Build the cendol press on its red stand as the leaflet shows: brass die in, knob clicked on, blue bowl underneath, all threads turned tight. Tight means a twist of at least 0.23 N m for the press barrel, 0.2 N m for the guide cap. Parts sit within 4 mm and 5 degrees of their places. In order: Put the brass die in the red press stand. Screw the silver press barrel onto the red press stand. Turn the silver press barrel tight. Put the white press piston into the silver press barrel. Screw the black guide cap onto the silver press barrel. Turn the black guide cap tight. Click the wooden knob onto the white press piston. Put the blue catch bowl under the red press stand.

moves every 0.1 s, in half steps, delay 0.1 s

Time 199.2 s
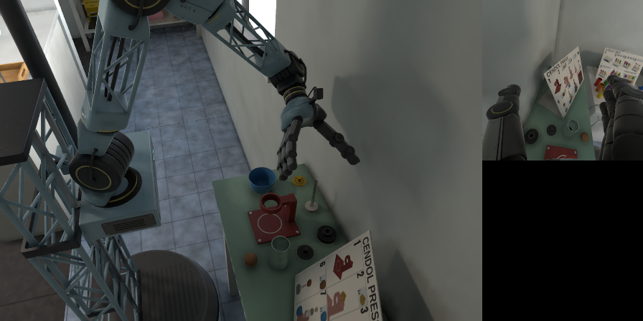C545 R546654399524538411406485469152t500408676i530590678m500590678r470590678e454551418

hold
B496500500
B486500500
B472500500
B459500500
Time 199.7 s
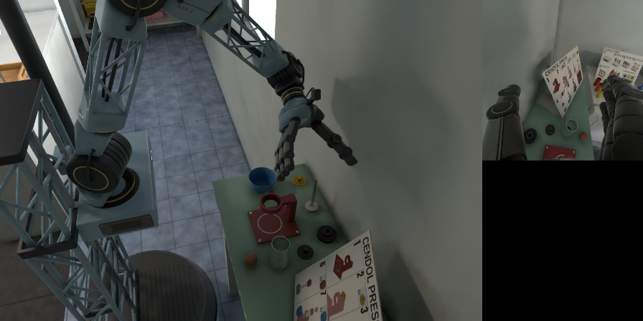C545 R543654398524538410406485469152t500408676i530590678m500590678r470590678e452551417

B448500500
B440500500
B436500500
B435500500
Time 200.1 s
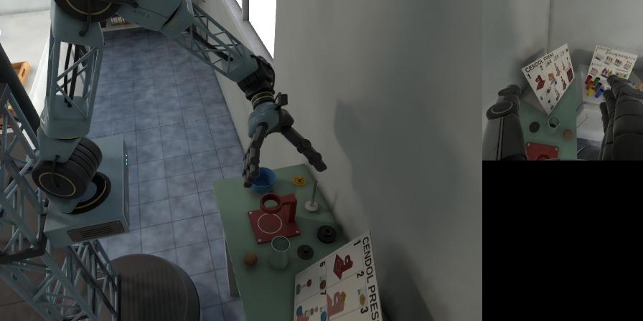C545 R521654393524538410406485469152t500408676i530590678m500590678r470590678e432551413

B438500500
B444500500
B454500500
B466500500
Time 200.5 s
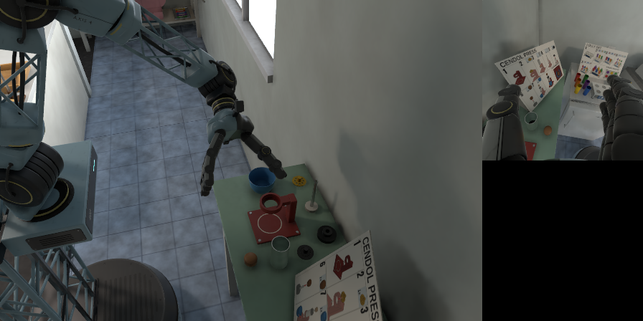C545 R497654387524538411406485469152t500408676i530590678m500590678r470590678e408551407

B480500500
hold
hold
hold
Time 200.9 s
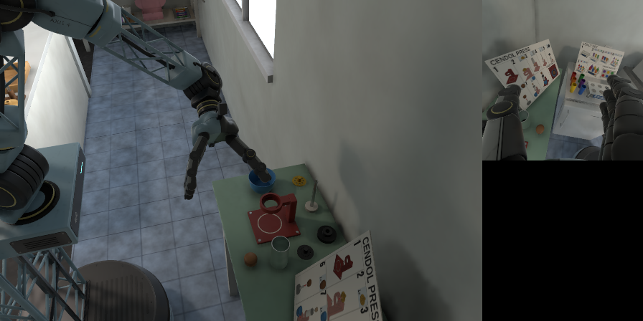C545 R490654385524538411406485468152t500408676i530590678m500590678r470590678e398551405

hold
hold
Ri500505498r500505498
Ri500516492r500516492
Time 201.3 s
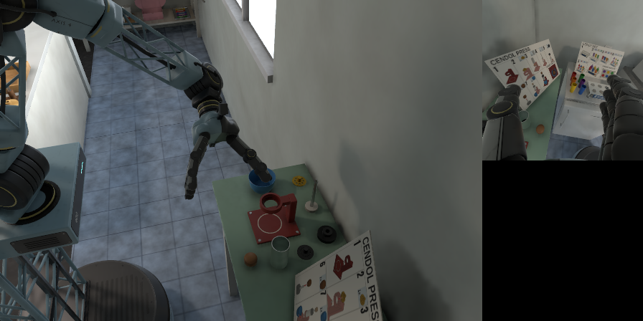C545 R490654385524538410406485469152t500408676i530590678m500590678r470590678e398551405

Ri500522488r500522488
Ri500522486r500522486
Ri500516489r500516489
Ri500512491r500512491
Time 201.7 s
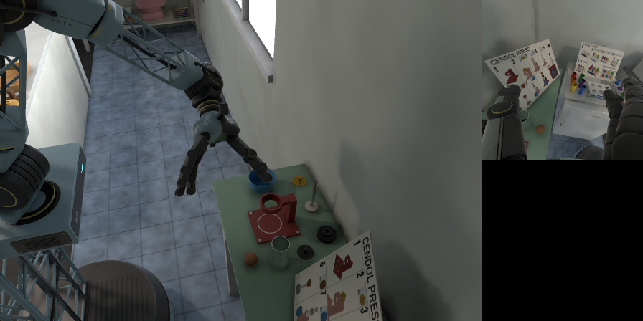C545 R490654385524538410406485469152t500407676i530614665m500590678r470614665e398551405

Ri500508494r500508494
Ri500505496r500505496
R500500500502500498500t500501500m500499500
R500500500508506485500t500505500m500495500
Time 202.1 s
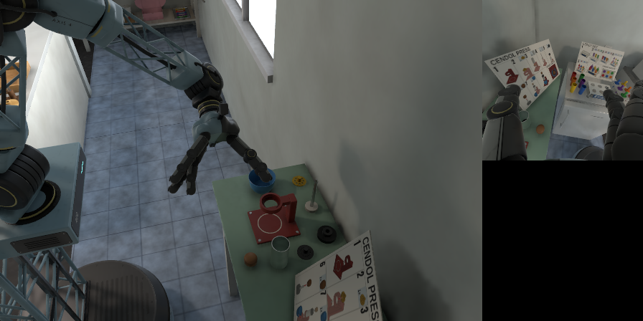C545 R490654385524538411406485469152t500407676i530625657m500590678r470625657e398551405

R500500500516512470500t500508500m500492500
R500500502524518453500t500510500m500491500
R498500502533524442500t500510499m500491499
R498500502540530433500t500509499m500490499
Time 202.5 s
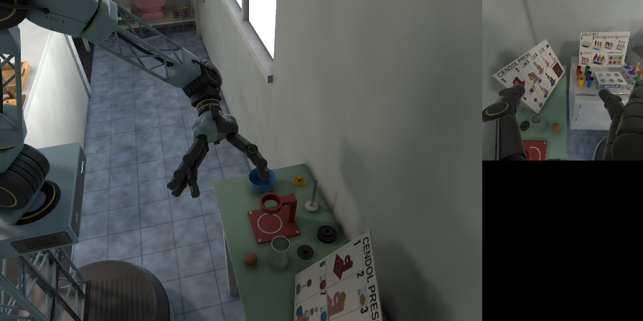C545 R491655386526543413403513478139t500417676i530625657m500580679r470625657e395550405

R500498500543536426500t500507500m500490500
R500500502545542426500t500506500m500490500
R498500502547544426500t500507500m500489500
R498498502550546427500t500507500m500489500
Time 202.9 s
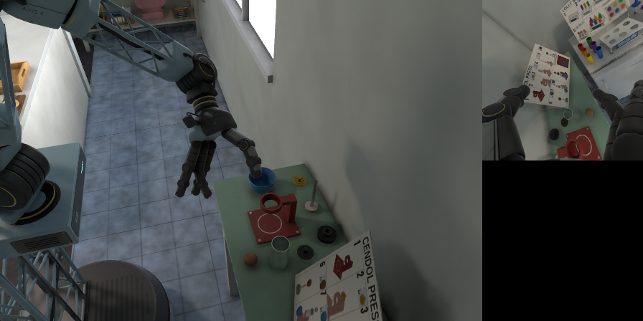C545 R491655386529554421423562515118t500426676i530625657m500567678r470625657e387547405

R498498500550548429500t500508500m500489500
R498500500550552431500t500508499m500489500
R498502502552554431500t500508500m500489500
R498500502552558433500t500509500m500489500
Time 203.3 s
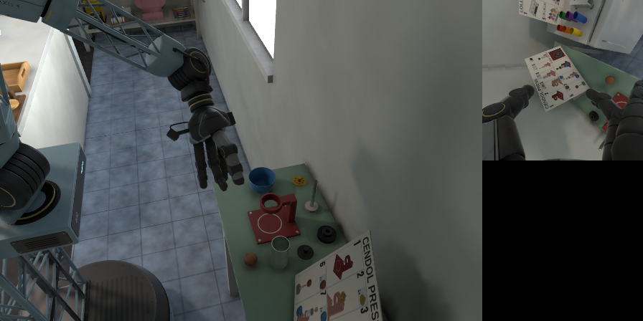C545 R490655387533564431475577559095t500435676i530625657m500553678r470625657e378545405

R498500500555560435500t500509500m500489500
R500500500557562439500t500510500m500488500
R498500498557564441500t500509500m500488500
R498500500558566445500t500509500m500488500
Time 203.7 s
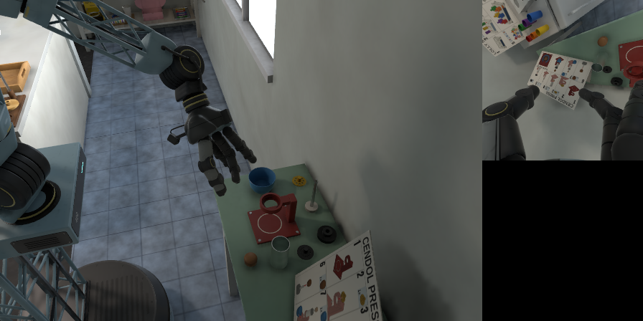C545 R490656387537573442538545581071t500445676i530625657m500539678r470625657e370543405

R498502502558568447500t500510500m500489500
R500502500558570451500t500511500m500489500
R498502500561572452500t500512500m500490500
R500500500561572456500t500512500m500495500
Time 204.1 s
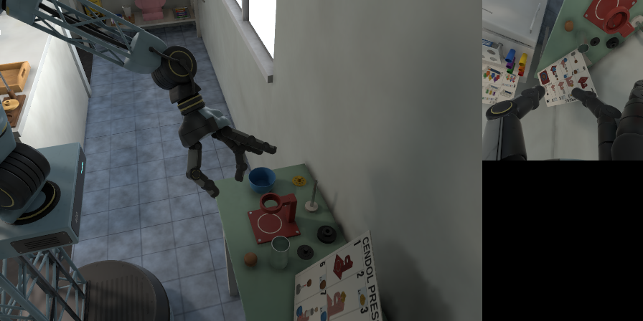C545 R490656388540580455582491557046t500456676i530625657m500526678r470625657e364542405

R498502500562574460500t500512500m500496500
R498502500562576462500t500512500
R500502500562576464500t500512500
R500502500563576468500t500503499i500499500m500494499r500499500
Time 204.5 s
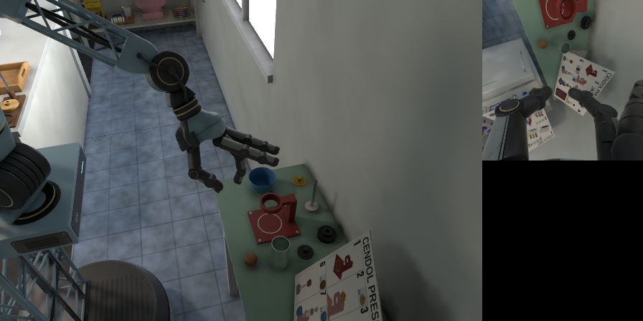C545 R490657388543584468588453495027t500470676i530625657m500521678r470625657e359542406

R500504500565576472500t500509496i500497503m500484494r500496503
R500504502566576476500t500503500i500501499m500501500r500501499
R500504502564576478500t500503500i500503498m500500499r500504497
R500504500560572483500t500506499i500499501m500495498r500502498
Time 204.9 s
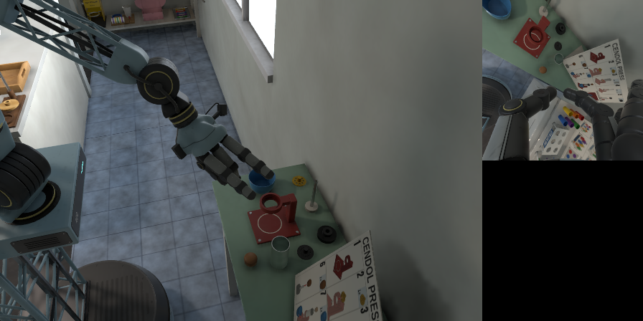C545 R490657389547587482556456430013t500477675i530623659m500514676r470620661e356542405

R500506500555564487500t500501501i500501499m500505502r500503497
R500504502549554490500
R498504502541544493500r500503497
R498502500532536496500i500502498
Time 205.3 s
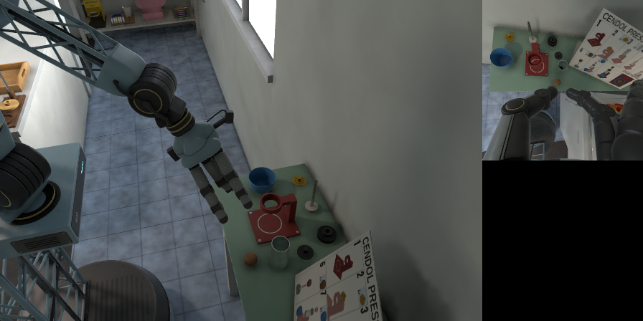C545 R490658389549587494514485402016t500478676i530623659m500518678r470624658e356542405

R500502500524526497500
R502502502516516498500
Ri500503497
hold
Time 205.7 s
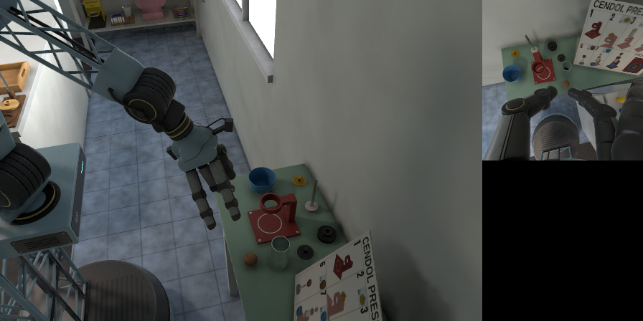C545 R490659390550586499497500400018t500478676i530622659m500520678r470625657e356542405

hold
R510508517
R524520535
R539532554500500502500
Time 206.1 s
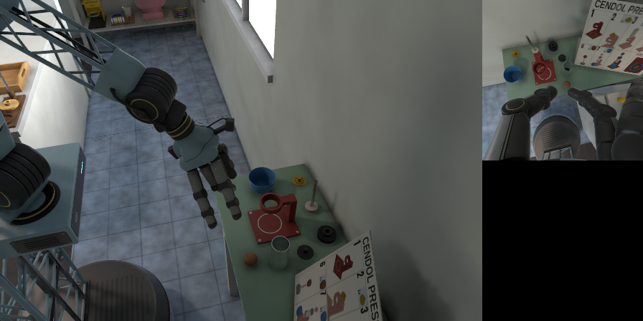C545 R491660392550586499497500400018t500478676i530622659m500520678r470625657e356542404

R546538567502500502500
R554544580
R561548587502500500500e585514490
R563552591
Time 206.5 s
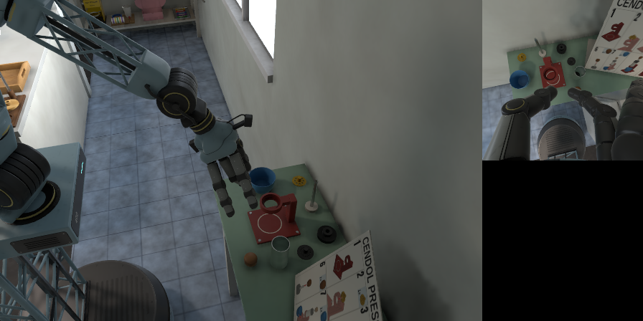C545 R502668406549587499497501400018t500478676i530622659m500520678r470625657e369543403

R563550587
R559550588
R557548584498498498500e584528530
R554550578496498498500e579530539
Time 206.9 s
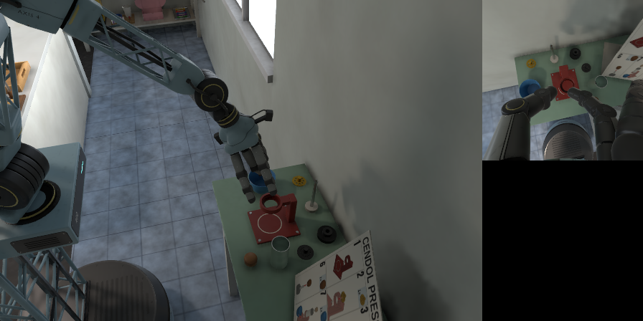C545 R514679424549587500497501400018t500478676i530622659m500520678r470625657e388548404

R551552572494500499500e575532551
R549554573494502497500e570536562
R549558573e565540571
R547562573498504496500e562544579
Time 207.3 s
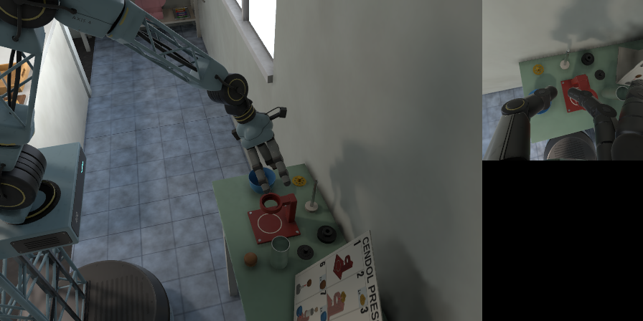C545 R525690440549587496497497400018t500478676i530622659m500520678r470625657e404554414

R547570573497506494500e561550591
R547578575495508495500
R549586569497508494500
R548588561497508492500
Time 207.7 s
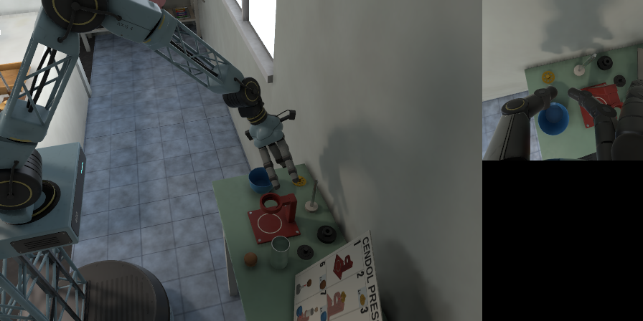C545 R535705455550586492493495400018t500478676i530622659m500520678r470625657e418565431

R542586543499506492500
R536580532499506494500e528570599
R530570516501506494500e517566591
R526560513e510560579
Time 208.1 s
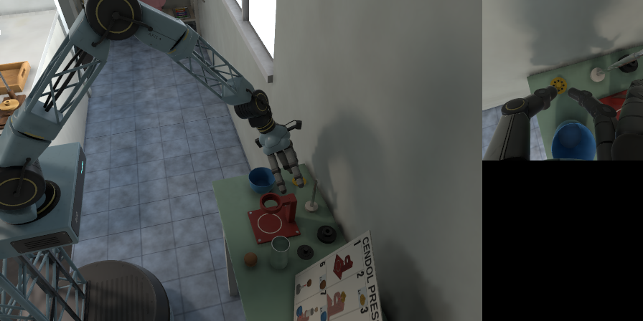C545 R544722463553584489488495401018t500478676i530622659m500520678r470625657e427580450

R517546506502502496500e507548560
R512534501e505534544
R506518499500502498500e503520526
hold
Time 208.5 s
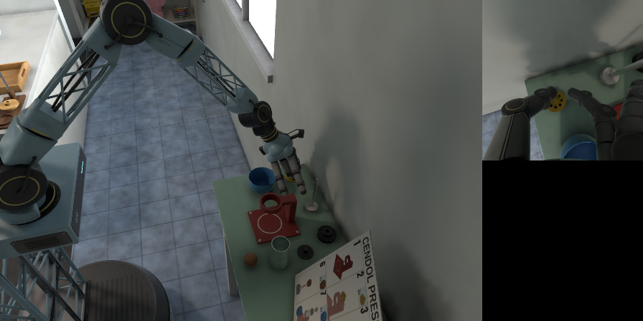C545 R547731465554583489487496401018t500478676i530622659m500520678r470625657e430590462

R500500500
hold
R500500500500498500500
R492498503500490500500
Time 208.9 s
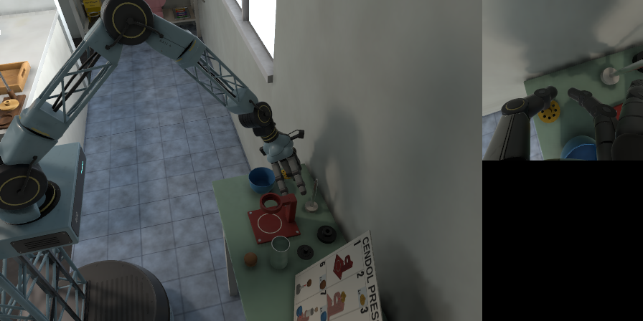C545 R547732465555583489486496401018t500478676i530622659m500520678r470625657e430591463

R485494508498480502500
R480492515498470502500
R476492515498462502500
R476494515500458502500
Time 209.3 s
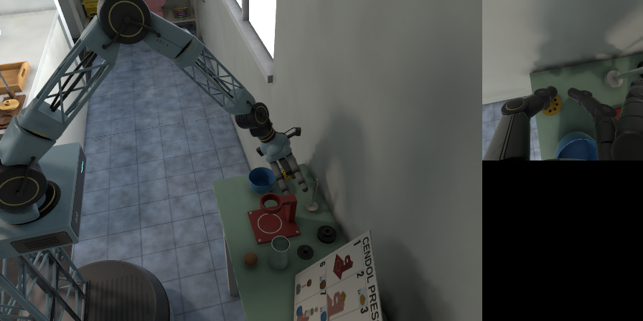C545 R544731467555584497502495400018t500478676i530622659m500520678r470625657e430587459

R479498513502458500500
R483502508504464500500
R485504506504470500500
R486504504504478500500
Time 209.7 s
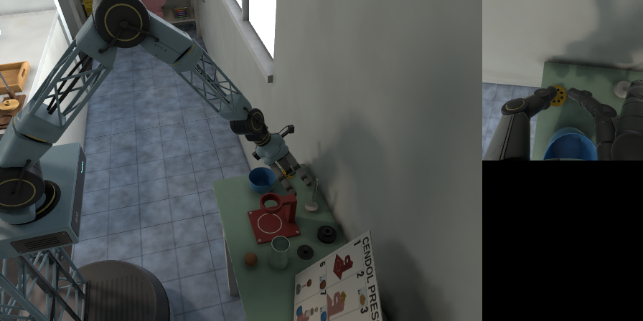C545 R540731470554583512529495404018t500478676i530622659m500520678r470625657e432583447

R490504501504482498500
R494504501
hold
hold
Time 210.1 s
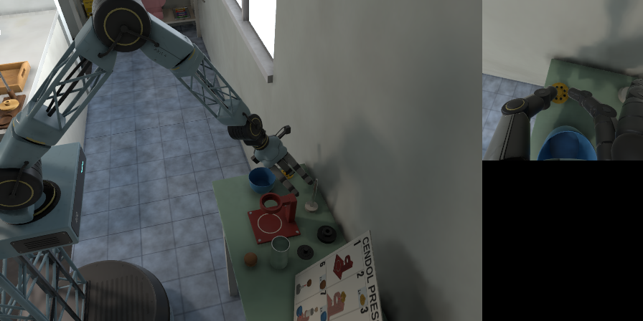C545 R538731471553582519539496408018t500478676i530622659m500520678r470625657e434581441

hold
hold
R500504502500500502500
R500508504
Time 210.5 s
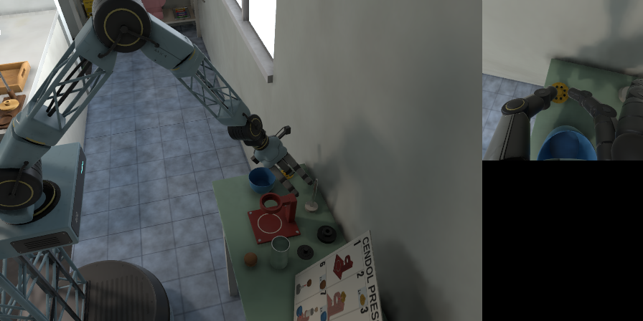C545 R538732471553583519539496408018t500478676i530622659m500520678r470625657e434581440

R502510504
R500510504
R500510502
R500510500
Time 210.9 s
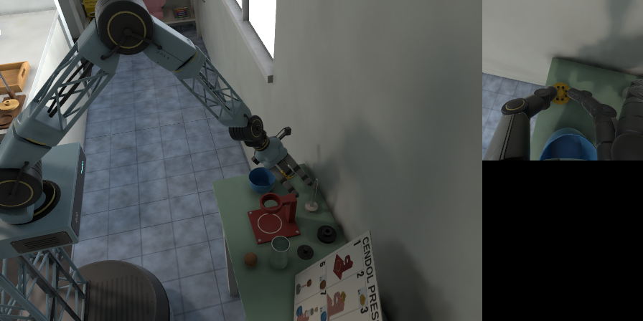C545 R538734472553583519539496408018t500478676i530622659m500520678r470625657e436583440

R500510502
R500510502
R500510500
R500510498
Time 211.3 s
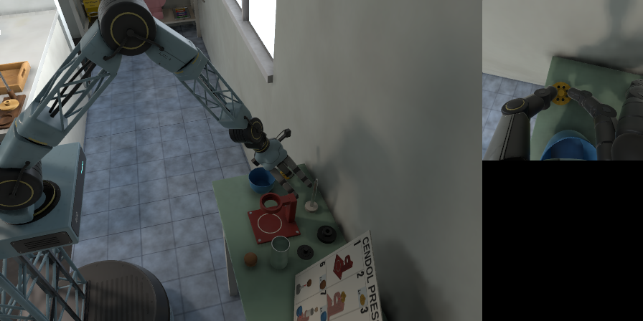C545 R538736472553583519539496408018t500478676i530622659m500520678r470625657e436584442

R500510500
R500510500
R500510500
R500508498
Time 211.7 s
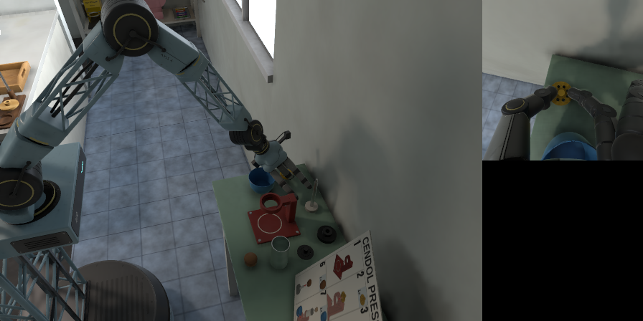C545 R538738472553583519539496408018t500478676i530622659m500520678r470625657e437586443

R500500498
Rt500499500
hold
hold
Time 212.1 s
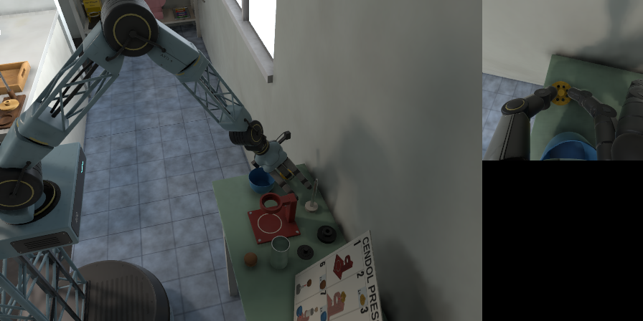C545 R538738472553583519539496408018t500478676i530622659m500520678r470625657e437586443

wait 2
Rt500507500m500490498
Rt500514499
Rm500490498
Rt500510498m500489497
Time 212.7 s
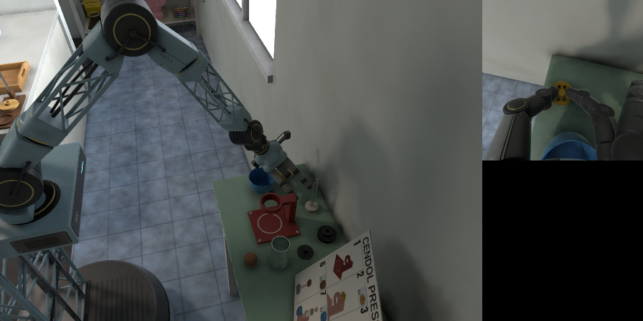C545 R538738472553583519539496408009t500482676i530622659m500515677r470625657e437586444

hold
Rm500487495
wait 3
R498480500
R496456500498500500500
R489428493498502500500
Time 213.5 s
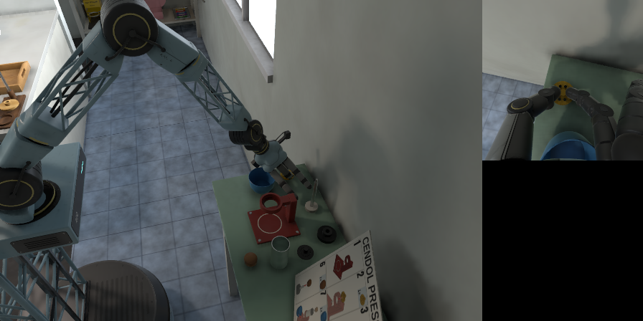C545 R538737472552583519539496408008t500484677i530622659m500515678r470625657e436585443

R478416483498504500500
R470408467498506500500
R467408458498506500500
R469420445498508502500
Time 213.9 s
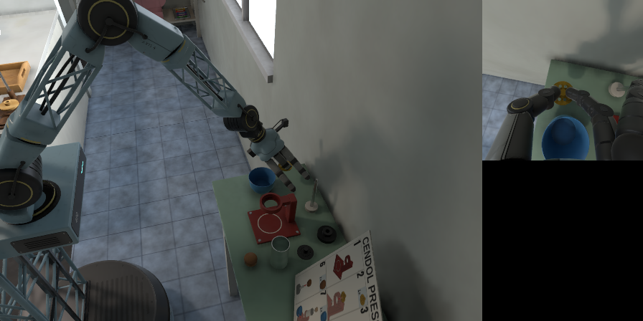C545 R534721468553583516536495407008t500484677i530622659m500515678r470625657e427573435

R470436433498508502500
R470448415498506502500
R467454397498506502500
R468462385500506500500
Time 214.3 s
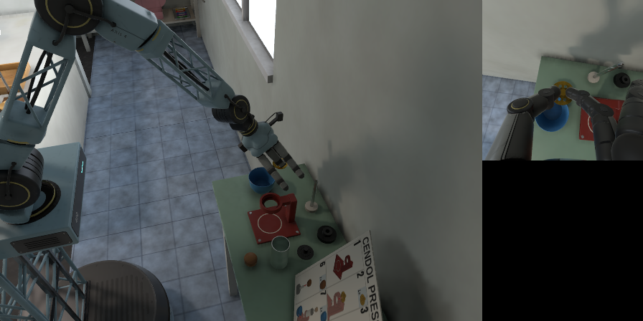C545 R528706455554584512531494405008t500484677i530622659m500515678r470625657e416562423

R468472385502506500500
R471486395502506500500
R476498404502506502500
R483508424502504502500
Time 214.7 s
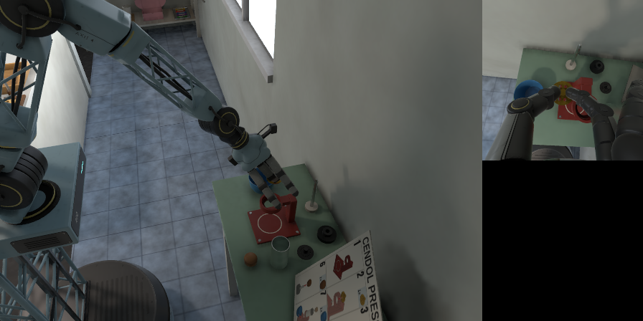C545 R521700432555583510527494404008t500484677i530622659m500515678r470625657e408556408

R489516439502504500500
R491524461
R494526481
R499516492
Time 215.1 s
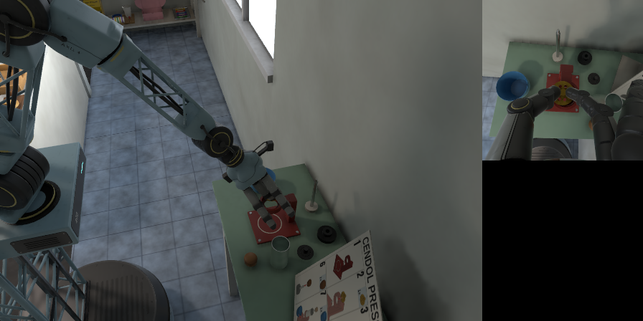C545 R518703419555583510524496403008t500484677i530622659m500515678r470625657e408556400

hold
hold
hold
hold
R500502498
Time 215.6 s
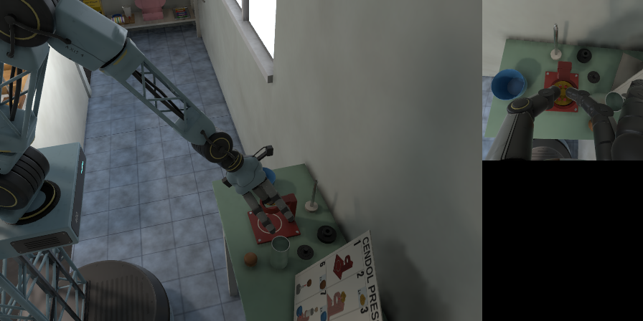C545 R518705418555583510524496403008t500484677i530622659m500515678r470625657e409557401

R500504496
R500506496
R502506496
R500508498
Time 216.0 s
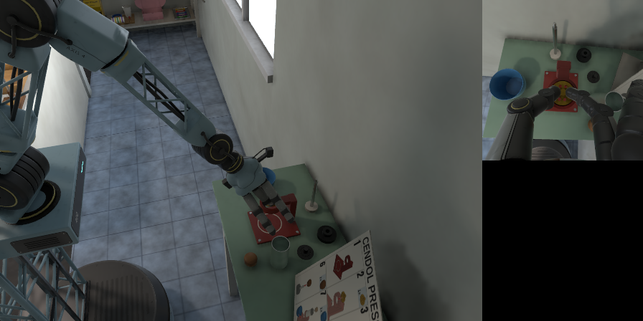C545 R518706417555583510524496403008t500484677i530622659m500515678r470625657e410557401

R500508500
R500510500
R500510500
R500510500
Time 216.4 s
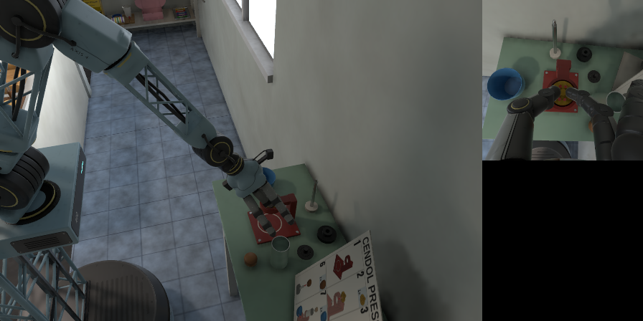C545 R518708417555583510524496403008t500484677i530622659m500515678r470625657e411558401

R500508500
R500508500
R500510500
R498510500
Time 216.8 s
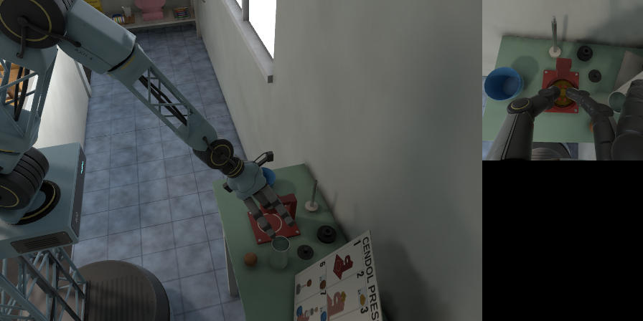C545 R518710417555583510524496403008t500484677i530622659m500515678r470625657e413559403

R500500500
hold
R500500500i500502498
R498500500
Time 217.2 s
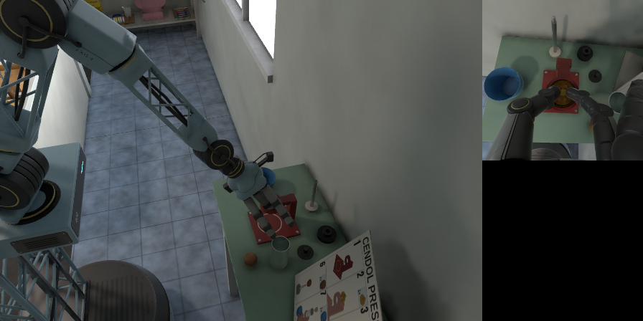C545 R518710417555583510524496403008t500485677i530622659m500516678r470625657e413559403

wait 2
Rt500506498i500502498m500490496
Rt500502499i500501499m500497499
Rt500499500i500501499m500501500
hold
Rt500499500
Rt500499500i500502498m500501500
R500500500500498500500t500496500m500503500
R500498500t500491499i500504497m500507499
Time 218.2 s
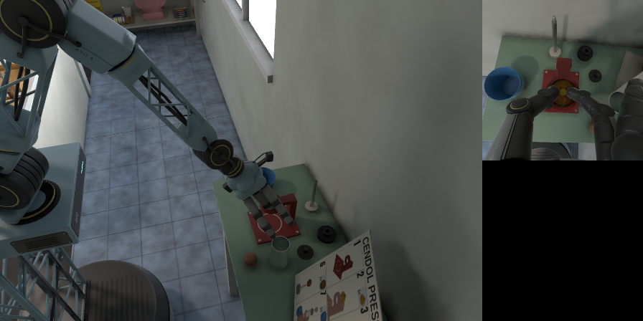C545 R518710417555583510524496403011t500483677i530618662m500518679r470625657e413559403

R500484500t500491499i500506495m500505499
R498470500t500491500m500502500
R500462500500502500500t500495500i500503497m500499500
R500464498t500501500i500502498m500498500
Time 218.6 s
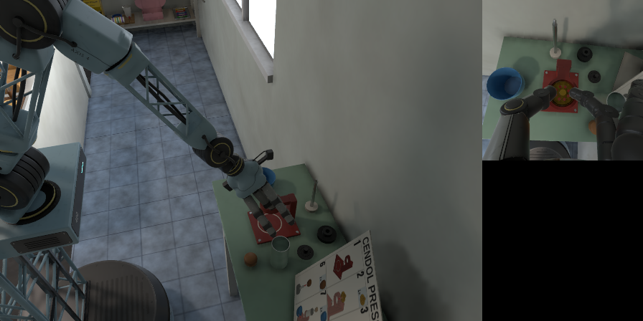C545 R518707417555583510525496403024t500475676i530623659m500523678r470625657e411557400

R502468502
R500474500i500504496
R500486500
Rt500501500
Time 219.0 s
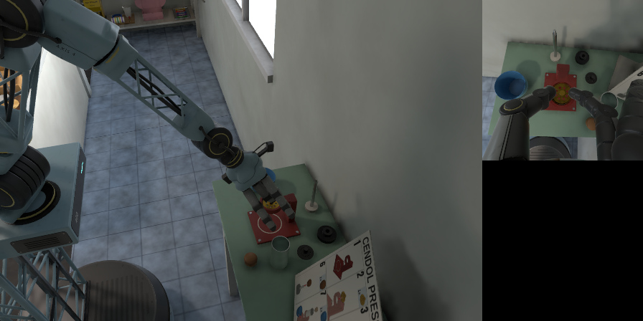C545 R518701417555583510524496403022t500476676i530622660m500521678r470625657e406555397

hold
hold
R500500500
Rt500490504i500499500m500510503r500495504
Rt500469508i500492507m500532507r500485512
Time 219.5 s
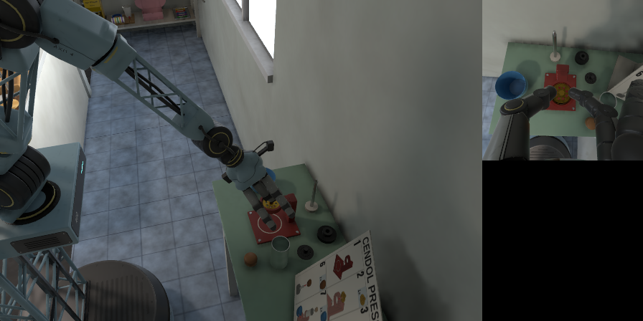C545 R518700417555583510524496403022t500476676i530622660m500521678r470624657e406555396

Rt500445504i500482513m500545505r500475517
Rt500442496i500475514m500555497r500473516
Rm500539494r500480511
Ri500488505m500523494
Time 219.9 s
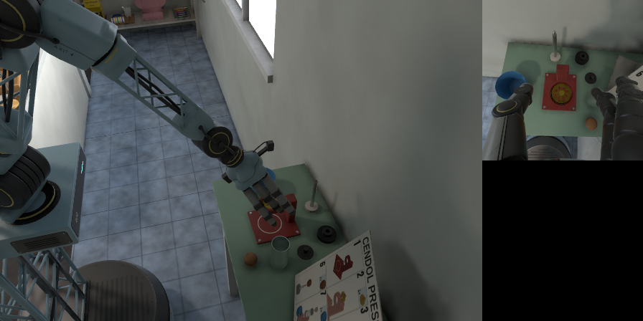C545 R518700417555583510524496403131t500422681i530599675m500576683r470598675e406555396

Rt500490497i500495502
Rt500495498
R500500498498498500500t500500499i500497500m500499499r500497500
R503500492490488503500t500505499i500494500m500495499r500494499
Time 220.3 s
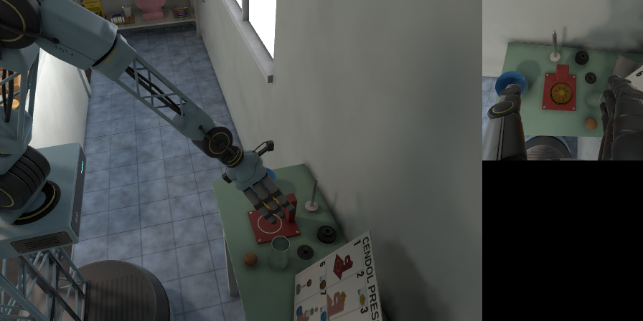C545 R518700417555583510524496403152t500408676i530591678m500590678r470591678e406555396

R504502483481476506500t500507500i500492500m500492500r500492500
R507504473471464510500t500509500i500491500m500491500r500491500
R506504469465456512500t500510500i500490500m500491500r500491500
R508500469467454514500t500509500i500490500m500490500r500490500
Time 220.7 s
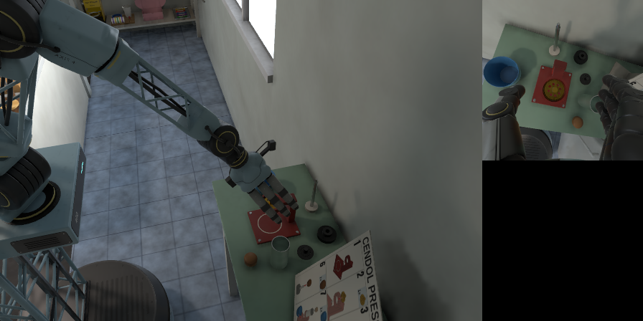C545 R519701413549587506543482412139t500417677i530580678m500579678r470580679e407556391

R508500469472454516500t500507499i500490499m500490499r500490499e517520442
R508500469476454515500t500506499i500490499m500489499r500490499e518522445
R506500467476450517500t500506500i500489500m500489500r500489500e519526439
R507498461474444519500t500507499i500489500m500490500r500489500e522532431
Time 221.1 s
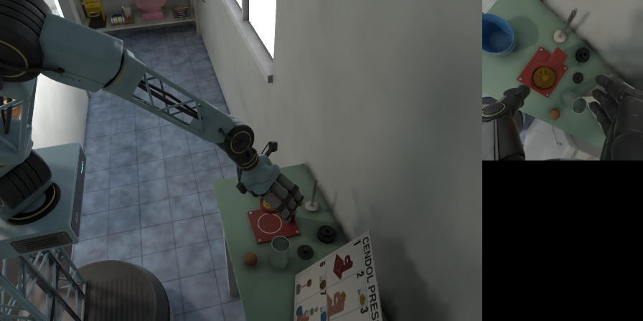C545 R520701406538593503572473436116t500426676i530566678m500566678r470566678e410560379

R511500456474438519500t500508499i500494500m500494500r500494500e526538428
R513502456478434521500t500509500i500495500m500495500r500495500
R513502456481432523500t500509500
R513502454483430522500t500503500i500495500m500496500r500496500
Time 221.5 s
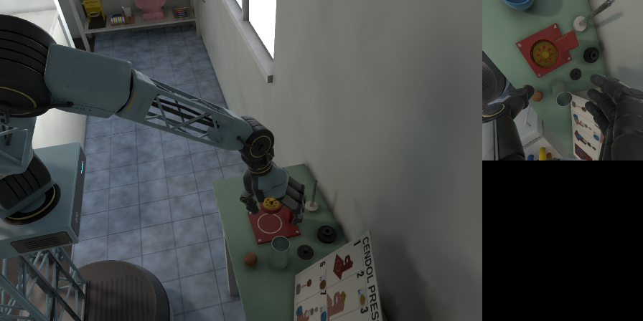C545 R522701398523597500595477479099t500435676i530558678m500558678r470558678e415568365

R513504456487428522500t500499500i500499500m500499500r500499500e533556438
R511508456491430521500t500501500e533560438
R511514456492436519500t500502500e534562446
R510524463496446517500t500504500e533556458
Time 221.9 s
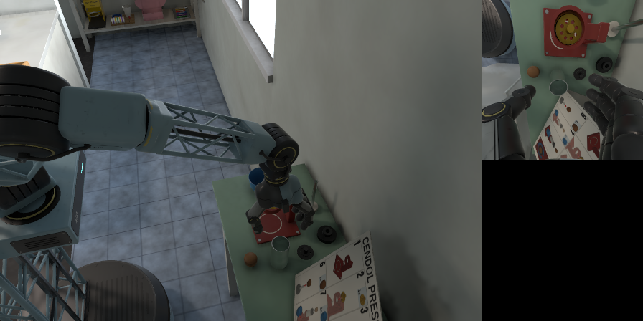C545 R524702388508600500595492530095t500437676i530556678m500556678r470556678e422579351

R507532473500458514500e530552468
R506536481499474508500e524540479
R503538492e517526490
R500524500500498500500t500501500e510510499
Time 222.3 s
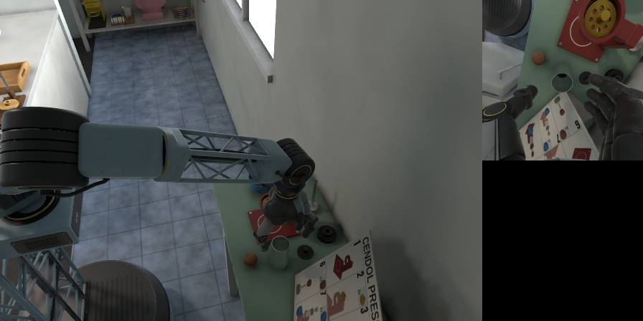C545 R525709383500600500584500554093t500440676i530556678m500556678r470556678e427590344

R498512500e504502502
R500502500500500500500e502500500
hold
Ri500499500m500499500r500499500
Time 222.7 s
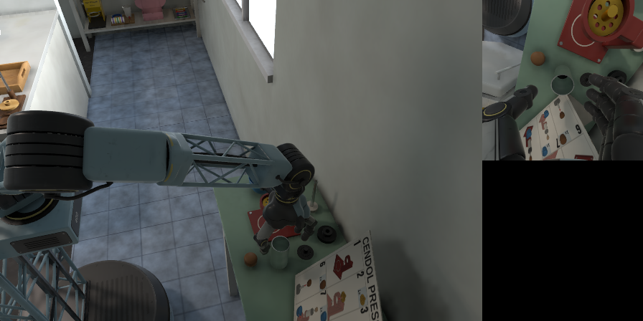C545 R525711383500600500584500554092t500441676i530556678m500556678r470556678e429591343

R500508500t500504500i500495500m500495500r500496500
R498522500t500508500i500492500m500492500r500492500
R498536500t500510500i500490500m500490500r500490500
R498538500t500512500i500489500m500489500r500489500
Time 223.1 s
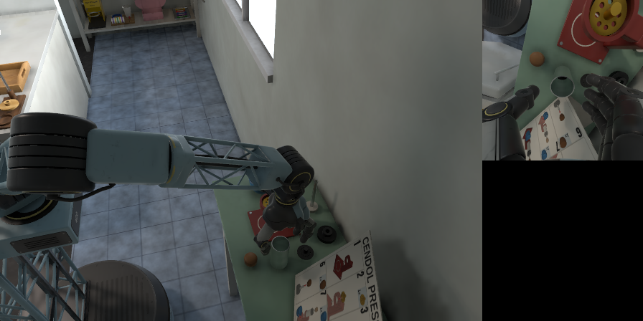C545 R525714383500600500584500554082t500445676i530550678m500550678r470551678e430592343

R498536500t500512500i500489500m500489500r500489500
R498534500t500512500i500489500m500488500r500488500
R500528500t500511500i500488500m500488500r500488500
R500520500t500512500i500490500m500490500r500490500e505512495
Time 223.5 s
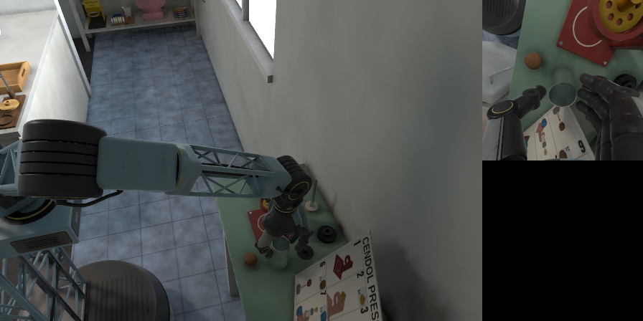C545 R525722383500600500584500554055t500459676i530537678m500536678r470537678e432595343

Rt500505500i500495500m500501500r500495500e502508496
R498504498t500501500i500501500m500499500r500501500
Rt500506498i500499499m500495499r500499499
R500502500t500511497i500496499m500491498r500496499
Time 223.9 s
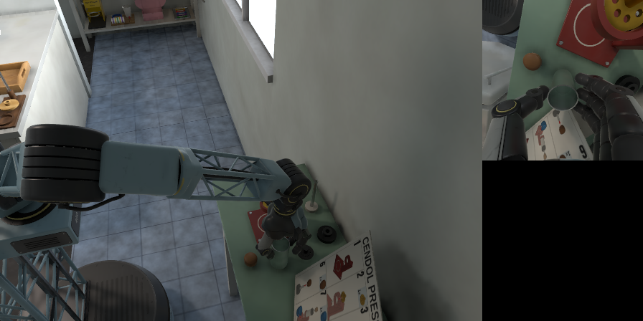C545 R524723383500600500584500554049t500463676i530531678m500535678r470531678e433596343

Rt500513497i500495499m500490498r500494499
Rt500511497
Rt500512497i500496499m500487497r500496499
R500486502500496500500m500485497r500497499
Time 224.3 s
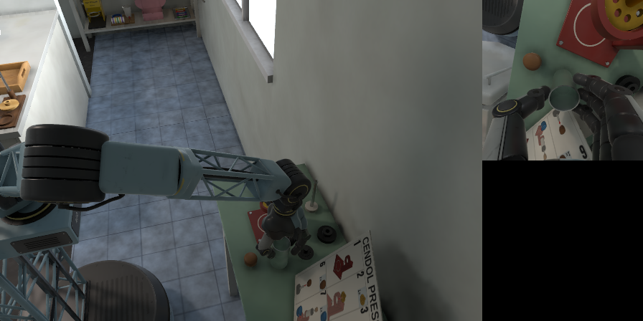C545 R525723383500600500584500554046t500466675i530526677m500536678r470525677e433596343

R500464502500492500500
R499444508500476498500i500498500
R498438514498456500500e483486492
R498438520498434500500e486496486
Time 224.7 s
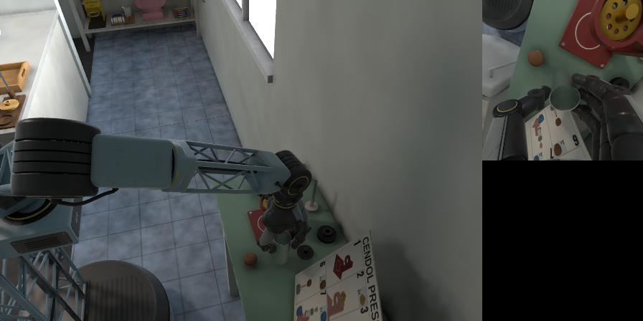C545 R524716384501600500577500564046t500467675i530524676m500536679r470523676e431594343

R499436524500418500500e488502483
R495436527500410500500t500511497m500483496r500499500e490504481
R496438531500408502500e494508483
R496448531500406502500e498514484
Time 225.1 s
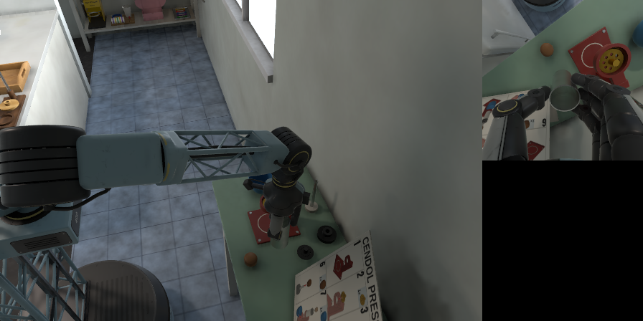C545 R524703389501600500528500596046t500467675i530523676m500536679r470523676e427593339

R496452531500404500500e502518486
R494456531500404500500e504518485
R496462531500406500500e508520487
R496468531500406500500e511524489
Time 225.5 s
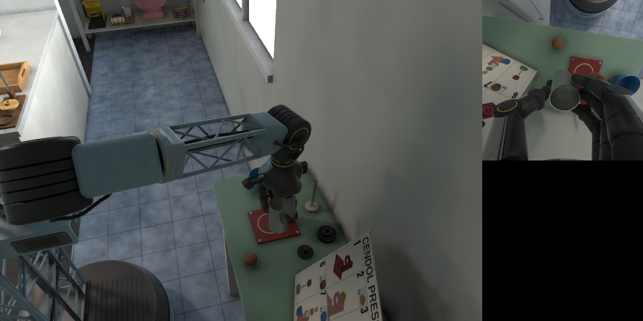C545 R523693396500600500461500592046t500467675i530523676m500536679r470522676e427596336

R494470533500404500500e513526490
R492474537498404500500e517528492
R493478541498404500500e522530495
R495484543500404500500e524532497
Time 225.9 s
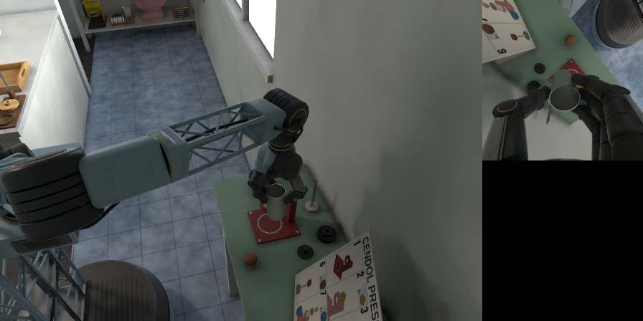C545 R522687403500600500411500546046t500467675i530523676m500536679r470522676e430601334

R495490541500406500500e524532501
R495494539500412500500e524532501
R494498537500424500500e523528503
R496498533500436500500e519524504
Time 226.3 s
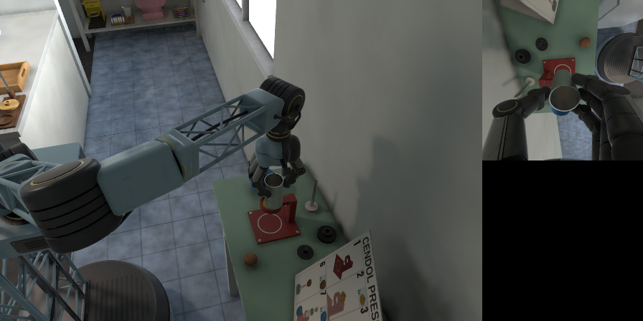C545 R521685411500600500402500482046t500467675i530523676m500536679r470522676e435608333

R495506525500450500500
R496514521500462500500
R498524514500478500500
R497528508500490500500
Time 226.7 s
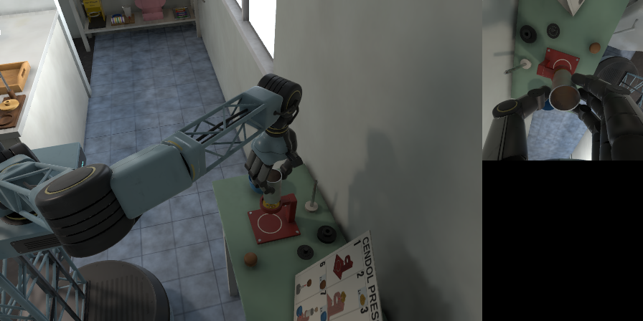C545 R520687416500600500413500451046t500467675i530523676m500536679r470522676e438612334

R498520502
hold
hold
hold
R500500502
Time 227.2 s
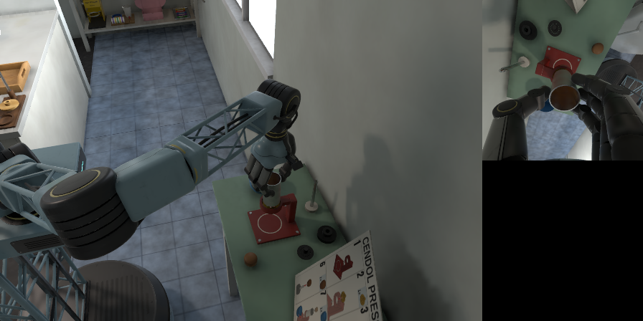C545 R520690417500600500414500449046t500467675i530523676m500536679r470522676e439614334

R501502506498498502500
R503504508494498503500
R503504508494500503500
R501506506496500502500
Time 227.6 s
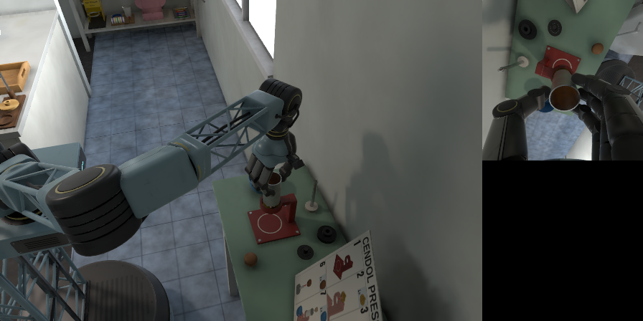C545 R520691418499600498415498448046t500467675i530523676m500536679r470522676e440614336

R500508502498500502500
R500510500
R500510500e504510498
R500512500e503512496
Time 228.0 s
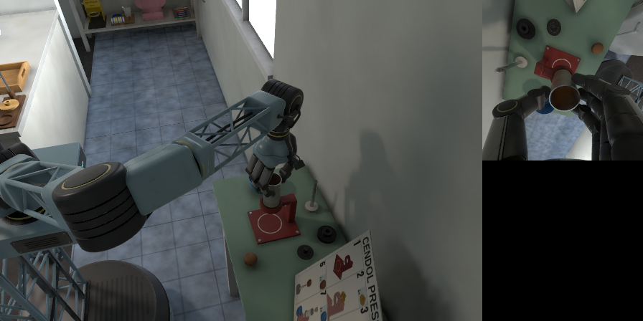C545 R520693418497600497414496448046t500467675i530523676m500536679r470522676e442614338

R500512500
R500498500t500510498i500498499
R500498500
hold
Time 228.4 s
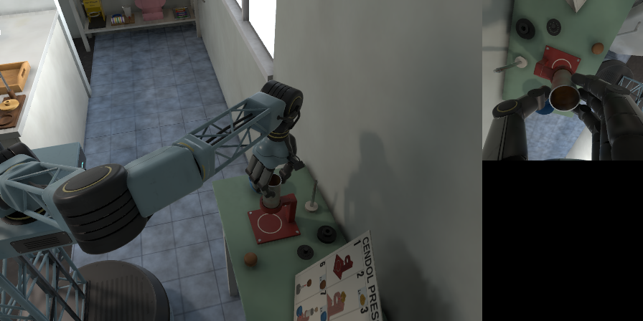C545 R520694418497600497414496448046t500467675i530523676m500536678r470522676e442615337

hold
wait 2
R500500500500516500500
R500500500500534500500
R502500500500552500500
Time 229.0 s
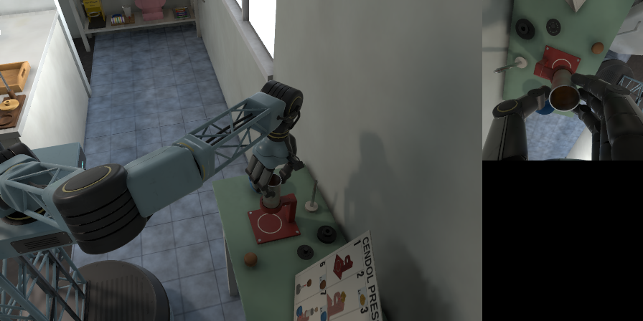C545 R520694418497600497413496452046t500467675i530523676m500536678r470522676e442615337

R502500500500566500500e495480509
R502500498500582500500
R502500498500590502500e491474511
R500500498500594502500
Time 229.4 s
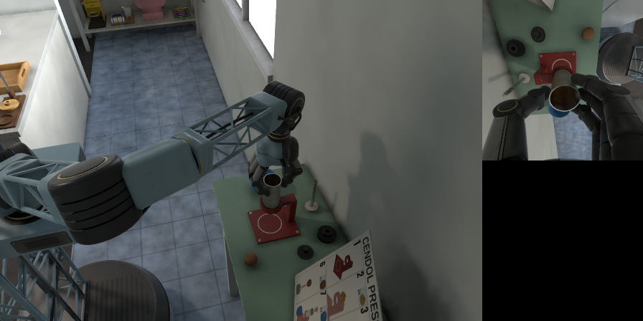C545 R521694418496600498400496495046t500467675i530523676m500536678r470522676e441610339

R500500498500594500500e485468512
R500500498500594500500
R498500498500594502500
R498500498502596502500e482462514
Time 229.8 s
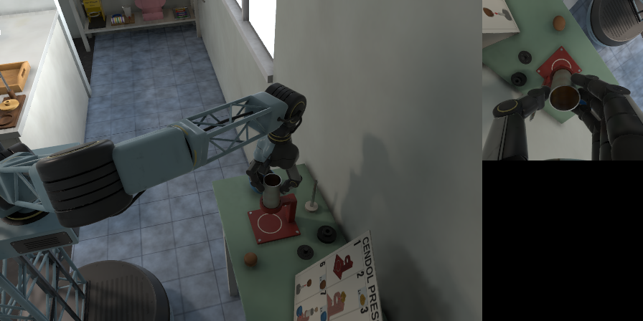C545 R521694417496600501419496559046t500467675i530523676m500536678r470522676e438603342

R498500498502596500500
R498500498500594500500e480462517
R496500498500594502500
R496500498502594502500
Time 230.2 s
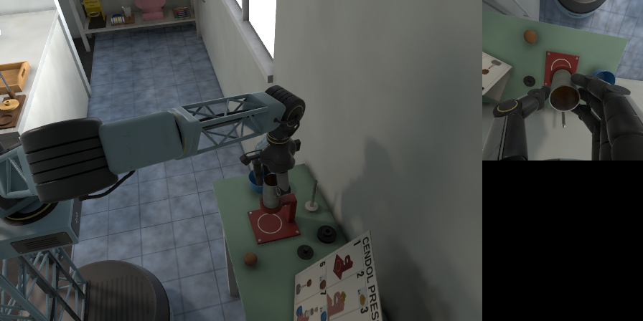C545 R520694417498600504475496597046t500467676i530522676m500536678r470522676e434595346

R496500500502594500500e479456529
R494500501500596500500
R494500501502596502500
R494500503502594500500e481460539
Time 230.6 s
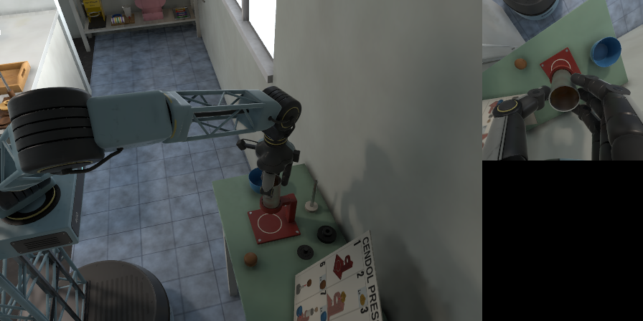C545 R520694416500600504542496591046t500467676i530522676m500536678r470522676e429585352

R494502503502594500500
R495502505500594500500
R495500505500594500500e486464548
R497500506500594500500
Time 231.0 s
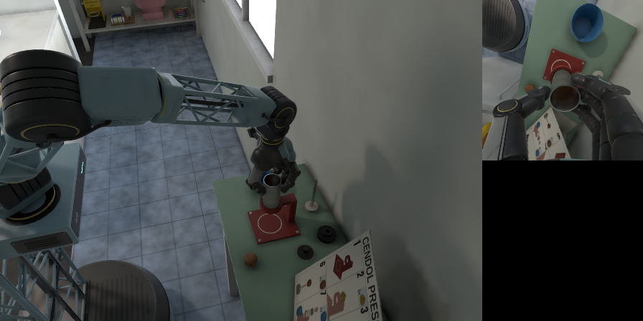C545 R519694417503600504590496544046t500467675i530522676m500536679r470522676e426577362

R497502506502594500500t500510498i500500501m500482495
R497502508502594500500e490474552
R497500506500594500500e492478549
R499502508500594502500t500509498m500485496
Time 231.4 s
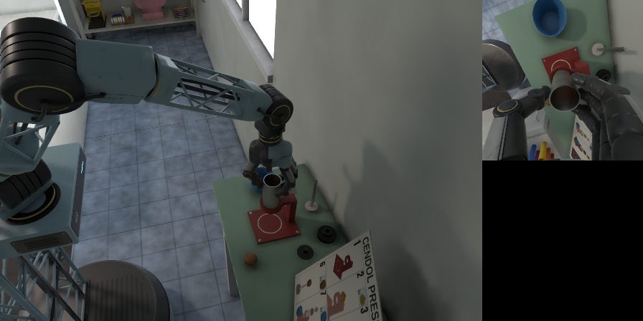C545 R519694417505600501597496478046t500467675i530523677m500536678r470522676e423571372

R499502508500596500500
R501502508500596500500t500508499m500485497r500501501e498486549
R501500508500594500500t500507499m500484497e501490544
R501502506500594502500m500485497e503494542
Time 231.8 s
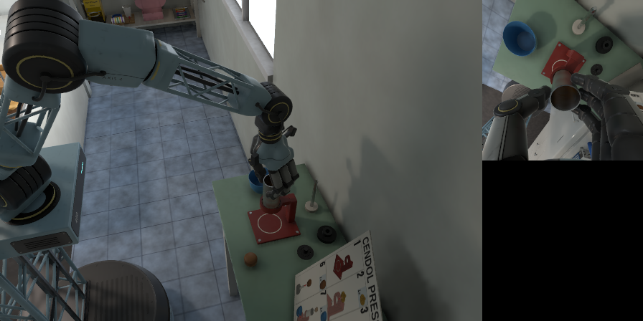C545 R519694418504600498561496421046t500468676i530523677m500537678r470523676e422567382

R503502506500594500500t500506499
R503502506500594500500t500505499i500501500m500486498r500501500
R503502506500596500500m500487498e505498540
R503502506500598502500t500504499i500501500
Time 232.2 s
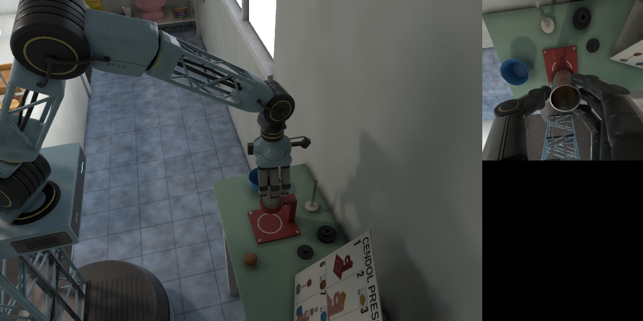C545 R519694418502600497498497400047t500468676i530524677m500537679r470524677e423566391

R502502504500598502500r500501500
R502502504500598502500e508504533
R502502502500580502500m500486497
R500504502500552500500
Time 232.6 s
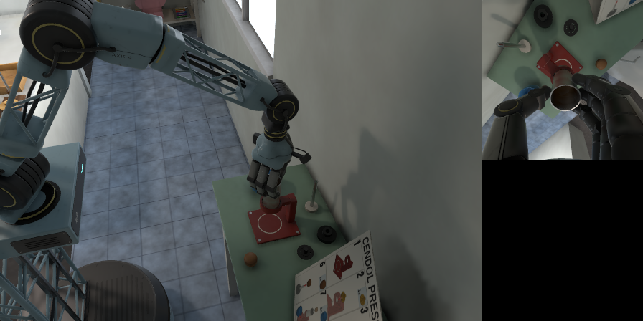C545 R520694418499600496433497426047t500468676i530525677m500538679r470525677e424566398

R500502504498532500500t500505499i500499500m500484497
R500502504498526500500
R500504504500524502500t500506498i500498499m500484496
R500502504500524502500m500487497r500499500
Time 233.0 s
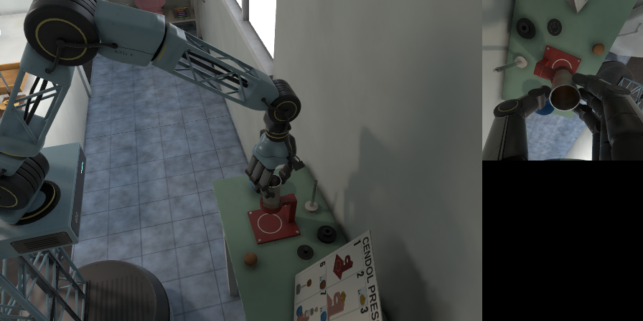C545 R520694418498600496414496450047t500467676i530525677m500537679r470525677e424566401

R500502504500524500500m500486497
R500502504500524500500t500507499m500484497
R500502504500524500500t500508498i500498499m500482496r500499499e500500534
R500504504500524502500t500509498m500483496e499500561
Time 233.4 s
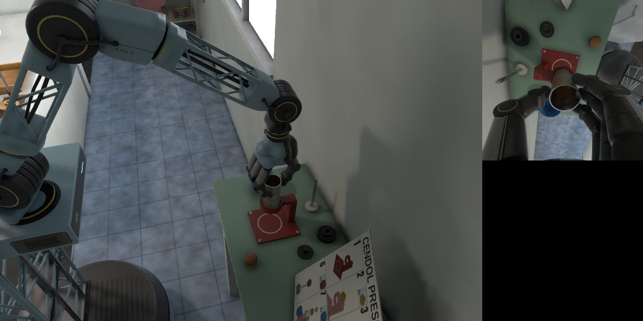C545 R520694418497600497406496466046t500467676i530524677m500536679r470524677e424566403

R500504504500524502500r500499500e497502575
R500504504500524500500i500499500e497506577
R500502504500518500500e498506565
R500502504500510500500
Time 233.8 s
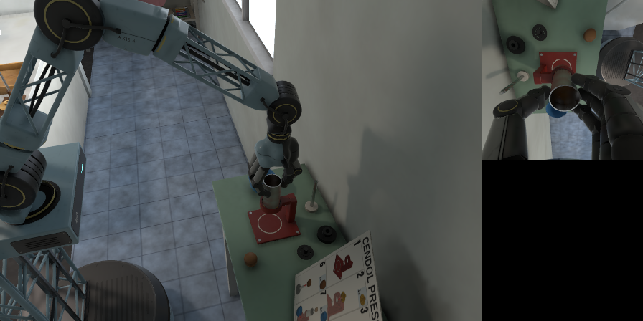C545 R520694417496600498401496484046t500467676i530523676m500536679r470523677e423566416

hold
Rt500508498m500486497
hold
R500504504t500504499m500491498
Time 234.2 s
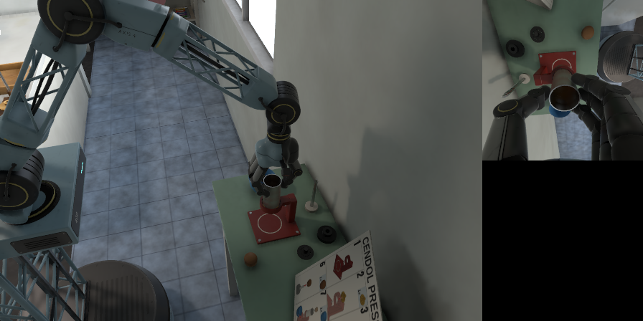C545 R520694417497600498401496489046t500467676i530523676m500536679r470523677e423566420

Rt500501500i500499500m500499500e503504512
Rt500499500i500501500m500501500r500501500
hold
R498504504498496500500t500499500i500502500r500502500
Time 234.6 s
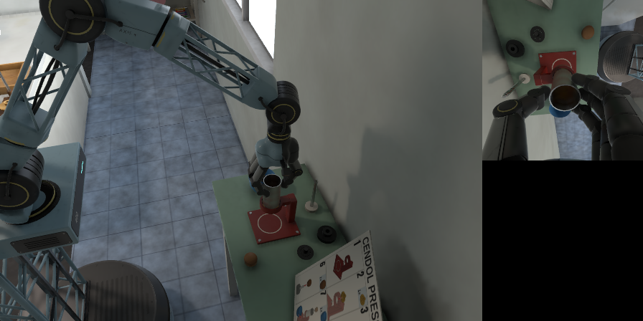C545 R521694418497600498401496489049t500466676i530524676m500538679r470523677e423567422

Rt500498500m500501500r500502500
Rt500495500i500505500m500504500r500505500
Rt500491500i500514501m500508500r500513501
R500500500500490502500t500490500i500520501m500509499r500516501
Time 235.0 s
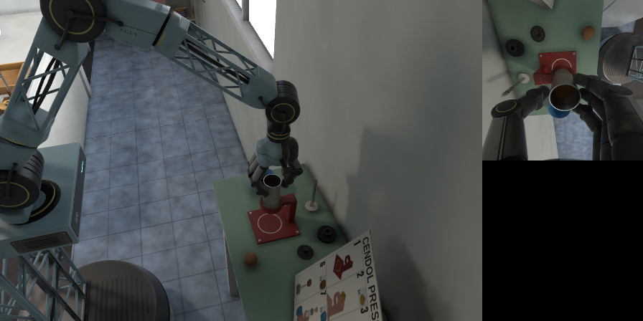C545 R520694418497600497401496488055t500463676i530528677m500541679r470527677e423567422

R500500500500472500500t500493500i500514501m500505499r500513501
R500500500502452500500i500506500m500501499
R496500502502434500500t500499500i500500501m500498500
R496500500500420498500i500499500m500497500
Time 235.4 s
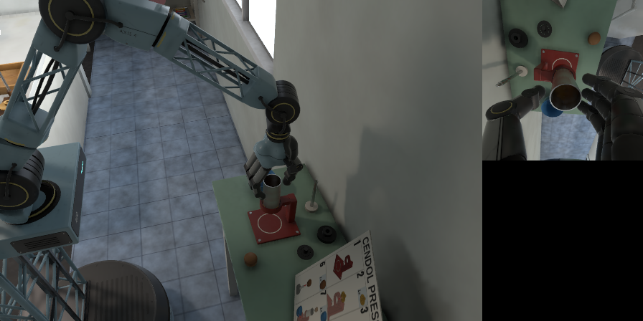C545 R520695418497600497407496464068t500455676i530544678m500547678r470542678e423566421

R496500502500408498500m500497500r500501500
R496500500500404498500
R498500500500404498500
R496500498500406498500
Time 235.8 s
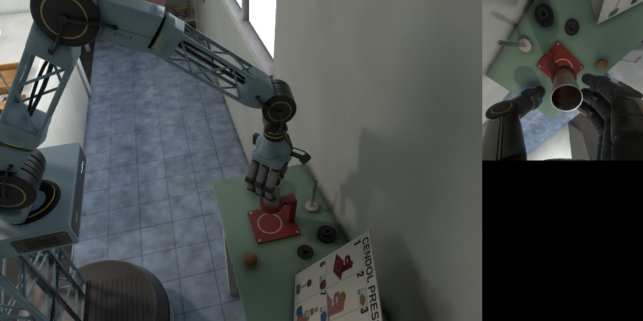C545 R520695418500600496448497415065t500455676i530543678m500544678r470543678e422565416

R496498498500406498500e493494459
R496500498500406500500
R498500496500408500500
R498500498502410498500
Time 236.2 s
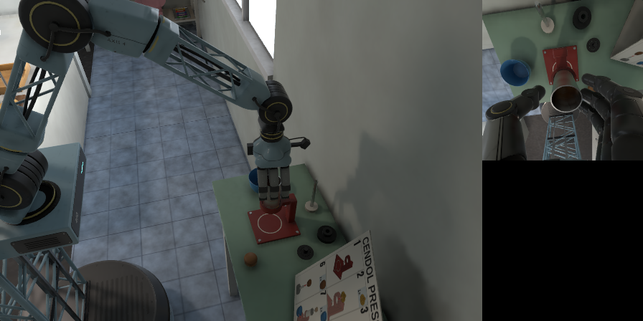C545 R519695418503600497513497401065t500455676i530543678m500544678r470543678e420564408

R496500497502410498500
R495500495500410498500
R500500496500410498500
R500500498500410498500e502502453
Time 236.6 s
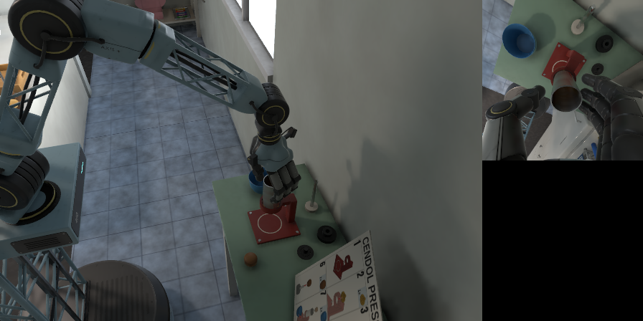C545 R519695418505600500571496429065t500455676i530543678m500544678r470543678e419563401

R500500496500410498500
R499500494500410498500
R502500496500408498500
R502500496500406498500
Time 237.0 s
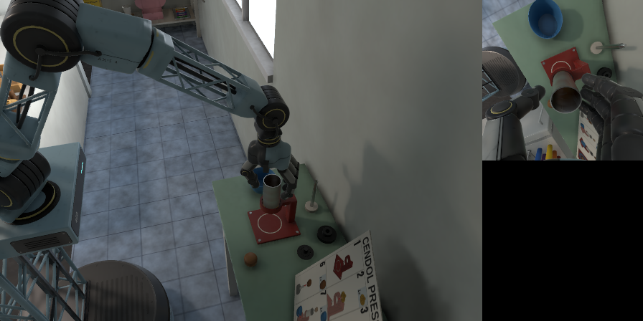C545 R519695417506600503599495487065t500455676i530543678m500544678r470543678e420564392

R502500496500406498500
R502500496500406498500e510518448
R502500498500406498500
R503500496500408498500
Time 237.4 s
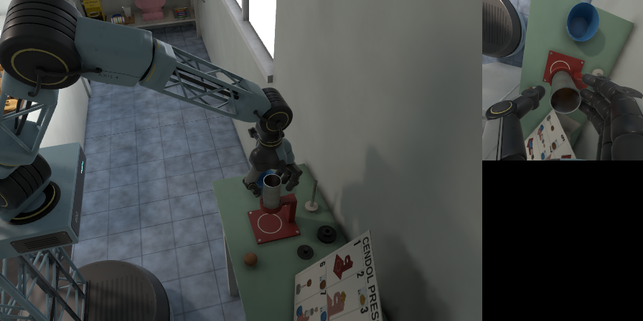C545 R519695417504600506585493552065t500455676i530543678m500544678r470543678e421566383

R504500500500406498500
R504502500500404496500
R504502500500402496500e516530450
R504500500500402496500
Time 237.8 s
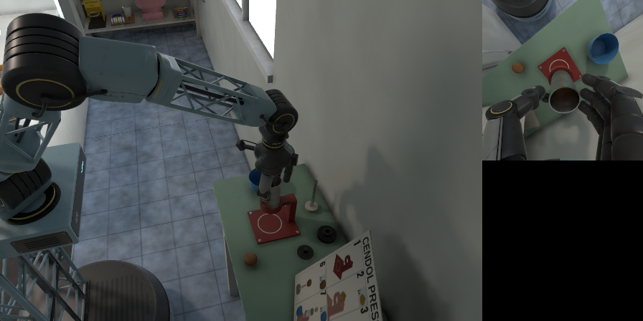C545 R520695416501600507532492594065t500455676i530543678m500544678r470543678e424571373

R504500500498402496500
R502500502498402496500
R502500504498402496500e519536457
R502502502500402496500
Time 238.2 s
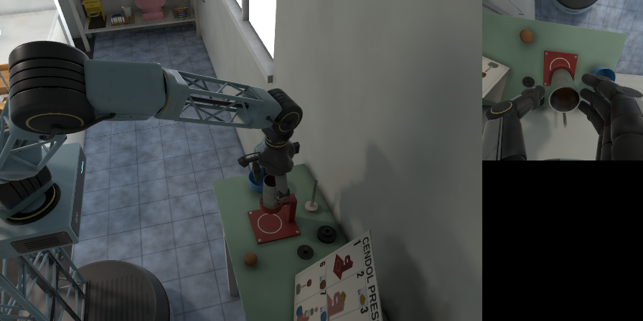C545 R520695417499600506463494593065t500455676i530543678m500544678r470543678e427577364

R502502502500402496500
R500500504498402496500
R500500504498402496500
R500502502498404496500
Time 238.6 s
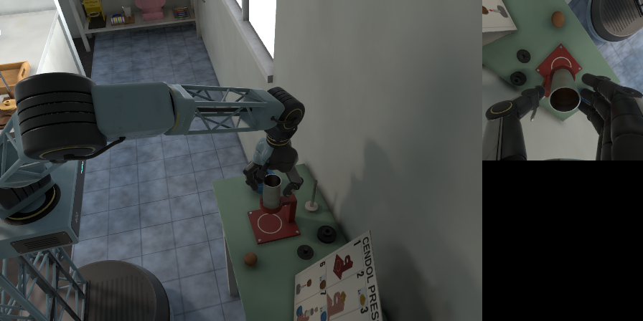C545 R520695417498600504411496546065t500455676i530543678m500544678r470543678e431584356

R500500502498404496500e512534468
R497500504498408496500
R496502502500418496500
R498500502500432496500
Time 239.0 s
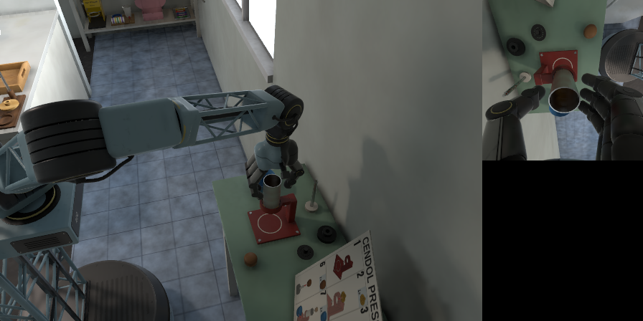C545 R520695418498600501402499480065t500455676i530543678m500544678r470543678e433591350

R498500502500446496500
R500500502498464498500
R500500500500482500500
hold
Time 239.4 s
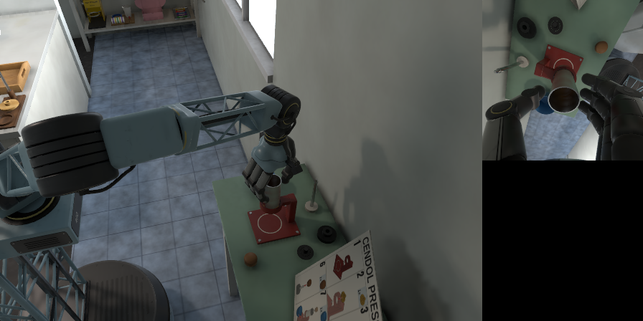C545 R520695418500600500415500448065t500455676i530543678m500544678r470543678e434594347

hold
hold
Rt500503500i500497500m500497500r500497500
Rt500507500i500493500m500493500r500493500
Rt500510500i500490500m500490500r500490500
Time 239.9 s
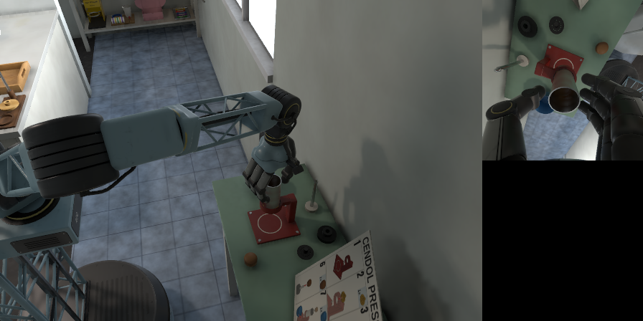C545 R520695418500600501415500447063t500456676i530542678m500542678r470541678e434595347

Rt500512500i500489500m500489500r500489500
Rt500512500i500489500m500501500r500489500
Rt500502499i500501500m500498500r500500499
Rt500507497i500500499m500494498r500500499
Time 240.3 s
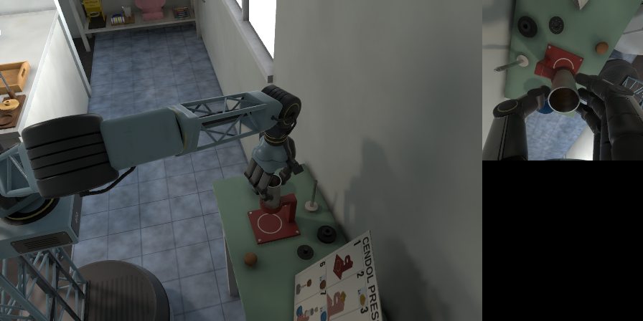C545 R520695418500600501415500447049t500466676i530529678m500538678r470529678e434595347

Rt500513495i500497498m500488497r500497498
R498500500500508500500t500515495e500500498
R498500500500524500500t500518495i500493499m500485498r500492499e497494504
R498498498500542500500t500517495
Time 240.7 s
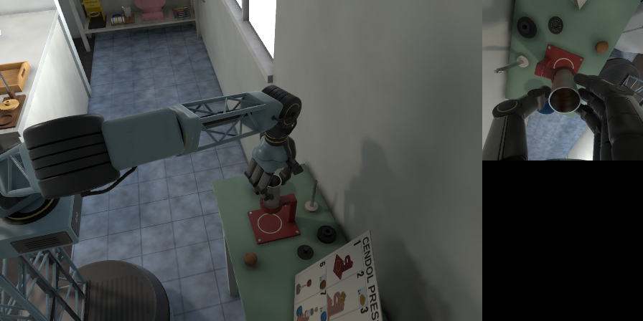C545 R520695418500600501413500451046t500468675i530527676m500537678r470527676e434595347

R498498498500560500500i500496499m500484497
R498500498500574500500t500517495m500483497e489468524
R498500498500586500500
R496500498500594500500i500498500
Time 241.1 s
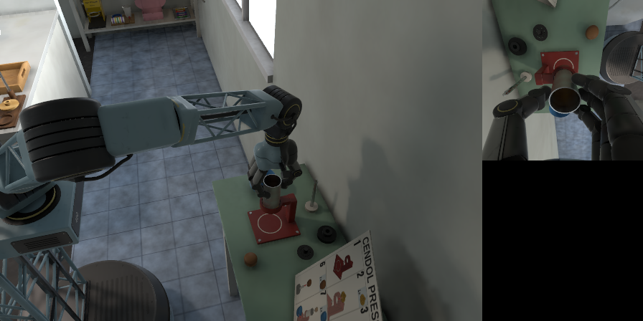C545 R521696418500600501400500493046t500468675i530524676m500537678r470522676e433591350

R496500500500596500500e484462536
R496500500500596500500
R496500500500598500500
R494500501500600500500e485466542
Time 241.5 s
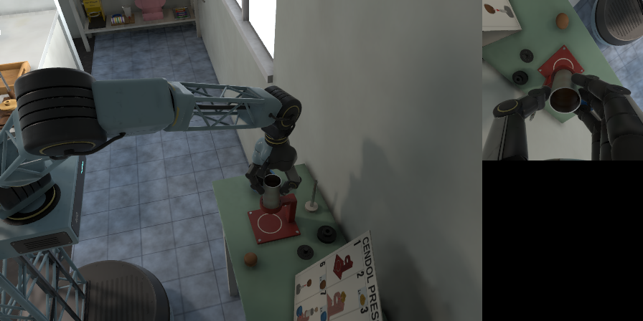C545 R521696417500600501418500558046t500468675i530523676m500537678r470522676e431583358

R494500503500600500500
R494500503500600500500
R495500505500600500500
R495500505500600500500e491474543
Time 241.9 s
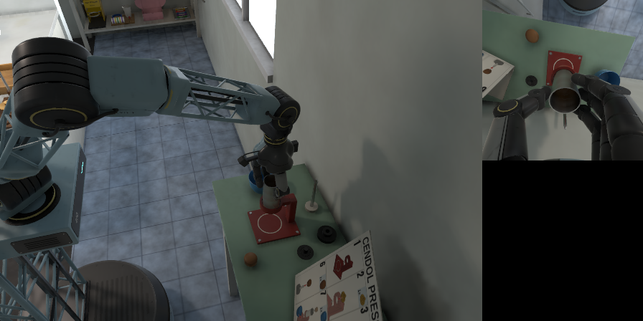C545 R520696416501600500476500597046t500468675i530523676m500537678r470522676e428577367

R495500505500600502500
R495500507500600502500
R495500509500600500500
R497500508500600500500
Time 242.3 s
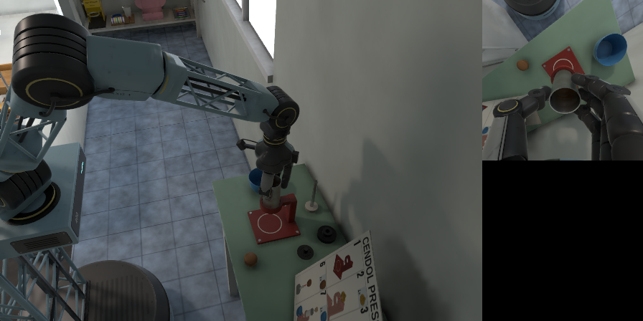C545 R519696416500600500545500589046t500468675i530523676m500537678r470522676e426572375

R497500508500600500500e495486541
R499500508500600502500
R499500508500600500500
R499500508500600500500
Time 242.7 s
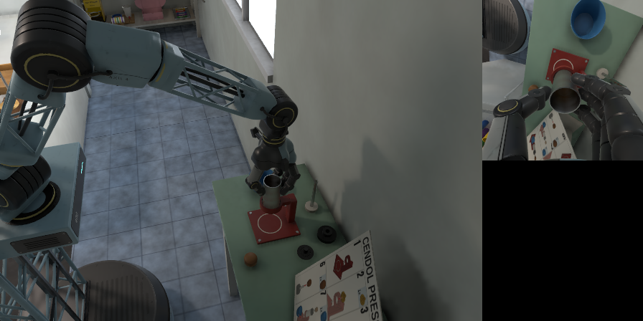C545 R519696416500600500593500538046t500468675i530523676m500537678r470522676e424568384

R501500510500600500500
R501502508500600502500
R501500508500600500500e498496534
R503500508500600500500
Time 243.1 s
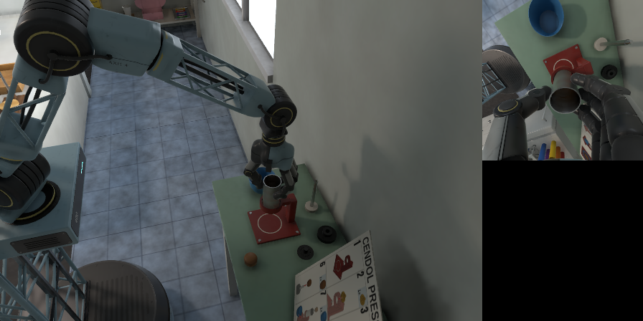C545 R519696417500600500595500468046t500468675i530523676m500537679r470522676e423566393

R503502506502600500500
R505502505502600502500
R505500505500600502500
R504502503500600502500
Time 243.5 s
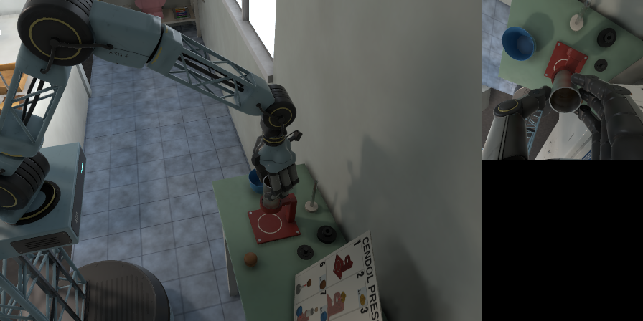C545 R519696418500600500551500414046t500469675i530523676m500538679r470522676e423565400

R502502504500596500500
R502502502502580500500m500481495r500499499
R502502502502560500500
R502500500500546500500e501500508
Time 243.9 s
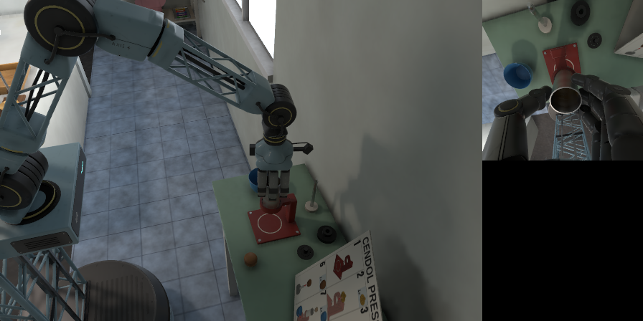C545 R520696418500600500491500400046t500469675i530523676m500538678r470522676e422565407

R500500500500540500500
R500500500502538500500
R500500500502538500500
R500502500500540500500
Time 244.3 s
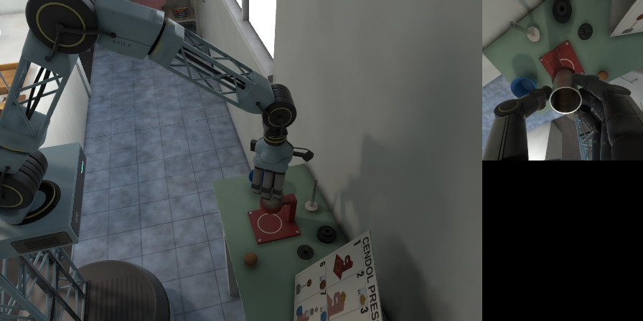C545 R520696418500600500463500407046t500469675i530523676m500538678r470522675e422565409

R500500500500540500500
R500500500502538500500t500515496i500497499m500481496
R498502500502538500500
R498502500500538500500
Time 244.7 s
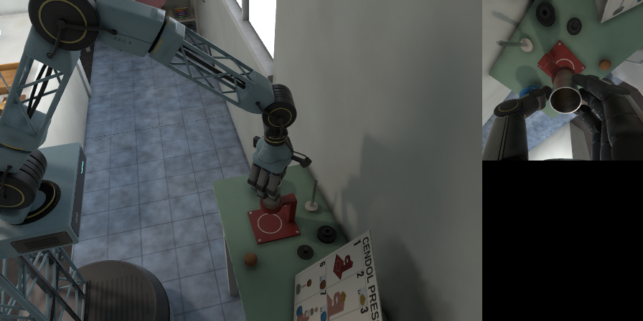C545 R520696418500600500438500421046t500469675i530523676m500538678r470522675e422565412

R498502500500538502500
R498502500502540502500
R498502500502540500500
R498502500500538500500
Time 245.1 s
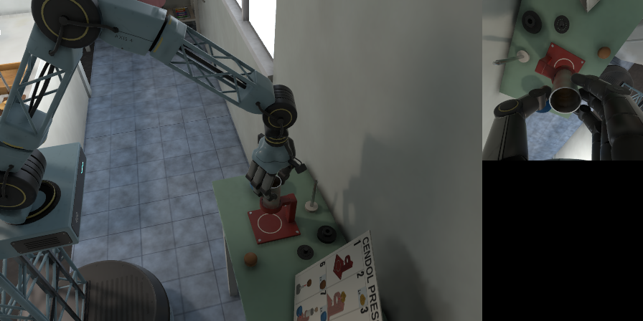C545 R521696418500600501419500442046t500469675i530523676m500538678r470521675e422565415

R498502502500538500500
R498502500500540500500
R496500500500540500500
R500500500500496500500
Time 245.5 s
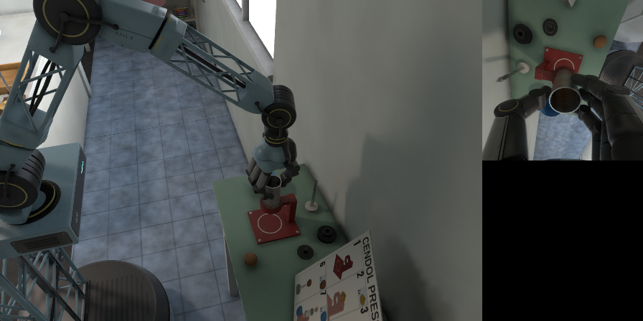C545 R521696418500600501406500465046t500469675i530522676m500538678r470521675e422565418

Ri500500499
hold
hold
hold
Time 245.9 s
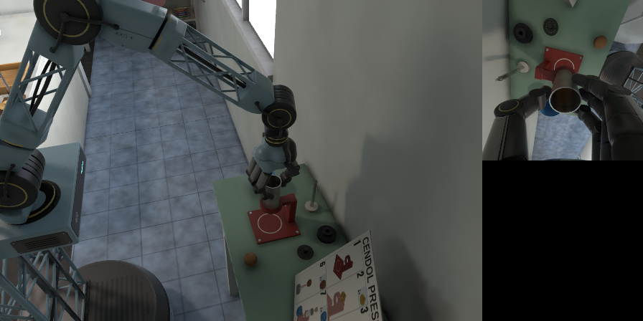C545 R521696418500600501408500461046t500469675i530524675m500538678r470521675e422566418

R498500500500508500500
R498500500500516500500
R498500500500518500500
R498500500500514500500
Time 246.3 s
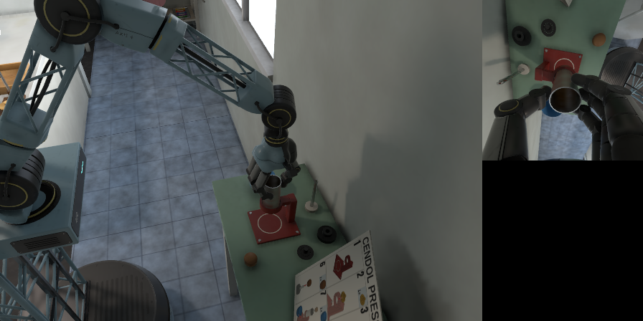C545 R521696418500600501405500467046t500469675i530523675m500538678r470521675e422566419

R498500500500510500500
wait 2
Rt500511497i500499501m500486498
Rt500504499i500499500m500495499
R498500500500502500500t500499500i500501500m500501500
Rr500501500
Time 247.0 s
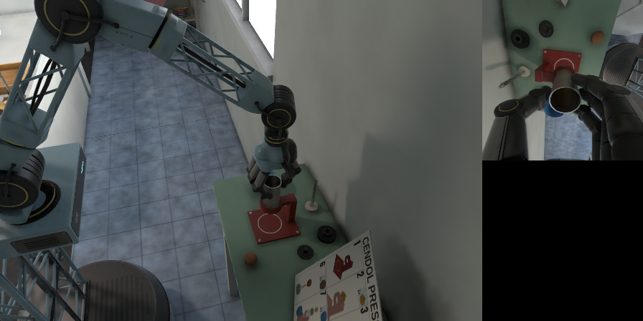C545 R521696417500600501404500472047t500468676i530522675m500539678r470521675e422566419

Ri500502500r500502500
R500500500t500499500i500502500m500501500
R500500500500500500500t500498500i500504500m500503500r500504500
Rt500492500i500512501m500507500r500510501
Rt500487500i500519502m500509500r500516502
Rt500491500i500514502m500506500r500515502
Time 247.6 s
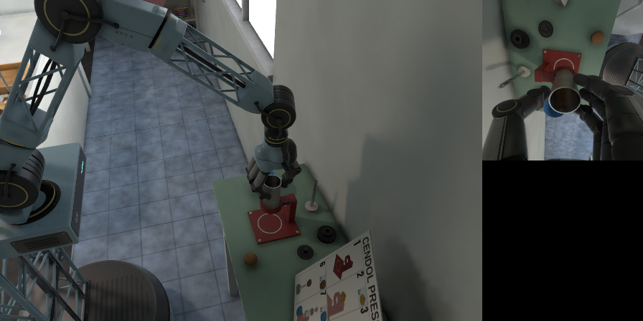C545 R521696417500600501404500472055t500464676i530528675m500543678r470527676e422566419

Rm500502500
Ri500502501m500499500r500505501
R500496500t500502500i500499501m500498500r500499501
R500478500t500505500i500495500m500495499r500496500
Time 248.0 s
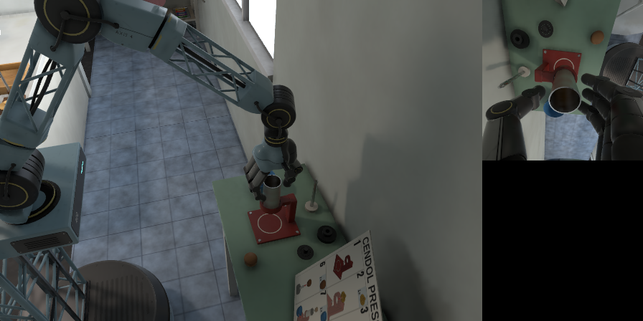C545 R521696417500600501404500472069t500456676i530542678m500548678r470541678e422566419

R500456500500498500500i500495500m500492500r500495500
R504440503500492498500t500505500i500495500m500490500r500495500
R511438507501482494500t500505500i500495500m500495500r500496500
R522448513501466488500t500501500i500501500m500499500r500500501
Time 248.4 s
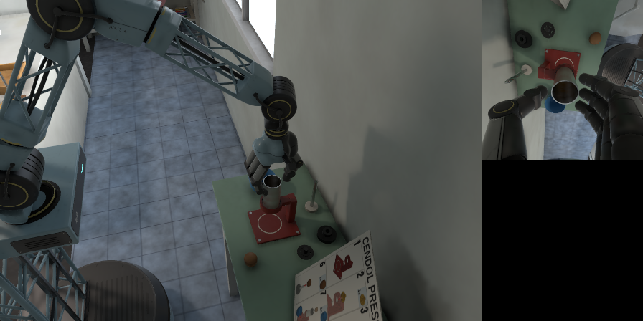C545 R521688418501600501405501470057t500460676i530537678m500541678r470537678e419563419

R532458518500452482500t500506499i500497500m500497500r500497500
R539472523497442478500t500506499i500497500m500496500r500496500
R543484525497436476500t500502500i500498500m500497500r500498500
R545494525493432473500t500501500i500499500r500499500e495494474
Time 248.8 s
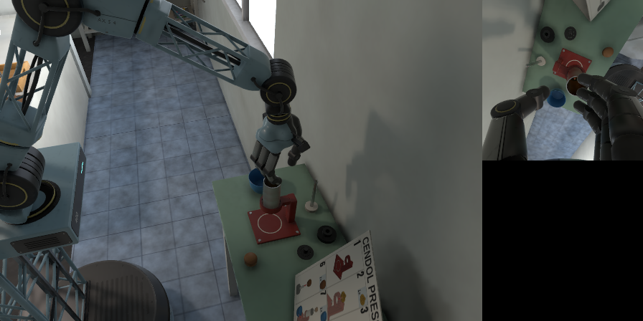C545 R527679422512599502420511442048t500465675i530534678m500537678r470533678e415561417

R545500525490430471500t500498501m500498500r500501500
R545506525486432469500
R545514525484434470500
R543524525480436470500
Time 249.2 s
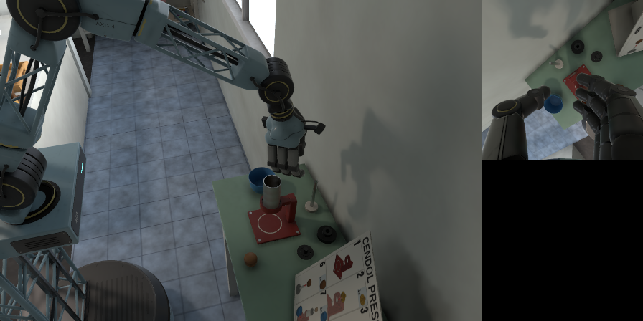C545 R537679427528596505460517410046t500465676i530533678m500534678r470533678e415560412

R543530521479442472500
R541536519479450474500
R536540516481460478500
R528544513486470484500
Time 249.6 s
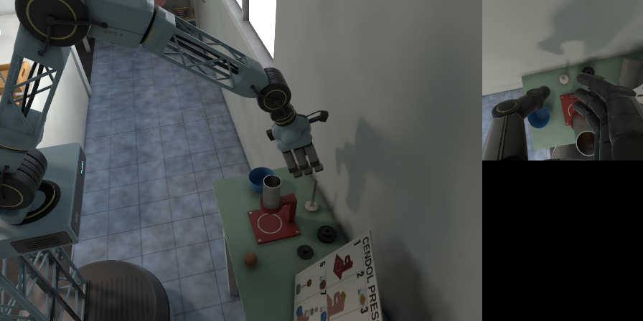C545 R547684431543590506503506400046t500464676i530533678m500534678r470533678e419562411

R521544510491480489500
R515542504495490495500
R508534501
R502520500
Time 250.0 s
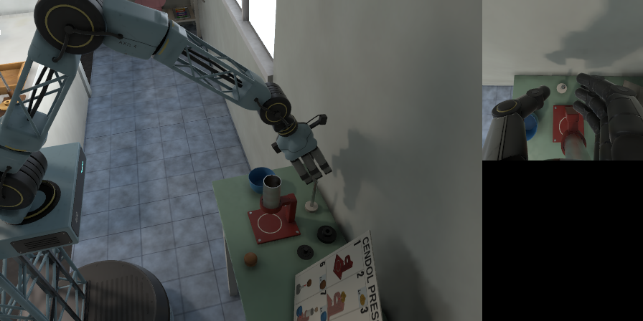C545 R552693433549587507519497402046t500464676i530533678m500534678r470533678e424566411

hold
hold
R502512498t500502500i500499500m500498500r500498500
R504526498t500505500i500495500m500495500r500494500
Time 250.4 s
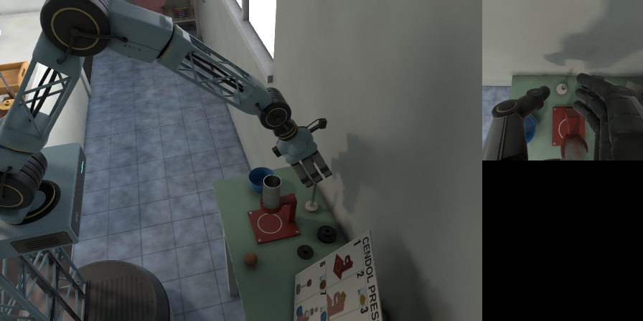C545 R552696433549587507519497402046t500464676i530533678m500534678r470533678e426567412

R506536497t500505500m500495500
R506536497t500505500i500495500m500495500r500494500
R504536498500500498500t500505500i500495500m500495500r500494500
R506536497t500505500i500496500m500495500r500494500
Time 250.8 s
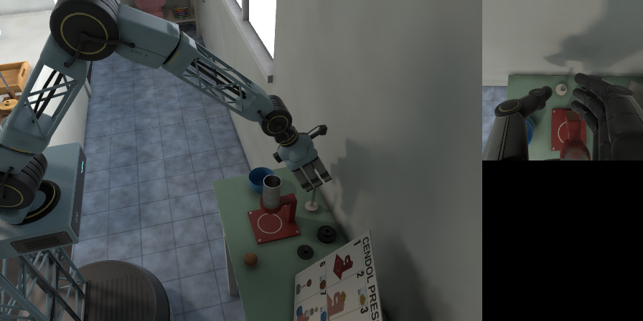C545 R553702433549587507519497402036t500469676i530529678m500529678r470527678e429570412

R504536500t500505500i500496500m500495500r500494500
R506532499t500505500i500496500m500495500r500494500
R504528500t500505500i500496500m500495500r500494500
R504524500t500505500i500496500m500495500r500494500
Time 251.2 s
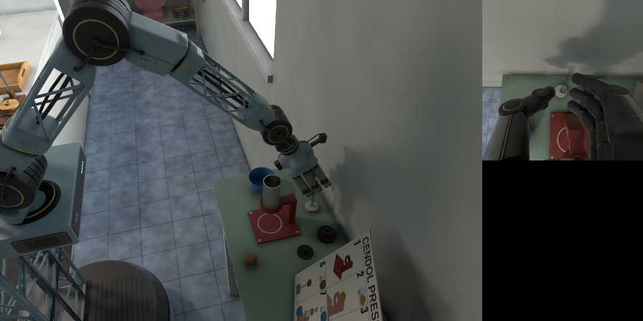C545 R554709433550586507519497402025t500475676i530523678m500523678r470520678e433574413

R502516500t500505500i500496500m500495500r500494500
R502508500t500505500i500496500m500495500r500494500
R500504500t500505500i500496500m500495500r500494500
Rt500505500i500496500m500495500r500494500
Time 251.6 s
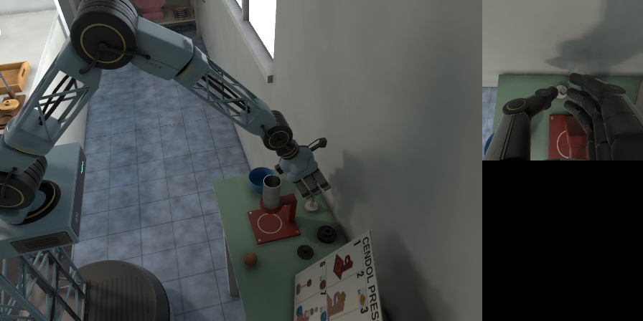C545 R555713433550586507519497402013t500480676i530519678m500517678r470513678e435576413

Rt500502500i500496500m500499500
Rt500499500i500495501
Ri500495500
Ri500495500
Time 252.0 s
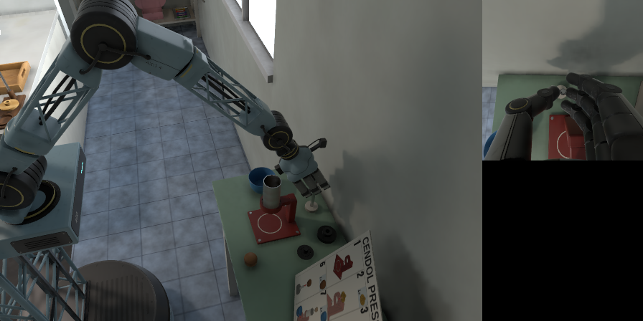C545 R555713433550586507519497402010t500483676i530514678m500516679r470508679e435576414

Rt500502499i500499499r500499499
Rt500505498i500499499m500497499r500497499
Rt500507498i500498499m500496499r500496499
Rt500508497i500497499m500495498r500496498
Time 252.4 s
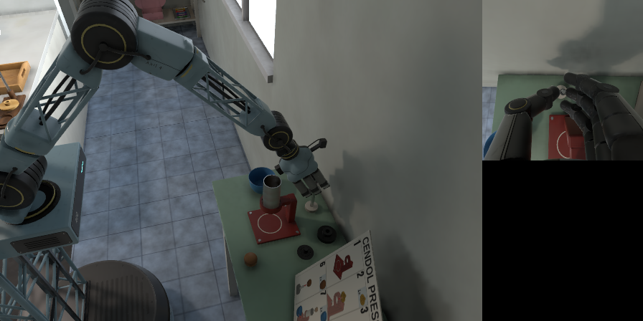C545 R555713433550586507519497402009t500483676i530510677m500515678r470506678e435576414

Rm500494498
Rm500493498
Rr500499500
R500498500
R500492500
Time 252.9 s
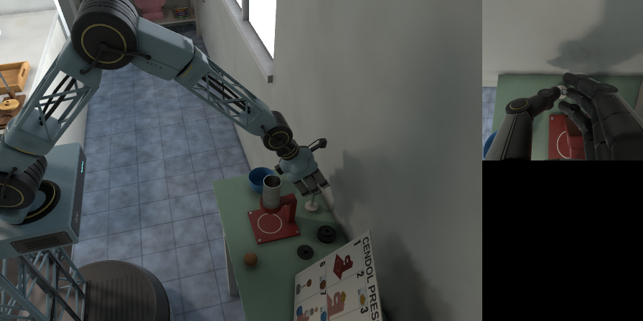C545 R555713433550586507519497402008t500485675i530508677m500516679r470502676e435576414

R498482498
R494462499
R490442497500502500500e468470488
R481420496e452460488
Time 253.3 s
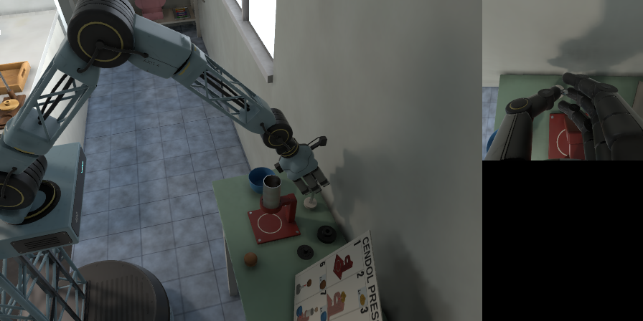C545 R554710433550586507519497402008t500485675i530508677m500516679r470502676e433574413

R473404491500502500500e440452489
R465392490500504500500e428446489
R458388487e422444487
R454392483500504500500
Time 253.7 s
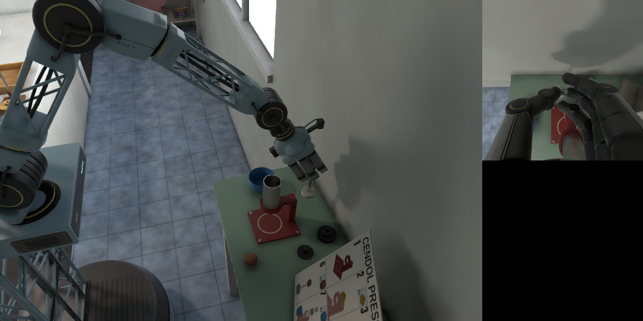C545 R549691431551586506517497402008t500485675i530508677m500516679r470502676e421564411

R451396480t500505499m500492497
R453406481500502502500
R457418481
R464434482
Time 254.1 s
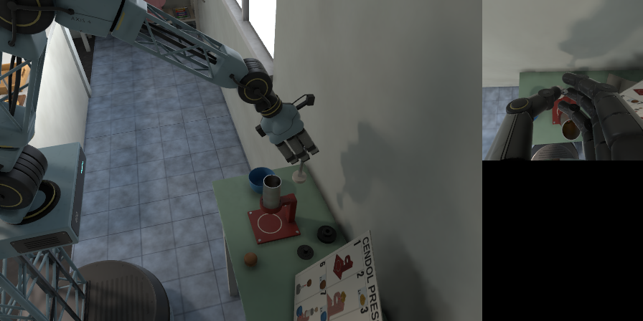C545 R539670428551586505515497401007t500485675i530508677m500516679r470502676e404554408

R470446486i500499500m500491496
R476460489
R483472492
R489482495
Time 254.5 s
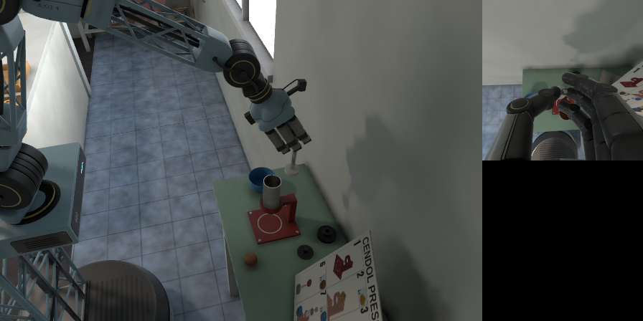C545 R533658424551586505515497401007t500485676i530507677m500516679r470502676e394550407

R494490497
R498496498
hold
hold
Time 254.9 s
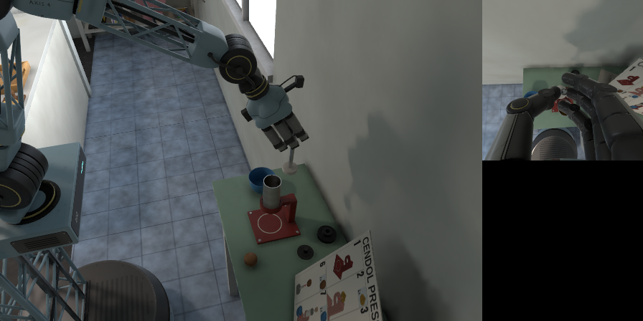C545 R531656424550586505515497401007t500485676i530507677m500516679r470502676e392549406

R494498499
R485498494
R473500489498500498500
R464500484496500497500
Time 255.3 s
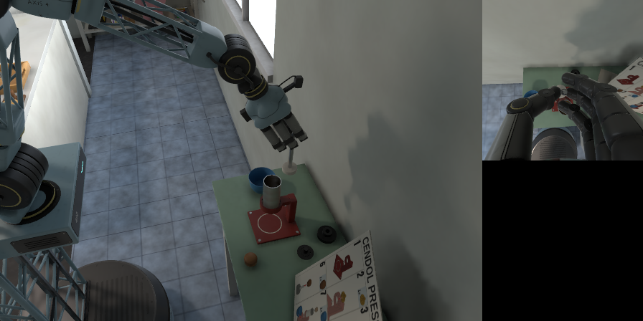C545 R530656423550586505515497401007t500485676i530507677m500516679r470502676e391548406

R458502483
R455502479498500498500
R461506481498500498500
R468506486
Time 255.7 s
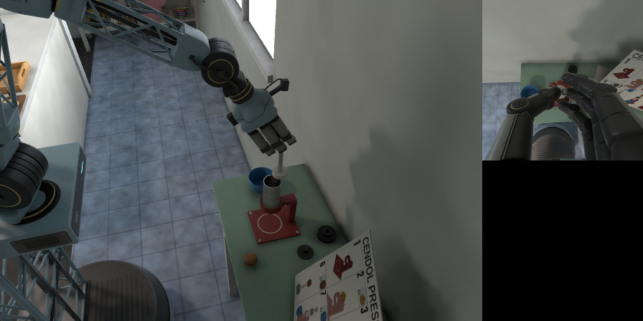C545 R522656420552585503515495401007t500485676i530507677m500516679r470502676e383546406

R479508492498500500500
R489504493
R496502497
hold
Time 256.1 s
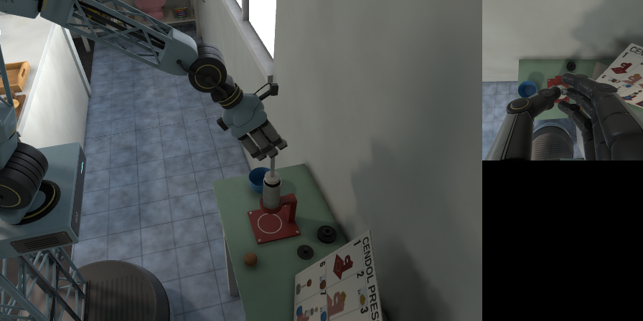C545 R517658418553585502515493401007t500485676i530507677m500516678r470502676e379545406

hold
hold
hold
R500500500
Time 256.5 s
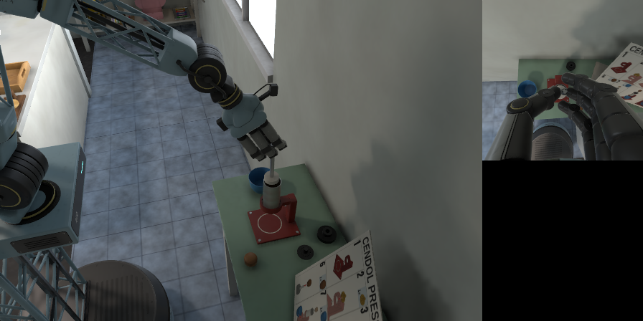C545 R517658417552585502515493401007t500485676i530507677m500516679r470502676e379545406

R500504500
R500506500
R498508500
R498508500
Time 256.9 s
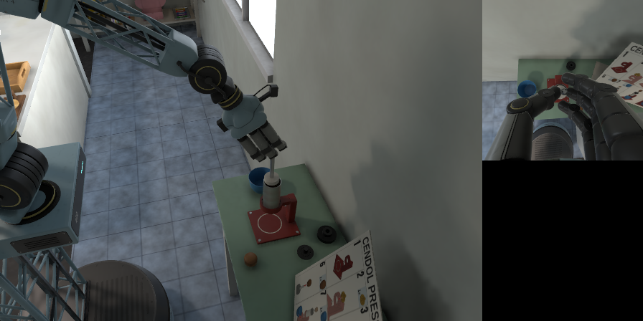C545 R517659417552585502515493401007t500485676i530507677m500516679r470502676e379545406

R498508500
R500508500
R500508500
R500508498
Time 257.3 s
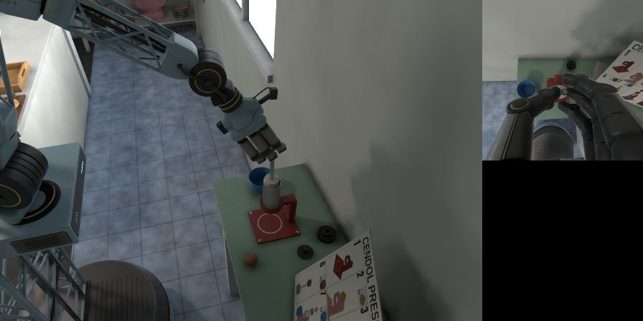C545 R517661417552585502515493401007t500485676i530507677m500516679r470502676e380545406

R500506498
hold
hold
hold
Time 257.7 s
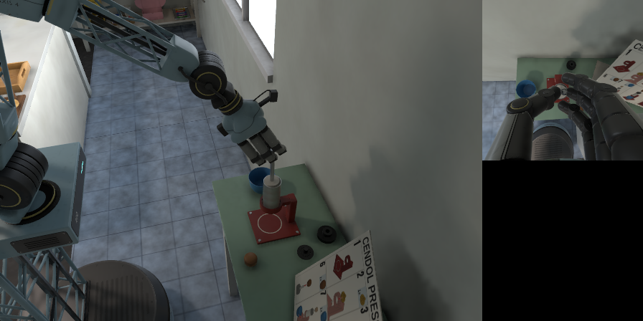C545 R517662417552585502515493401007t500485676i530507677m500516679r470502676e381545406

R500520500
R500540500
R500554502
R500554500
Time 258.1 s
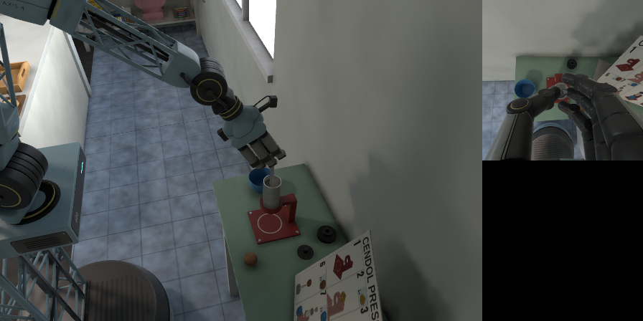C545 R517667417552585502515493401007t500485676i530507677m500516679r470502676e383546406

R498550500
R498546498
R500534500
R498524500
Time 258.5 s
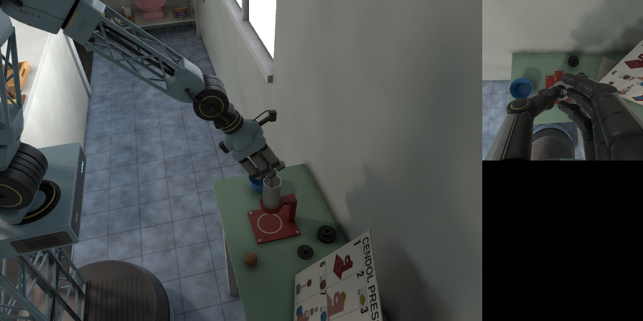C545 R517677417552585502515493401007t500485676i530507677m500516679r470502676e389548407

R500512500
hold
R500498500
hold
Rt500504499m500493498
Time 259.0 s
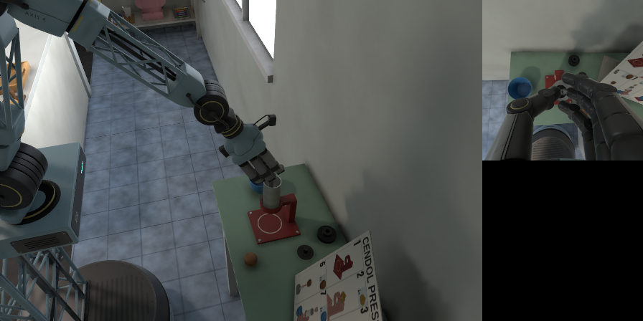C545 R517680417552585502515493401007t500485676i530507677m500516679r470502676e391548407

Rt500501499m500497499
Rt500499500m500501500
Ri500501500r500501500
Rt500499500i500502500m500501500r500502500
Rt500499500
Rt500497499i500504500m500503499r500504500
Rt500494500i500509501m500506500r500510501
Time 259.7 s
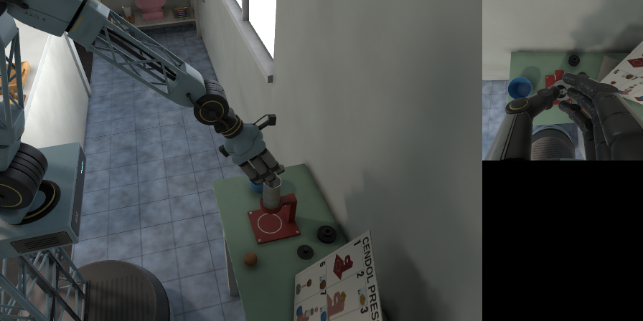C545 R517680417552585502515493401011t500483676i530508677m500518679r470503676e391548407

Rt500491500i500513501m500508499r500517501
Ri500511501m500506500r500516502
Rt500496500i500507501m500502500r500511501
R498498500t500499500m500499500r500504501
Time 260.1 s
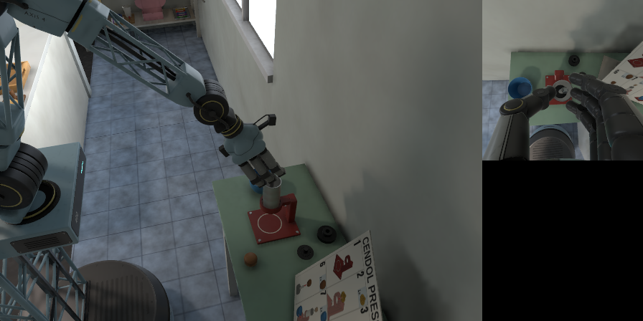C545 R517680417552585502515493401027t500475676i530521678m500525678r470520678e391548407

R488482499t500497500i500504500m500502500r500505500
R477464497498496500500t500494500i500507500m500506500r500507500
R475456491492486501500t500491500i500510500m500509500r500510500
R480464484484476504500t500489500i500511500m500511500r500511500
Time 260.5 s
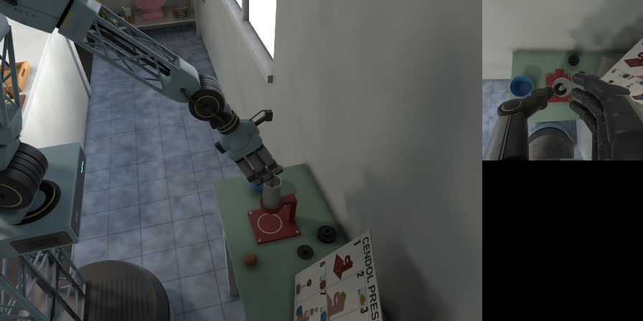C545 R514675417552585502517492402034t500471676i530527678m500528678r470527678e387547407

R493480477475460507500t500488500i500512500m500511500r500512500
R505492473467446510500t500488500i500511500m500511500r500512500
R515506472465436510500t500488500i500511500m500511500r500511500e527510471
R521516473465432510500t500488500i500511500m500512500r500511500e536514467
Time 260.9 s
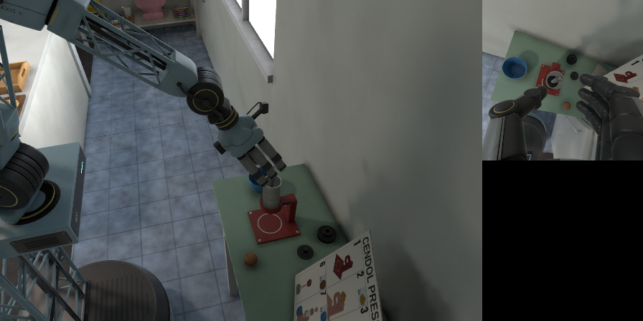C545 R513671412547588501547476415061t500458676i530541678m500542678r470541678e383546404

R525522473465430510500t500488500i500512500m500512500r500511500e544516466
R527526477467428508500t500488500i500512500m500511500r500512500
R531532476467424508500r500508500
R533534476469422508500
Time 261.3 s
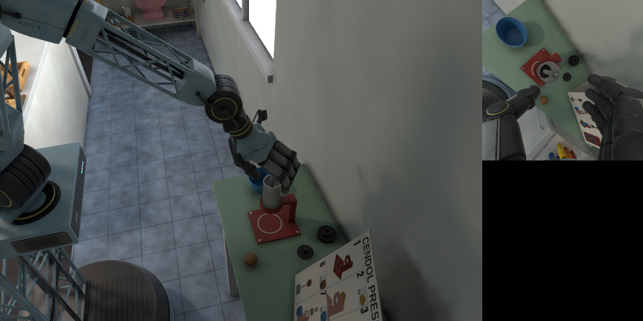C545 R518676407541591502583464457088t500444676i530555678m500556679r470555678e392549397

R538536477469420510500
R540540481471416510500
R544542483473416509500
R548544484475416509500
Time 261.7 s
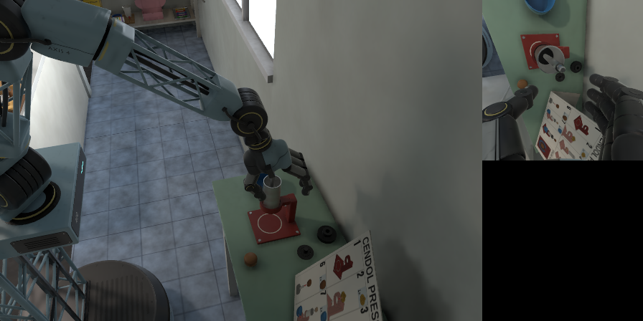C545 R525684403532595503593468519093t500441676i530557678m500558678r470557678e405556388

R551544490477418509500e573556441
R556546493479418509500
R558548497483420508500
R561552503485422508500t500499500
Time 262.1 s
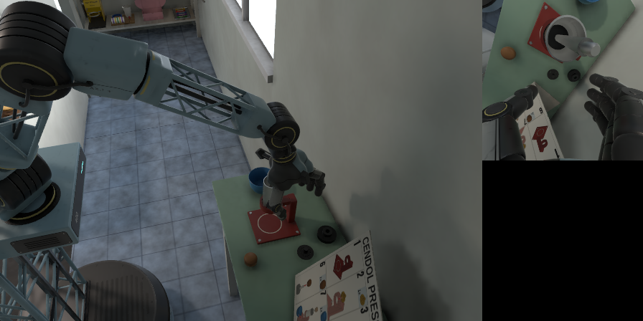C545 R536694401523597504567481572093t500441676i530557678m500558678r470557678e420567376

R563554506487426508500
R563560508489428507500
R561566509491430507500
R560572509493436505500
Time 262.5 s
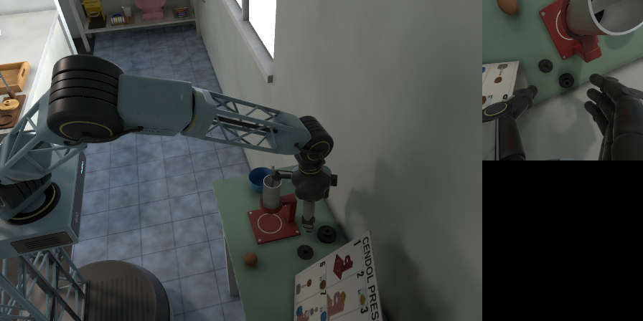C545 R549705402513599506520492598094t500441676i530557678m500558678r470557678e437585368

R556574509493442505500
R550572510495450505500e560594499
R541568509494458503500e553584504
R533558508496468502500
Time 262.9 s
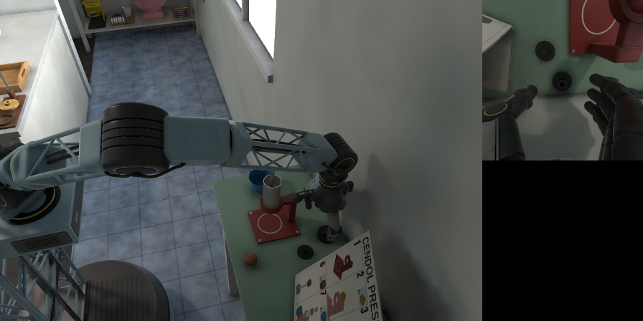C545 R560720404506600506480496598094t500441676i530557678m500558678r470557678e452605367

R525548507498476500500
R517540504498484500500
R508530501
R502514500
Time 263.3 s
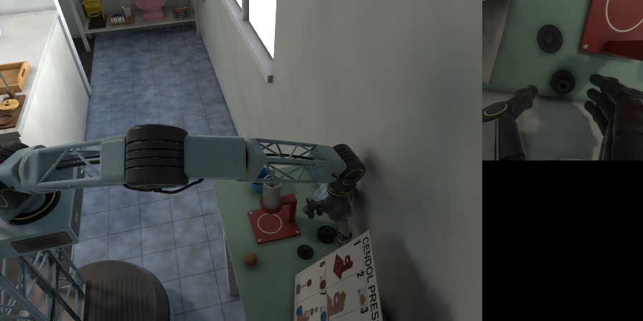C545 R564730405503600505465497594094t500440676i530557678m500558678r470557678e459618368

hold
hold
R500500500
R500506502t500502500i500498500m500498500r500498500
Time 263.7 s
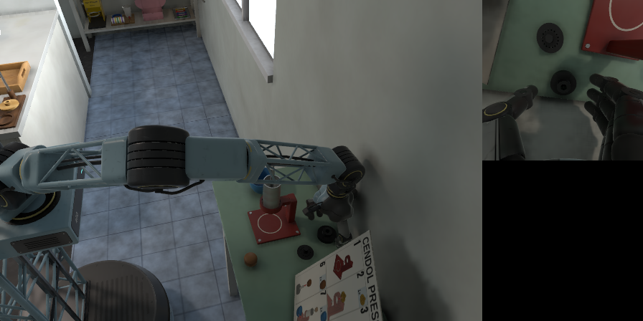C545 R565731405504600505465497594094t500440676i530557678m500558678r470557678e460619369

R498516502t500506500i500494500m500495500r500494500
R498528502t500509500i500491500m500491500r500491500
R498534502t500510500i500489500m500490500r500489500
R500532502t500509500i500489500m500489500r500489500
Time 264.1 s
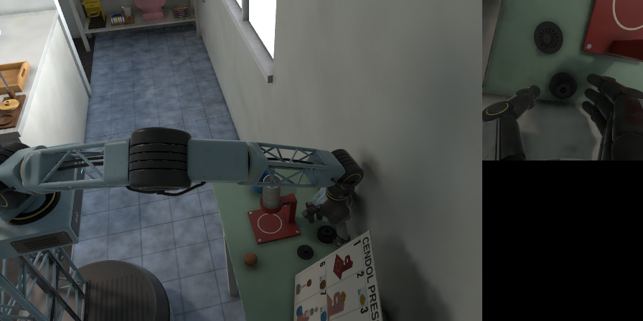C545 R564735405504600504465497594082t500447676i530551678m500551678r470550678e460620369

R500524502t500510500i500489500m500489500r500489500
R498516500t500511500i500489500m500488500r500489500
R498510500t500512500i500489500m500488500r500490500
R498508502502500500500t500511500i500495500m500494500r500495500
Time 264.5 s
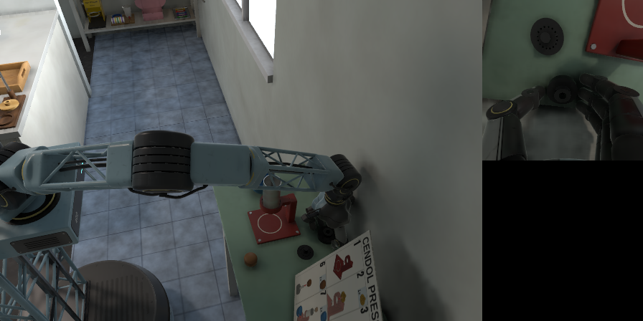C545 R564739405504600504465498594059t500456676i530538678m500538679r470537678e461622369

Rt500501500i500499500m500498500r500499500
Rt500505498i500500499m500495498r500499499
Rt500509498i500498499m500492498r500497499
R498504502t500512497i500497499m500492498r500496499
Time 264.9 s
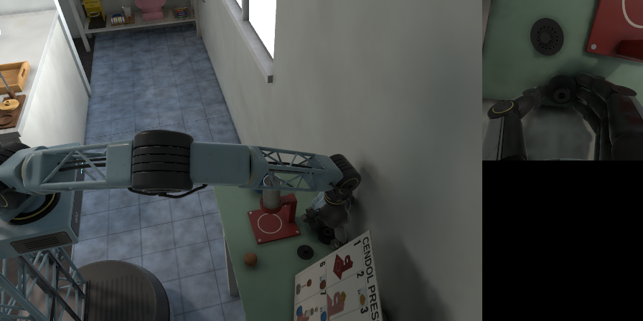C545 R564739405505600504465498594056t500457676i530534678m500537678r470533678e461622369

R498500502
Rt500511498i500496499m500491498r500497499
R500494500502498500500i500497500m500489498
R500480500m500488498r500498500
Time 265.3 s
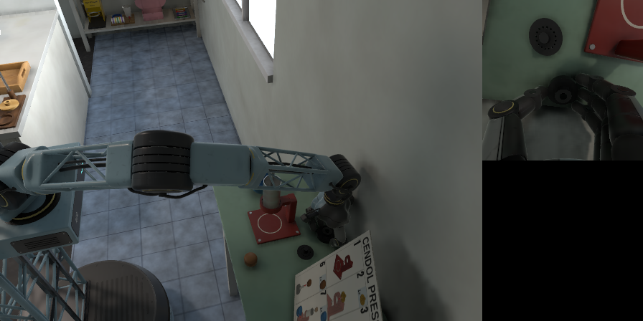C545 R564739405504600505465497594055t500461675i530531677m500538678r470529677e461622369

R496460500
R488438499500496500500
R479420496500490500500
R471404495500486502500e465444480
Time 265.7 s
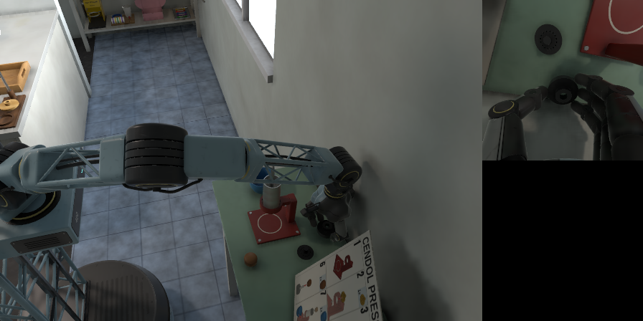C545 R563730405505600505463497593055t500461675i530529677m500539679r470528677e459617368

R467392496500482502500e461442479
R463386496500480502500
R462384499500476502500t500509499i500499500m500486498r500499500
R460386499500472502500
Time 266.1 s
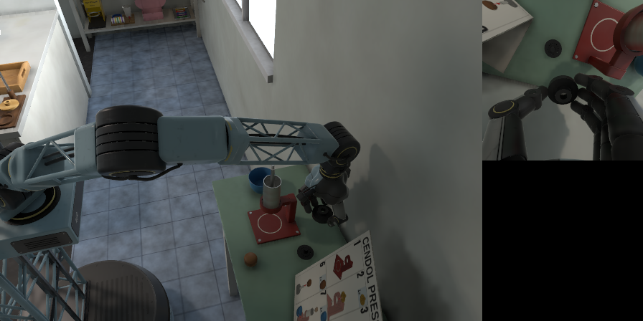C545 R556708404504600505451497587055t500461675i530529677m500539679r470528677e451605364

R456390501500466502500
R452394504500458502500
R449400508500452502500e458458483
R444408517500450502500e458462483
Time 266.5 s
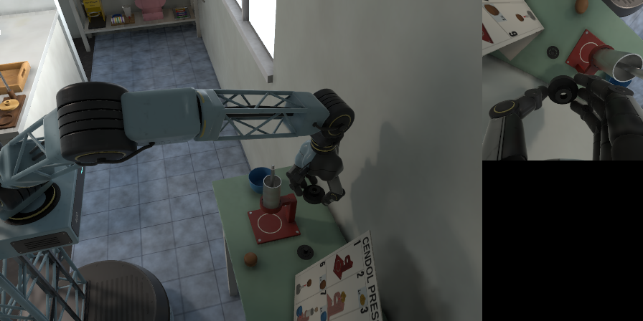C545 R547686405502600506430497571054t500461676i530528677m500539679r470527677e441592362

R438418522500448502500e460464485
R435426528500446502500
R433440532500448502500
R437462532500452502500
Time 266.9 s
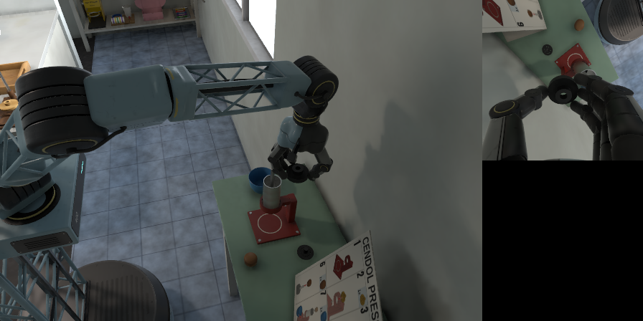C545 R534669410500600506409497541054t500461676i530528677m500539679r470527677e431583358

R441480529500456502500
R449498526500464502500
R460508521500472502500
R476518515502482502500
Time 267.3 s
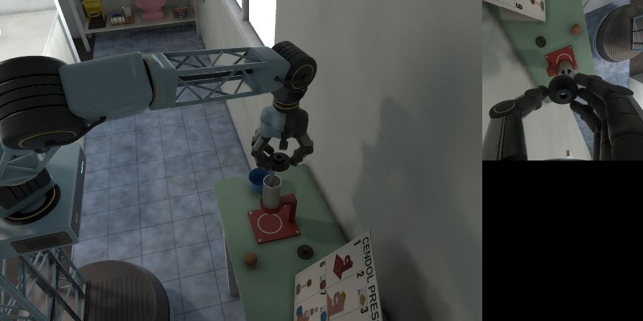C545 R522666416498600506401497513054t500461676i530528677m500539679r470527677e424578357

R489522507
R496514500500498500500
hold
R498498500500500500500
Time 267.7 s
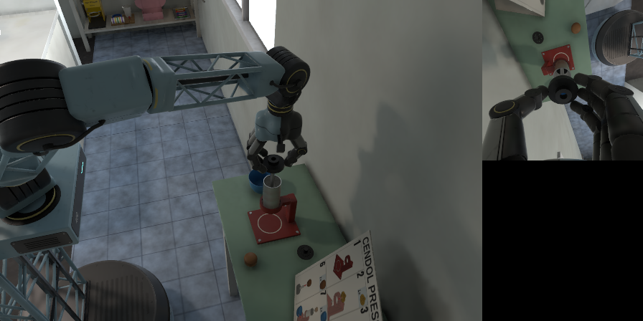C545 R520669417497600506400497507054t500461676i530528677m500539679r470527677e424578355

R500500500
R500502500500498500500
R500506502500490502500
R500508502498484502500
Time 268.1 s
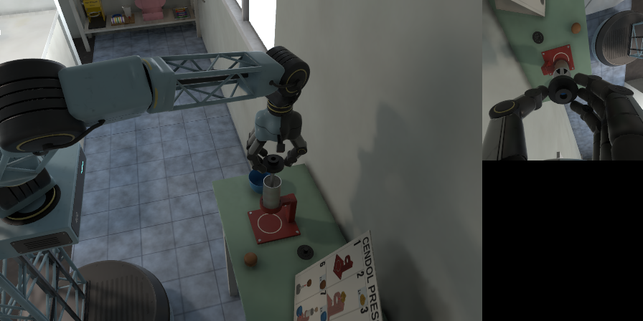C545 R520669417497600506400497506054t500461676i530528677m500539679r470527677e424578355

R502512502498482502500
R500510502498482502500
R500510502500482502500
R502510502500482502500
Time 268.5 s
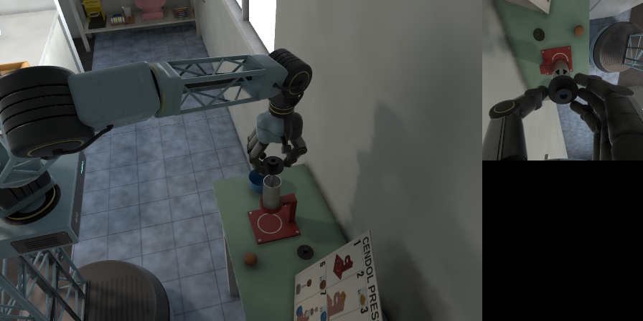C545 R520672417495600505400495493054t500461676i530528677m500539679r470527677e426581355

R500512502500480500500
R500512502500480500500
R500510500500482500500e511516491
R500510500498482500500
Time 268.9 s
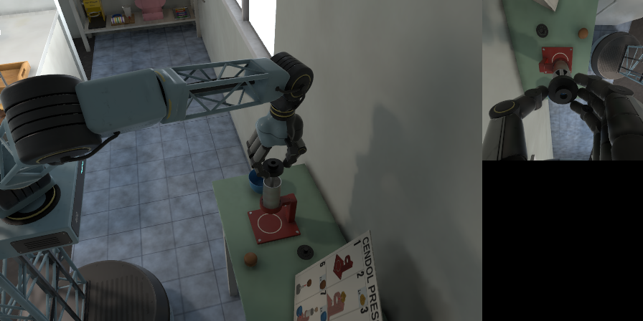C545 R520674418493600504402494479054t500461676i530528677m500539679r470527677e429584354

R500510500500482500500
R498510502500480500500
R500512500500482500500
R500512500500482500500i500499500m500485497
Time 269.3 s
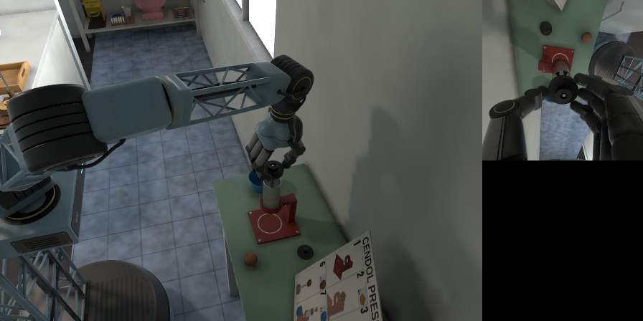C545 R520676418493600503406494466054t500461676i530528677m500539679r470527677e430586352

R500510500500482500500
R500508500500484500500
R500506500500490500500
hold
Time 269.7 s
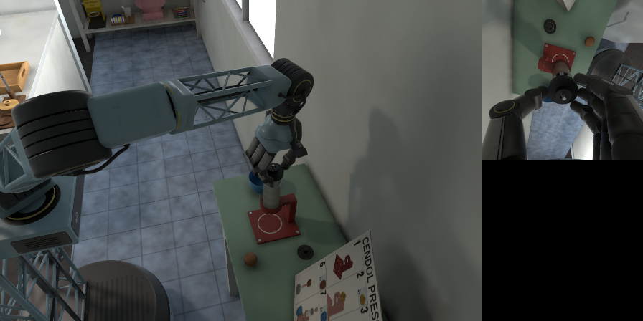C545 R520678418493600502411494455054t500461676i530528677m500539679r470527677e432588351

hold
hold
R500502500
R500508500
R498512500
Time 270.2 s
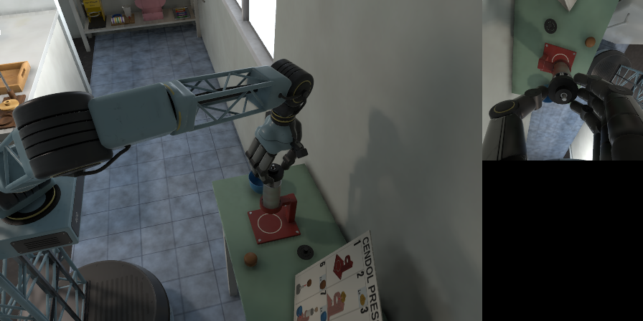C545 R520679418493600502411494455054t500461676i530528677m500539679r470527677e432589351

R500512498
R500510498
R500510500
R500512502
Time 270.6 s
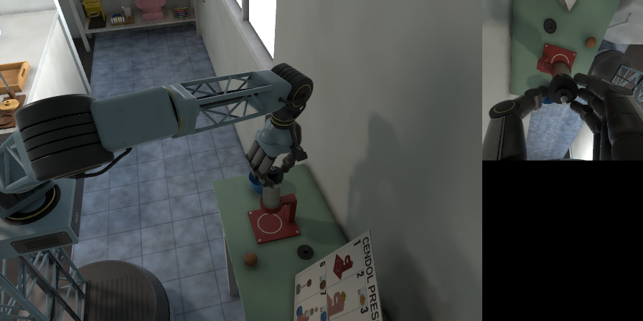C545 R520681417492600502411494455054t500461676i530528677m500539679r470527677e432590351

R500512500
R500510500
R500510500
R498510500
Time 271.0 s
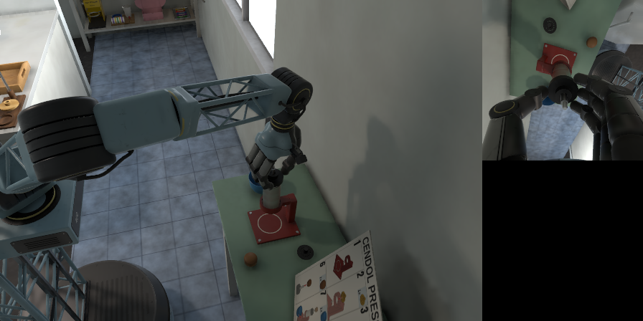C545 R520684417492600502411494455054t500461676i530528677m500539679r470527677e433590351

R500510500
R500510500
R500510500
R500512500
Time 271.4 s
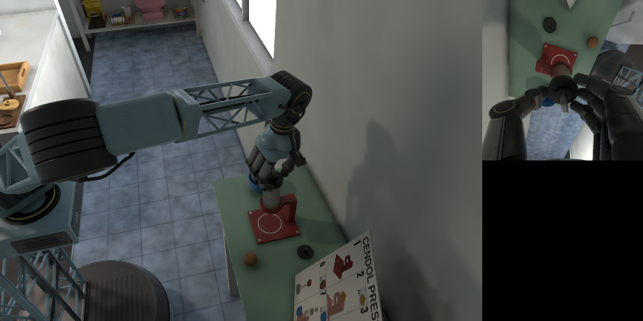C545 R520686418492600502411494455054t500461676i530528677m500539679r470527677e434591350

R500510500
R500512500
R500500500
hold
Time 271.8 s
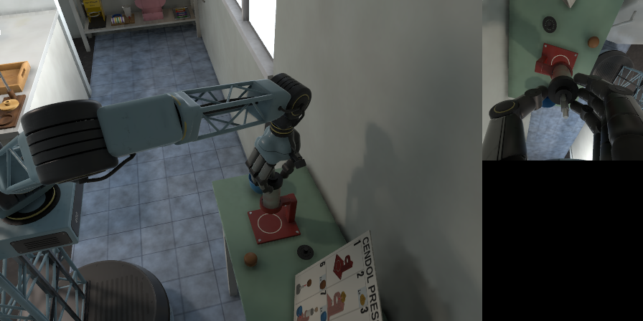C545 R520687417493600502411494455054t500461676i530528677m500538679r470527677e434592350

hold
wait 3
R500500500500502500500
R500500500500516500500
R500502500500532502500
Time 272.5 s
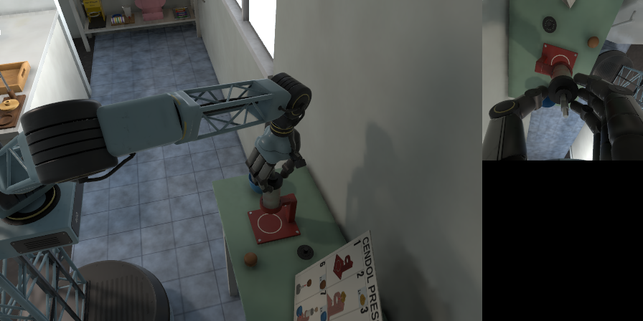C545 R520687417493600502411494455054t500461676i530528677m500539679r470527677e434591350

R500502500500552502500
R500500498500566500500
R500500498500582500500i500499500m500484496
R500502498502594500500e476464519
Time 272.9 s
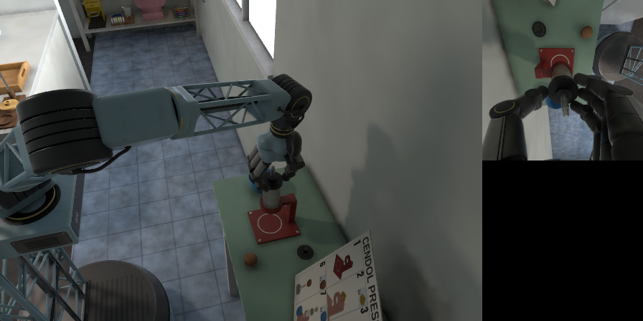C545 R520687417493600505401494487054t500461676i530528677m500539679r470527677e432587353

R500502498502598500500
R498500498500600500500
R498500498500598502500
R498500498500596502500
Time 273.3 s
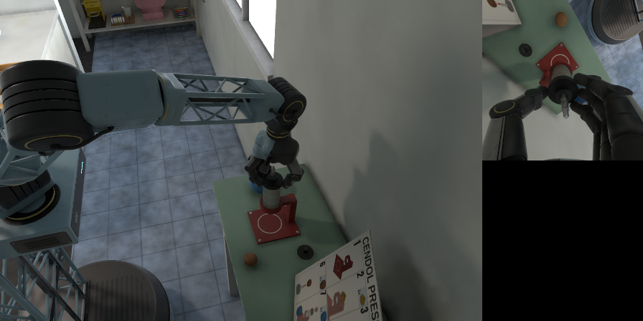C545 R520687417498600508416494553054t500461676i530527677m500538678r470527677e426579358

R498502498502596502500
R498502500500594500500e479466541
R496502500500594500500
R496502500502594502500
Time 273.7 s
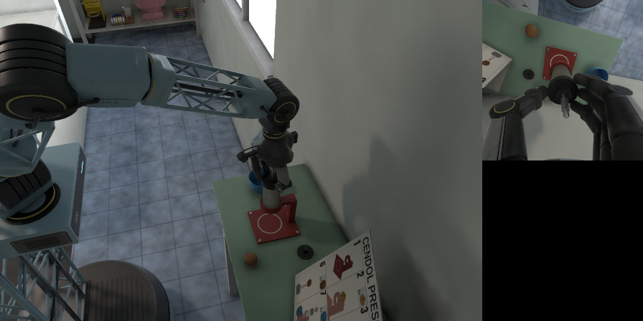C545 R520687417503600508469494595054t500461676i530527677m500538678r470527677e421571367

R496500500502592502500m500486497
R498502500500592502500
R496502502500590500500
R496502502500590500500m500484497
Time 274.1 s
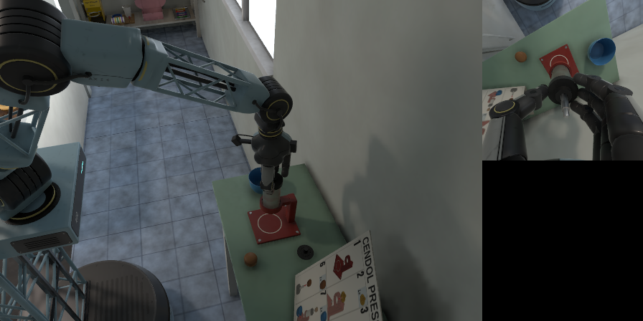C545 R520687417507600505535493594054t500461676i530527677m500539678r470527677e418565378

R496502502500590500500
R498502502500592502500e497492543
R497502504502592500500
R498502504502590500500
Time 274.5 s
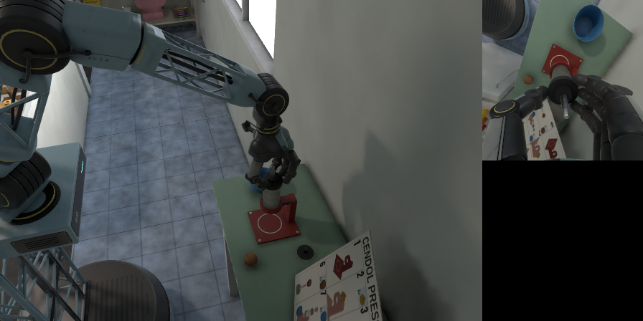C545 R519687417508600499584493553054t500461676i530527677m500539679r470527677e417562388

R498502504500590500500
R498502504500592502500
R498502504500592502500
R500502504500590500500e510506531
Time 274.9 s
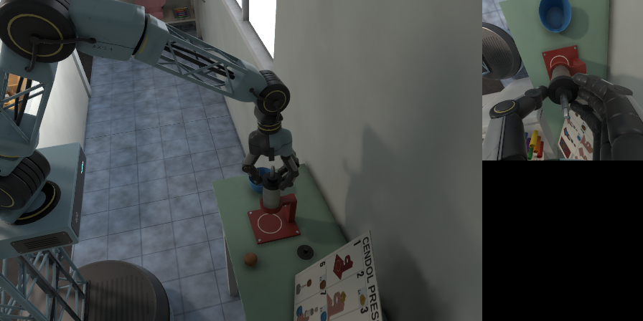C545 R519687417506600495599493490054t500462676i530528677m500539679r470527677e417561397

R500502504500592500500
R500504504500594502500
R500502504500596502500
R500502504500596500500
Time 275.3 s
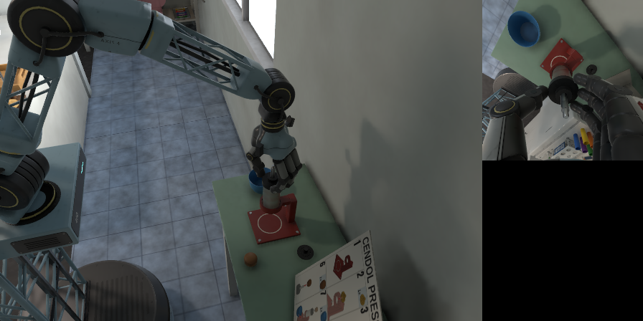C545 R519687417501600493572494431054t500462676i530528677m500539679r470527677e419562403

R500502504500598500500
R502502504500598502500
R502504502500600502500e515510520
R502504502500600502500m500485497
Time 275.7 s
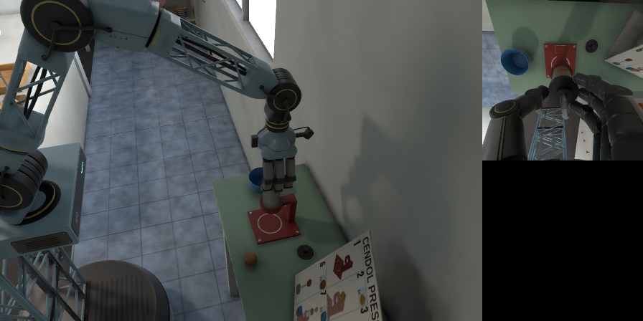C545 R520687417496600494510494401054t500462676i530528677m500539679r470527677e421564410

R502502502500598502500
R500502502500600502500m500483496
R500502500500602500500
R500502500500602500500
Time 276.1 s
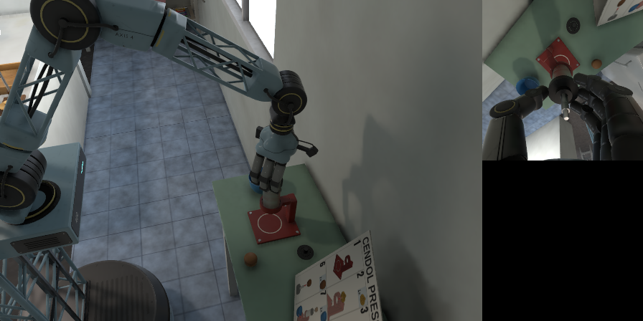C545 R520687417492600498442494419054t500462676i530528677m500539679r470527677e423565414

R500504500500602502500e500502514
R500504500500588502500
R500502500500558502500
R500502502500530500500
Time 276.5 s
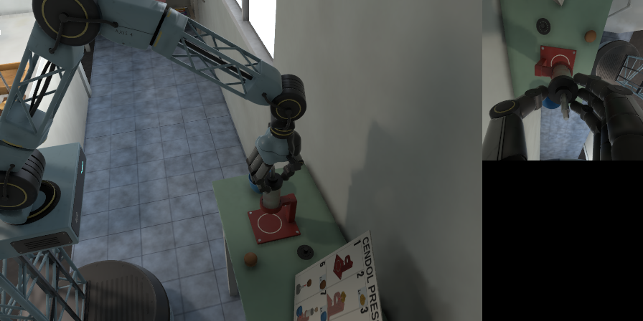C545 R520687417493600504403494475054t500461676i530528677m500538678r470527677e422566417

R500502502500512500500
R500502502i500499499m500485497
hold
hold
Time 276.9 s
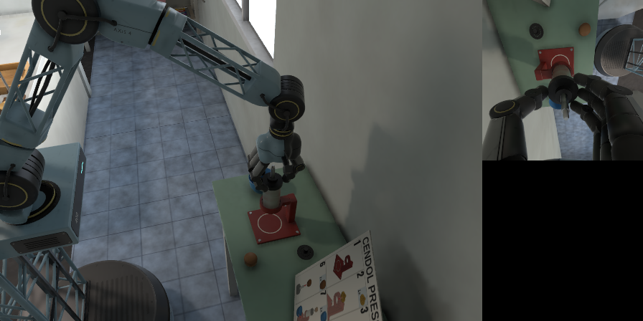C545 R520687417494600505401494490054t500461676i530527677m500539678r470527677e422565418

R500500500500500500500
hold
hold
hold
R500500500500500500500
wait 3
R500502502t500506499i500499500m500488498
R500502502500498502500t500502500m500496500
R500502502t500499500i500501500m500501500
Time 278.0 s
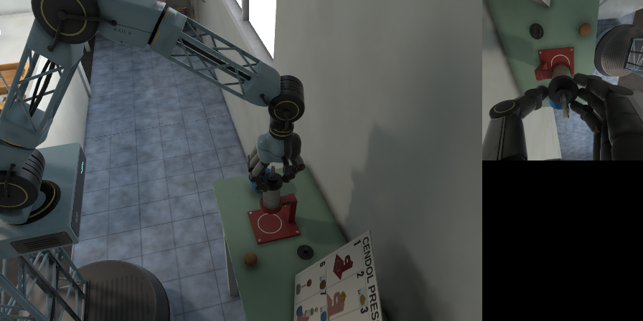C545 R520687417494600505401494490054t500461676i530528677m500539678r470527677e422565418

R500504502500498500500r500501500
Rt500499500i500501500r500502500
Rt500499500i500501500m500501500
R500500500t500497500i500504500m500503500r500504500
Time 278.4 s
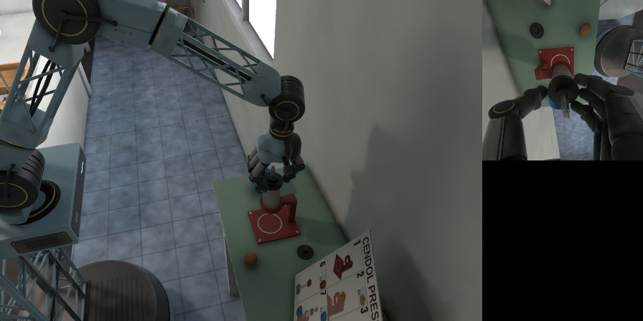C545 R520688417494600505401494488058t500460676i530529677m500541679r470528677e422566418

R500500500500496500500t500493500i500511501m500507500r500509501
R500500500500480500500t500490500i500516501m500509500r500516501
R500500500500462500500t500492500i500514501m500506500r500515501
R500500500500440500500t500496500m500502499
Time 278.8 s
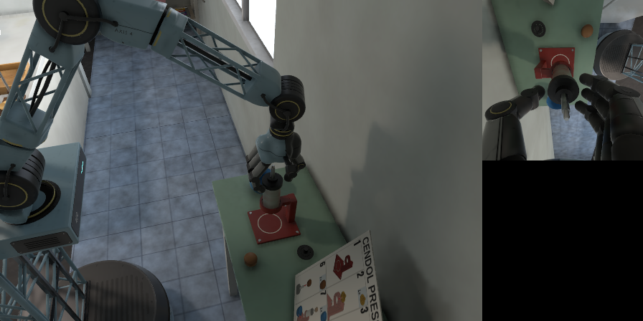C545 R520688417493600504402494479072t500453676i530541678m500548679r470540678e422566418

R500500502500424498500t500499500m500499499
R498500502500410498500m500498500
R498500502498402498500
R498502502498398498500
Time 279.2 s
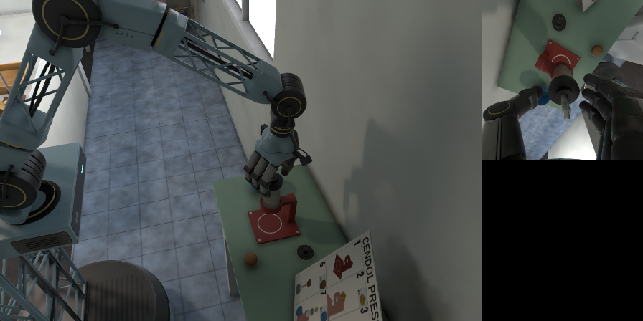C545 R520688418493600500429495430074t500450676i530547678m500548678r470546678e423566416

R498502504500398498500e493494475
R496500502500398498500
R496498498498400498500
R496500500498402496500
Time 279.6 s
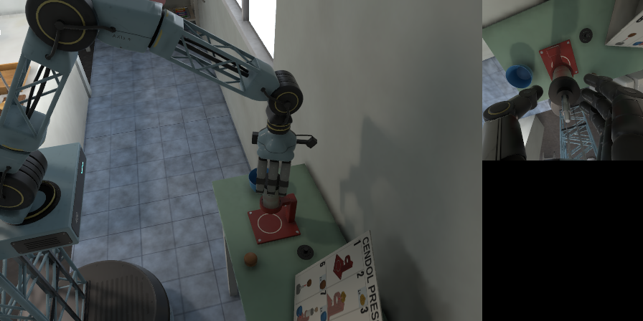C545 R520688418496600494495494400073t500450676i530547678m500547678r470547678e421565411

R498502500498402498500
R498500498498404498500
R498500498498404498500e488492467
R496500498498406498500
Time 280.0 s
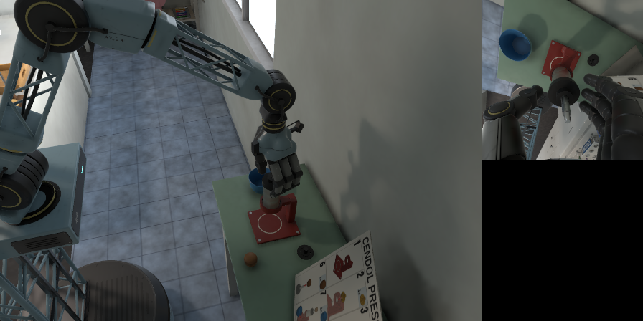C545 R519689418502600492560492421073t500450676i530547678m500547678r470547678e419563407

R498500496498406498500
R498502498496406498500
R500502498496408498500
R500502498496410498500e495498458
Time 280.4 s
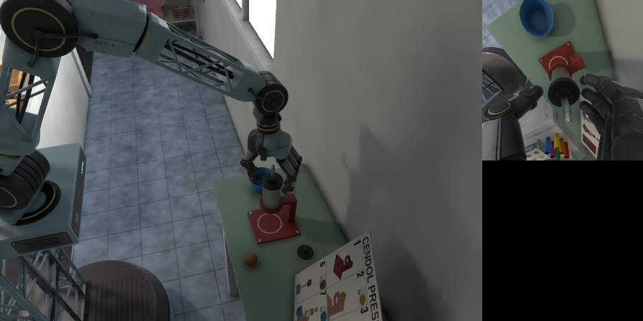C545 R519689418508599493597490477073t500450676i530547678m500547678r470547678e417561400

R500500496498410498500
R500500496498410498500
R500500498496412498500
R502502498496412500500
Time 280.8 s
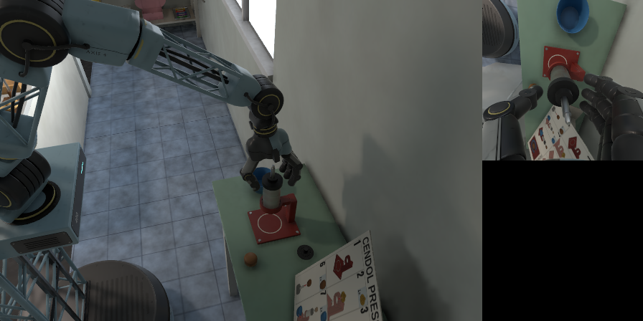C545 R519689417512599498591490540073t500450676i530547678m500547678r470547678e415561392

R502502496496410500500
R502502496496410498500
R502500498496410498500e507516445
R502500500496410498500
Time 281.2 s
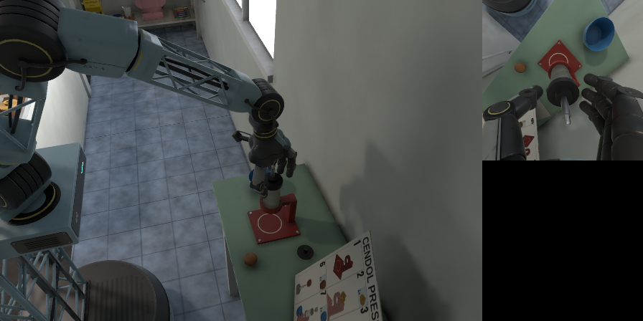C545 R519689417513599502548492587073t500450676i530547678m500547678r470547678e416563383

R504502498496410500500
R502502500496408498500
R502500500494406499500
R502502498494406499500
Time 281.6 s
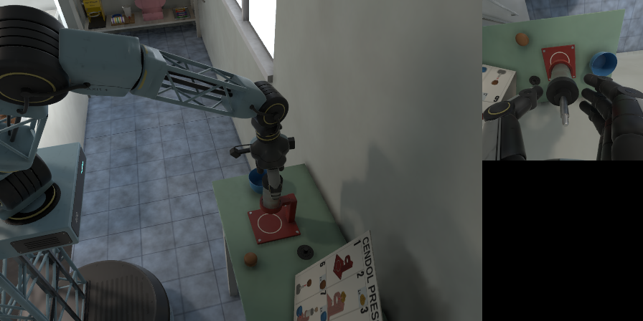C545 R520690417510599507484495599073t500450676i530547678m500547678r470547678e418567372

R504502500494406501500e524540445
R504502502494404501500
R502502502494402499500
R502500502494402499500
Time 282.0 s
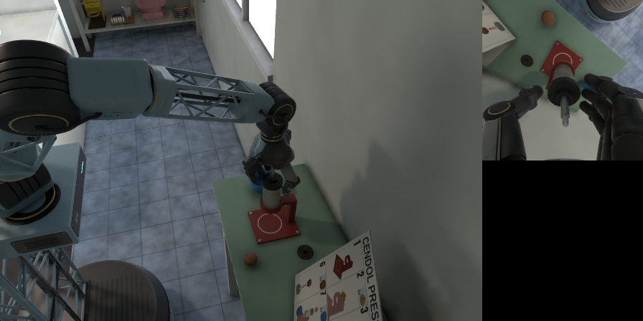C545 R520690417505600508425499566073t500450676i530547678m500547678r470547678e423575361

R500500504494402499500
R502502502492404499500
R500502504492406499500e525542471
R500500504494416499500
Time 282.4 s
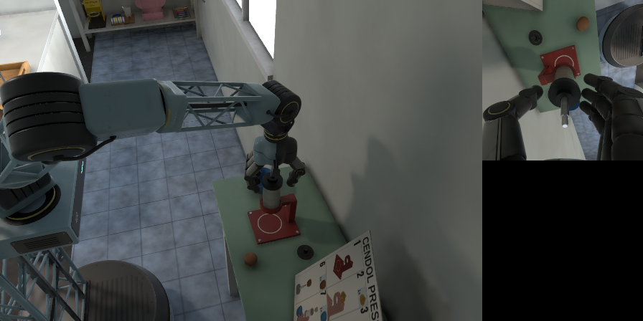C545 R521690417501600505400501501073t500450676i530547678m500547678r470547678e428583354

R500502502494428501500
R498502500494442501500
R498502504496456498500
R500500502498476498500
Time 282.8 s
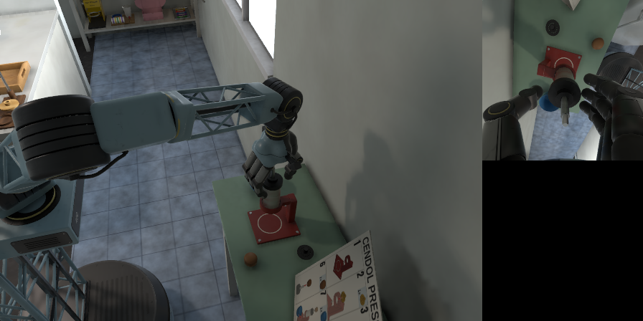C545 R521690418500600501411500454073t500450676i530547678m500547678r470547678e431589350

R500500500
hold
hold
Rt500503500i500498500m500498500r500498500
Rt500506500i500494500m500494500r500494500
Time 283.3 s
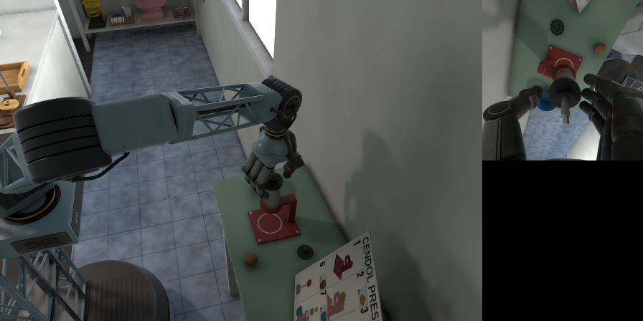C545 R521690418500600500415500448073t500450676i530547678m500547678r470547678e432590350

Rt500509500i500491500m500491500r500491500
Rt500511500i500489500m500489500r500489500
Rt500512500i500489500m500500499r500489500
Rt500501499i500501499m500498499r500501499
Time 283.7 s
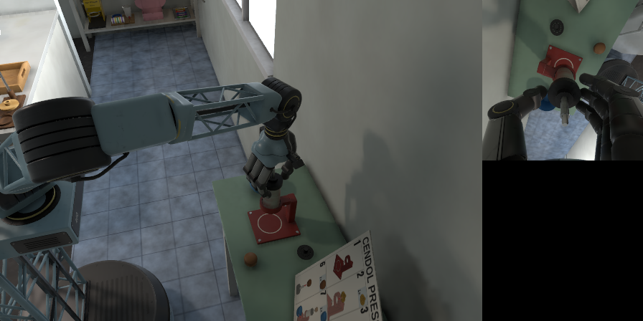C545 R520690418500600500415500448058t500460676i530537678m500541679r470537678e432590350

Rt500504498i500501499m500494499r500501499
Rt500511497i500498499m500489499r500498499
R500498500500506500500t500515496i500494499m500489498r500494499
R500498500500518500500t500517496i500491499m500485498r500491499
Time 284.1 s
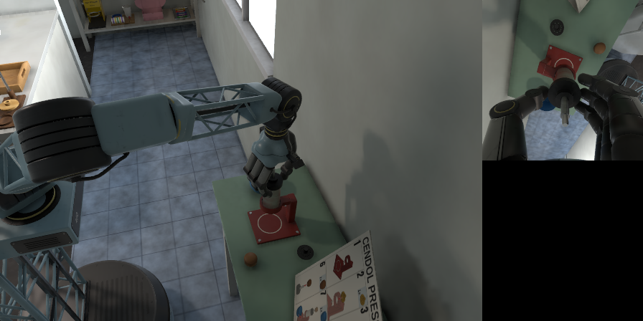C545 R521690418500600500414500448055t500463675i530534677m500542678r470534677e432590350

R500498498500536500500t500517496i500492499m500483498r500492499
R500498498500554502500t500517496i500494499m500481497r500494499
R500500498502570502500t500518495e490476521
R500500498502584500500
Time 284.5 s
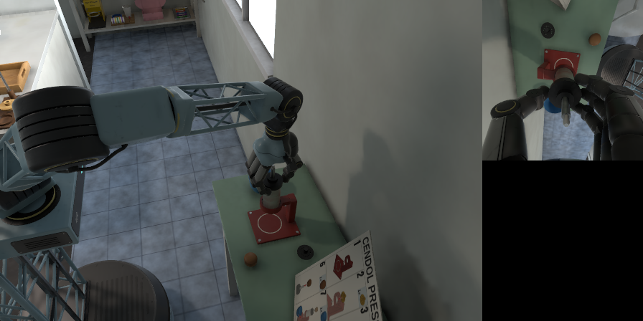C545 R521690418499600500403500475054t500465675i530529677m500542679r470528677e431587353

R498500496500592500500
R498500496500596500500e486466536
R498500496500598500500
R496500498500598500500
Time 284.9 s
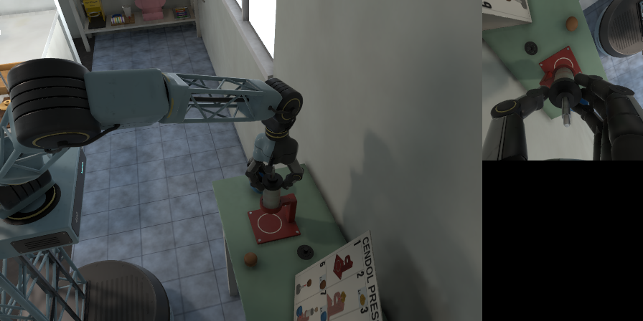C545 R521690417500600501409500540054t500465675i530529677m500542679r470528677e428581359

R496500498500598502500
R496500498500600502500
R496500500500600500500e487476540
R494500501500598500500
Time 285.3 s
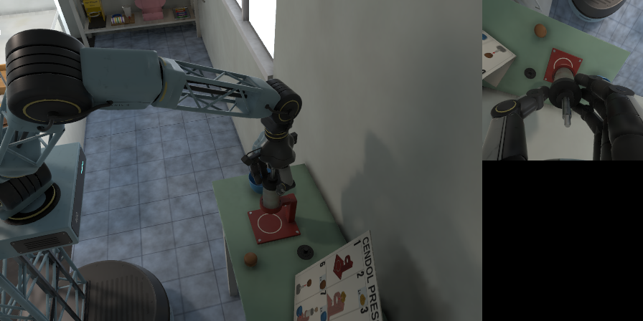C545 R520690416500600501458499591054t500465675i530529677m500542679r470528677e426574368

R494500501500598500500
R494500503500598502500
R496500502500598502500
R497500504502596502500
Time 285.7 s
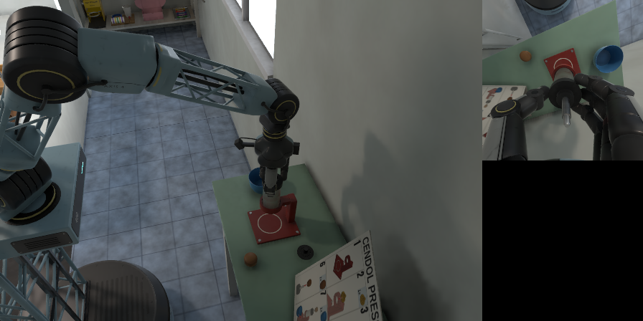C545 R519691416500600500527500596054t500465675i530529677m500542679r470528677e423570377

R497500504500596500500
R497500504500594500500e494486535
R497500506500594500500
R499500506500594500500
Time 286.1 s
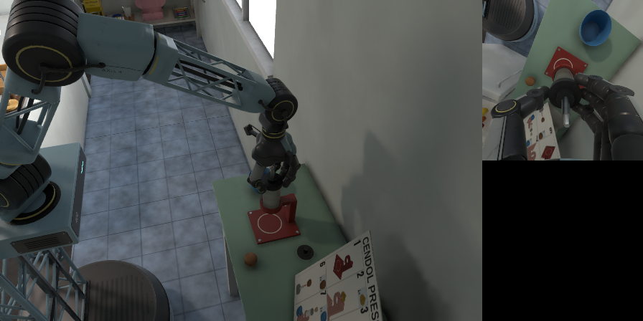C545 R519691416501600500582499558054t500465675i530529677m500542679r470528677e422566385

R499500506500594500500
R499500506502594502500
R501500506502596502500
R501500506500596500500e498496531
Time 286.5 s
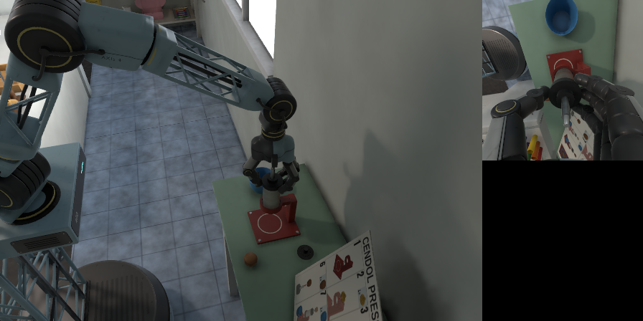C545 R519691417500600501600500493054t500465675i530529677m500542679r470528677e421564392

R501500506500594500500
R501500506500594500500
R502500504500594502500
R502500504500596502500
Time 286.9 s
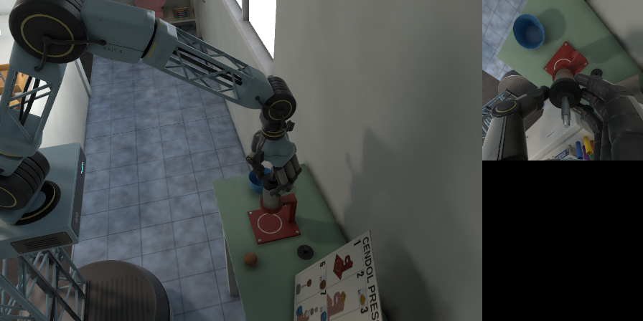C545 R519691418500600500573500431054t500465675i530529677m500542679r470528677e420563399

R502502504500588500500
R502500502500570500500t500517496m500480496
R502500502502554500500
R502502502502544500500
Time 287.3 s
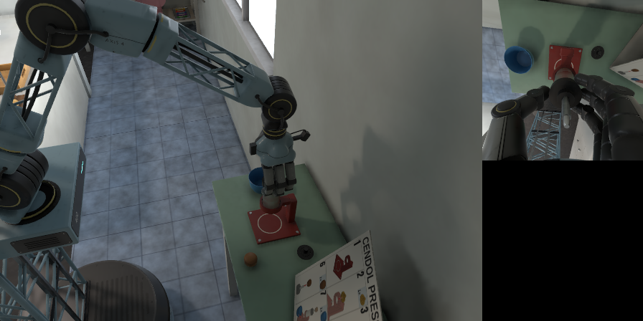C545 R519691418500600500524500403054t500465675i530529677m500542679r470528677e420563406

R500500502500538500500
R500502502500538502500
R500502500500538500500e502502504
R500500500500538500500
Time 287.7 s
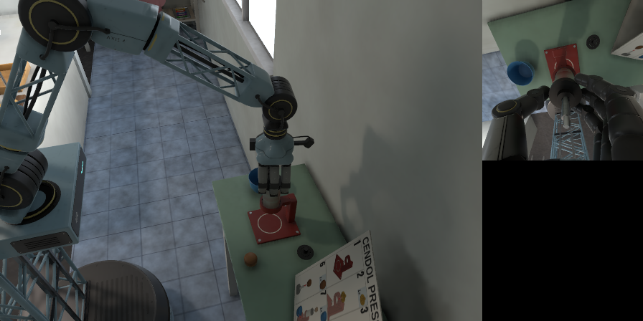C545 R520691418500600500495500400054t500466675i530529677m500543679r470528677e420563409

R500500500500538500500
R500502500502538500500
R500502500502538500500
R500502500500538502500
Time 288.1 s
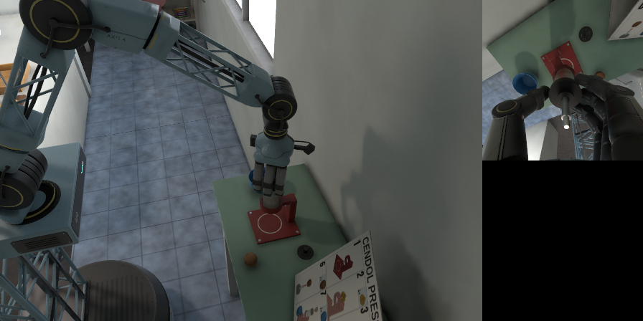C545 R520691418500600501468501405054t500465675i530529677m500542679r470528677e420563410

R500502500500538502500
R500502500500540500500
R500502500500540500500
R500502500500540500500
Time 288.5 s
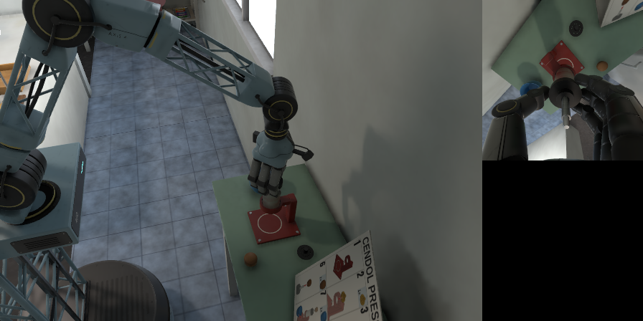C545 R520691418500600500443500418054t500465675i530529677m500542679r470528677e420564413

R500502500500536500500
R498502500500526500500
R500500500500498500500
hold
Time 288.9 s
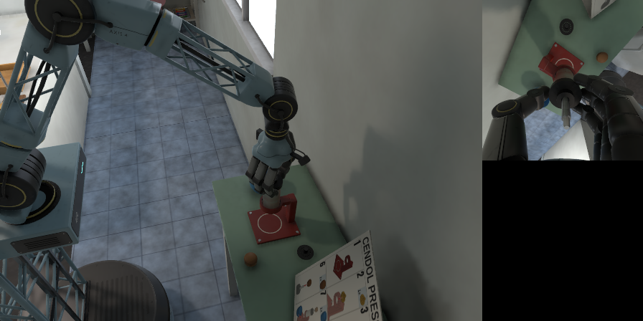C545 R521691418500600500428500430054t500465675i530527676m500542679r470529677e420564415

hold
hold
hold
R498500500500508500500
R498500500500514500500
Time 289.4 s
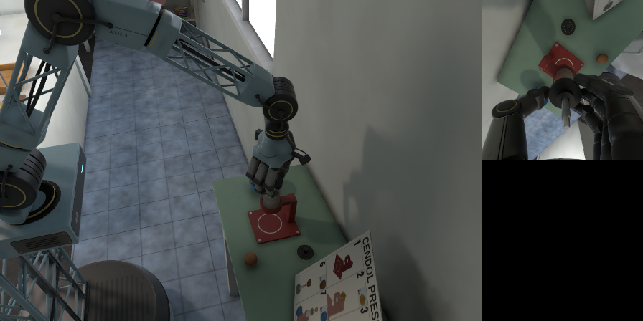C545 R521691418500600500431500427054t500465675i530528676m500542679r470529677e420564415

R498500500500514500500t500516496i500498500
R498500500500512500500
hold
hold
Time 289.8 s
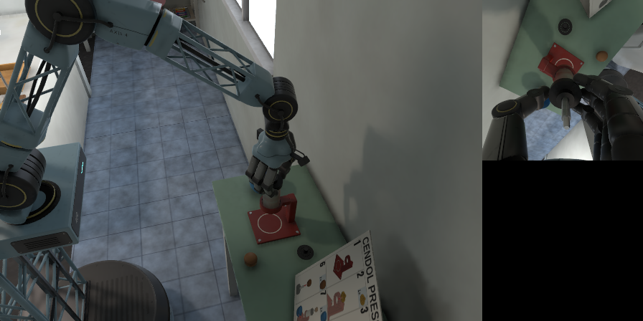C545 R521691418500600500426500433054t500465675i530527677m500542679r470529677e420564416

Rt500515496i500501500m500481496r500497500
Rt500505501i500511504m500490500r500506501
Rt500482507i500538507m500510504r500534507
Rt500457505i500573494m500532503r500568497
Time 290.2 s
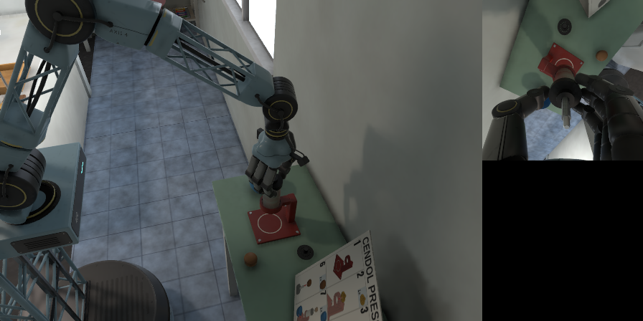C545 R521691418500600500425500434055t500464677i530534680m500543679r470533678e420564416

Rt500447499i500578479m500540500r500575484
Rt500459494i500555475m500530497r500553480
Rt500480494i500526483m500520495
Rt500490496i500511492r500515489
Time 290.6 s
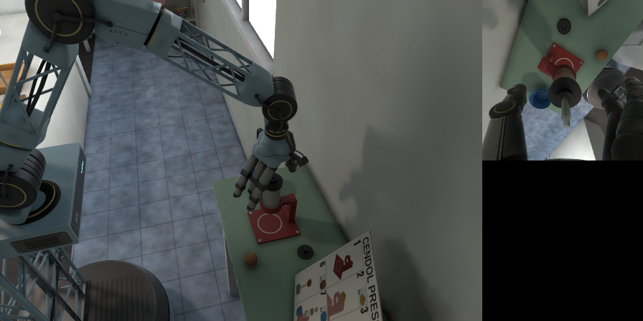C545 R520691418500600500425500434145t500414679i530617663m500582681r470614666e420564416

Rt500494498i500505496m500506498
R500496500t500498499m500499500r500506495
R500480500t500504500m500494500
R496462500500496498500t500508500m500491500
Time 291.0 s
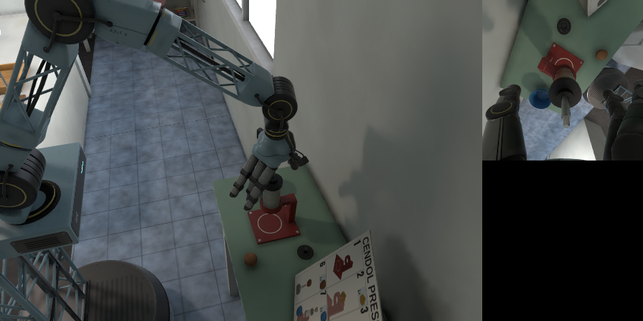C545 R520690418500600500424500434152t500409676i530624657m500588678r470623658e420564416

R484460498499484494500t500510499m500490499
R469468496499472490500t500510499m500490499
R454482489498458484500t500509500m500490500
R444492487496448480500t500507500m500490500
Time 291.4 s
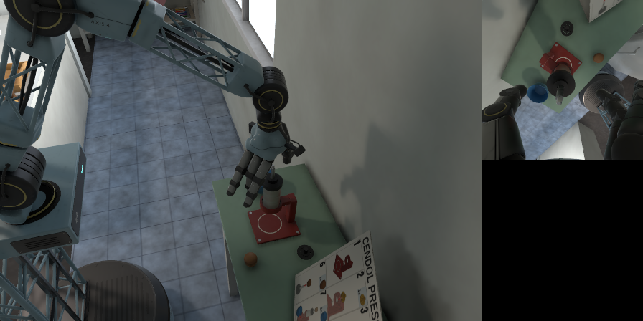C545 R517683417505600500434503425130t500421676i530624657m500574678r470625657e413559414

R435508480493444475500t500507499m500490500
R436526470492446471500t500507499m500489500
R442548457492454471500t500507499m500489500
R453564443492466471500t500508500m500489500
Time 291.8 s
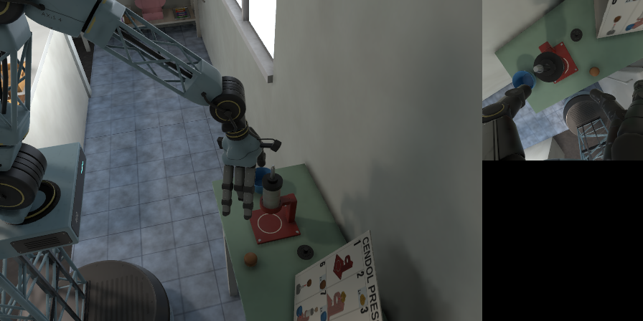C545 R504686412524597501470508405109t500429676i530624657m500562678r470625657e397551409

R466578436491476473500t500509500m500489500
R477588430491484477500t500509500m500495500
R487594429489490479500t500509500m500495500
R496594430489496479500t500509500m500495500
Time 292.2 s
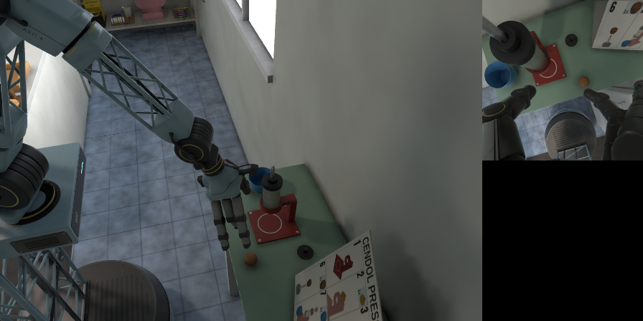C545 R498703399540591500488506401089t500438676i530624657m500551678r470625657e395550403

R501586439490498481500t500509500
R504578447490498483500t500509500
R507570459490498485500t500502500i500499501m500493500e569538492
R506560467493500489500t500508500i500495505m500483498r500497503
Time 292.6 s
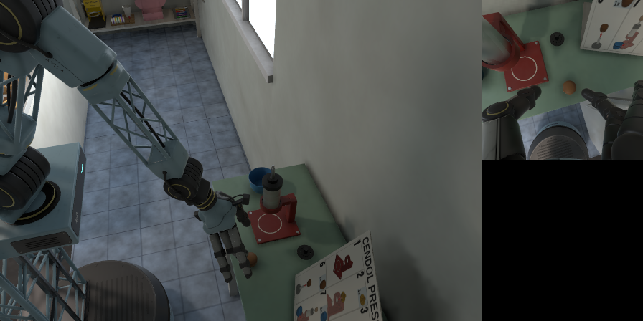C545 R498719387552586495492499400075t500448676i530624657m500546678r470625657e408556395

R508548481495500493500t500502500i500501500m500501500r500500499
R506538487t500503500r500501499
R505522495r500502498
hold
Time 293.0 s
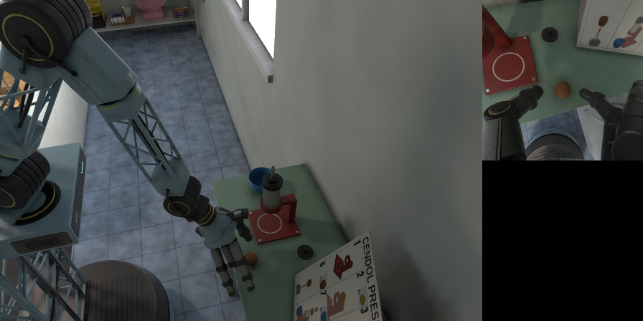C545 R500729383555583493492497400070t500451676i530624658m500544678r470625657e419563394

R500500500
hold
R500504500t500502500m500498500
R502514500498502500500t500505500m500495500
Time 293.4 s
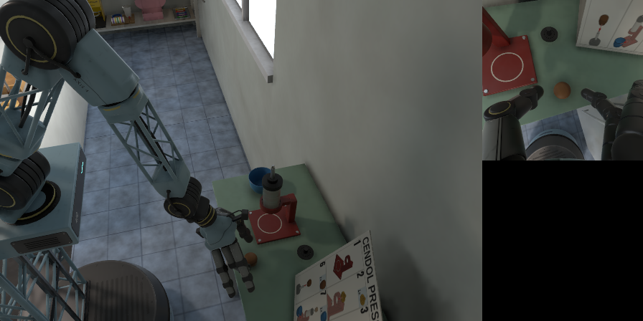C545 R500729383555583493492497400071t500452676i530624658m500546678r470625657e420564394

R506528499t500508500m500491500
R508536499t500511500m500490500
R508534497t500512500m500489500
R506528497t500512500m500489500
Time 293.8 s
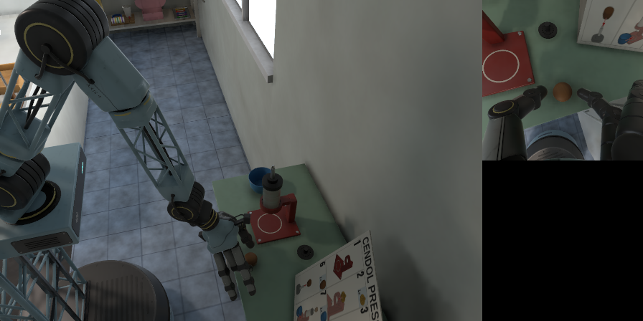C545 R501735383555583492491496400053t500460676i530624658m500536678r470625657e425567394

R504520500t500512500m500489500
R502510500t500504499i500500499m500494499r500499501
Rt500509497i500497502m500486495r500493506
Rt500515495i500494505m500476491
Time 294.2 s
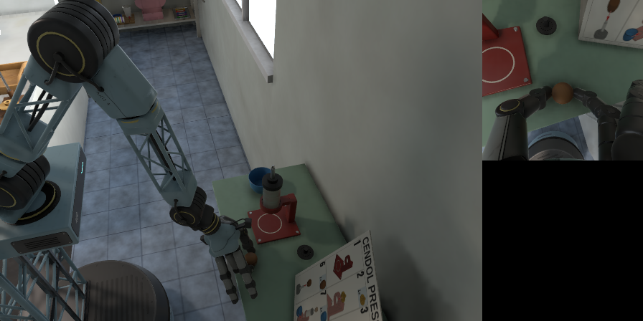C545 R502738383555583492491496400035t500469676i530621660m500528678r470624657e429570394

Rt500517494i500494505m500475491r500492506
R500496500t500517494i500495504r500492506
R500476502i500495503r500492506
R500450504t500517495i500496503r500492505
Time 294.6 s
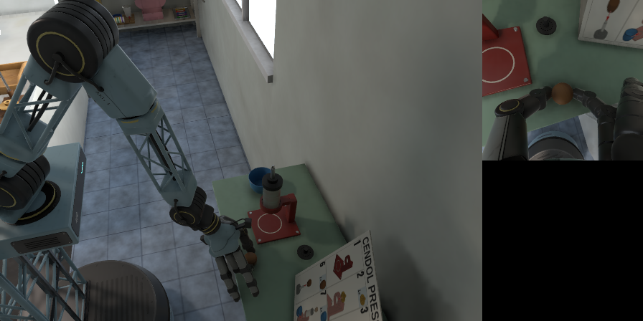C545 R502738383555583492491496400033t500470675i530613667m500526677r470614665e429570394

R503422510i500497502r500492505
R508406517502498502500i500496503m500475491r500492505
R513390527i500498501r500492505
R516380532502496502500r500492504
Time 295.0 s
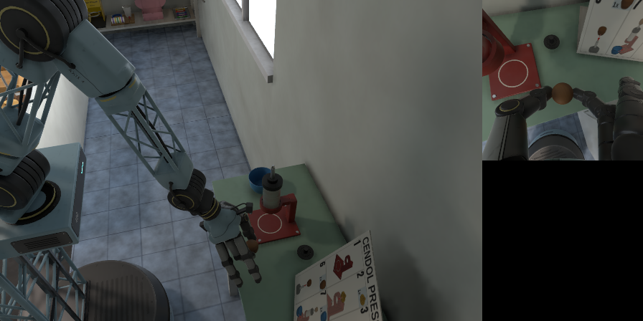C545 R503721385555583493492497400033t500471675i530608671m500526677r470604672e417561396

R517376542502496502500
R520378546502496502500i500497502r500496502
R518380552502496502500i500495503r500496501
R517386556502496500500
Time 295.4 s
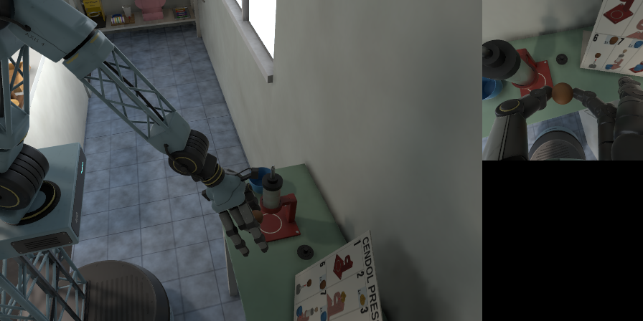C545 R507696394555584495494498400032t500471675i530606671m500526677r470597675e397551403

R517396554500496498500i500499501e435478526
R516410550i500499500e448484518
R515426542496498500500i500501499e460490515
R513440541e469494514
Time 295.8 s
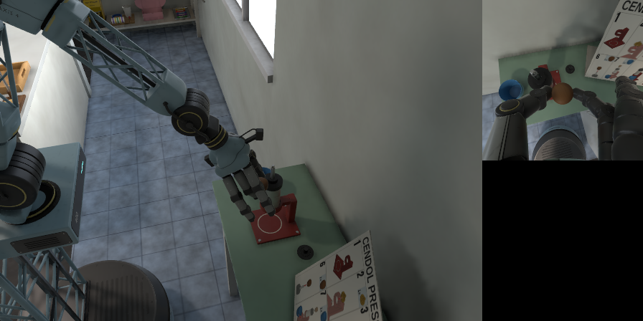C545 R510676405555583496496498400032t500471675i530602674m500526677r470594676e382546409

R510456531498500498500i500498501e479496511
R507466523498500498500e485496506
R503482512
hold
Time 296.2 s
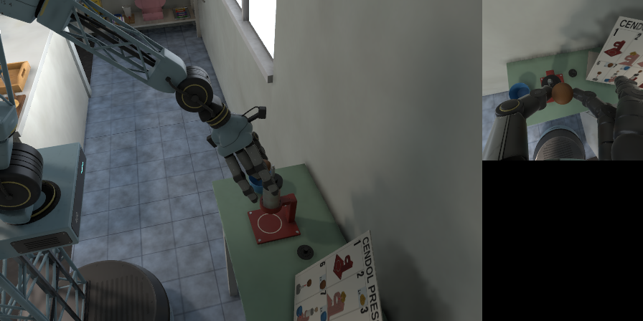C545 R511667411556583495497496400032t500471675i530601674m500526677r470594676e377545411

R500502500
hold
hold
hold
R516502514
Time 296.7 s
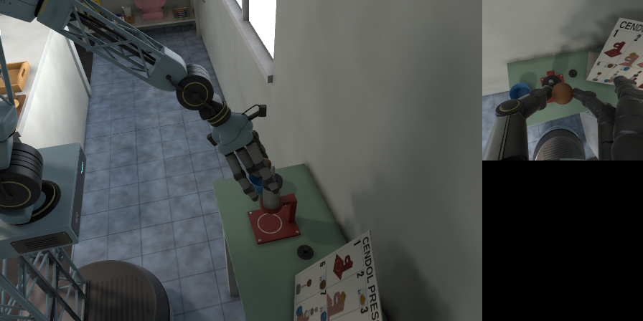C545 R512667411556583495497496400032t500471675i530601674m500526677r470594676e377545411

R532504530
R539508536
R529504527
R516500512
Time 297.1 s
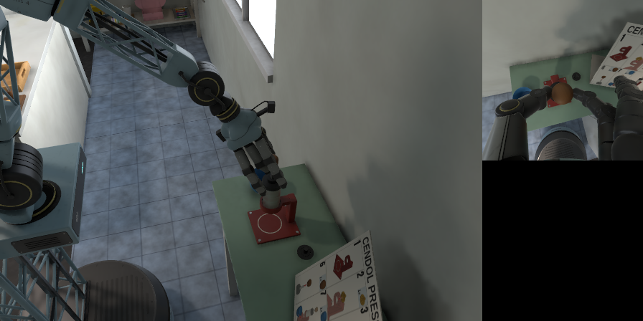C545 R517668416555583495497496400032t500471675i530601674m500526677r470594676e382546413

R505498505
hold
hold
hold
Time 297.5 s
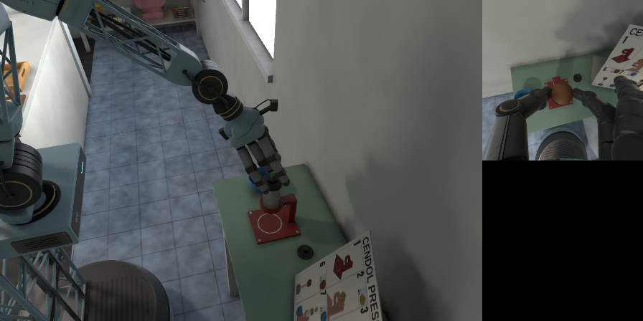C545 R519668417556583495497496400032t500471675i530601674m500526677r470594676e384547415

R500502498502500502500
hold
R500506498
R500510500
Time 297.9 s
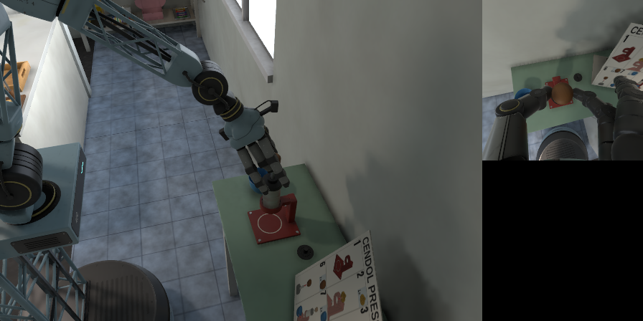C545 R519668417555583496497497400032t500471675i530601674m500526677r470594676e384547414

R500512500
R500512500
R500512500
R500512500
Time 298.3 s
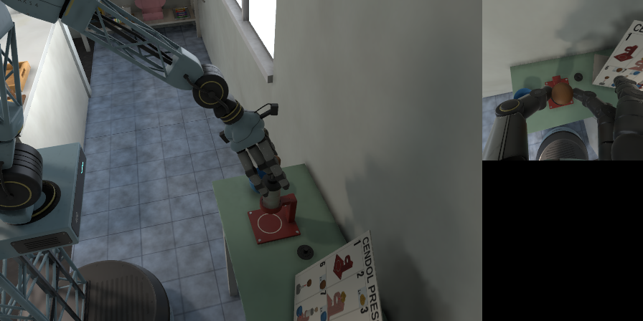C545 R519671417555583496497497400032t500471675i530601674m500526677r470594676e385547414

R500510500
R500500500
hold
hold
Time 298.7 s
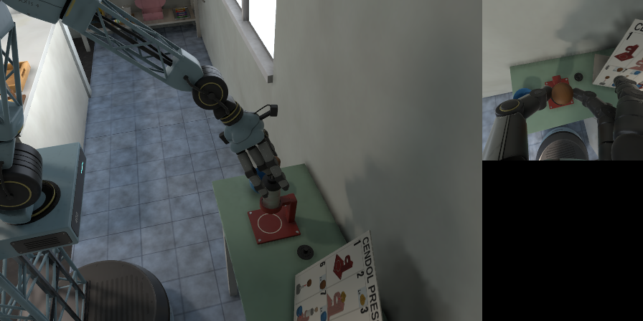C545 R519671417555583496497497400032t500471675i530601674m500526677r470594676e386547415

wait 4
R500504500
R500508500
R500510500
R500514500
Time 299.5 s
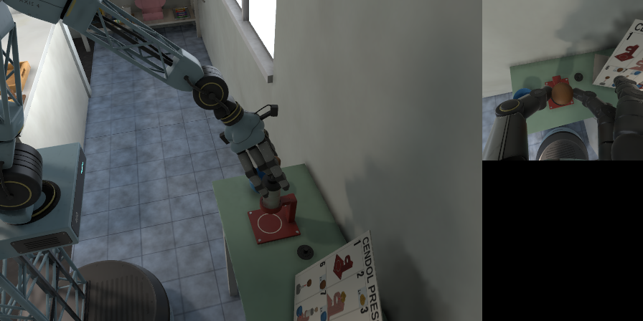C545 R519672417555583496497497400032t500471675i530601674m500526677r470594676e386547415

R500518500
R500518498
R500514498
R500508500
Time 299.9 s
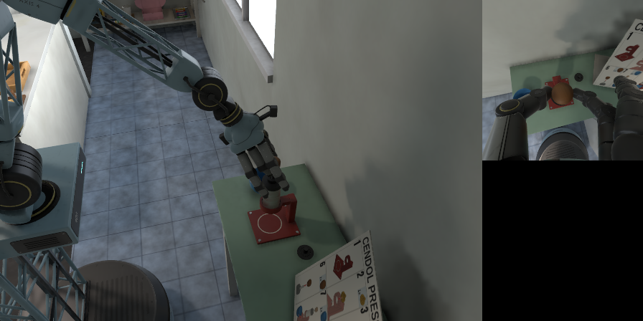C545 R519672417556583496497497400032t500471675i530601674m500526677r470594676e386548415

R500506500
hold
R500506500
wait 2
Rt500513498i500498501m500480495r500500501
Rt500495505i500496502m500499503r500499501
Rt500466508i500493503m500530508r500498502
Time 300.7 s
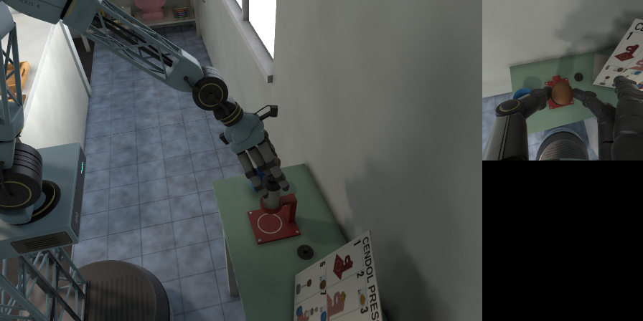C545 R519672417555583496497497400033t500471675i530600674m500526677r470594676e386548415

Rt500448503i500492503m500548504r500497502
Rt500446496i500494502m500555497r500497501
hold
Rt500482494m500519494
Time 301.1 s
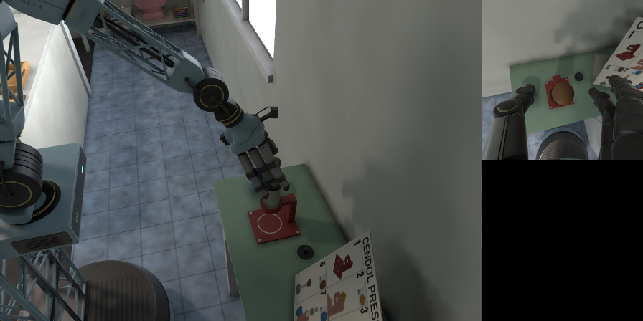C545 R519673417555583496497497400122t500426682i530592678m500571684r470592678e386548415

Rt500492496
Rt500496498
R507494505500496498500t500501499i500496500m500498500r500496500
R518486516500490496500t500504499i500495500m500494500r500495500
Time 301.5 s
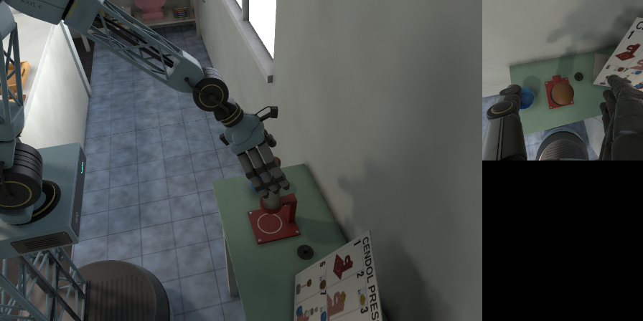C545 R519673417555583496497497400152t500408676i530591678m500590678r470590678e386548415

R532478528497484492500i500495500r500495500
R541472539497478488500t500504500i500496500m500496500r500495500
R544474551496474486500t500504500i500496500m500496500r500496500
R545476557496474484500t500504500i500497500m500497500r500497500
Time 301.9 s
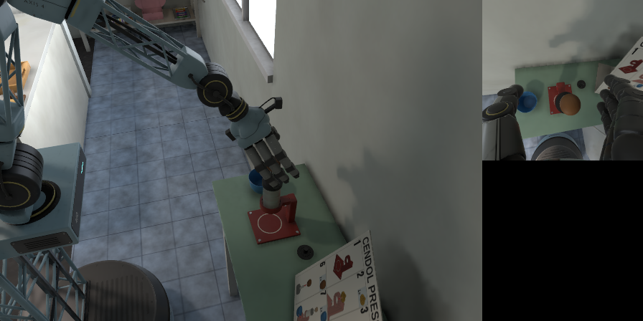C545 R524669423559581500507495400147t500413676i530584678m500583678r470583678e388548414

R540490568496474482500t500501500i500499500m500499500r500499500
R531504577498476482500t500507502i500496501m500496501r500496501
R519518576500482484500t500501500i500499500m500500499r500500499
R506528570502486486500t500503501i500498500m500498500r500498500
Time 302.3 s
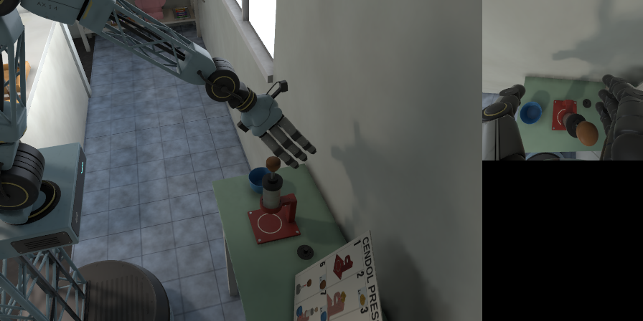C545 R533666436567574509524490404140t500417677i530581679m500580678r470580679e392550414

R494542563506490485500t500498498i500501499m500502499r500502499
R478562551508492485500t500498499m500502500
R465584541510494487500
R452598532512498486500r500501500
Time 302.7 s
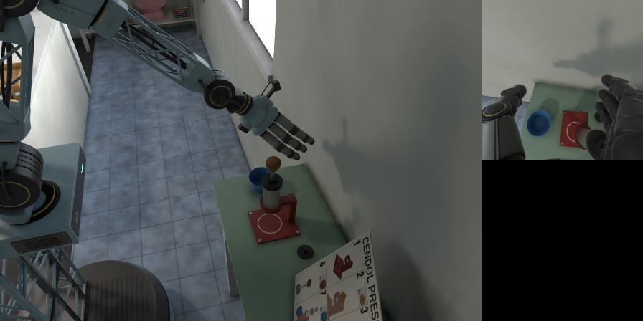C545 R533674449573566517531490406139t500418676i530580678m500580678r470580678e397552419

R444604523512500486500e547528535
R444604517513502488500e555534536
R449596514513502490500e560538531
R457586509511500491500e564540526
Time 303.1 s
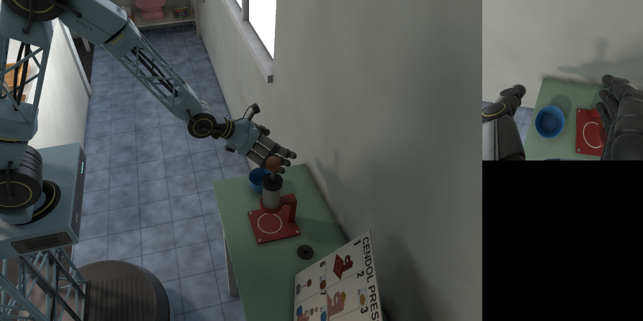C545 R522694455578558522531495405141t500417676i530580678m500581678r470581678e406557425

R463574507509500493500e559540525
R472564505505500495500
R484552502504500498500
R494544501
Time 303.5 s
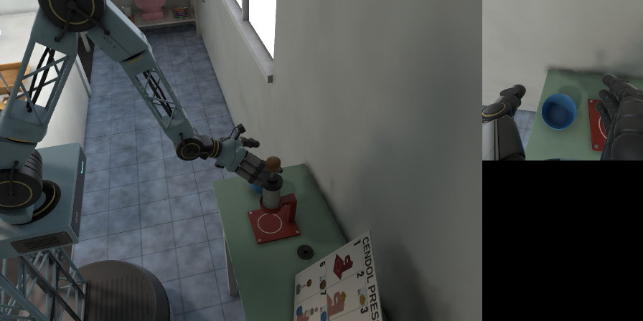C545 R515710457581552525530499405141t500417676i530580678m500581678r470581678e418565431

R498530500
hold
R500502500
hold
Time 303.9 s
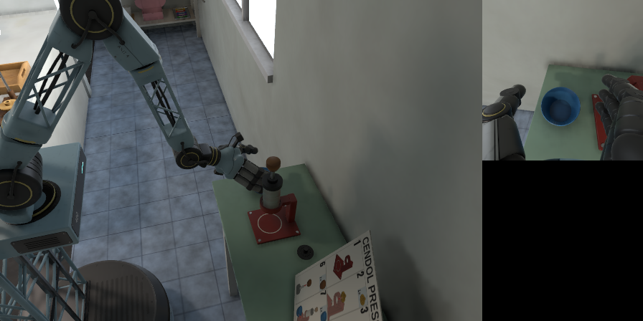C545 R514716457582552526530500405141t500417676i530580678m500581678r470581678e424570432

hold
R500514500t500504500i500496500m500496500r500496500
R500530500t500508500i500493500m500493500r500492500
R502542502t500510500i500490500m500490500r500490500
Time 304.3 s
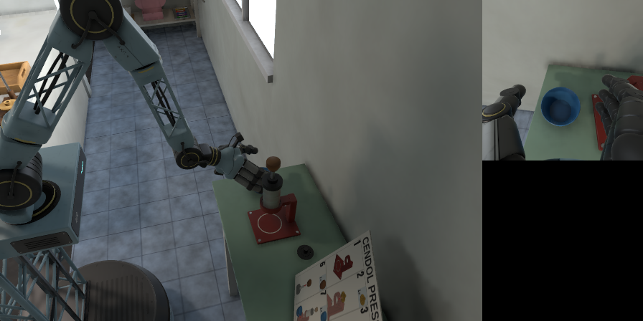C545 R514717457582552526530500405139t500418676i530579678m500580678r470580678e425570433

R502544502t500509500i500490500m500490500r500490500
R500544502t500507500i500489500m500490500r500489500
R500542502t500506500i500489500m500489500r500489500
R500538500t500506499i500489500m500489500r500489500
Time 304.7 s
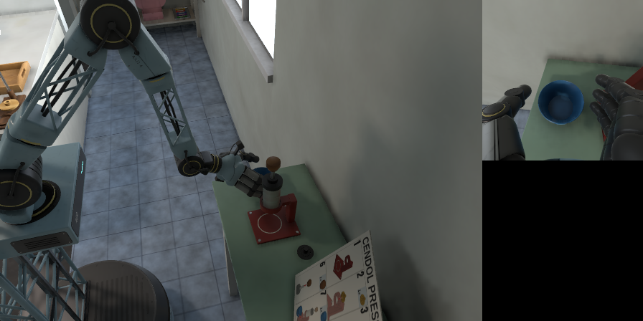C545 R514726457581552526530500405115t500429676i530567678m500567678r470567678e432577435

R500530500t500507499i500489500m500489500r500489500e522528515
R500522500t500508499i500495500m500490500r500494500
R500516502t500509500i500495500m500495500r500495500
R500508498t500510500i500496500m500496500r500496500
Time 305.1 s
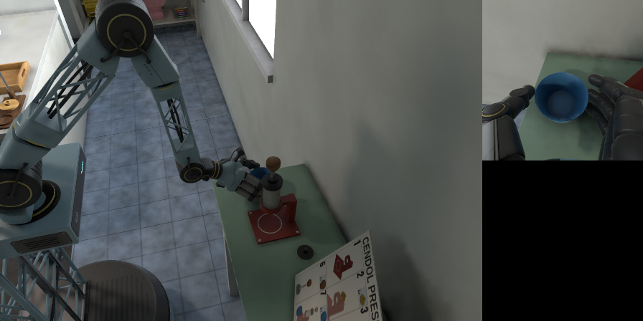C545 R514733457581552526531500405094t500436676i530554678m500554678r470554678e437583438

Rt500499500i500499500m500499500r500499500
Rt500501500i500499500m500497500r500498500
Rt500504500i500497500m500494500r500497500
Rt500508500i500496500r500496500
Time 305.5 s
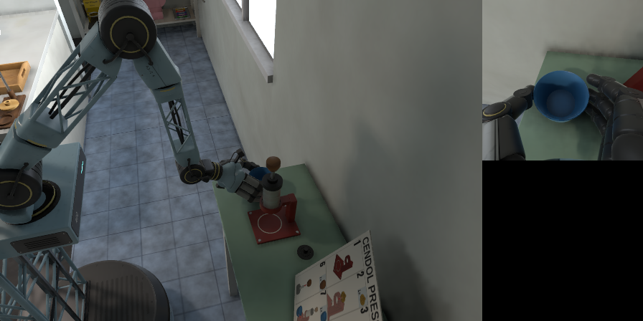C545 R514734457582552526531500405088t500440676i530552678m500552678r470551678e438584438

hold
Rt500510500i500494500m500491500r500494500
Rt500510500m500489499r500494500
Rt500510500i500495500
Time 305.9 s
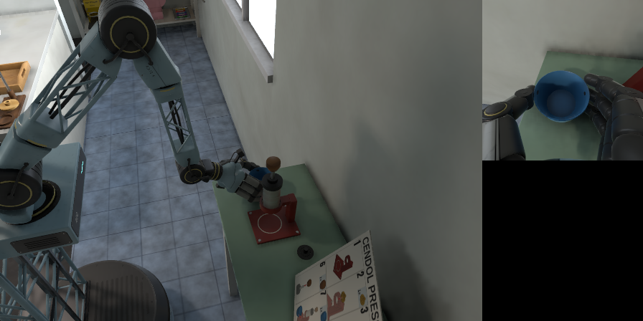C545 R514734457582552526531500405086t500443676i530546678m500552678r470548678e438584438

Rm500488499
hold
R500498500t500508500i500500499m500490500r500496500
R498484498i500501500m500491500
R493468495502502500500t500507500
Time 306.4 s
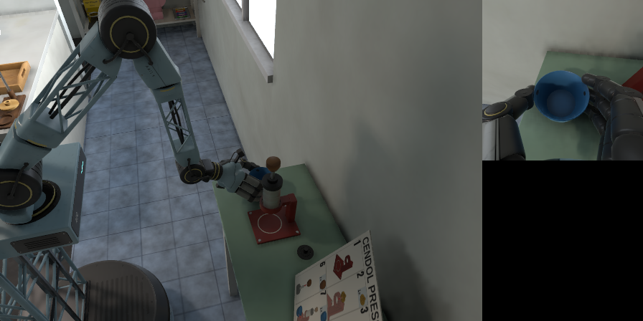C545 R514733457581552526531500405086t500443676i530543678m500552678r470547678e437584438

R482468488504506500500m500490499
R471478479506510499500
R462490466508512501500
R456496453510514501500
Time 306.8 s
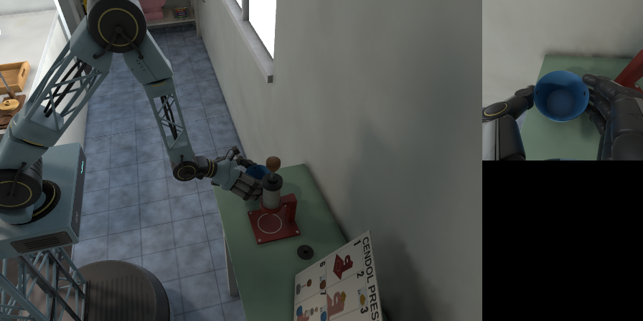C545 R510728454583551524526503403086t500442676i530544678m500551678r470547678e433579436

R456498433510514501500
R462500416508514501500e506496465
R470498405506512501500e507496457
R482500405502508502500e508498453
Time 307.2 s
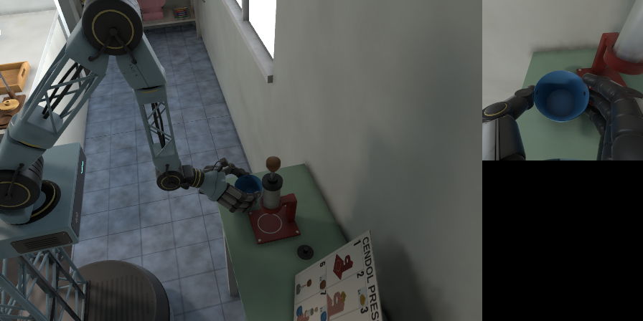C545 R501728439584551518516509402086t500442676i530544678m500551678r470547678e434577430

R505502413496504500500e511500454
R527504422492500499500e514504462
R545506436488498499500
R556506447486496500500
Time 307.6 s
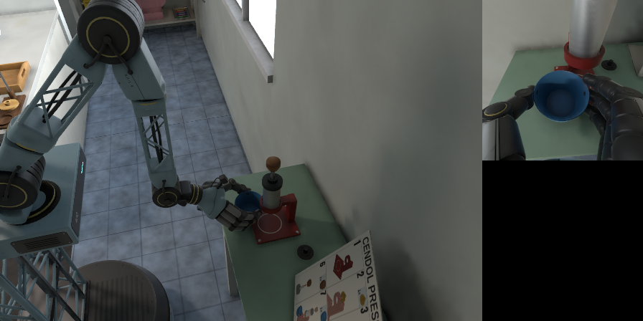C545 R503728422585551515514506401086t500442676i530544678m500551678r470547678e436577421

R561504468490496499500
R557504487
R546504500498500500500
R535502504
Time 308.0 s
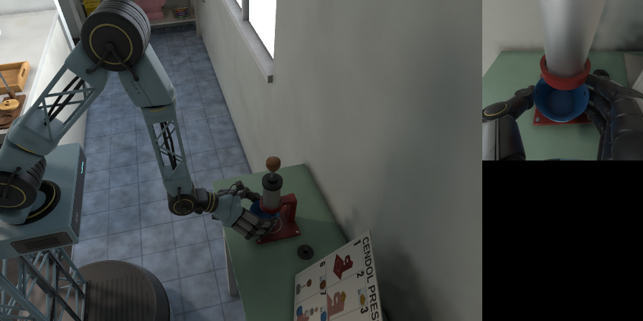C545 R515729416584552514516501401086t500442676i530544678m500551678r470547678e438579417

R519500504
hold
hold
hold
R500500498
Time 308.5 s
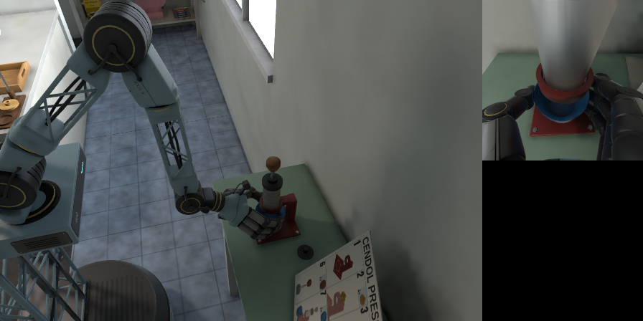C545 R519729417584552514516500401086t500442676i530544678m500551678r470547678e439580417

R498502496
R498504496
R498506498
R500508498
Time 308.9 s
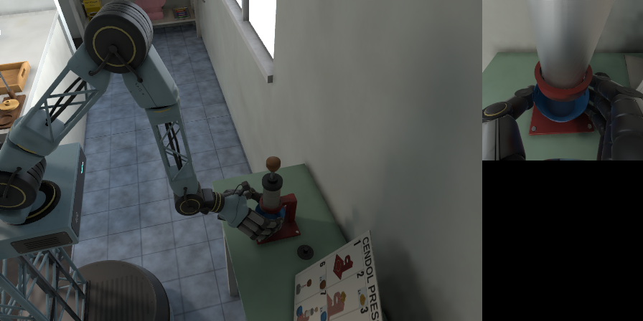C545 R518730416584552514516500401086t500442676i530544678m500551678r470547678e440581417

R500508498
R500508500
R500508500
R500508500
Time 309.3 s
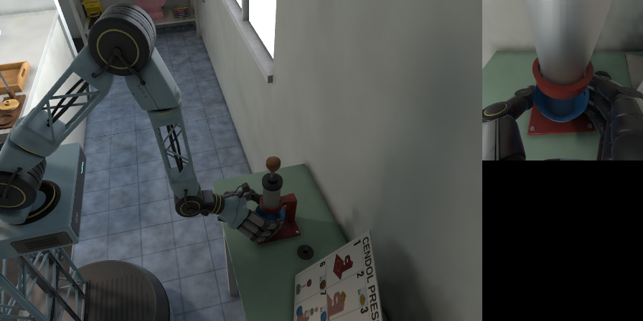C545 R518732416585552514516500401086t500442676i530544678m500551678r470547678e441582417

R500500500
hold
hold
hold
hold
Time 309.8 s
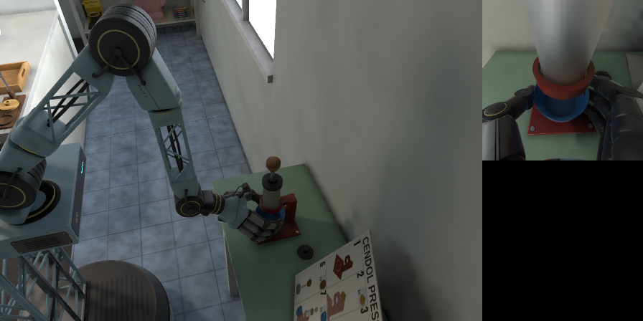C545 R518732416585552514516500401086t500442676i530544678m500551678r470547678e441582417

hold
Rt500507500m500492500r500498500
Rt500503500m500497500r500499500
Rt500499500m500501500r500501500
R500500498498500500500i500501500
Rt500499500i500502500r500501500
Rt500499500m500501500r500501500
Rt500498500i500503500m500502500r500503500
Rt500494500i500508500m500506500r500507500
Rt500491500i500514500m500509500r500513500
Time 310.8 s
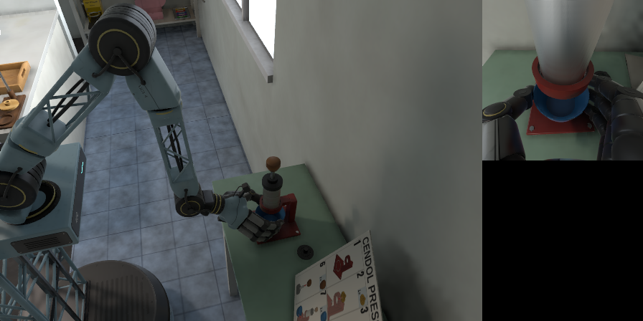C545 R518732416584552513516499401090t500440676i530546678m500553678r470549678e441582417

R500500502500498498500t500490500i500518500m500511500r500515500
Rt500492500i500514500m500508500r500511500
R496500498t500496500m500505500
R477494495t500499500
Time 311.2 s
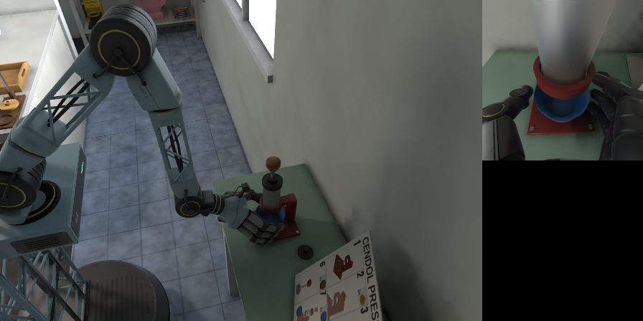C545 R518732416585551514517499401111t500430676i530564678m500564678r470564678e441583417

R457490491t500502500
R440482489500502502500
R432476488501502506500e464464498
R436458490499500510500e438442505
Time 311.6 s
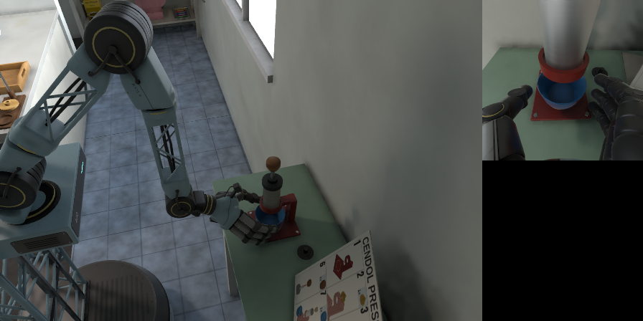C545 R511730415584552514516499401112t500431676i530566678m500566678r470566678e439580416

R447444492499500512500e415426500
R459434495498500516500e396418488
R469434494496500519500e387420481
R477438495496500519500
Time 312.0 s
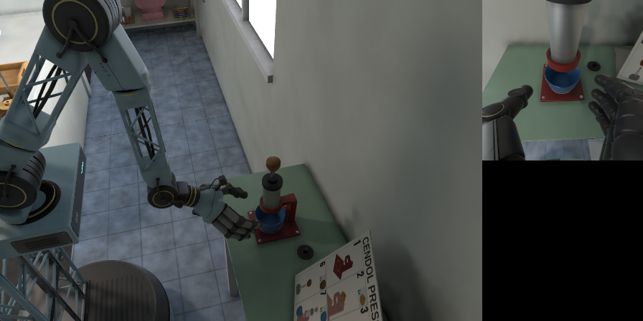C545 R499720413580558513516500401112t500431676i530566678m500566678r470566678e423566416

R481446494498500516500
R486456498497500512500
R490466497497500510500
R494480501
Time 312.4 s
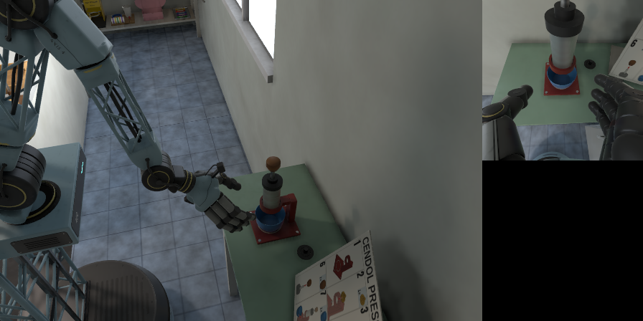C545 R495709412574567512516500401112t500431676i530566678m500566678r470566678e404554412

hold
hold
hold
hold
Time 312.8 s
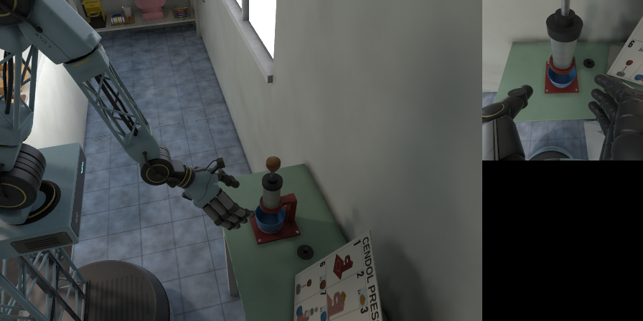C545 R494706412572569511516500401112t500431676i530566678m500566678r470566678e399552411

hold
hold
hold
hold
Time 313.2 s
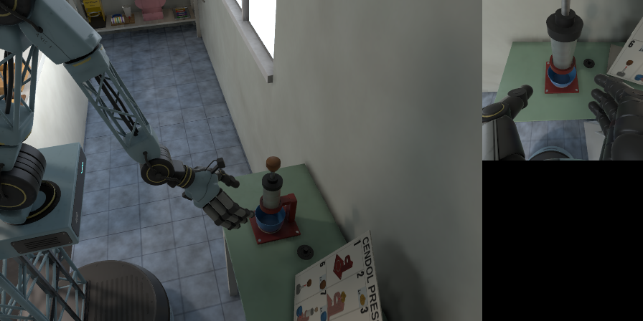C545 R494706412572569511516500401112t500431676i530566678m500566678r470566678e400552411

hold
hold
hold
hold
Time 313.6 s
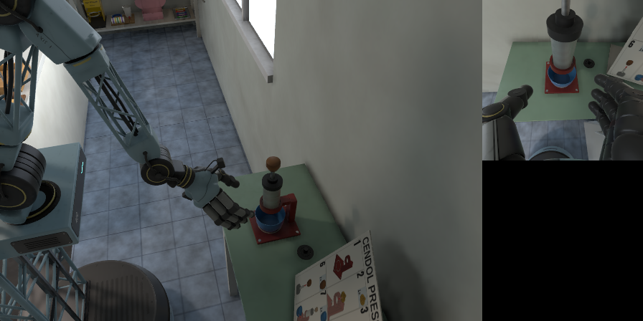C545 R494706412572569511516500401112t500431676i530566678m500566678r470566678e400552411

done
